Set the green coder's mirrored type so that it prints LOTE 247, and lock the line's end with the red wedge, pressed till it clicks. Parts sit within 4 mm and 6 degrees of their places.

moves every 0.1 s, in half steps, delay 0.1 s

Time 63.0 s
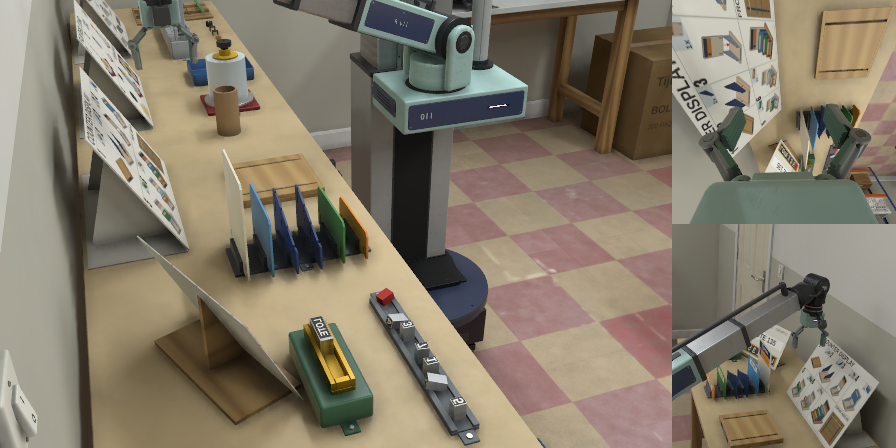C530 R413618611500600500596500529096e431570625

hold
B504500500
B515500500
B530500500
B543500500
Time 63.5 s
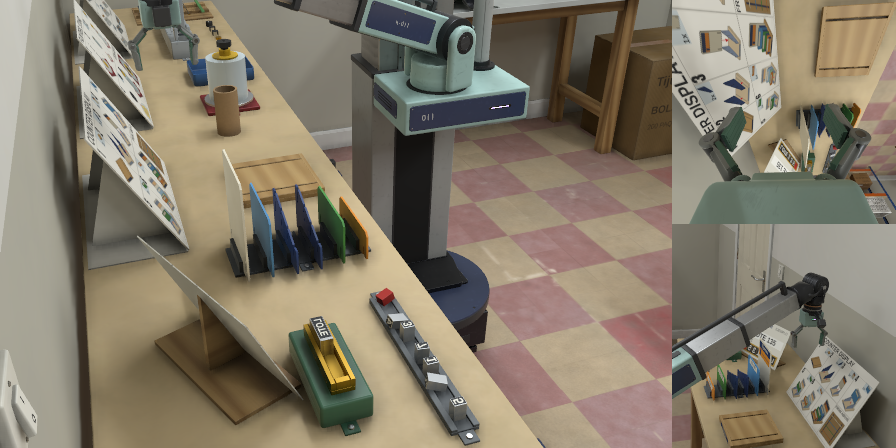C530 R414618608500600500596500529096e432570623

B553501500
B559501500
B561500500
B558500500
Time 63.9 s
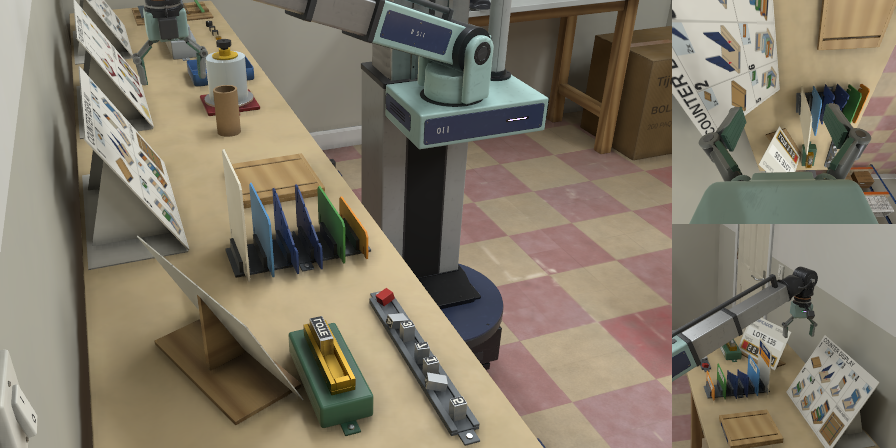C530 R421618585500600500596500529096e439570602

B551500500
B541500500
B528501500
B514500500
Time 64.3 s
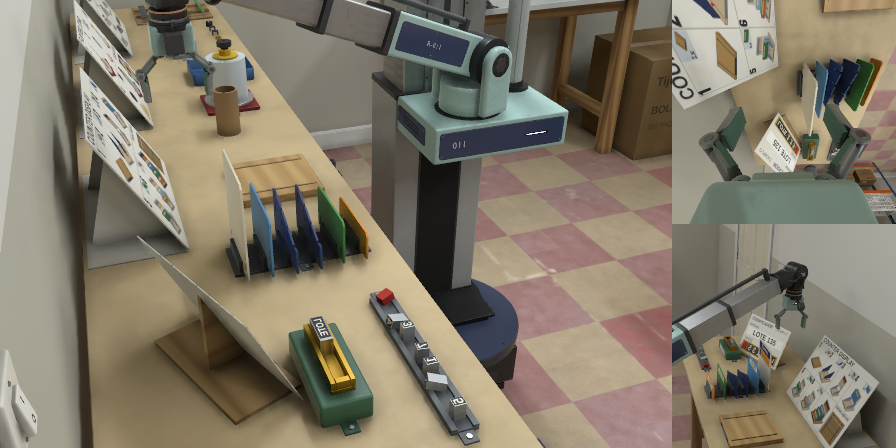C530 R427618565500600500596500529096e445570581

hold
hold
hold
hold
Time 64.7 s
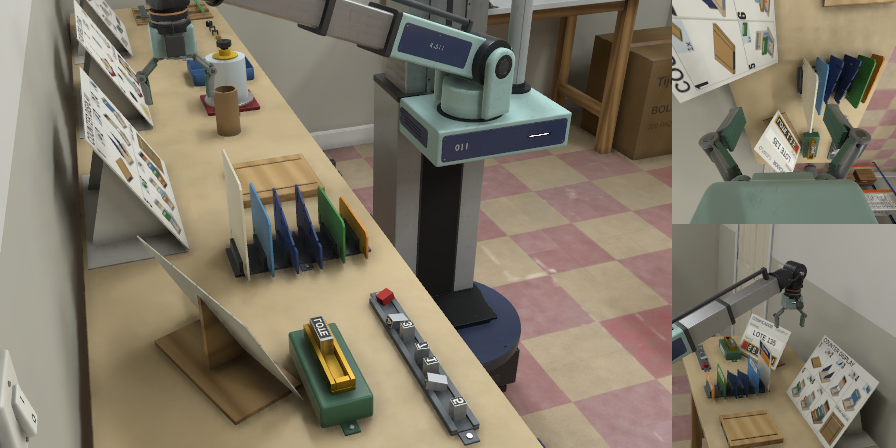C530 R428618564500600500596500529096e446570577

hold
hold
R520504479
R541506459
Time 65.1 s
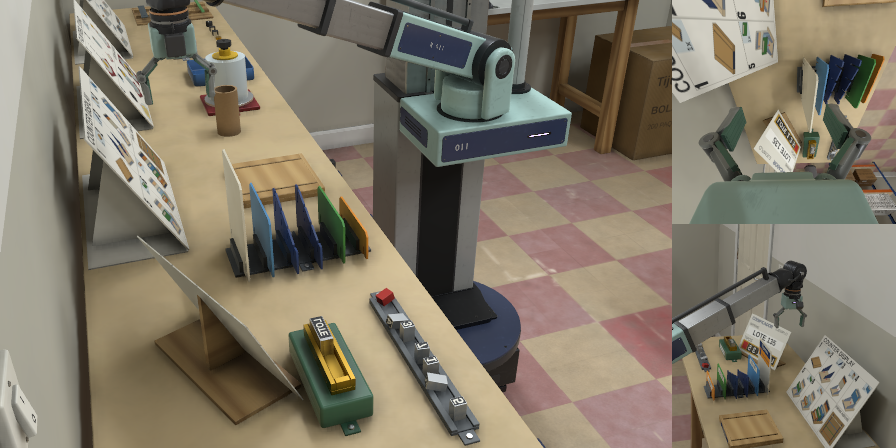C530 R428618563500600500596500529096e447570577

R568510431
R584514413
R595516402
R598516397
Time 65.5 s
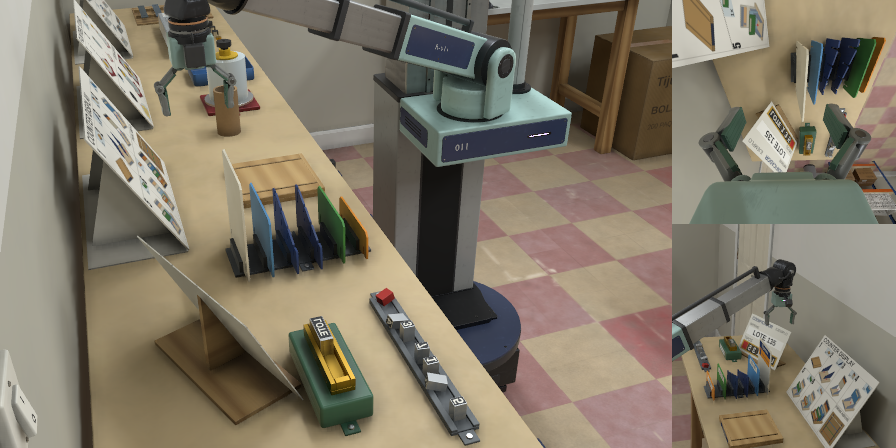C530 R441620550500600500596500529096e458572565

R600516397
R600516397
R600518397
R600520397
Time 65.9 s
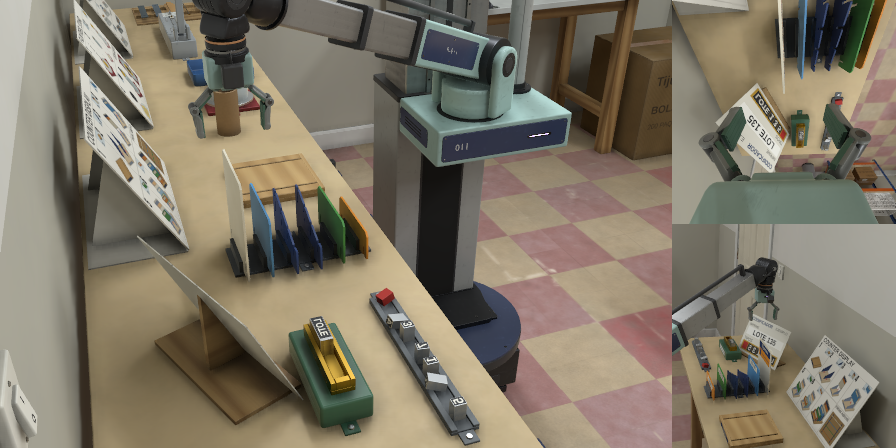C530 R458623532500600500596500529096e473575550

R599526399
R599534399
R595546404
R593558406
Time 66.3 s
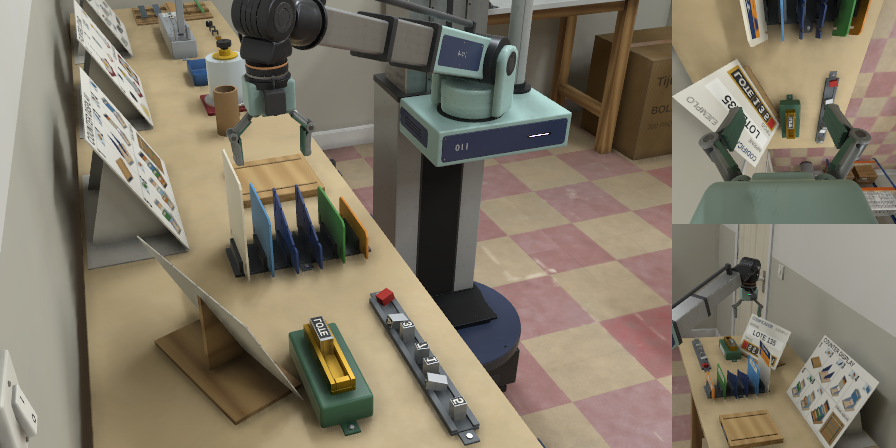C530 R475628515500600500596500529096e488580534

R590564409
R590568409
R588570409
R588572411
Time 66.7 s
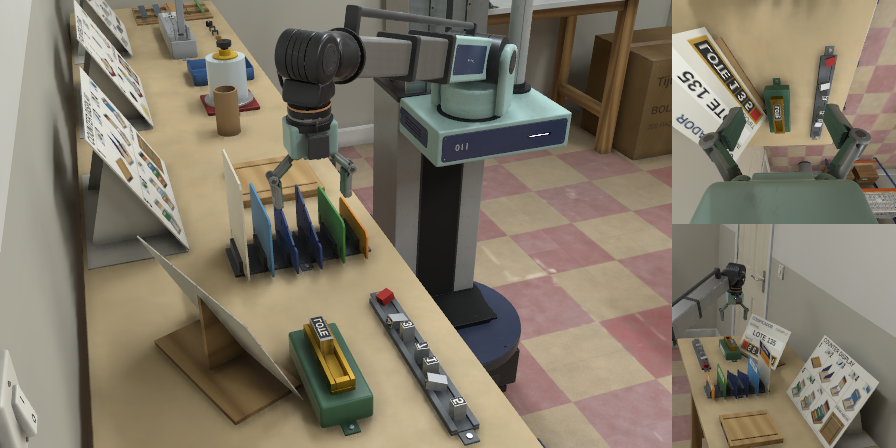C530 R490640499500600500596500529096e501590520

R584576413
R581582418
R572584427
R559582440
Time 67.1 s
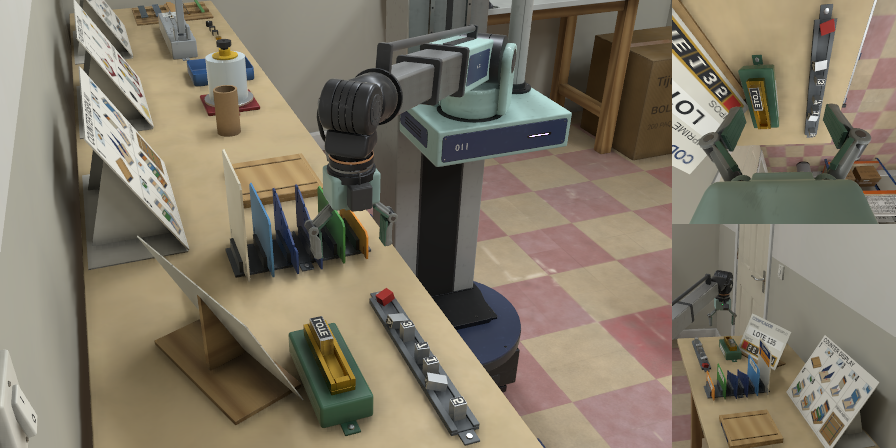C530 R504654485500600500596500529096e513602507

R543566457
R531552470
R516530484
hold
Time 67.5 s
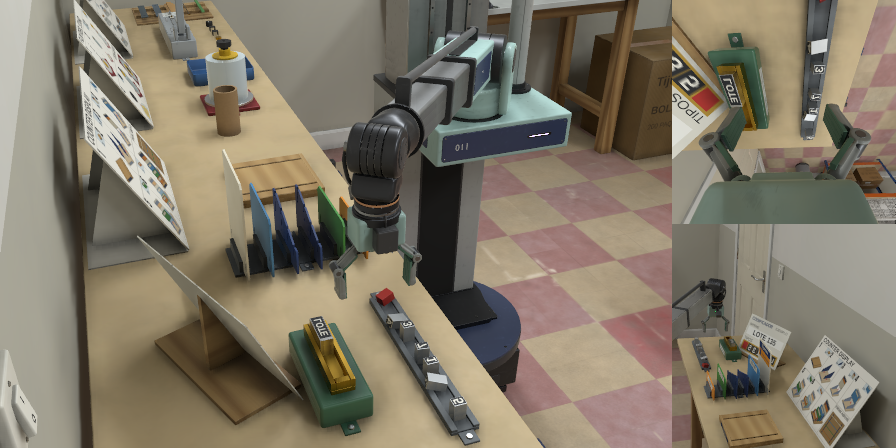C530 R510664478500600500596500529096e518610502

hold
hold
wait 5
R513508490498504502460
R528520479497510506460
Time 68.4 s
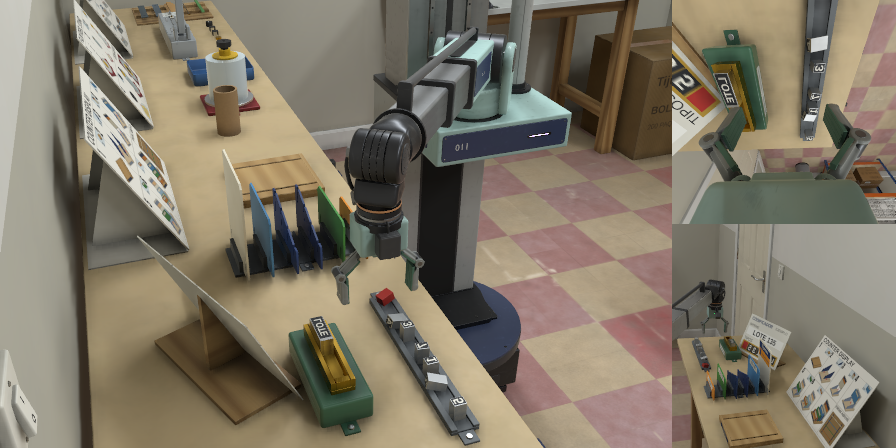C530 R510664478500600500596500529096e519611502

R550536462495518511460
R564546450494524515460
R574554445492528517461
R576556443490528519500
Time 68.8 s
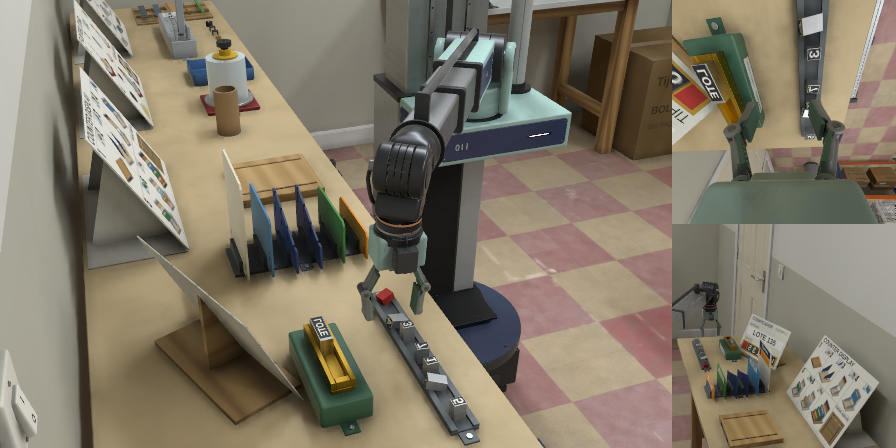C530 R517669473495600498598506521056e527615498

R570552447490526517500
R561546452492522515500
R546538464493518511500
R531530474495514507500
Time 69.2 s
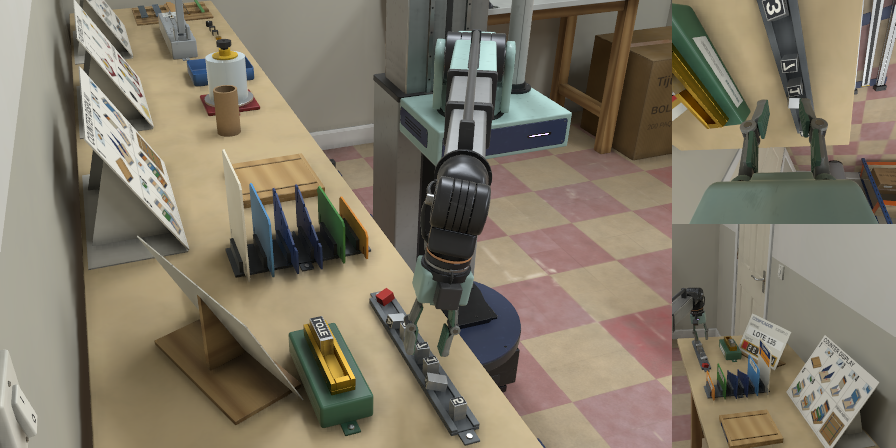C530 R529678464484599495599517505039e543624491

R516520486
hold
R502502500500500500500
hold
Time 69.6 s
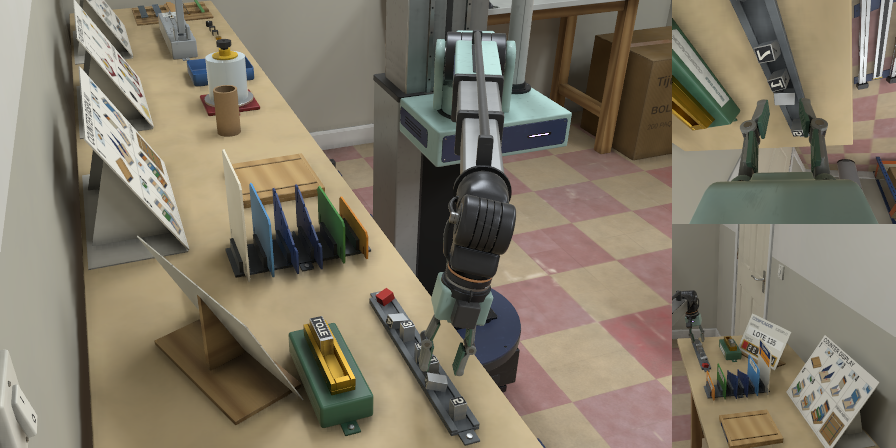C530 R533682460480598494598520498039e548627489

hold
hold
R498512498500502500500
R496522498
R496532497500504500500
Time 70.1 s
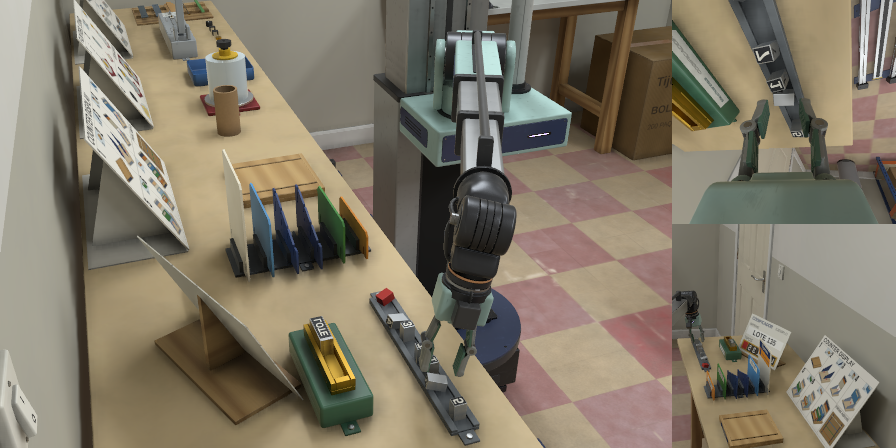C530 R533683460480598494598520498039e549628489

R496530497
R496526498
R496518498
R498510500
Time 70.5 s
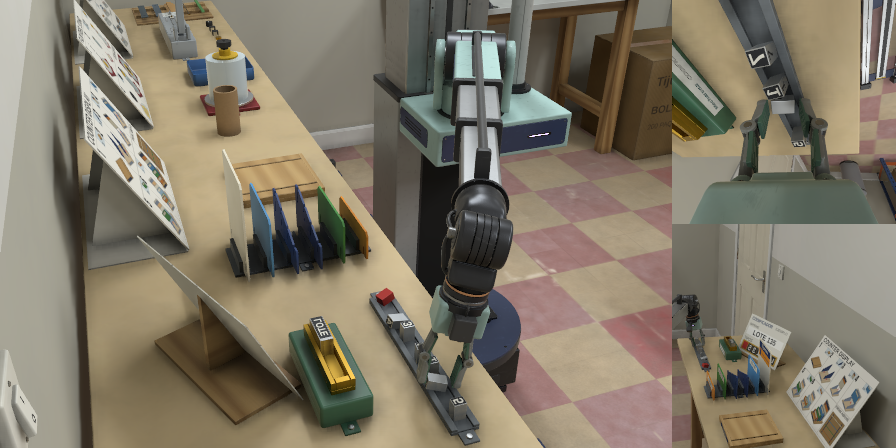C530 R533688460480598494598520497039e548632488

hold
hold
R500502500500500500461
hold
hold
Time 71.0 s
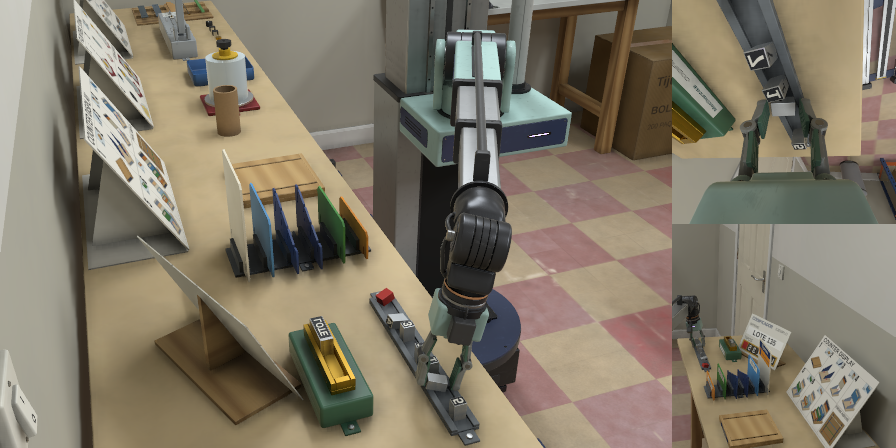C530 R533688460480598494598519497037e548633488

hold
hold
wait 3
R498490498500512496500
R494478499499528494500
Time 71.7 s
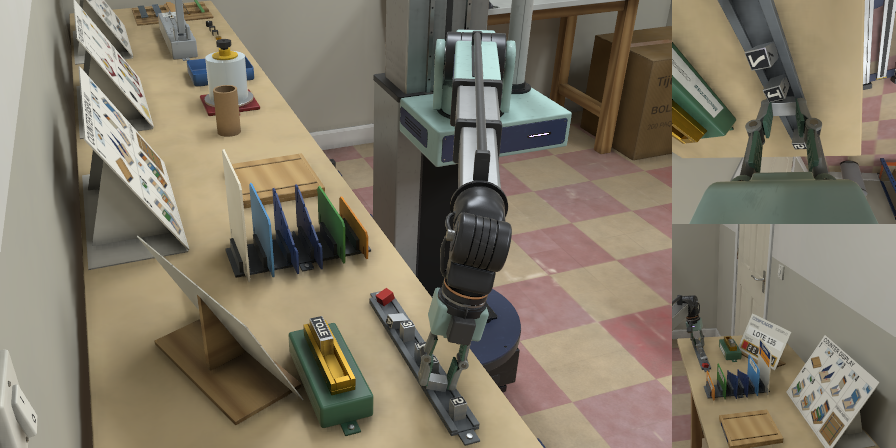C530 R532688460480598494598519495029e547633488

R483472496497548492500
R473478493497564490500
R467490490497576488500
R464498488494580487500
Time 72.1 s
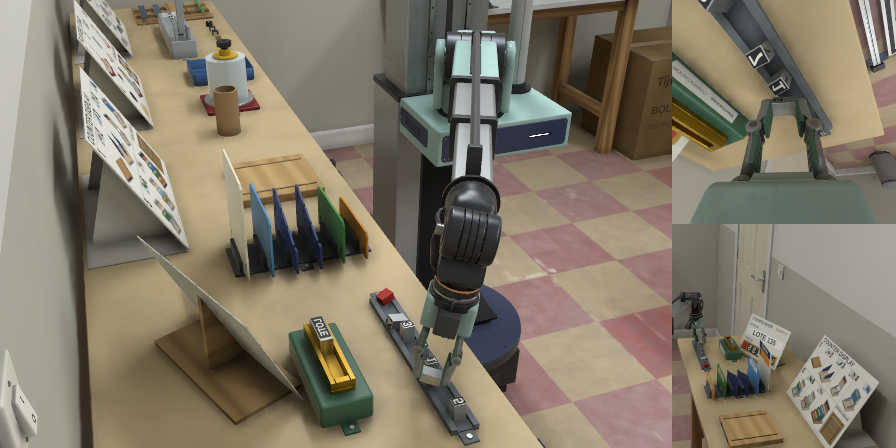C530 R529685459484599498594515468029e544630486

R464500488494580487500
R464504488495580489500
R464508488497580488500
R467512490496580486500
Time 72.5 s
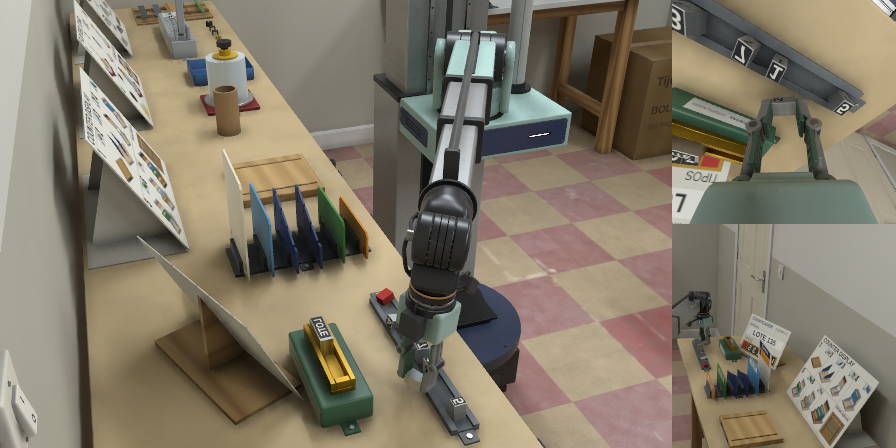C530 R523685457492600501565506424029e533629481

R471520489494578487500
R477526493495574489500
R485528496497552492500
R492524499
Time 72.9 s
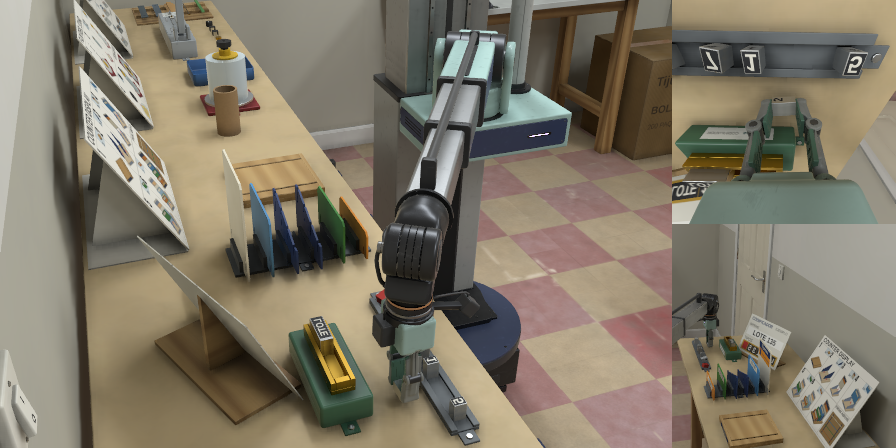C530 R518688456499600500531501405029e526631480

R498516498
R500508500500502500500
hold
hold
R500500500
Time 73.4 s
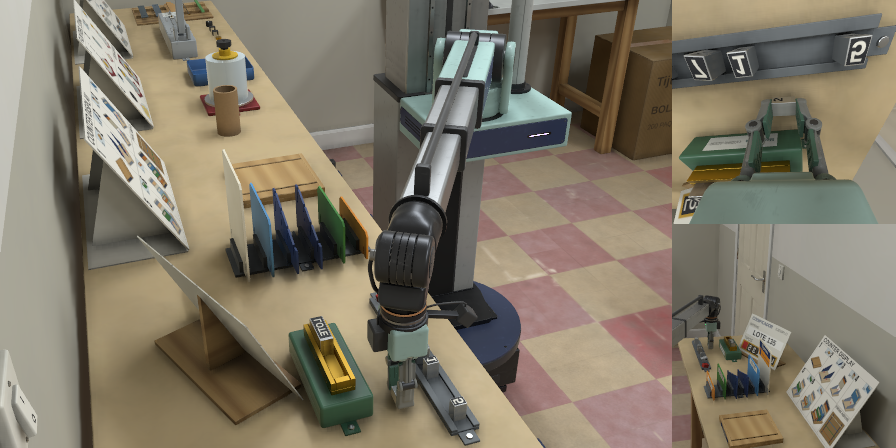C530 R518691456500600500523500403029e524634480

hold
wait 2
R500502500500500500510
hold
hold
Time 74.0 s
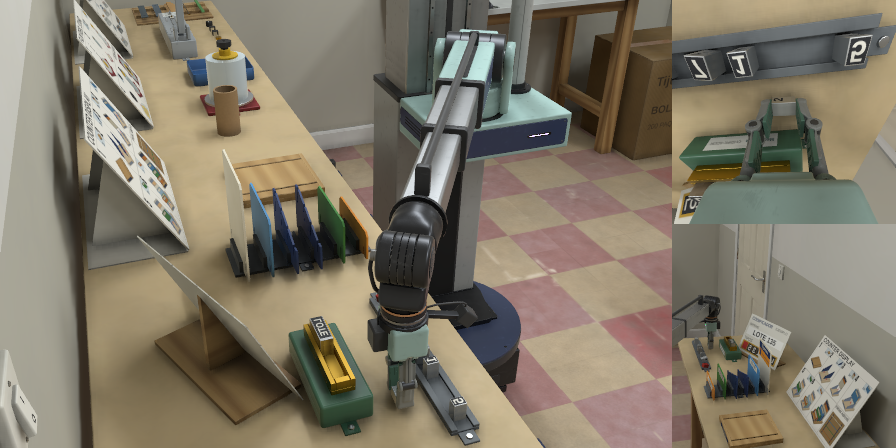C530 R518691456500600500523500403035e524634480

hold
R500498500
R500490500494488503500
R500478500487474508500
R498470500478454515500
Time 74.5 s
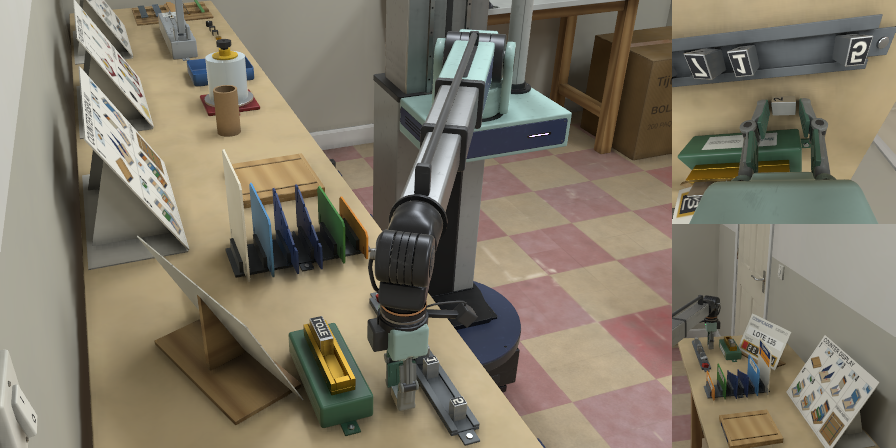C530 R518689455499600497529498404039e525633481

R498466502468438520500
R497470504462428523500
R497474510460424523497
R496482517461422525500
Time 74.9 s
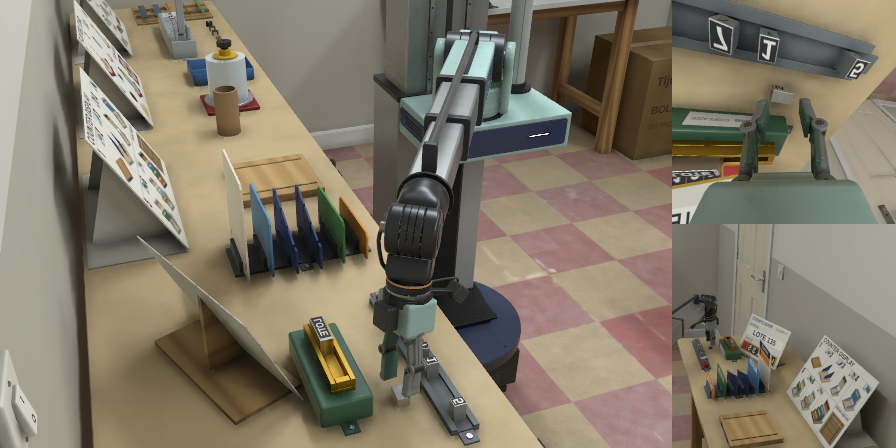C530 R517684456492597475564486425039e528630494

R494488521461422525500
R495494525461422525500
R493498525460422523500
R495504525460422523500
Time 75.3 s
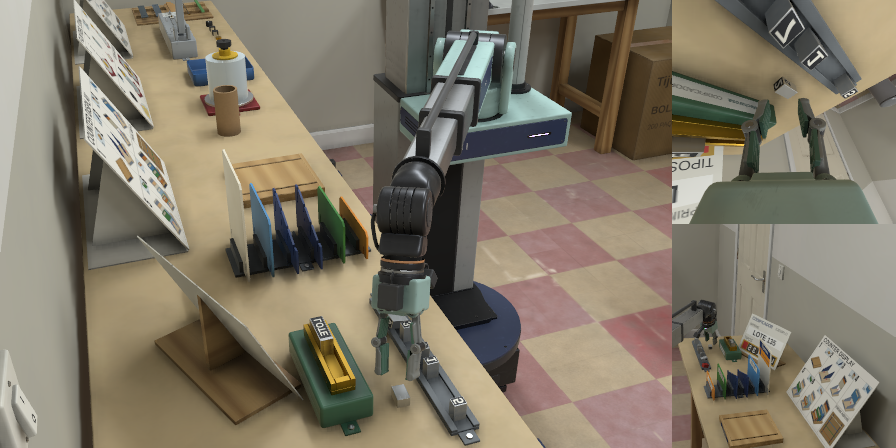C530 R516683460496587451593485465036e526633512

R497510523461422525500
R498516516460426523500
R499520510464430522500
R498516504474450515500
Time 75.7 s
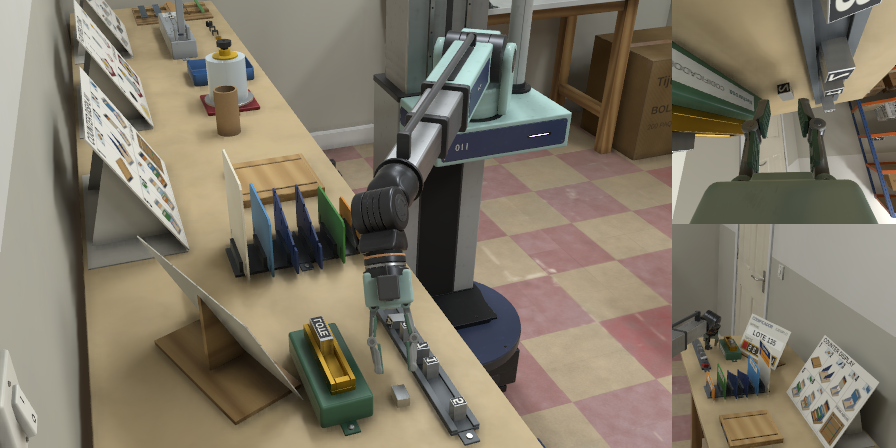C530 R516685463509576436600493506036e521639522

hold
R500504500494490503500
hold
hold
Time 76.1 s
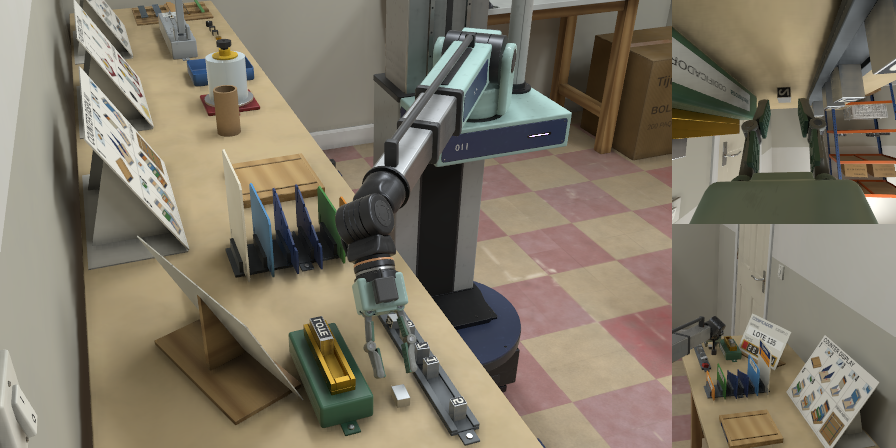C530 R516686463517571431597500523036e516645525

hold
hold
hold
R502500498
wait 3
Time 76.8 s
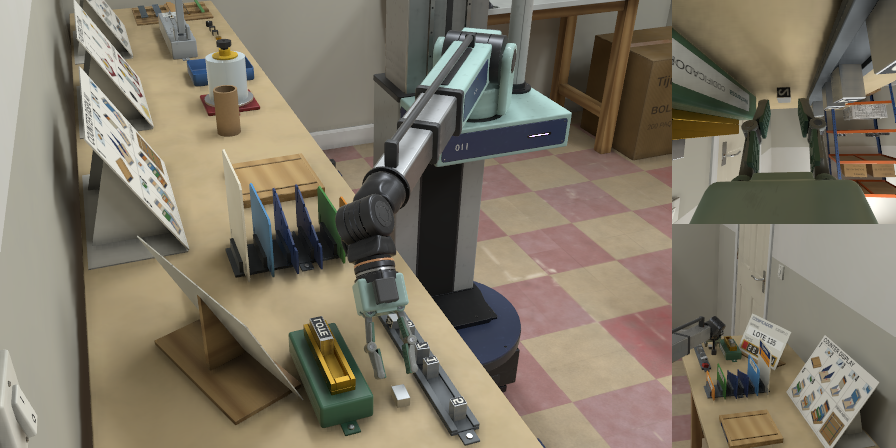C530 R516686463517571431597500523036e516645525

R503508492
R504516485
R506522479
R504522479
R504518483
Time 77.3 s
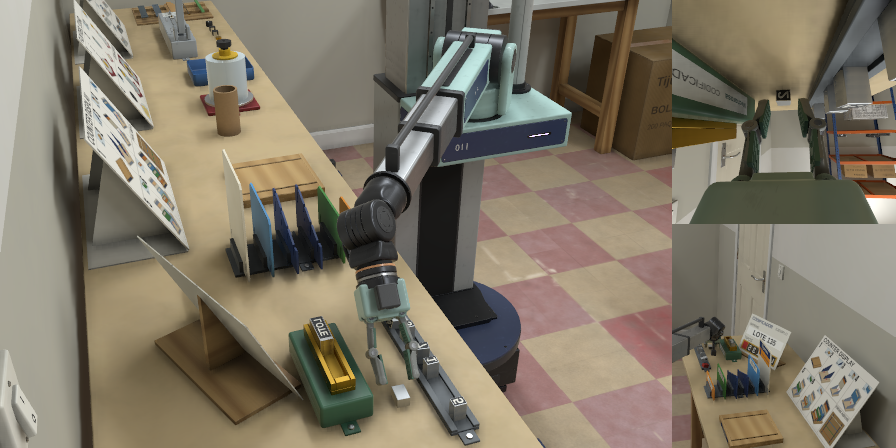C530 R517689460517571431597500523036e517647522

R503512490
R501506494
hold
R500502500500500500464
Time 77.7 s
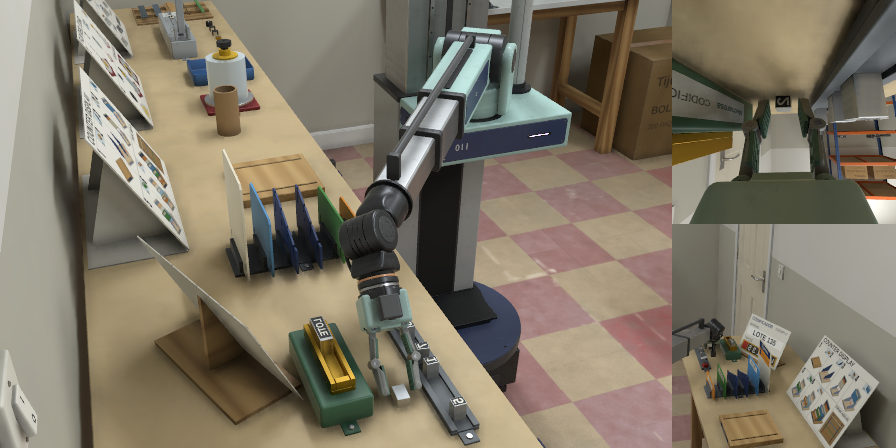C530 R517691459517571431597500523036e517649521

R500500500
hold
hold
hold
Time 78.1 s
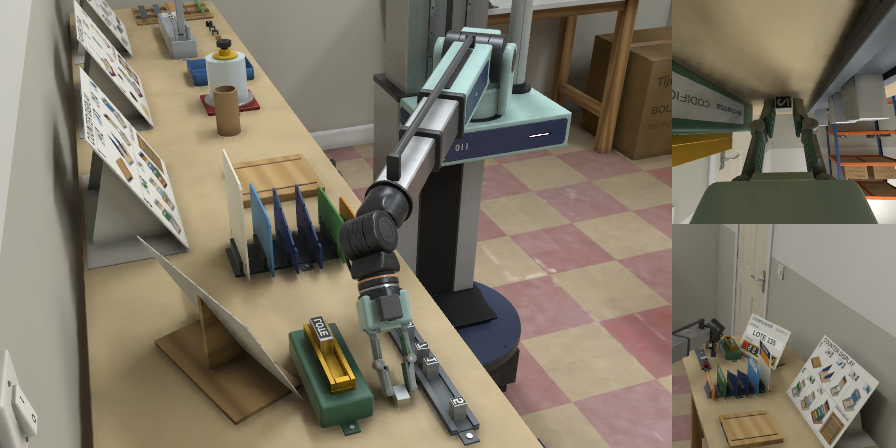C530 R517691458517571431597500523019e517649521

hold
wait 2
R500488500511494509500
R500478500524488519500
R502474500542480531500
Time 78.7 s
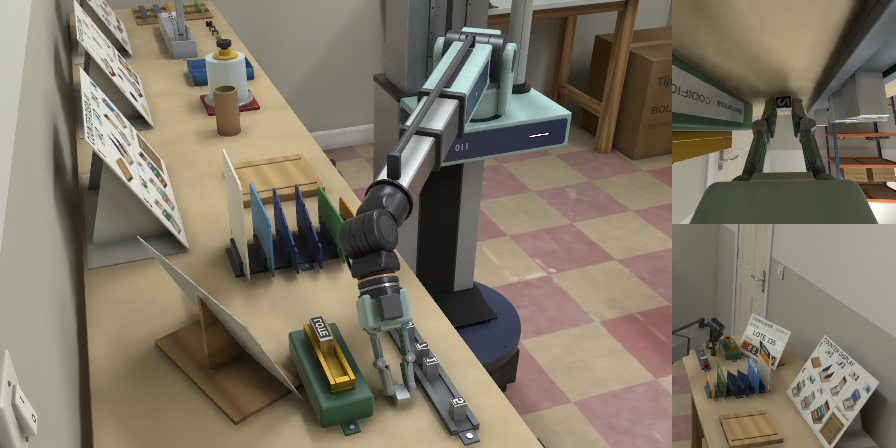C530 R517689458515575436596503526019e518645518

R504478498555474540500
R507484493564470545500
R507486491566470548500
R509490489567470550500
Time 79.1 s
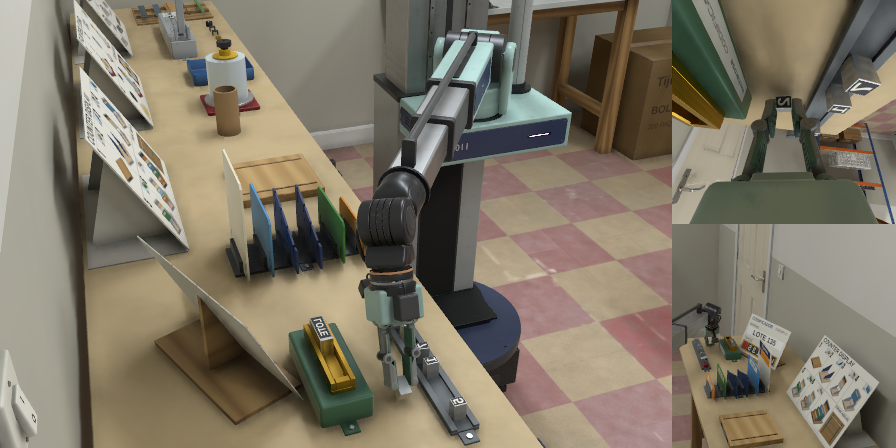C530 R518686458503594466589513544019e524633501

R509492489567470550500
R509496489568470550500
R510498487568468548500
R510502487568468548500
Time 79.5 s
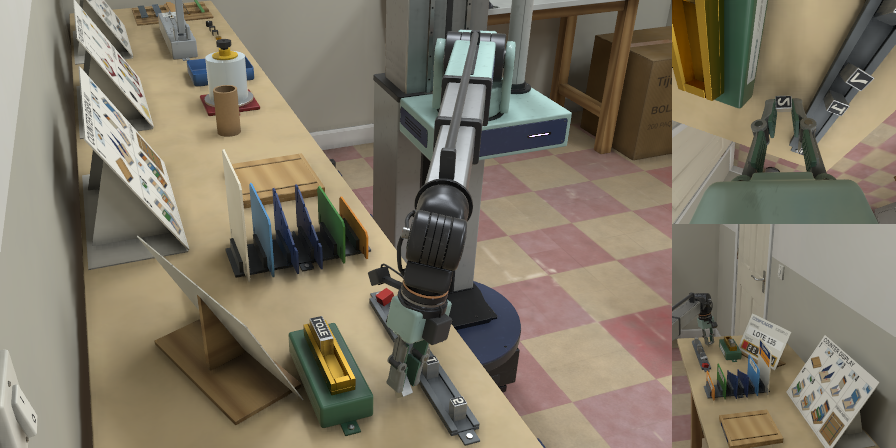C530 R519685456477597503574516565019e538631479

R510506487568468548500
R507510491567468550500
R505512493564470549500
R503518496546478535500
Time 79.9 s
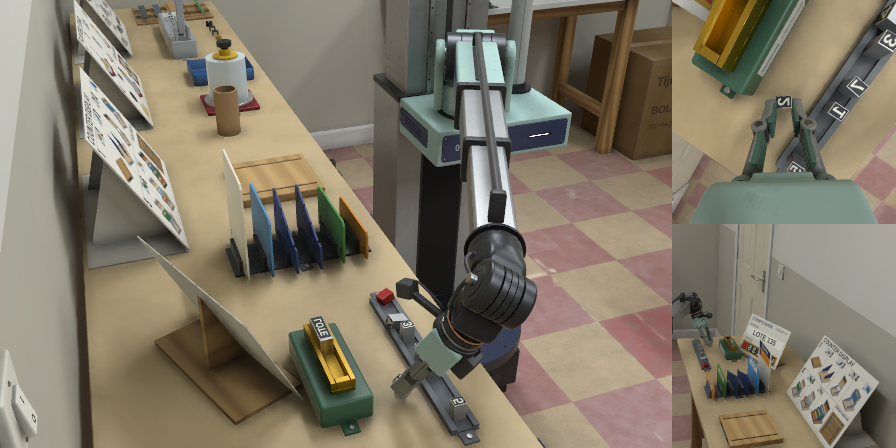C530 R521687454448580531557505582019e553641462

R503522496527488521500
R502518500
hold
R500502500502500500500
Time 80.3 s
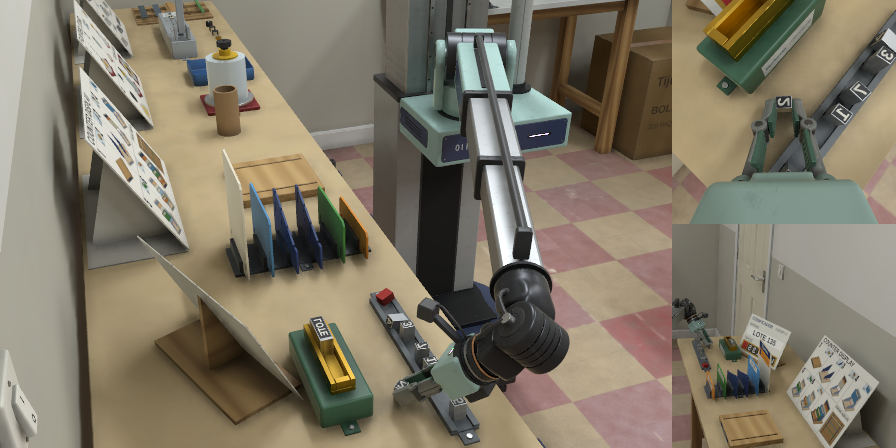C530 R521689454439570537552501585019e558648458

R500502500
hold
hold
R500502500500500500517
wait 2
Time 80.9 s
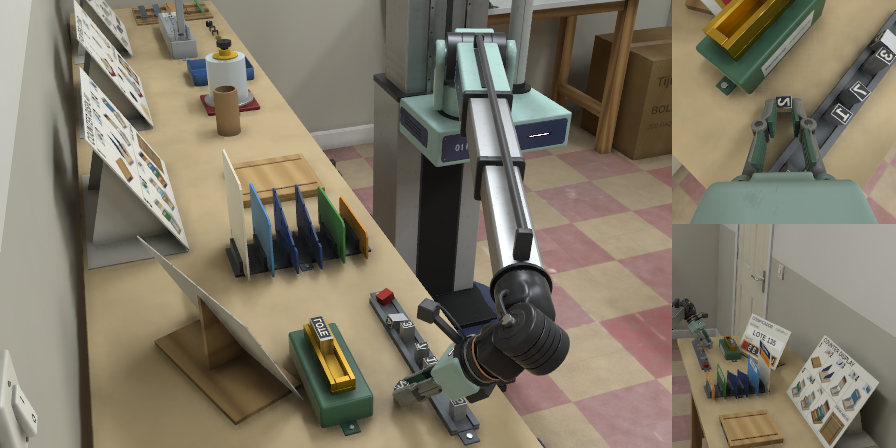C530 R521689454439570537552500585019e558648457

hold
hold
hold
R504494498495500493500
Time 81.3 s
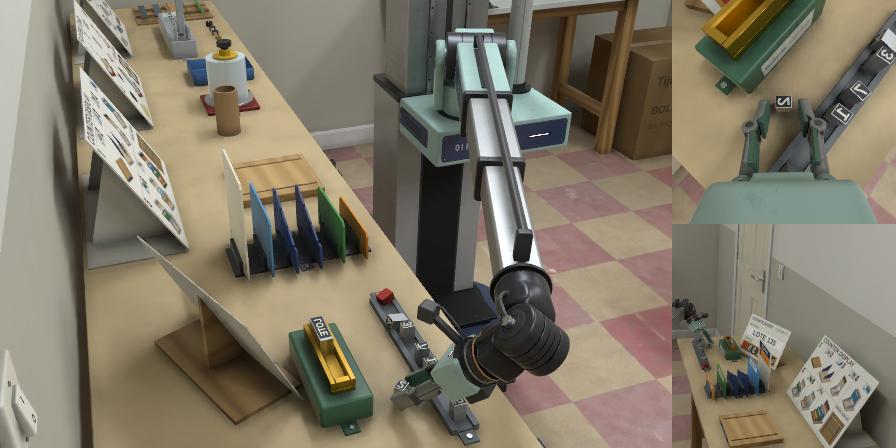C530 R521690454439570537552500585036e558648457

R511484493490500483500
R513474492480500468500
R507470495470500451500
R496472502462500438504
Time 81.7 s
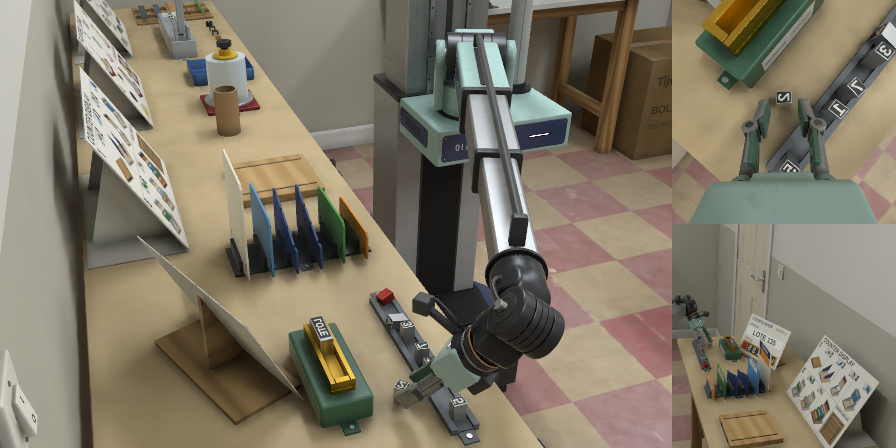C530 R523686453452582530552500585036e553639461

R489474507460500432500
R483480510460500432500
R481486510460500436500
R485492510468500451500
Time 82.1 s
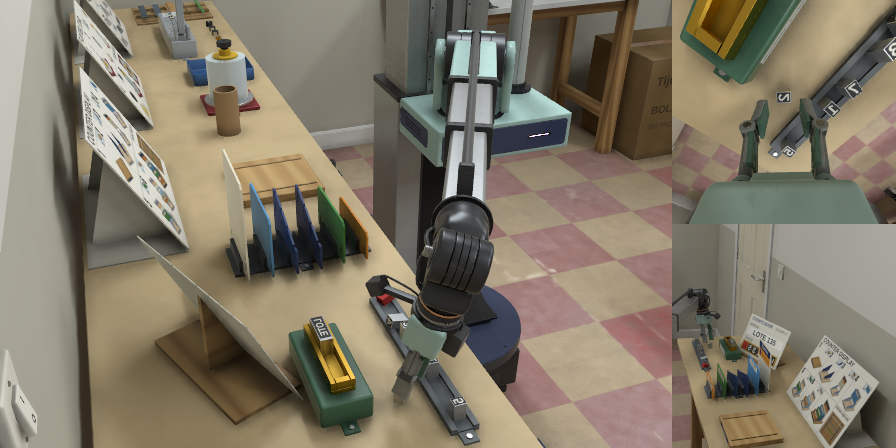C530 R520683454487599508552500585040e533628474

R491494505480500470500
hold
hold
hold
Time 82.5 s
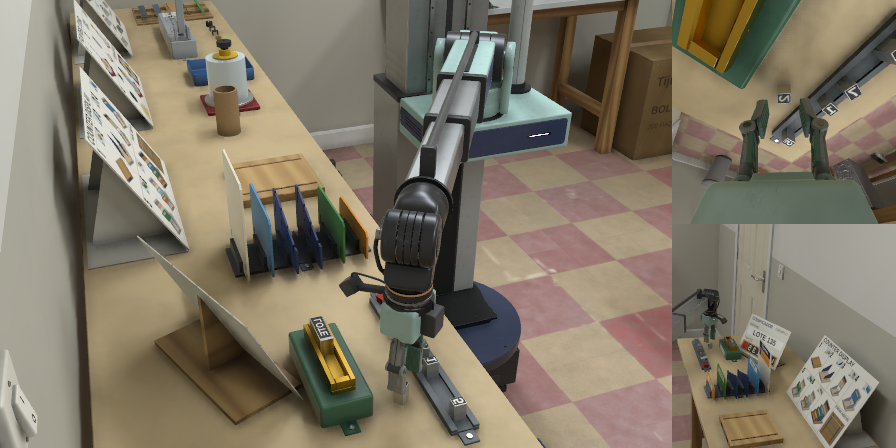C530 R519682455500600500552500585040e526626479

hold
R500512502
R500522502
R502528500
R502526500
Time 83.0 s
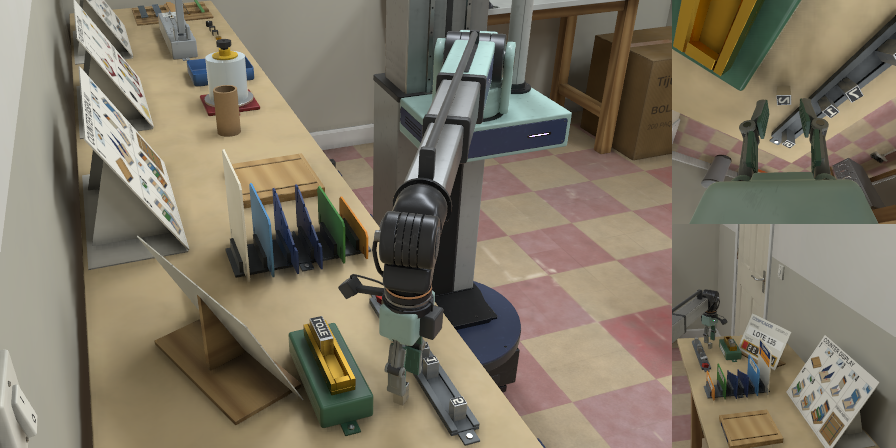C530 R519684455500600500552500585040e526629479

R502522500
R500516500
R500510500
hold
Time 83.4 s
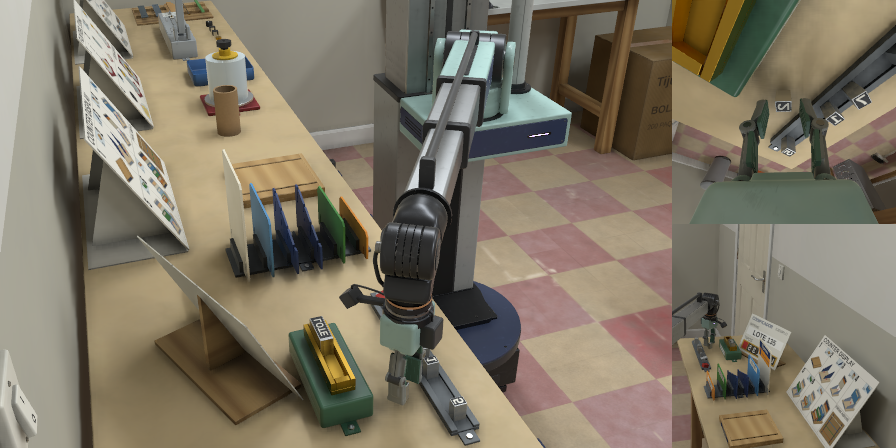C530 R519688455500600500552500585040e526632479

hold
R500500500500500500460
hold
hold
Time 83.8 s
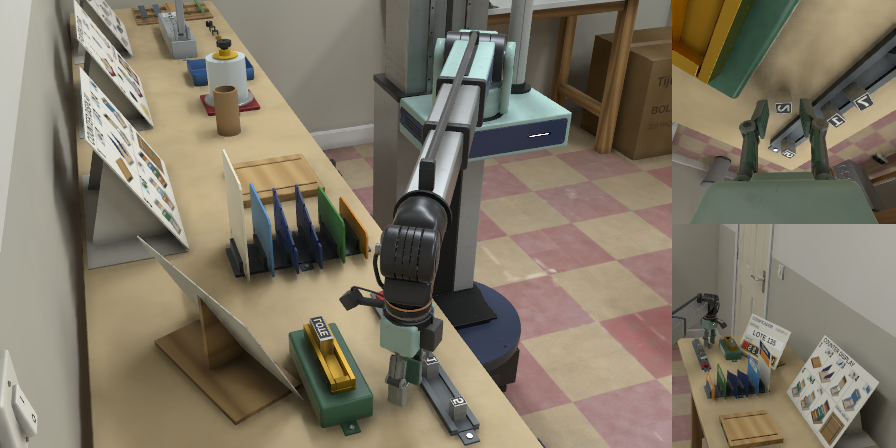C530 R519688455500600500552500585039e526632479

hold
hold
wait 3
R500474500
R498448500500502500500
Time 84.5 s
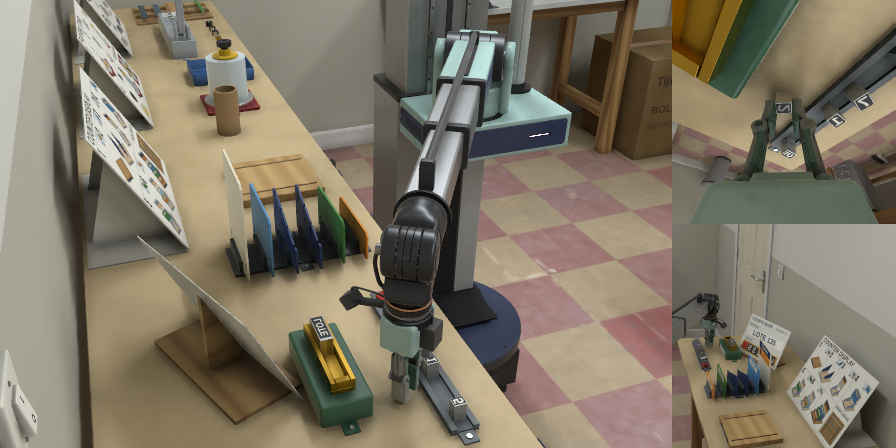C530 R519688455500600500552500585019e526632479

R492424503500510500500
R482418504500520500500
R471426508500534500500
R459440511500542500500
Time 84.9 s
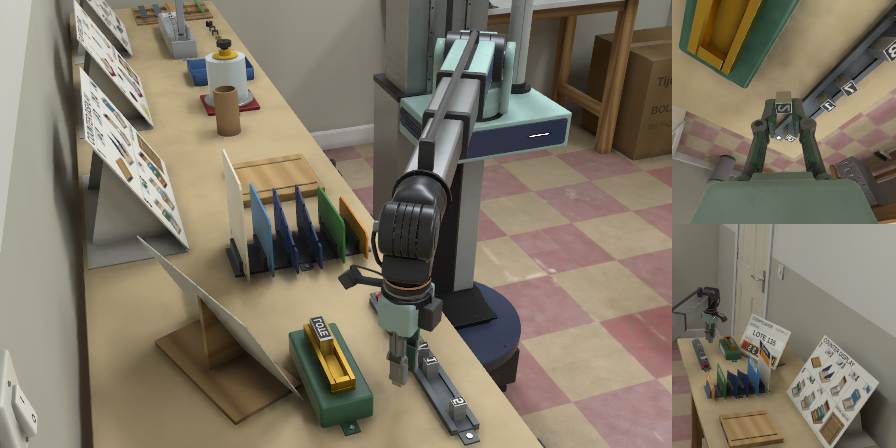C530 R518676455500600500558500581019e524620480

R450456516500546500500
R442466517502548500500
R438476520500548500500
R438484518500548500500
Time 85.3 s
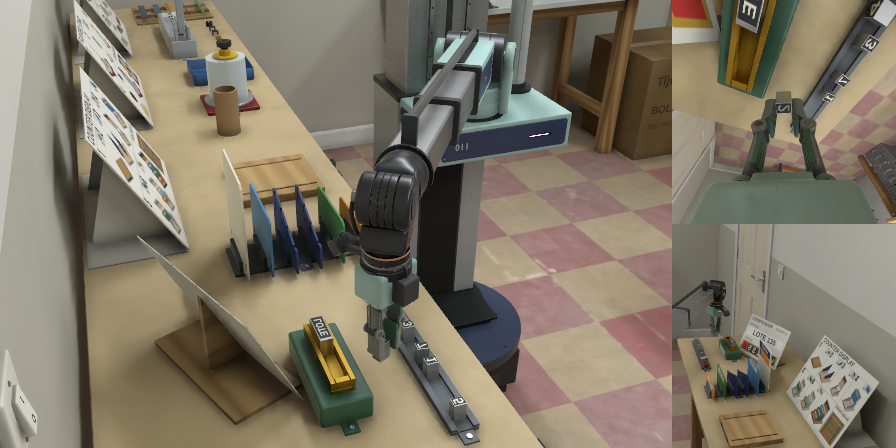C530 R510669458500600500576500565019e518615481

R434492520500548500500
R434498520500546500500
R440500517500538500500
R450502516500526502500
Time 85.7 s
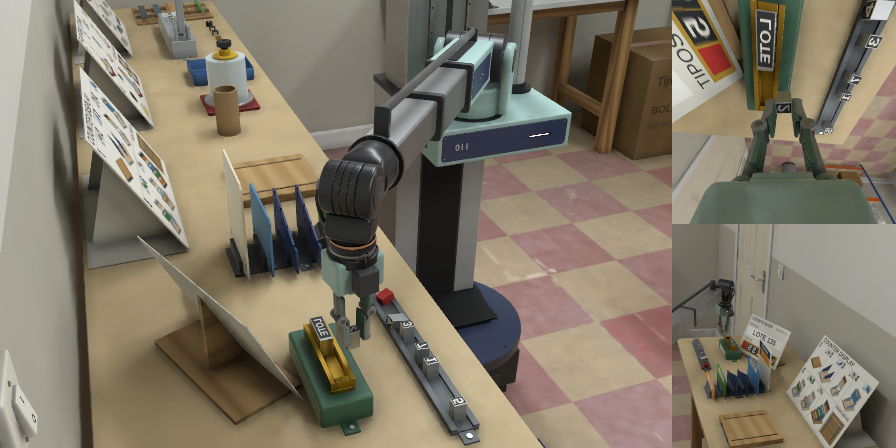C530 R498667461500600500592500538019e505613485

R467502510500514502500
hold
hold
hold
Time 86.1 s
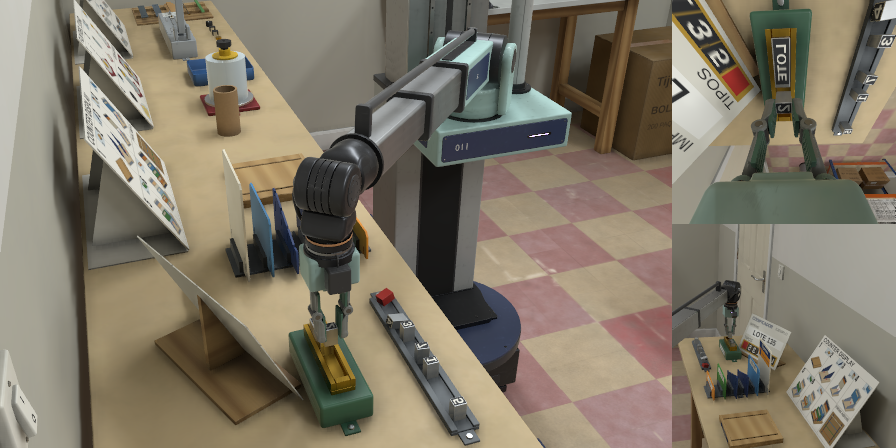C530 R492667463500600500595500530019e502613486

hold
R500514500
R500528500
R500538502
R500534502
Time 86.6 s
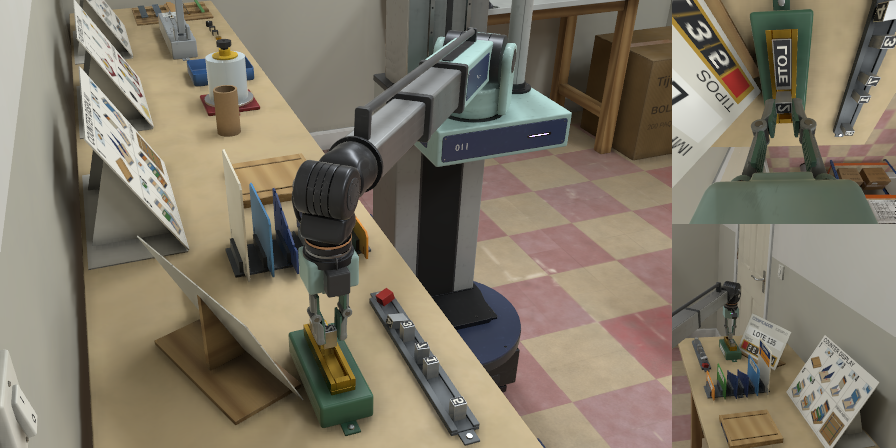C530 R492670463499600500595501530019e502616486

R500528502
R500522502
R498514504
R498508504
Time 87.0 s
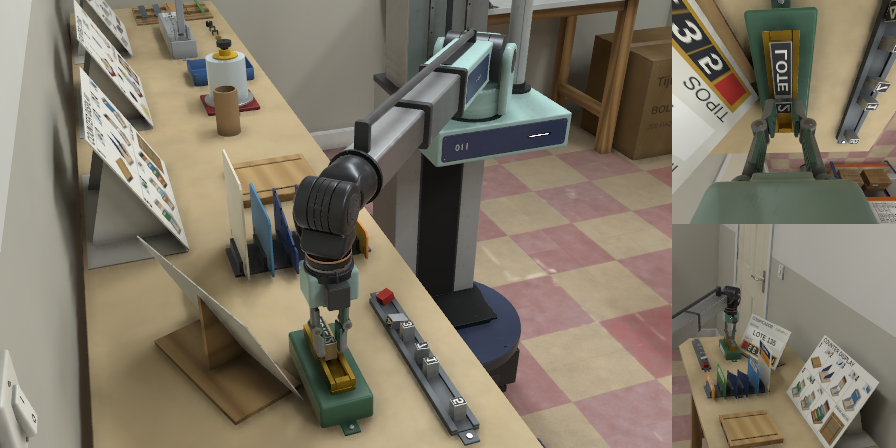C530 R492675463499600500595501530019e502620487

hold
hold
hold
R500500500502500500521
hold
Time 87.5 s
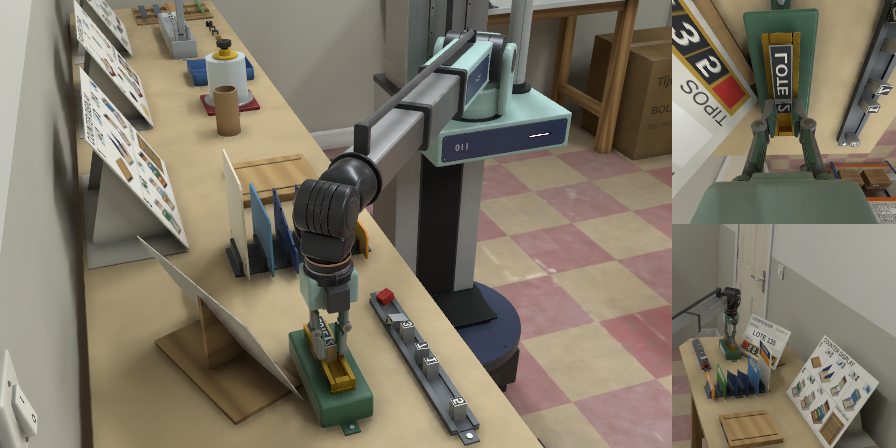C530 R492676464499600500595501530019e502621487

hold
hold
hold
hold
R500488502498496498500
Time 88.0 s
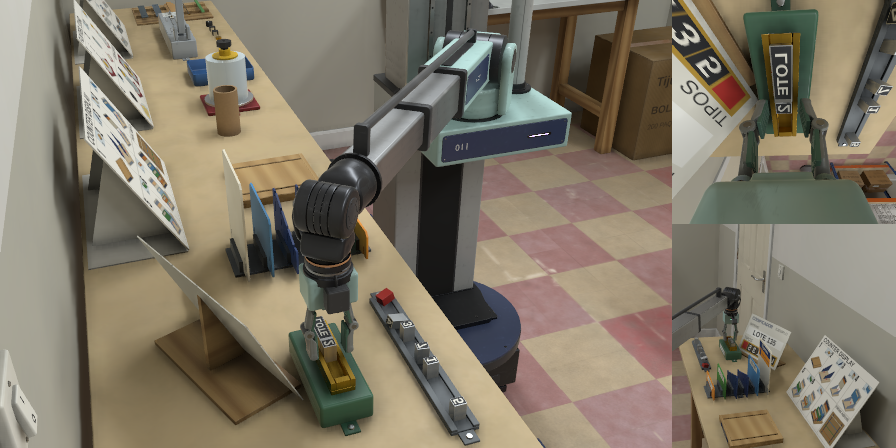C530 R492676464500600501595500530040e502621486

R502468504498486496500
R512450515497468492500
R524446531497446488500
R538458548494430487500
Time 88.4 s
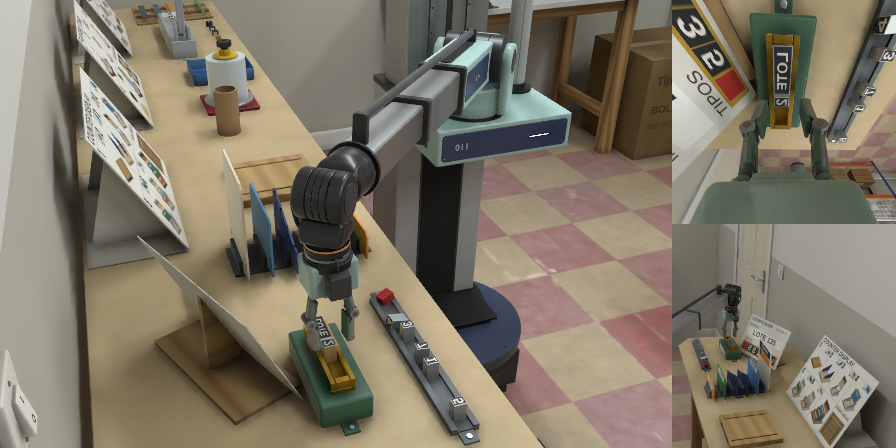C530 R493670465502600499591498541040e501617488

R548472561494422485500
R553486568494420485500
R553494572494418483500
R553500572494418483487
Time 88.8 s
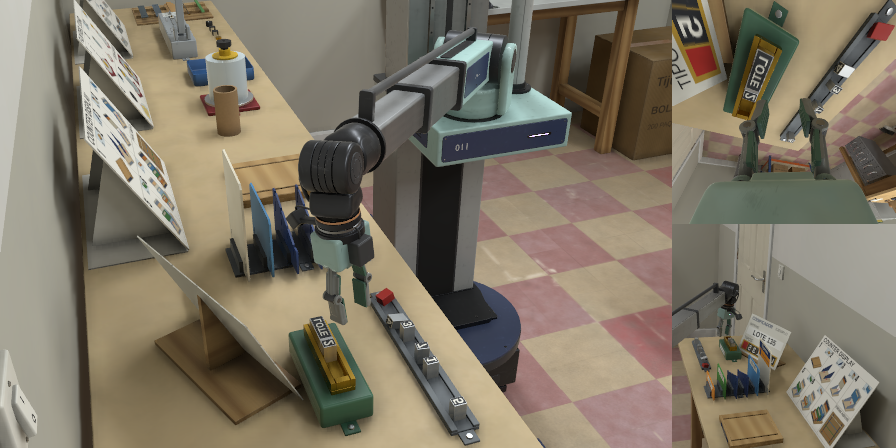C530 R501665475512599499564493577040e504612497

R553506572494418483500
R550520566494420485500
R546538561494420483500
R536554550494420483500
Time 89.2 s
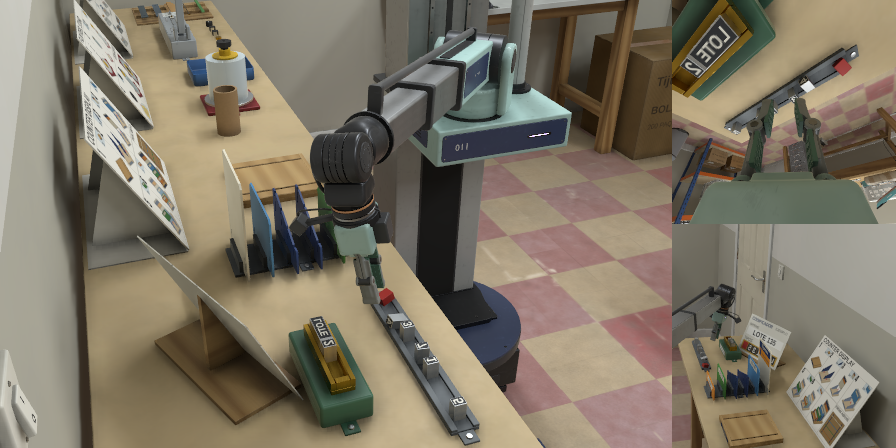C530 R510667487521598503520493598027e507614507

R529566541494420483500
R524566531494428487500
R519558524497442488500
R514540516497460492500
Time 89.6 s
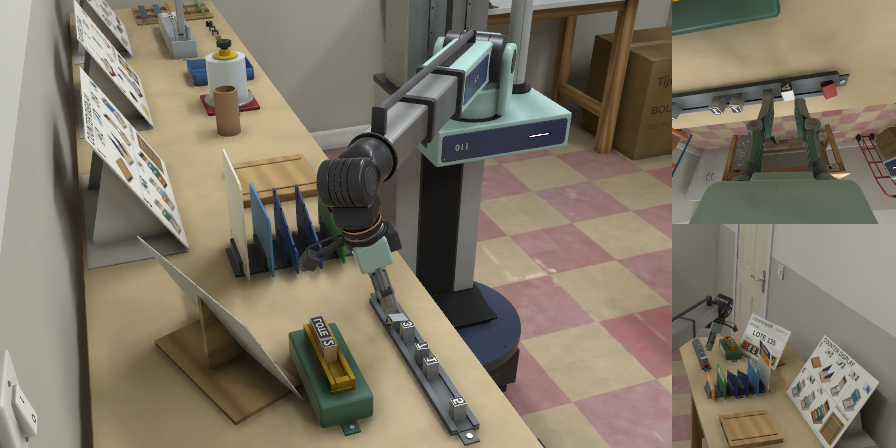C530 R516679495527596511471497596027e510626511

R507522509
hold
R500502500500498500500
hold
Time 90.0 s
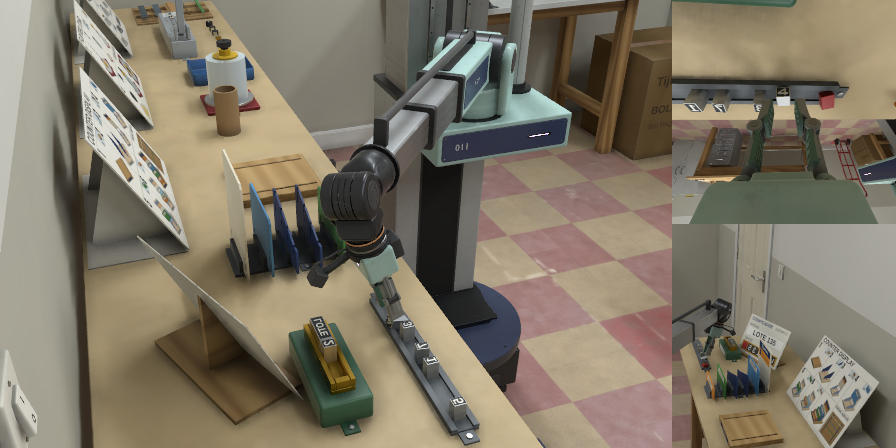C530 R517682496528595513462498592027e510629511

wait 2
R500502502
R500506504
R502510504
R502512504
R504512502
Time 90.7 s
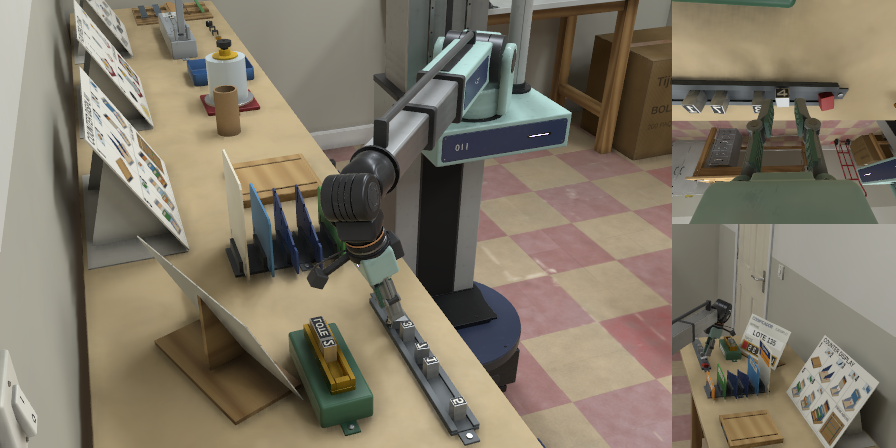C530 R517683496528595513462498592027e511630512

R504514502
R504514502
R504514502
R504514502
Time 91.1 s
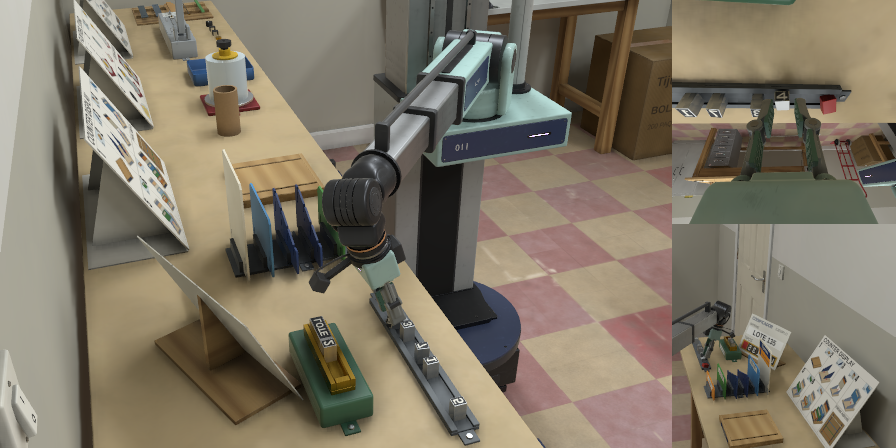C530 R517685496528595513462498592027e511632512

R504514502
R502512502
R502510502
hold
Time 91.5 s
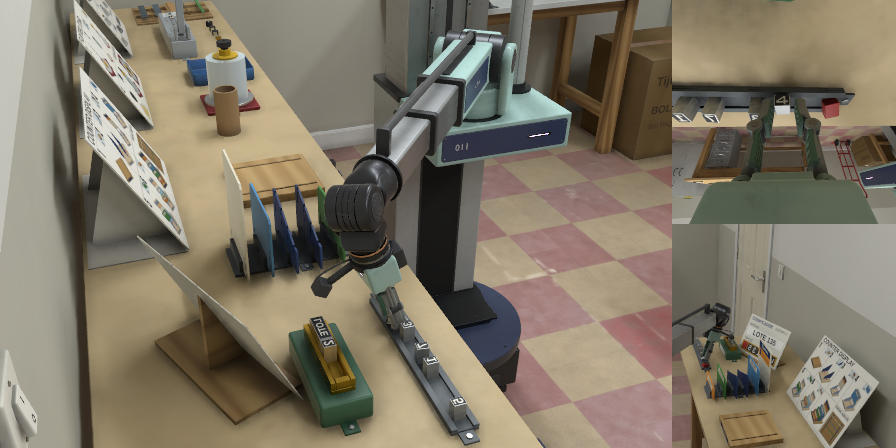C530 R518687497528595513462498592027e512633512

hold
R500500500500500500473
hold
hold
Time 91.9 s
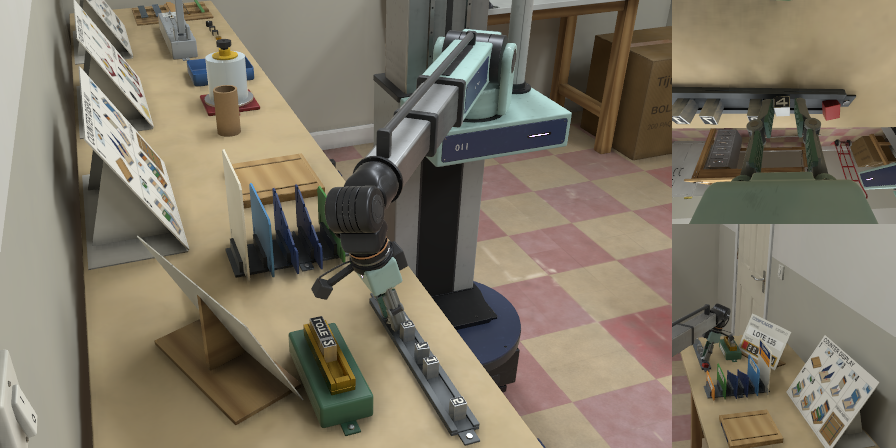C530 R518688497528595513462498592027e512634512

hold
hold
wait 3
R498486498498504514500
R496476498496510531500
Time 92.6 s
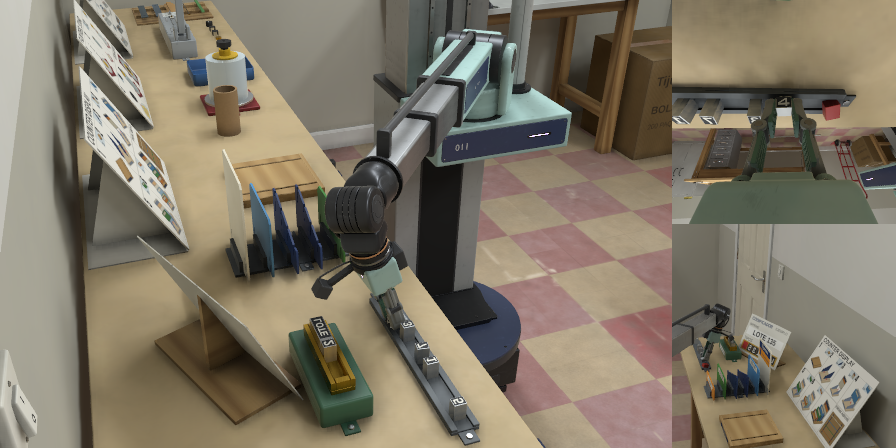C530 R518688497527595513462498593019e512634512

R489472495492516551500
R483480494490520568500
R477490491489524578500
R474498489488526582500
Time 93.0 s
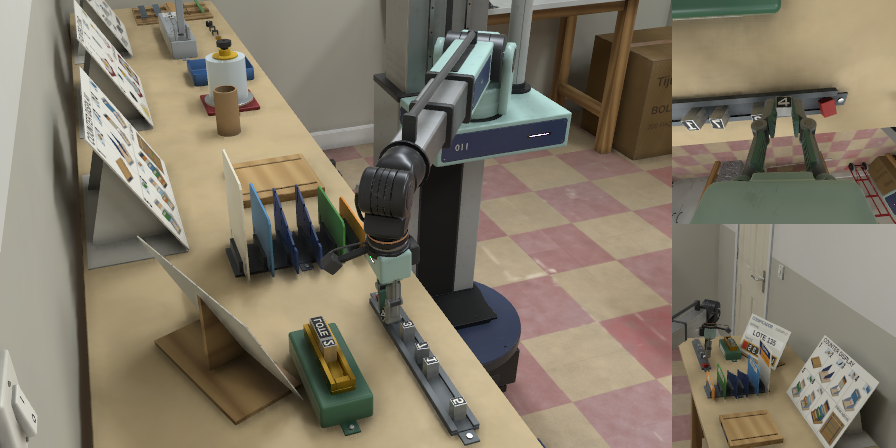C530 R516684496493599508475491596019e527629515

R472504487488526582500
R474506487488524584500
R477510491488524584500
R481512492488524584500
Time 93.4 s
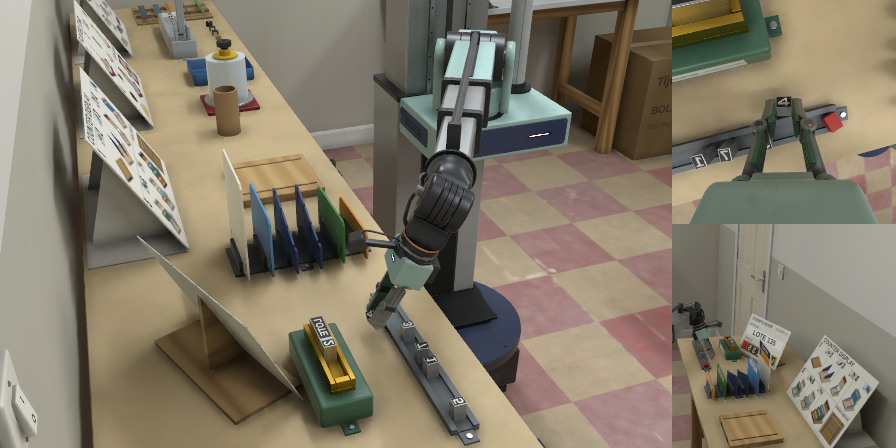C530 R511685494448585506495490599019e545636515

R485514494486526584500
R489516495487524580500
R494520497491518558500
R496522498496510533500
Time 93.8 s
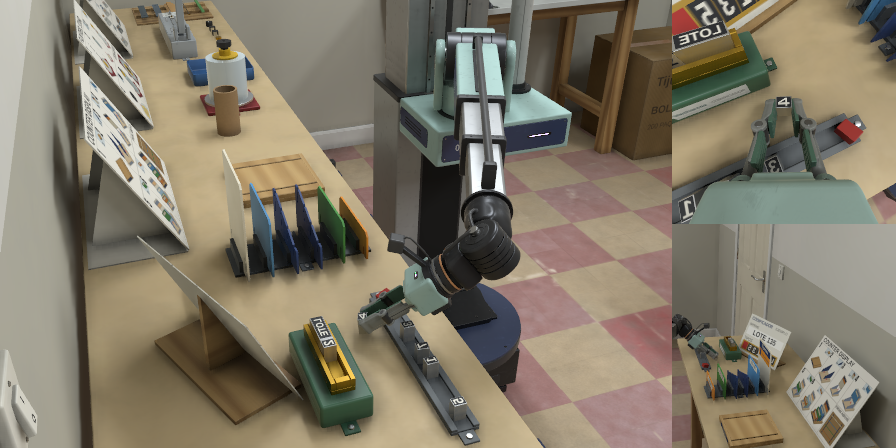C530 R509688493417555510512499599019e559654512

R498516500
hold
hold
R500502500
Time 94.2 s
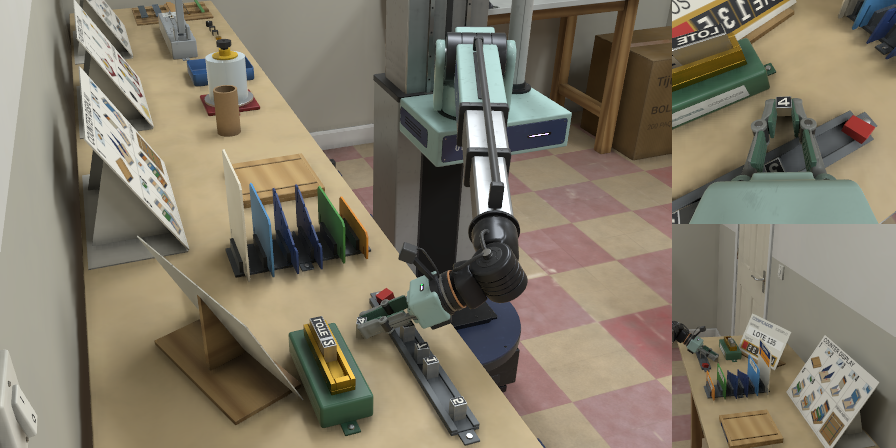C530 R508690493414550512513500599019e560658511

hold
hold
R500502500500500500513
hold
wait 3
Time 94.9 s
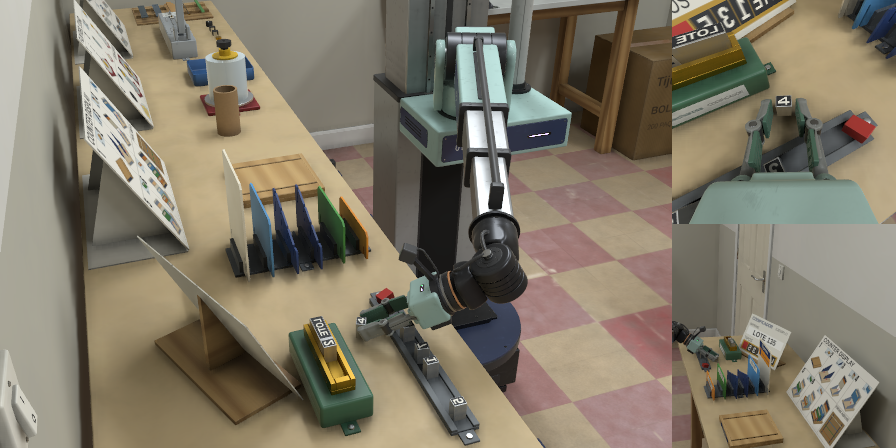C530 R508690493414550512513500599032e560658511

hold
R506496499499500492500
R516488498498500480500
R520482498495500462500
R514478498493500442500
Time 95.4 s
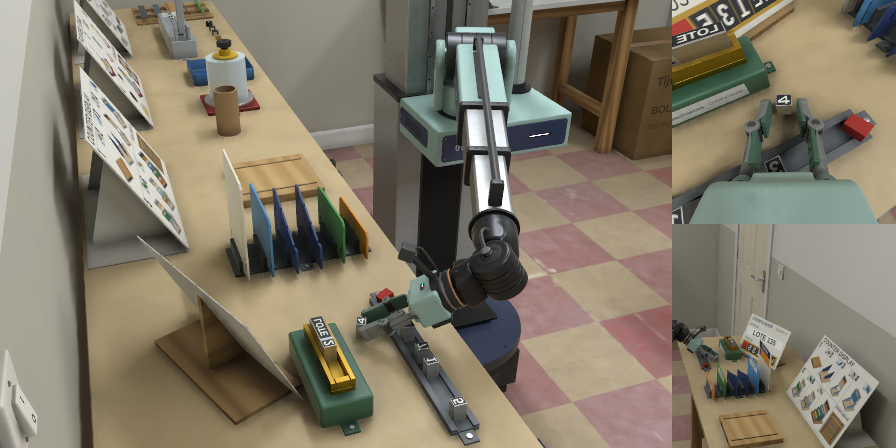C530 R509689493416553511513500599032e560656511

R500476500489500429508
R490478501488500421500
R486480502488500419500
R484480500488500417500
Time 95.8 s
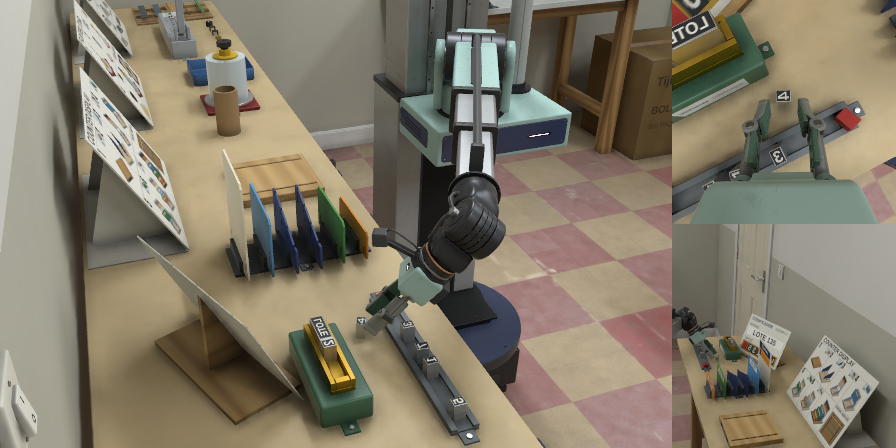C530 R510686493441581508514500599040e548639513

R482484500488500421500
R480486500491500425500
R484490502493498440500
hold
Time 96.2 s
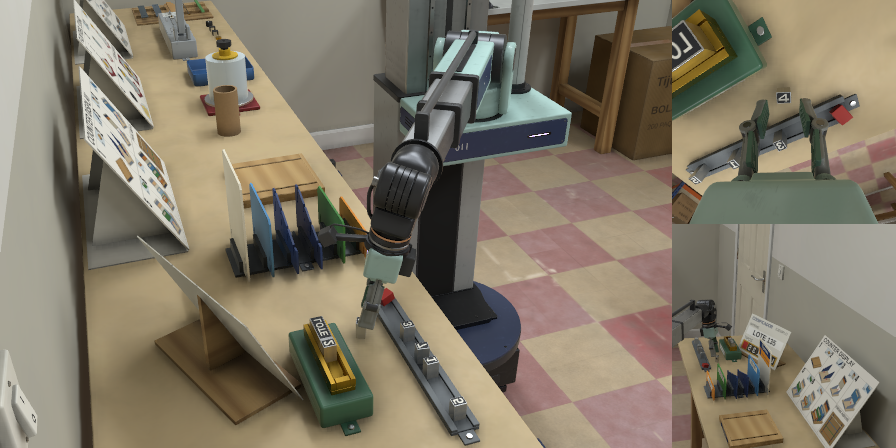C530 R507683493489599502513500599040e519627516

hold
R500500500500500496500
hold
hold
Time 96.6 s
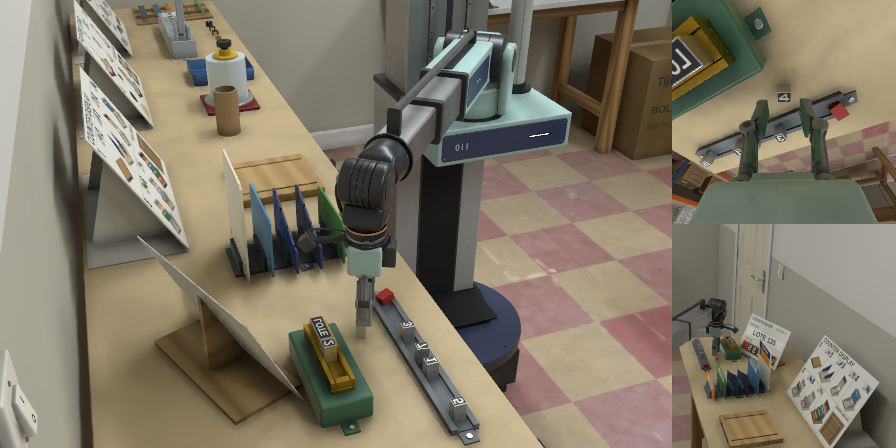C530 R507682493500600500513500599040e516627517

R500512500
R500522500
R498528500
R498526502
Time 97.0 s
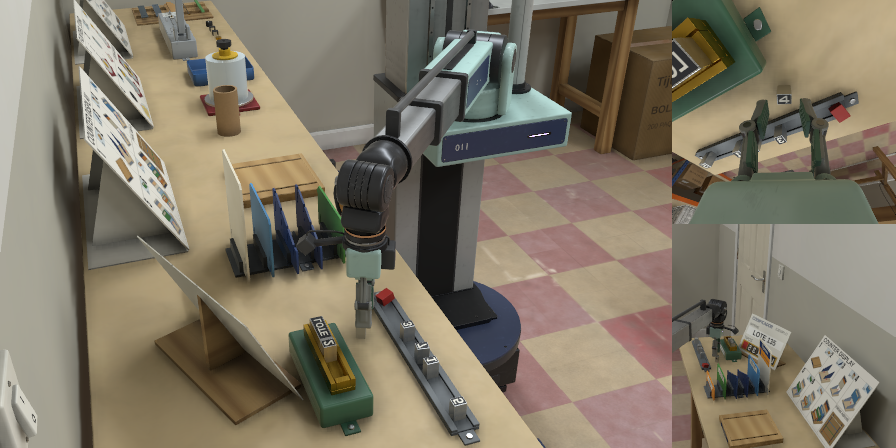C530 R506684493500600500513500599040e516628517

R498520502
R500514500
R500508500
hold
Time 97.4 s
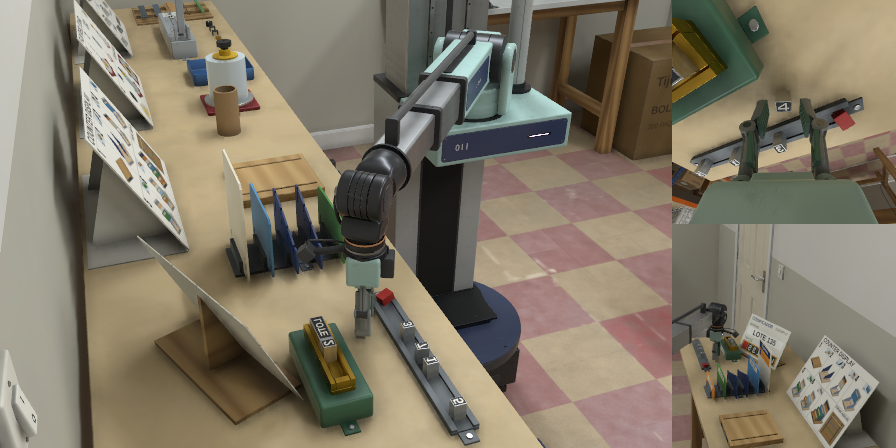C530 R506687494500600500513500599040e515631517

R500502500
R500502500500500500460
hold
R500500500
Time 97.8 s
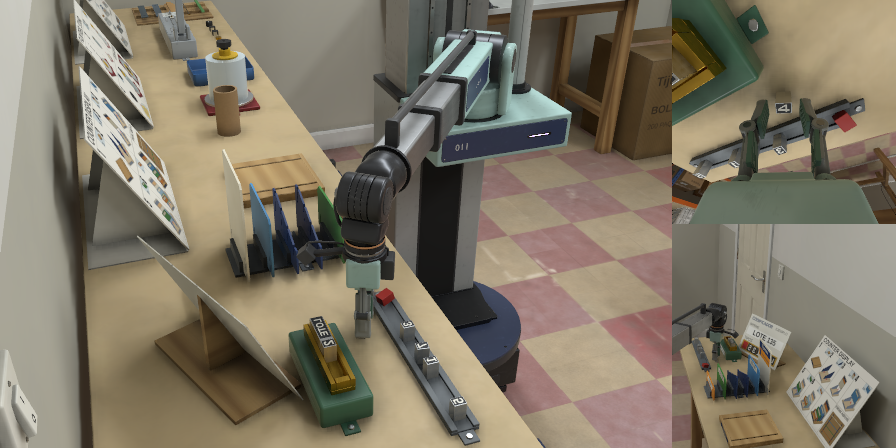C530 R506688494500600500513500599029e515632517

hold
hold
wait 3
R500476500
R500452498500502500500
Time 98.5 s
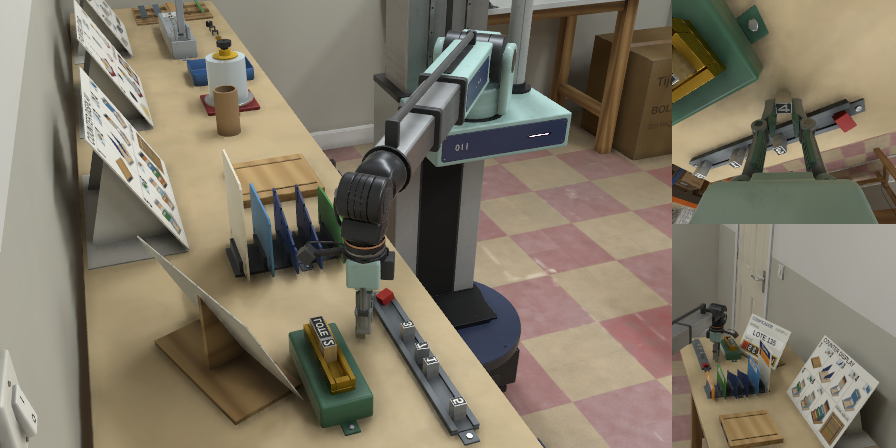C530 R506688494500600500513500599019e515632517

R497430492500512500500
R494420483500528500500
R488426467500544500500
R485438456500558500500
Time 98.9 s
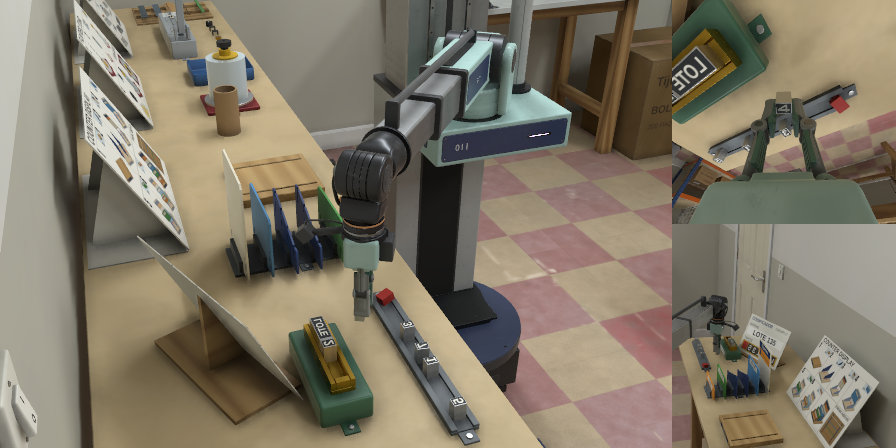C530 R505675491500600500526500597019e515620514

R481454444500566500500
R478464438500570500500
R476472432500570500500
R474482431500568500500
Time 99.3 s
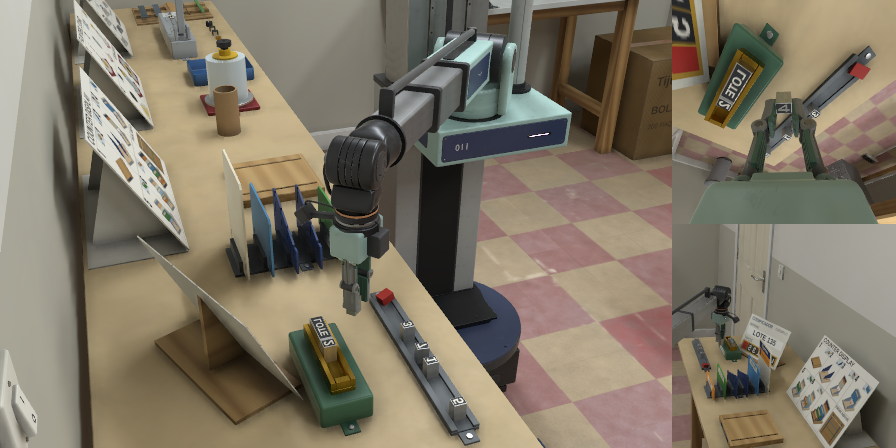C530 R502668482500600500557500582019e512615507

R473490429500568500500
R473496429500568500500
R473500429498568500500
R475502428498564500500
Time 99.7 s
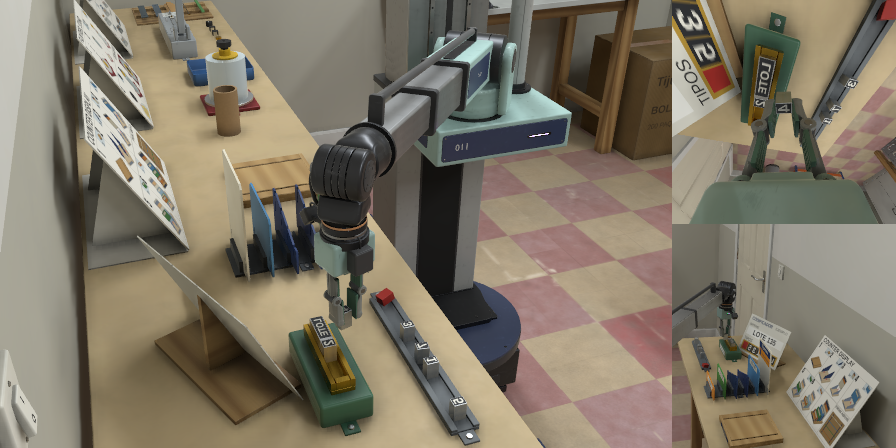C530 R498667470500600501585500553019e507613495

R478502438498544500500
R482502450500524500500
R488500469
hold
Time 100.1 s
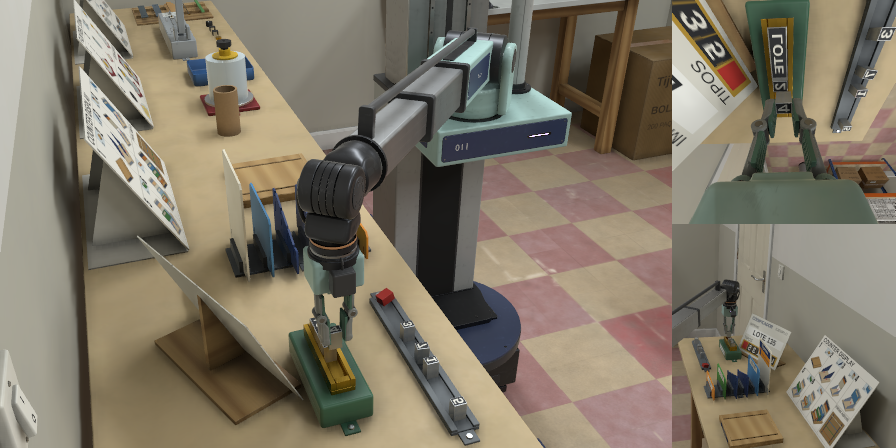C530 R494667459500600500595500530019e503613483

hold
hold
R500516502
R500530502
R500538502
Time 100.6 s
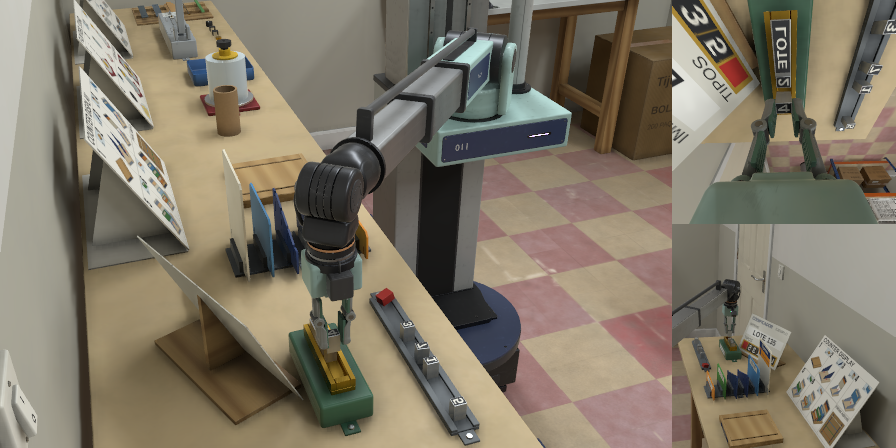C530 R494667459500600500596500530019e503613482

R498534502
R498528502
R498522502
R498514504
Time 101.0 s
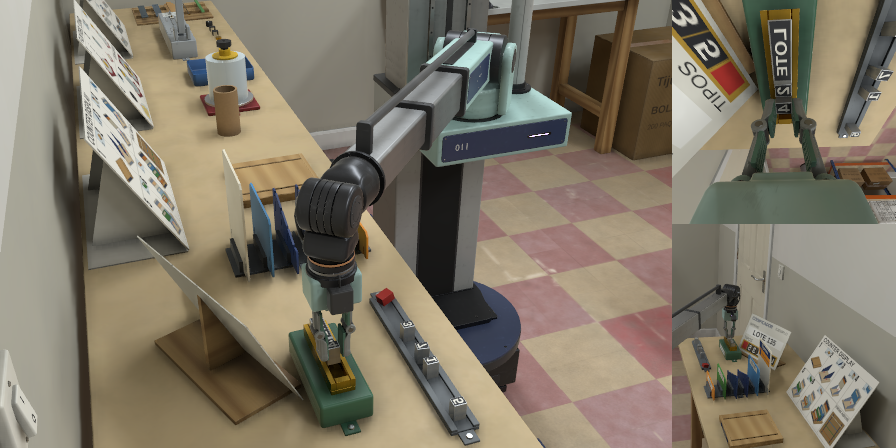C530 R493673459500600500596500530019e503619483

R498508504
hold
hold
hold
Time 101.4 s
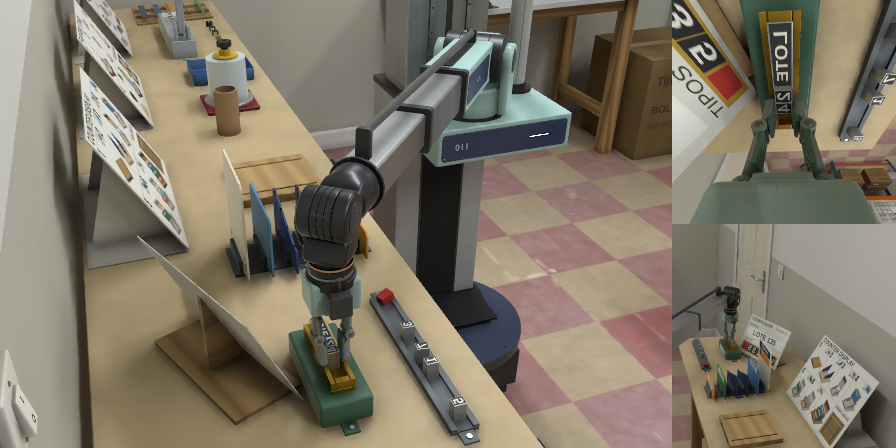C530 R493676460500600500595500530019e502620483

R500500502500500500521
hold
hold
hold
R502496498
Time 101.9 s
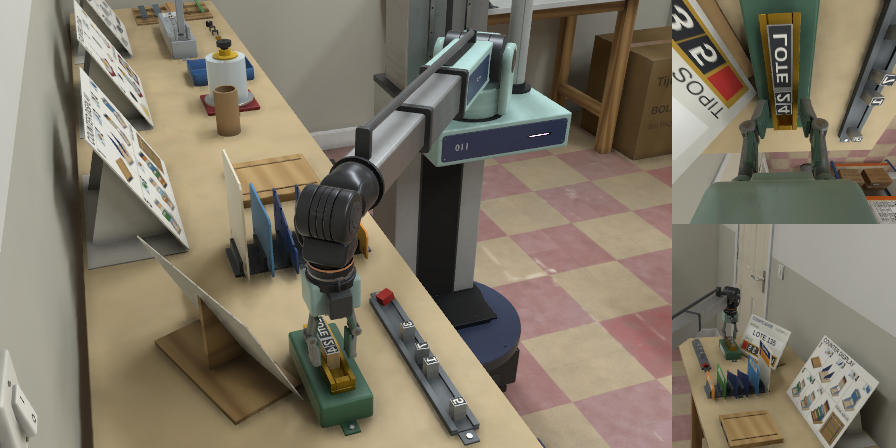C530 R493676460500600500595500530040e502621483

R506476501
R519456506
R555462522500504500500
R591484535500510500500
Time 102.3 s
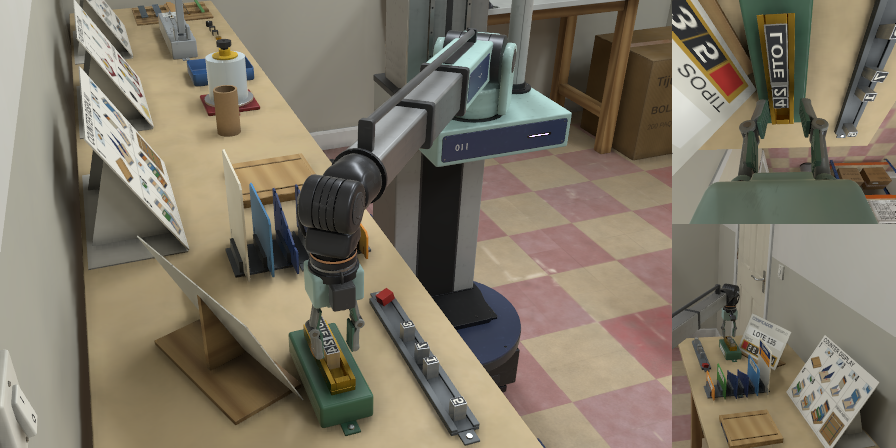C530 R496670461500600500596500529040e505616485

R616516544500514500500
R623536548500516500500
R614548545500516500500
R604548540500516500500
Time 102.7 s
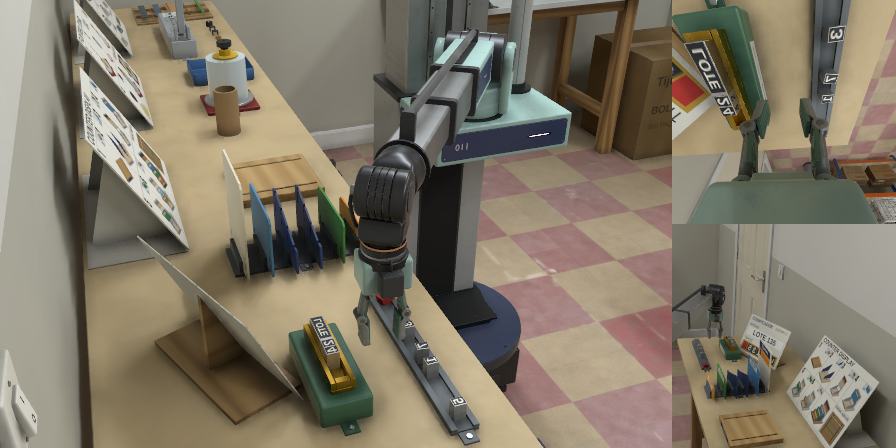C530 R516675469500600500598500521040e524620493

R582540532
R559530523500506500500
R534518514
R515508506
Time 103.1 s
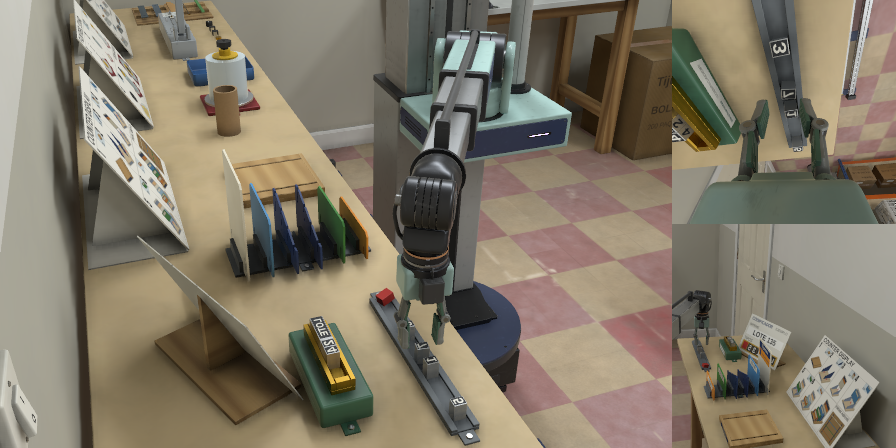C530 R527680473499600500599501516040e533624497

hold
hold
hold
R500510500502502500500
R498520502
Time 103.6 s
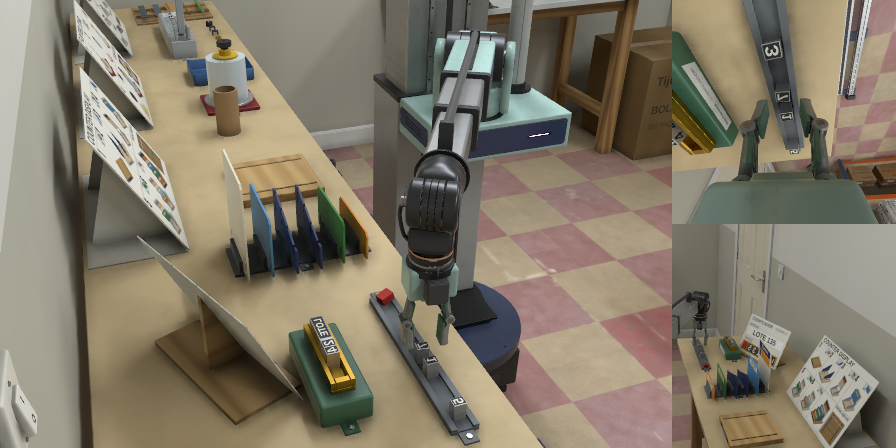C530 R529681474500600500599501516040e535625498

R498528502
R498526502
R498520502
R498514500
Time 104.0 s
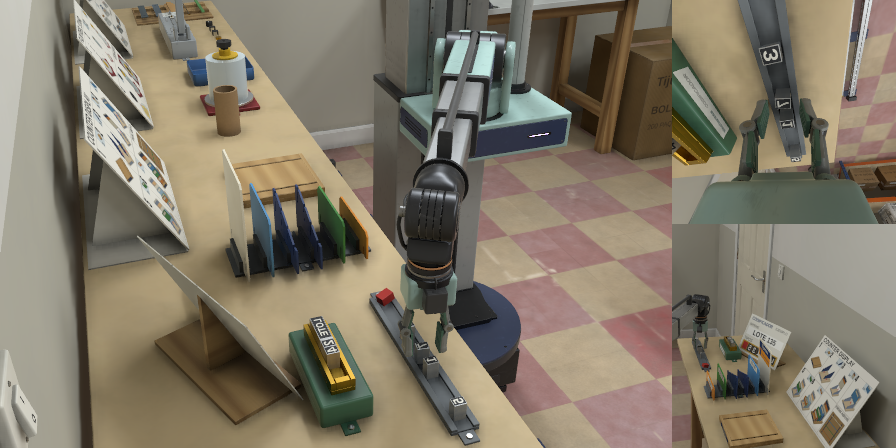C530 R528685474500600501599500515040e535629498

R500508500
R500504500
R500502500498500500460
hold
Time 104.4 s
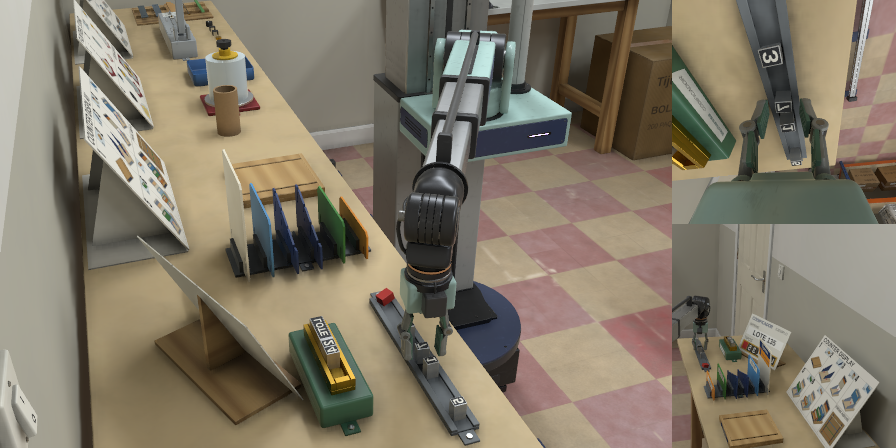C530 R528686474499600500599500515040e535630498

hold
hold
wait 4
R500478500
R498454498
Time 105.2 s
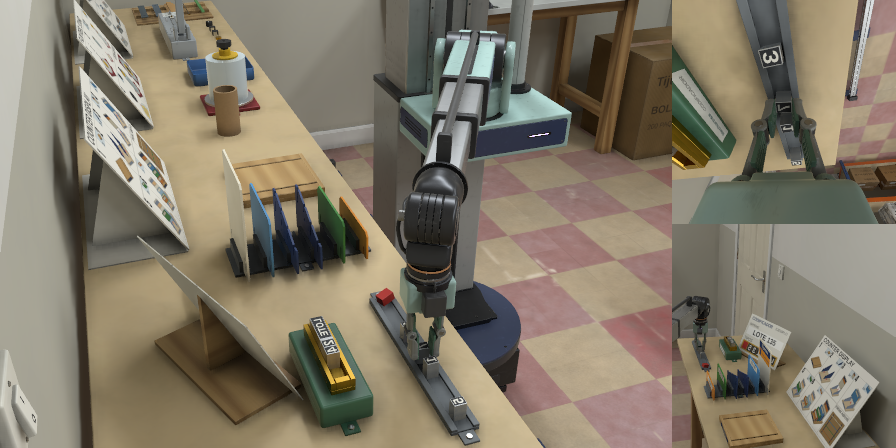C530 R528686474499600500599501515019e535630498

R481428490500498500500
R459418477502494498500
R431426460502490498500
R409440448500486500500
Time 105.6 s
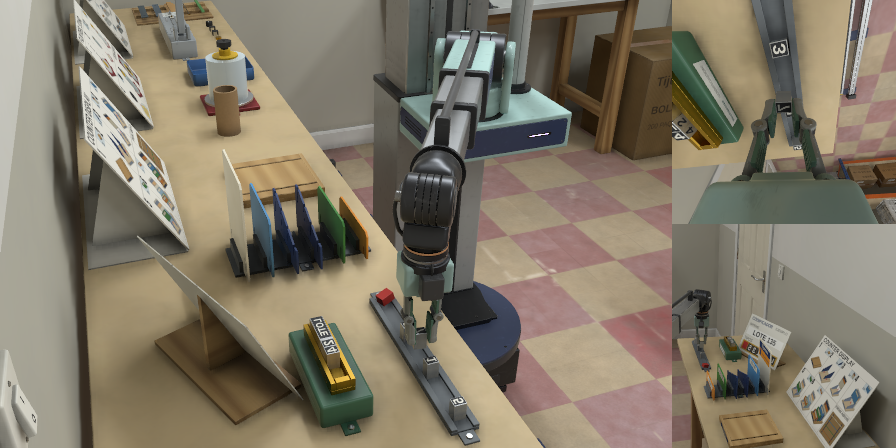C530 R526677473500600500599500516019e532622497

R398456442500484500500
R396468440500484500500
R403480445500486500500
R414492452500488500500
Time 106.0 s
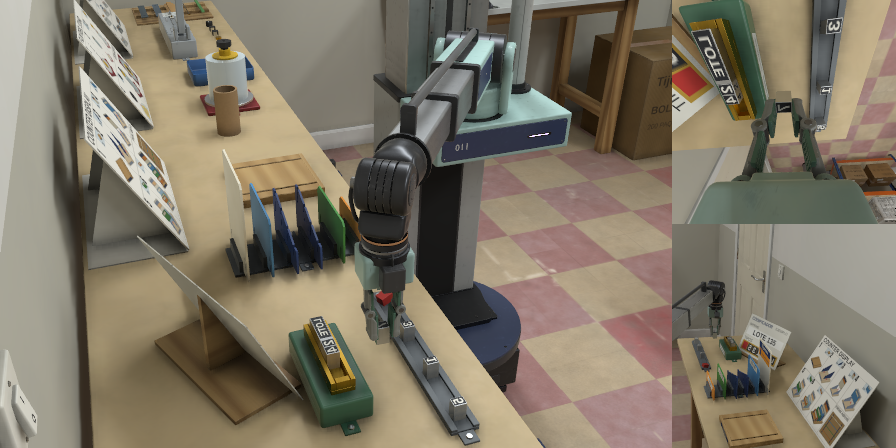C530 R509668463500600500597500525019e517614487

R431498462
R450500472
R470500483
hold
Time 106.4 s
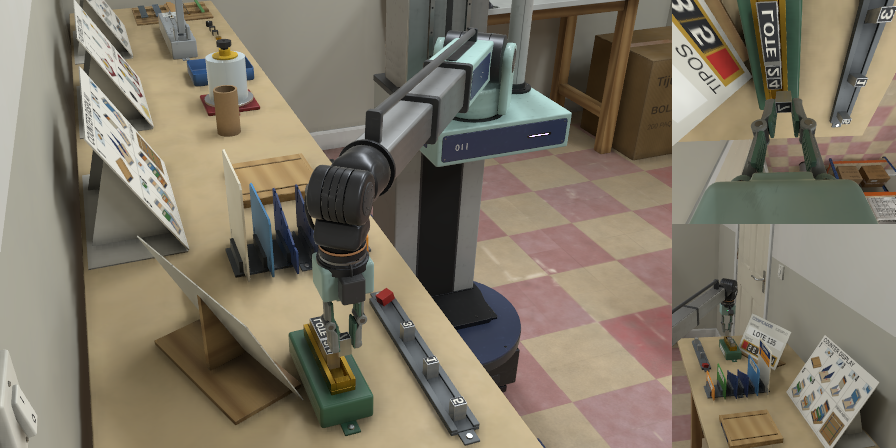C530 R496667456501600500595499530019e504613479

hold
R500500500
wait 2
R500516500
R500530500
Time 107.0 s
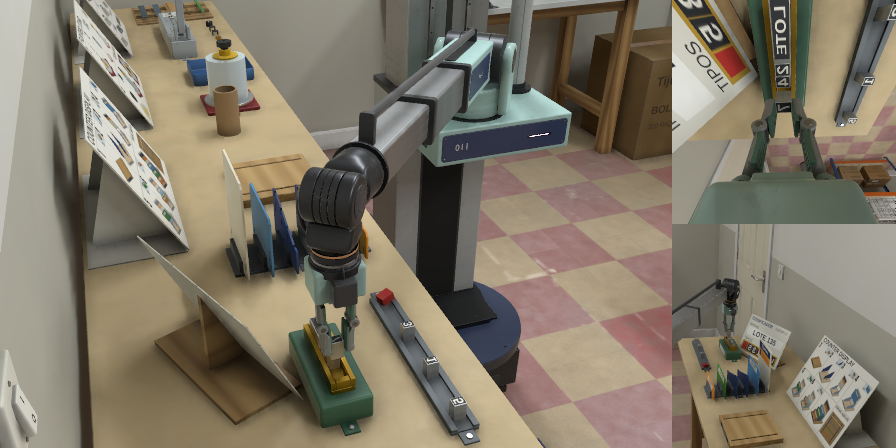C530 R495667455500600500595500530019e503613478

R500538500
R500534502
R500528502
R498522502
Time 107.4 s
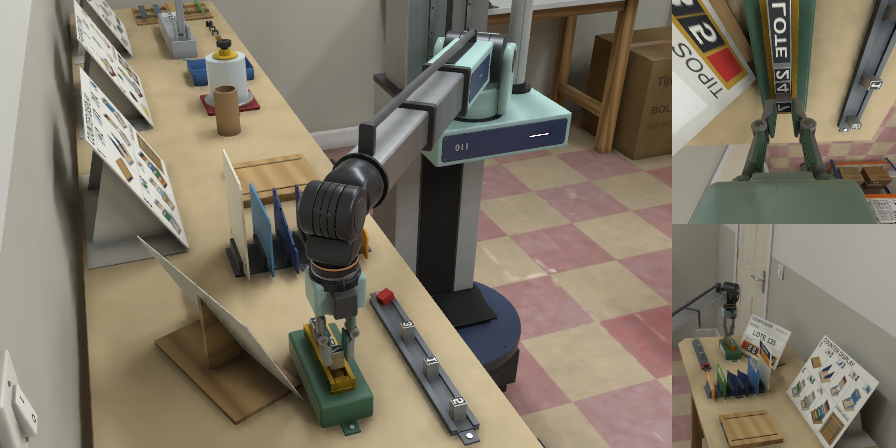C530 R495673455500600500595500530019e503619479

R498516502
R498508504
hold
hold
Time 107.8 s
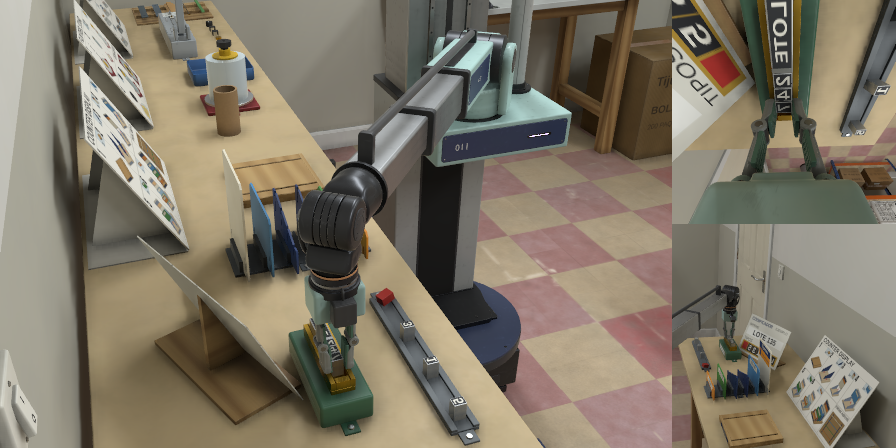C530 R495675456500600500595500530019e503620479

hold
R500500500500500500521
hold
hold
hold
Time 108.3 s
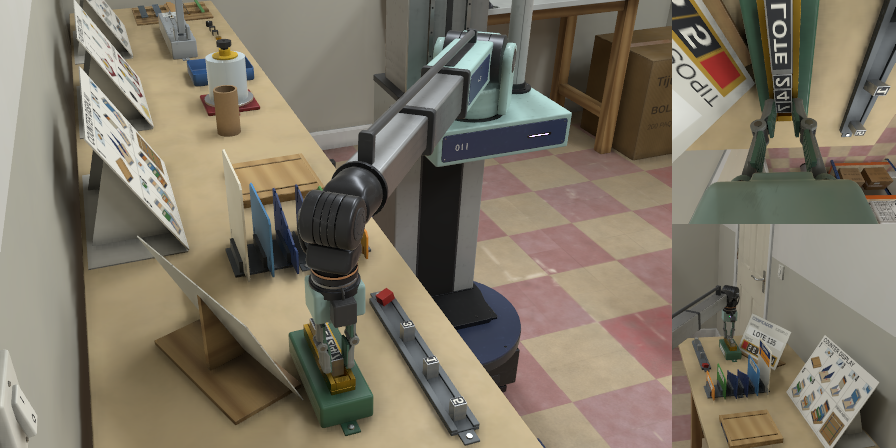C530 R495675456500600500596500530027e503620479

hold
hold
R502490504498504502500
R505468511494510503500
R516462534482522504500
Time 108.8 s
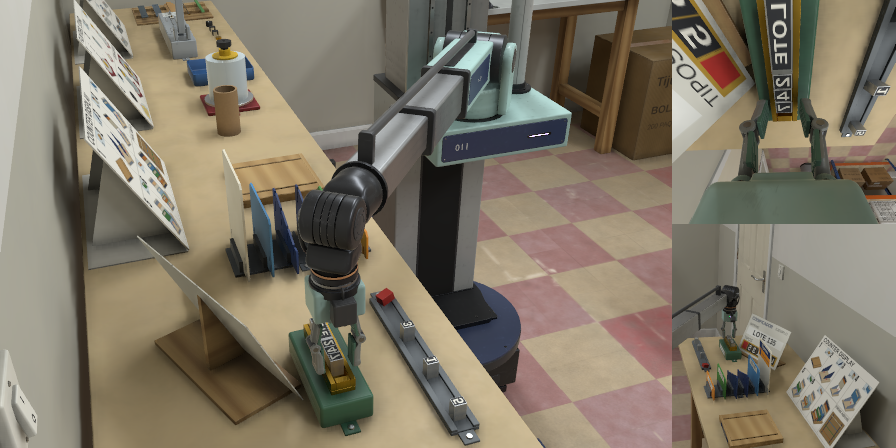C530 R495675456500600500596500528040e504619480

R530476567471540508500
R544502597461554509500
R552516613455562511500
R555524618453564512500
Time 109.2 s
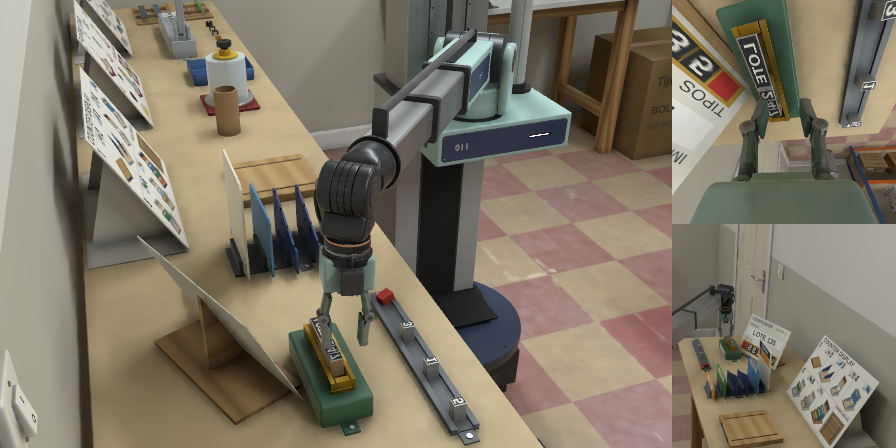C530 R499671465495599486599506509040e511617496

R553528619451564512500
R553528619451564512496
R551528621451564512500
R553526621453566512500
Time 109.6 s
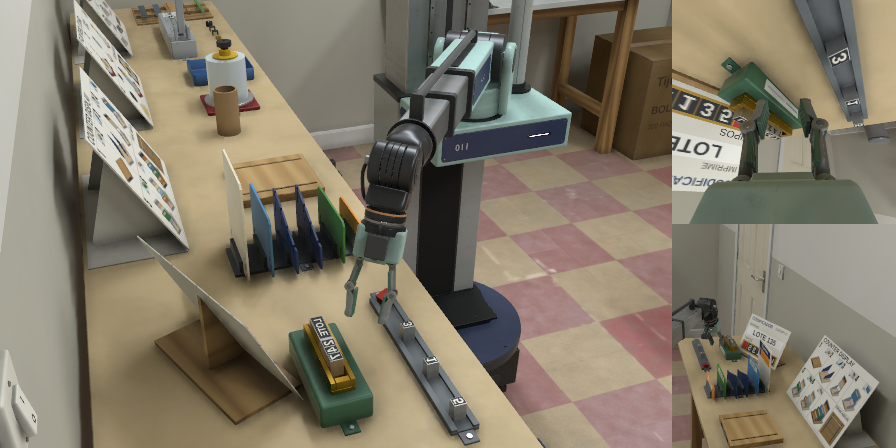C530 R508676485478591464594510469040e528626529

R553528621453566510500
R550526613455562509500
R545524605459556509500
R537520586465546508500
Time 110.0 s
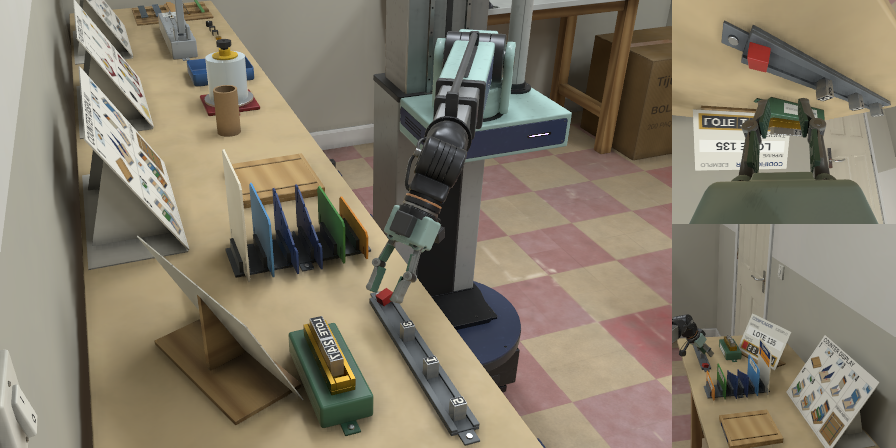C530 R517680506456577453575502434036e548636557

R526518563472536505500
R515514541482524504500
hold
hold
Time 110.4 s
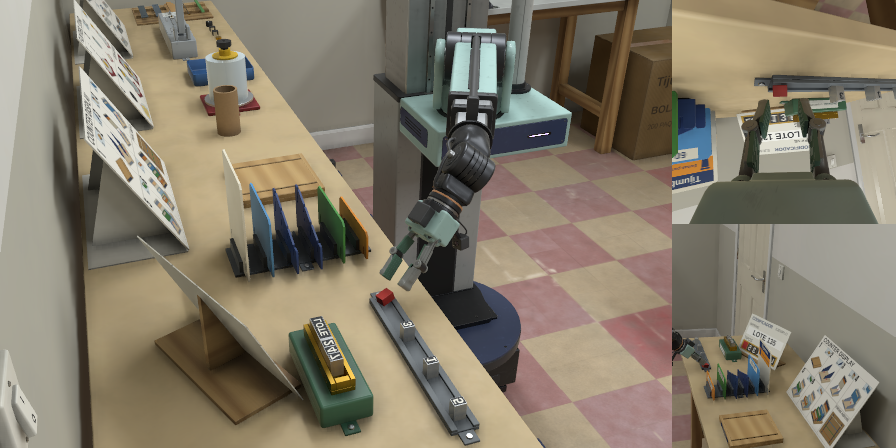C530 R522683518442566452558492419036e559644570

hold
hold
R493508495502502500500
R486516488
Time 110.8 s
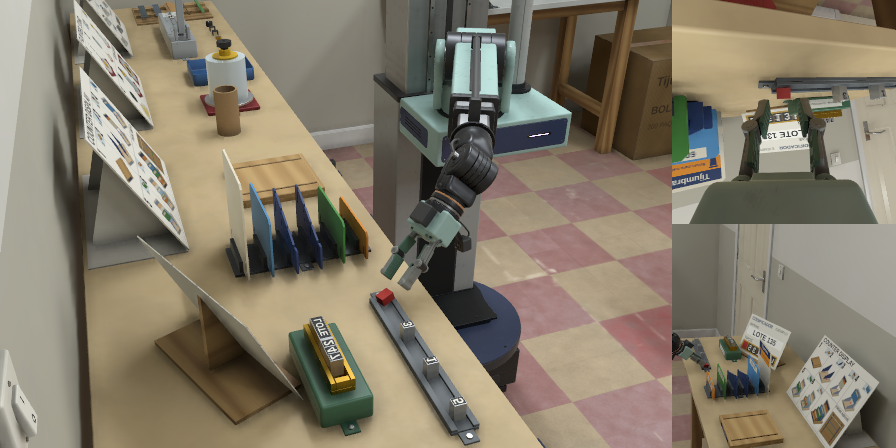C530 R522684519441565453556491418036e560645571

R482520484502502502500
R484518486
R487514490
R489512493
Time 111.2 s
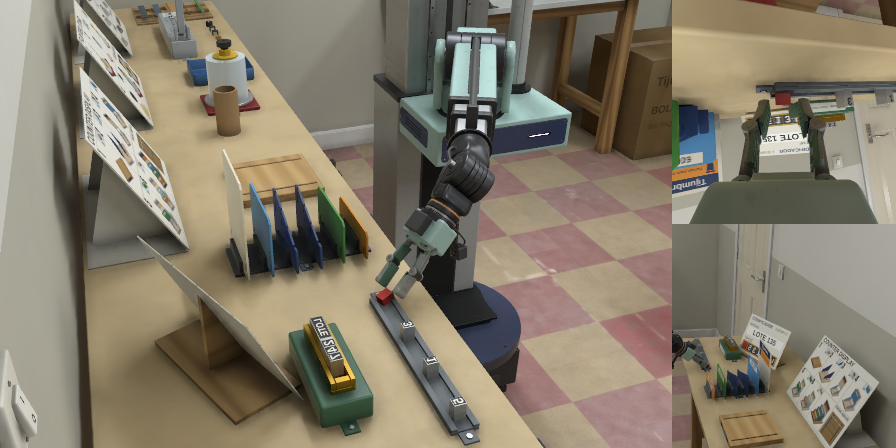C530 R519687517440565454555493417036e558647567

hold
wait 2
R500500500500500500464
hold
hold
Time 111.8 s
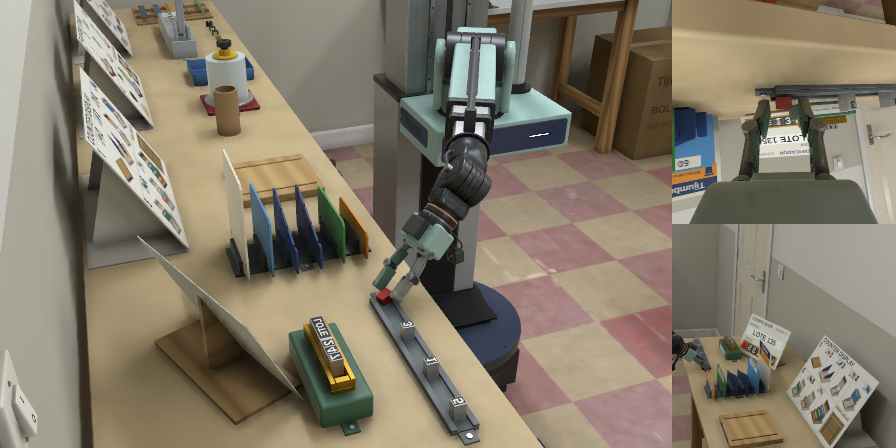C530 R519688516440566454555493417036e557648567

hold
hold
hold
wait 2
R499480494510490499500
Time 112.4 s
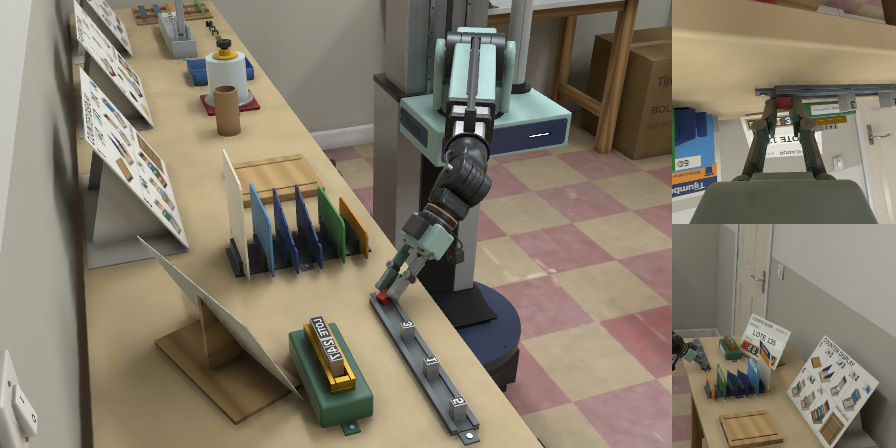C530 R519688516440566454555493417019e557648567

R498464486522480495500
R496458470537466493500
R495464454549456492500
R493476440557448491500
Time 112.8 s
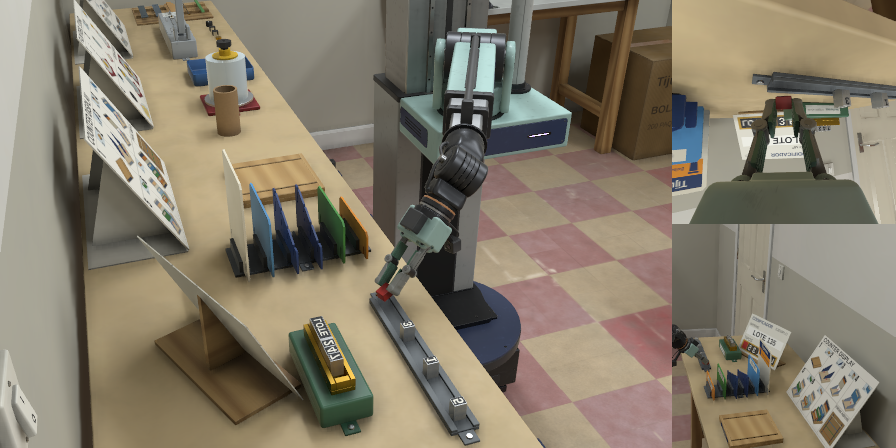C530 R518684514446571456563500422019e554642564

R492486434561446491500
R492494432561444491500
R492496432561444491500
R490500435561444491500
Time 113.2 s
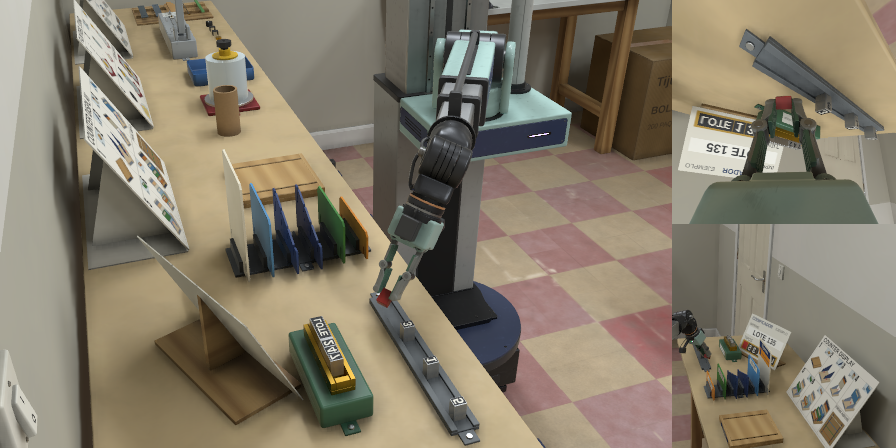C530 R517680504462587469584519449019e545632545

R490500435561444491500
R490500435561446491500
R490500433561446491500
R490502433561446491500
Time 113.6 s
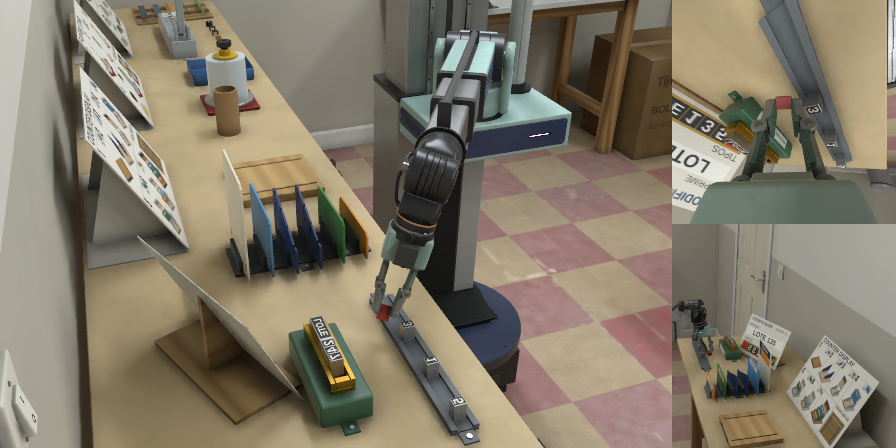C530 R515680491474596496596526492019e536627514

R488508433561444491500
R488514437561444491500
R489522441560446493500
R490532451556450493500
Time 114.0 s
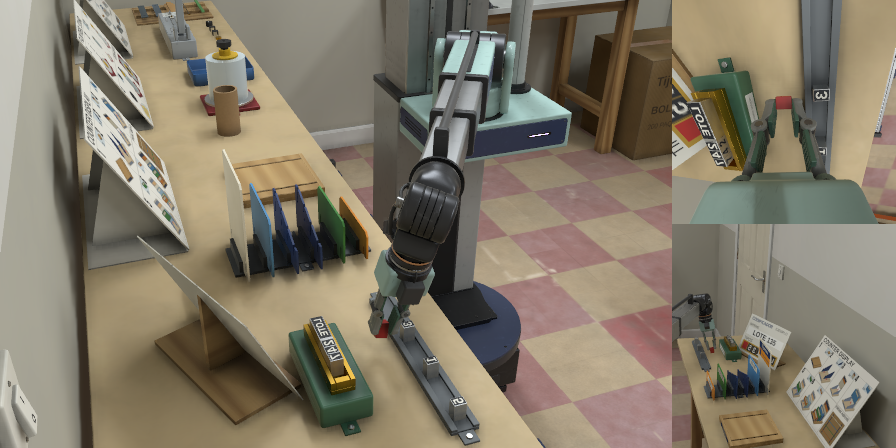C530 R513681481477595520595518527019e533628494

R494540464550456494500
R495538478534470496500
R499528490
R500516498
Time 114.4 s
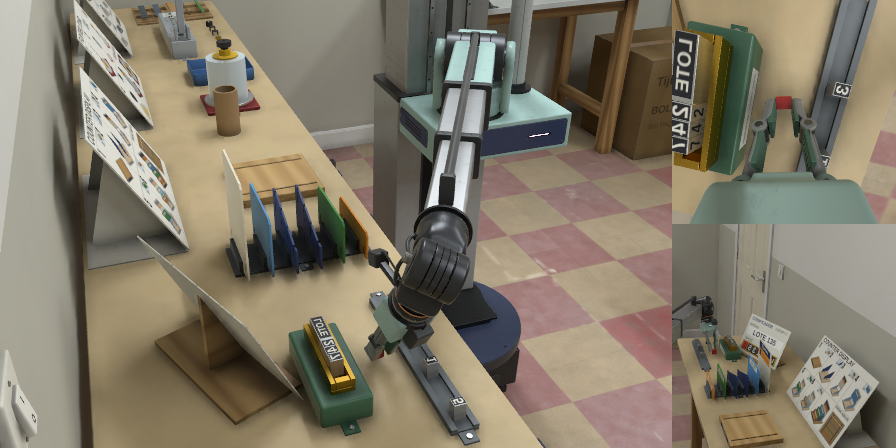C530 R512688474472587541583501555019e533639475

hold
hold
R500502500500500498517
hold
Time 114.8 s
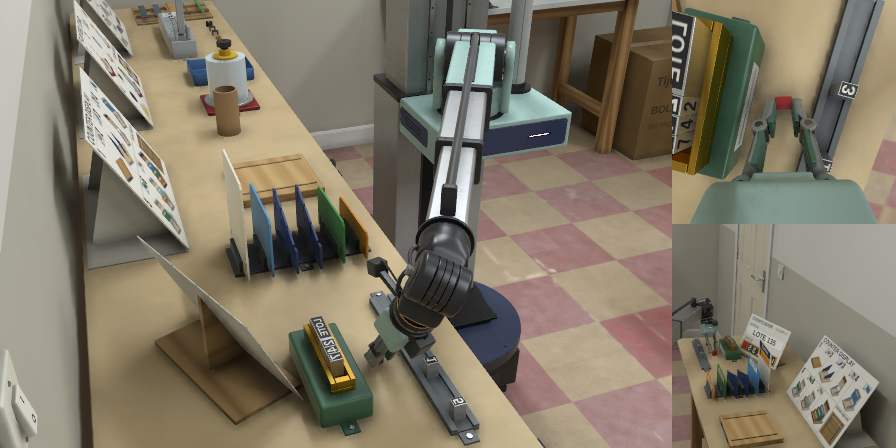C530 R512689474471586541583500556019e534640475

hold
hold
R500496500498500500500
R503486496489500493500
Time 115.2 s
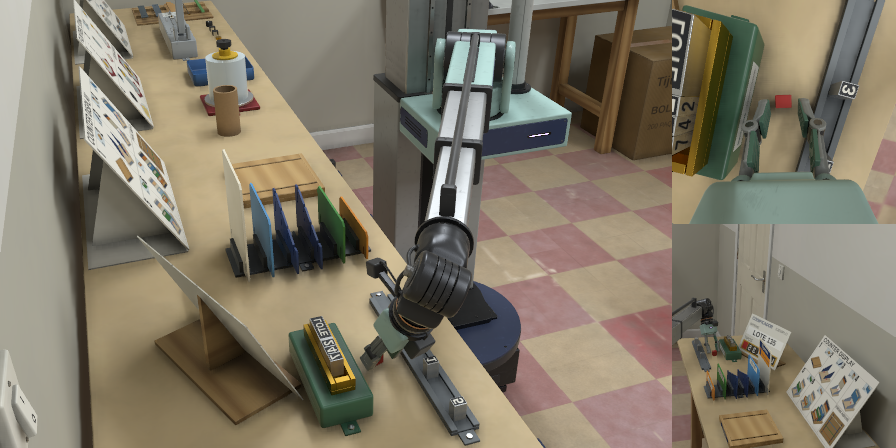C530 R512689474472587541583500556036e533640475

R507472491478500487504
R503466496461502475500
R497468504449500464500
R492476513443500461500
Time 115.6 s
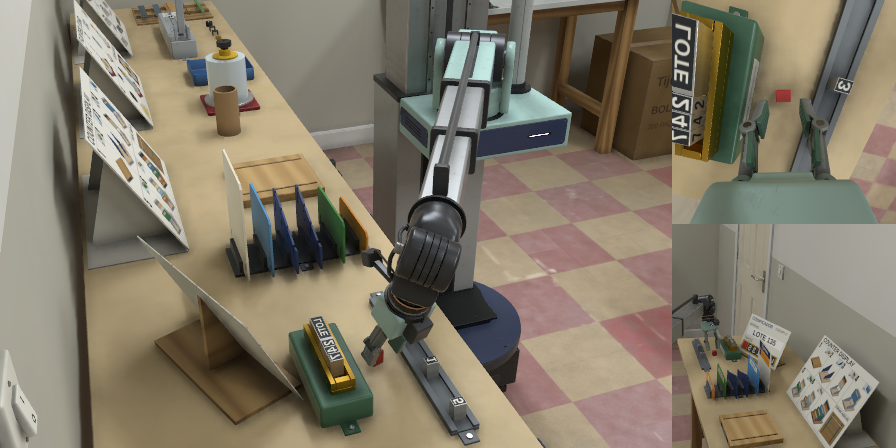C530 R513685473481594528583500556040e531634479

R488484518447500464500
R492492513463500476500
hold
hold
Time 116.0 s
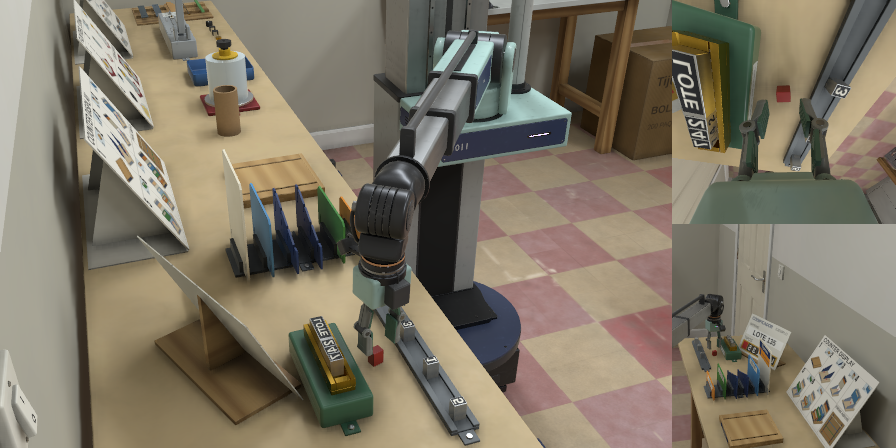C530 R511683475499600501583500556040e519627499

hold
hold
R500510500
R500522500500502500500
R500528500
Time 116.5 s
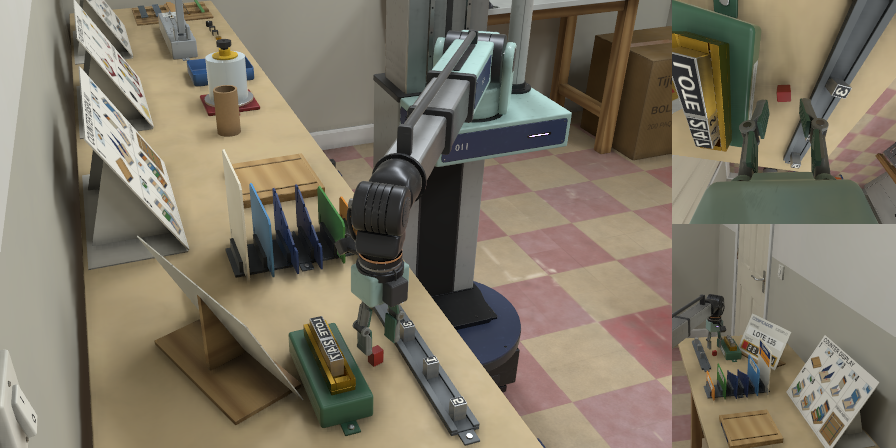C530 R511683475500600500583500556040e519627499

R500526500
R500520500
R500516500
hold
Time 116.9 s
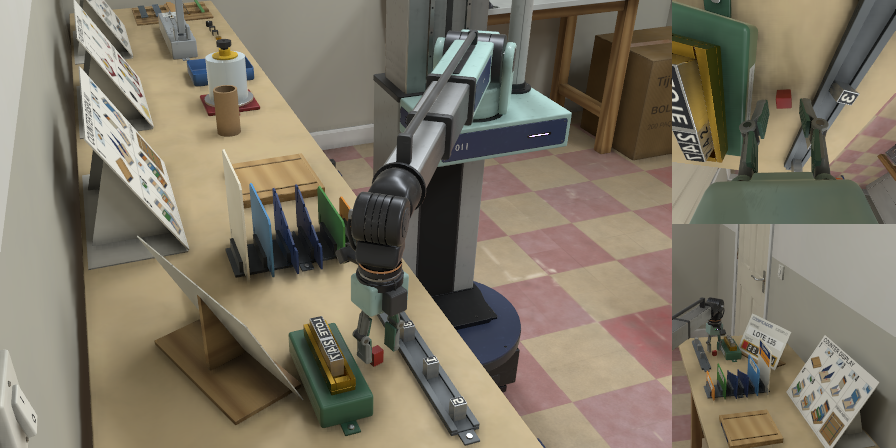C530 R511687475500600500583500555040e519631499

hold
hold
R500500502500500500460
hold
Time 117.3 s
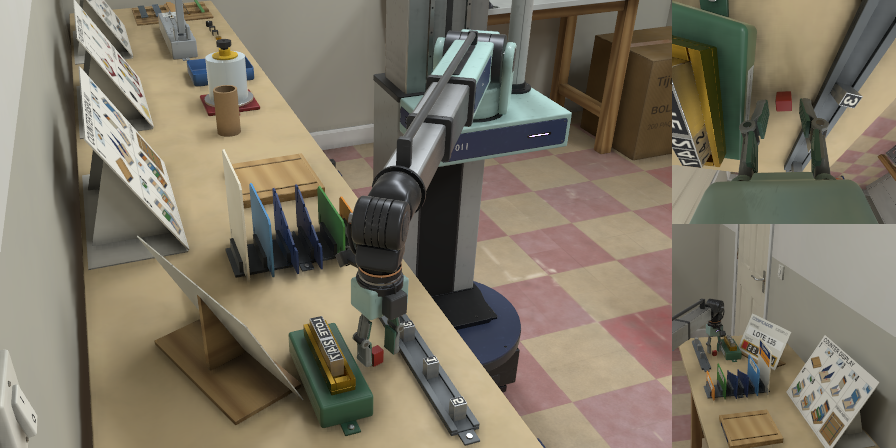C530 R511688475500600500583500555040e519632499

hold
hold
hold
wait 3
R500476500
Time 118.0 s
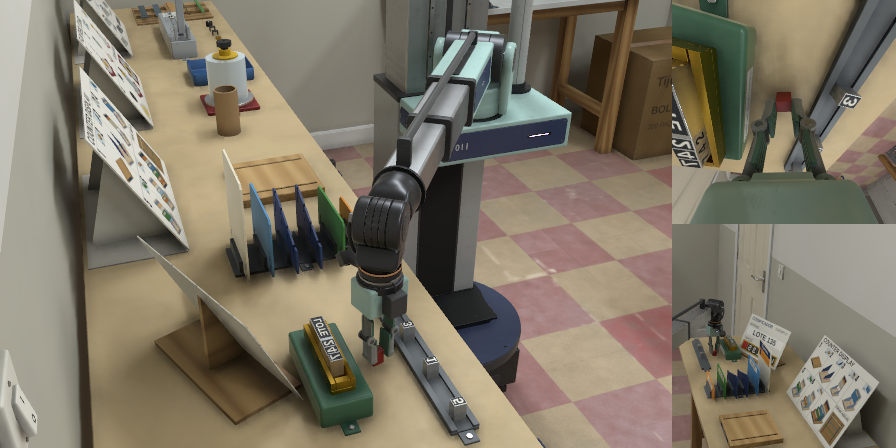C530 R511688476500600500583500555019e519632499

R500448496500502500500
R492414485500510500500
R480398468500520500500
R463406440502528500500
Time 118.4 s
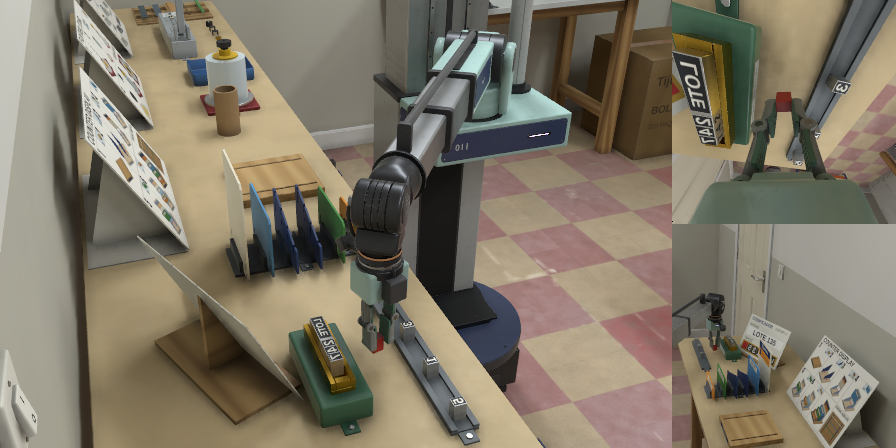C530 R510677473499600500586501551019e518622497

R448428416500532500500
R442460404500532500500
R443482408500530500500
R453496425500520500500
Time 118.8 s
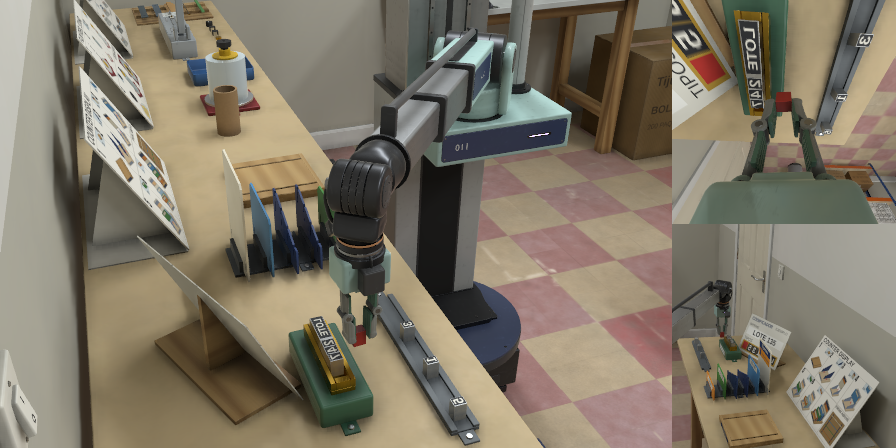C530 R501667459500600500594500534019e509613482

R465502444
R480502468500504500500
hold
R498500496
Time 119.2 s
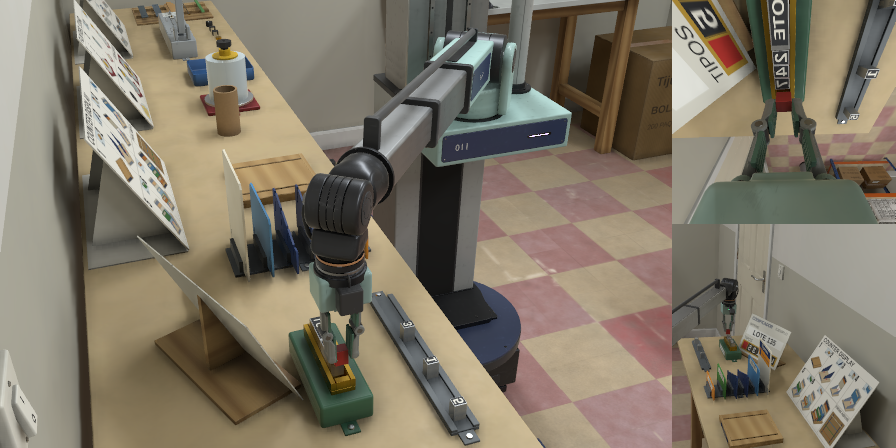C530 R496667452500600501595500530019e505613475

R500500500498500500500
hold
R500500500
hold
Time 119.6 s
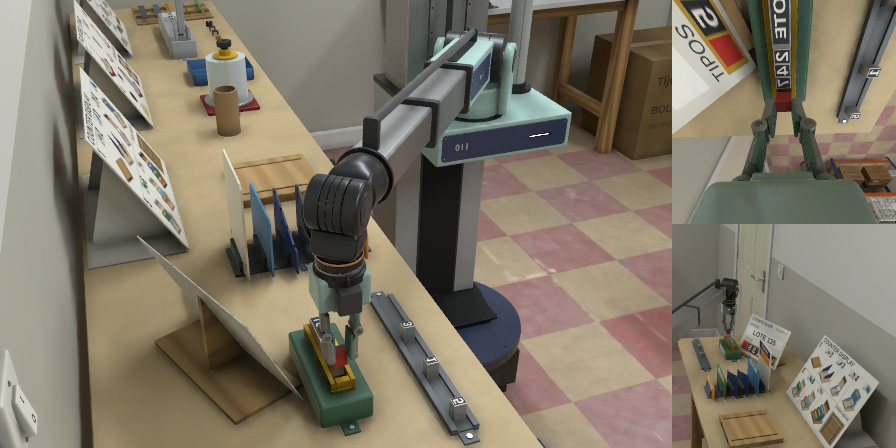C530 R496667452500600500595500530019e505613475

R500508500
R500522502
R498534502
R498538502
R498534502
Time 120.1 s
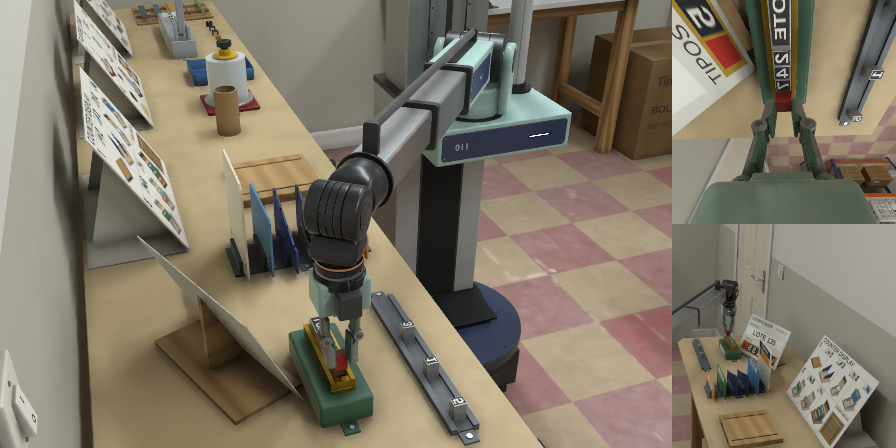C530 R496670452500600500595500530019e505616475

R500528502
R500524500
R500522500
R500520500
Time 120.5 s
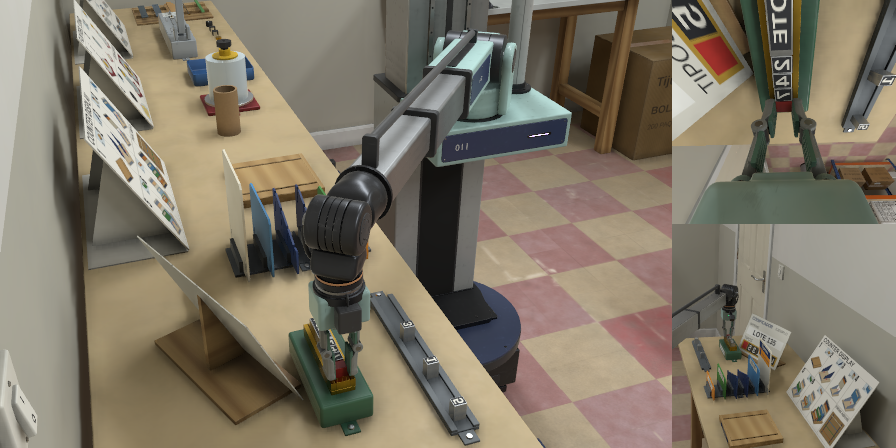C530 R496676452500600500595500530019e505620475

R500524500
hold
R500524500
hold
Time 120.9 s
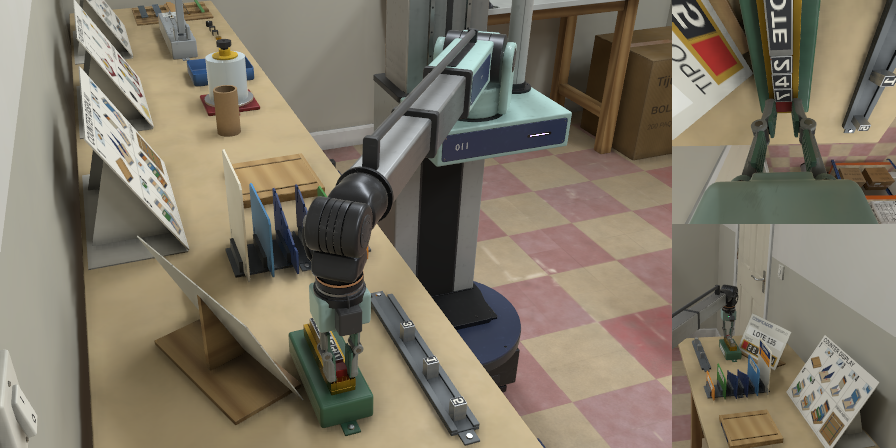C530 R496676452499600499595501530019e505621475

hold
R500510500
R500498500
R500494500
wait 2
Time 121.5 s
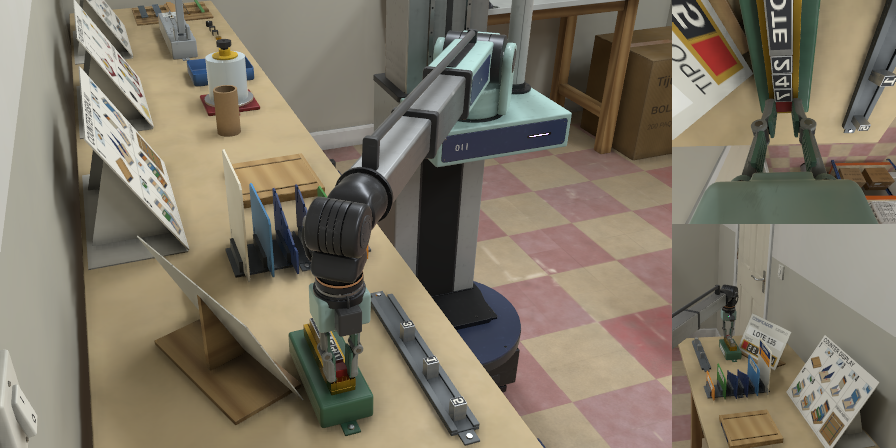C530 R496676452500600500595500530019e505621475

R500496500
R500498500500500500521
R500500500
hold
hold
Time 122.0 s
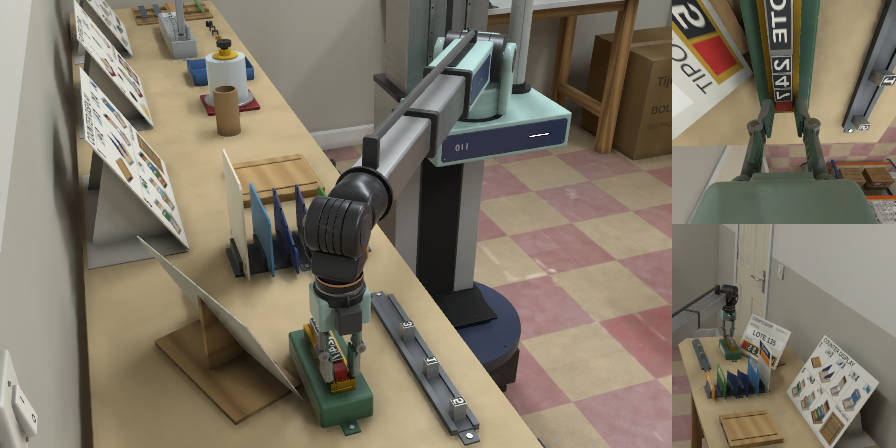C530 R496675452499600500595501530036e505620475

R500498500
R500482500
R500462502
R509434509
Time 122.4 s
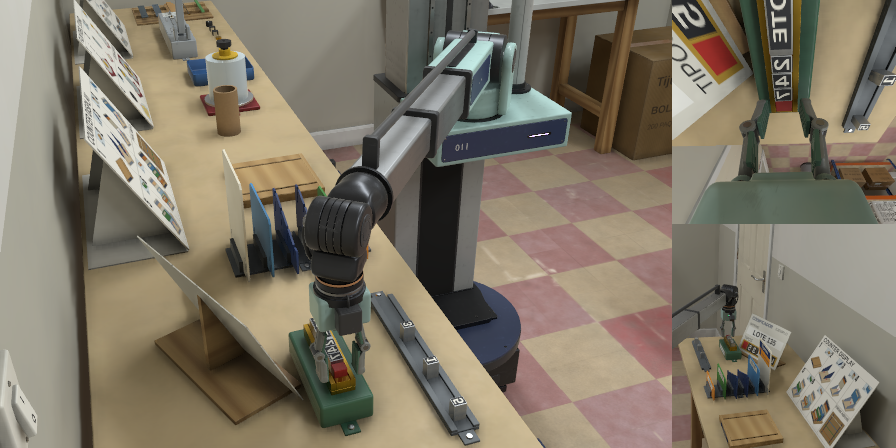C530 R496675452500600500595501530040e505620475

R521414522502500500540
R541410537502500500540
R555414552500500500540
R559430557500500500540
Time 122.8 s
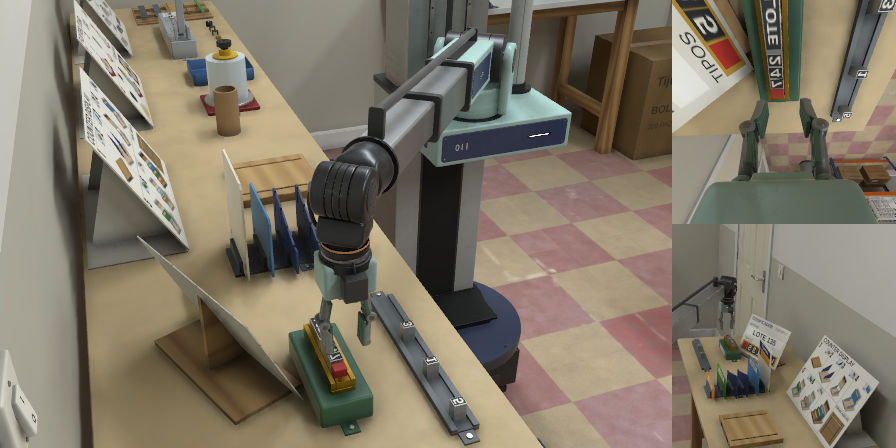C530 R500660456500600500595500530055e510605480

R557442556500500500529
R545458543
R534468532
R518482518
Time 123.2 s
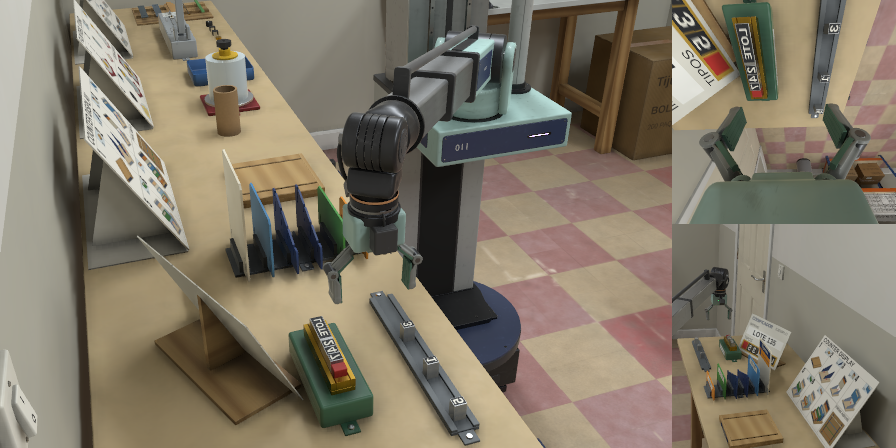C530 R509651465499600500595501530096e518598489

hold
R502498502
hold
hold
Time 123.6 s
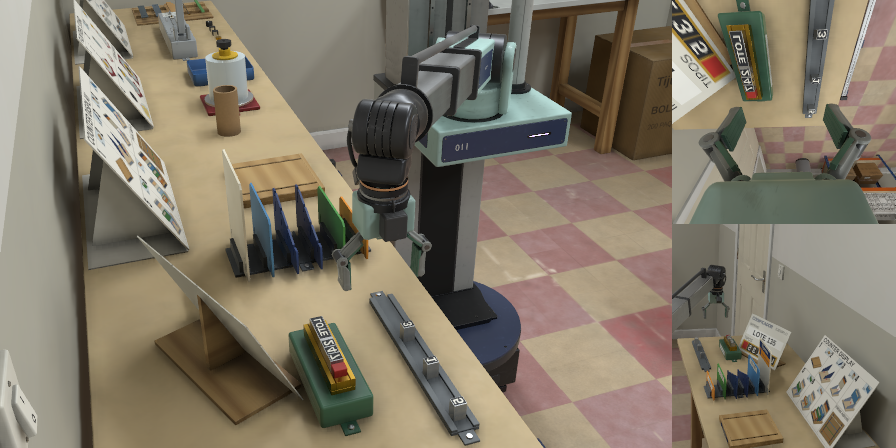C530 R511649466499600500595500530096e519597489

hold
hold
hold
hold
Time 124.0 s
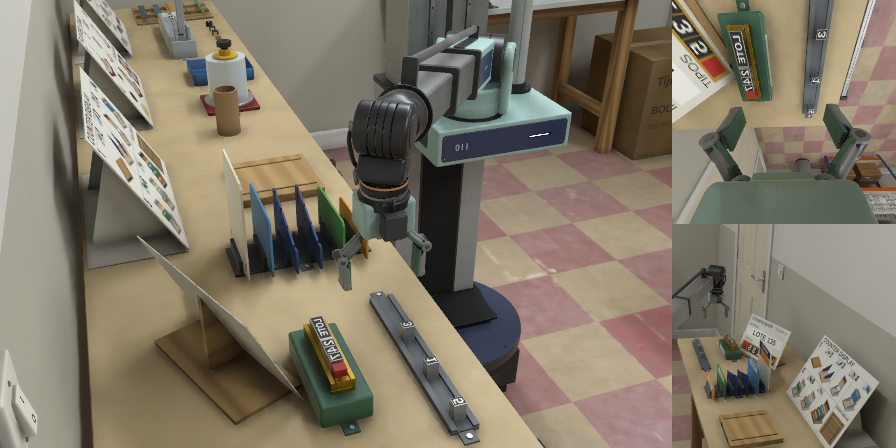C530 R511649466500600500595500530096e519597489

hold
hold
hold
hold
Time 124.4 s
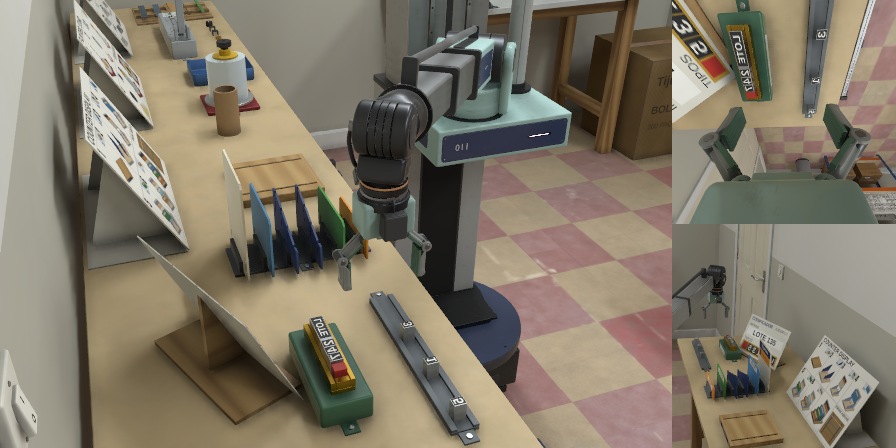C530 R511649466500600500595500530096e519597489

done
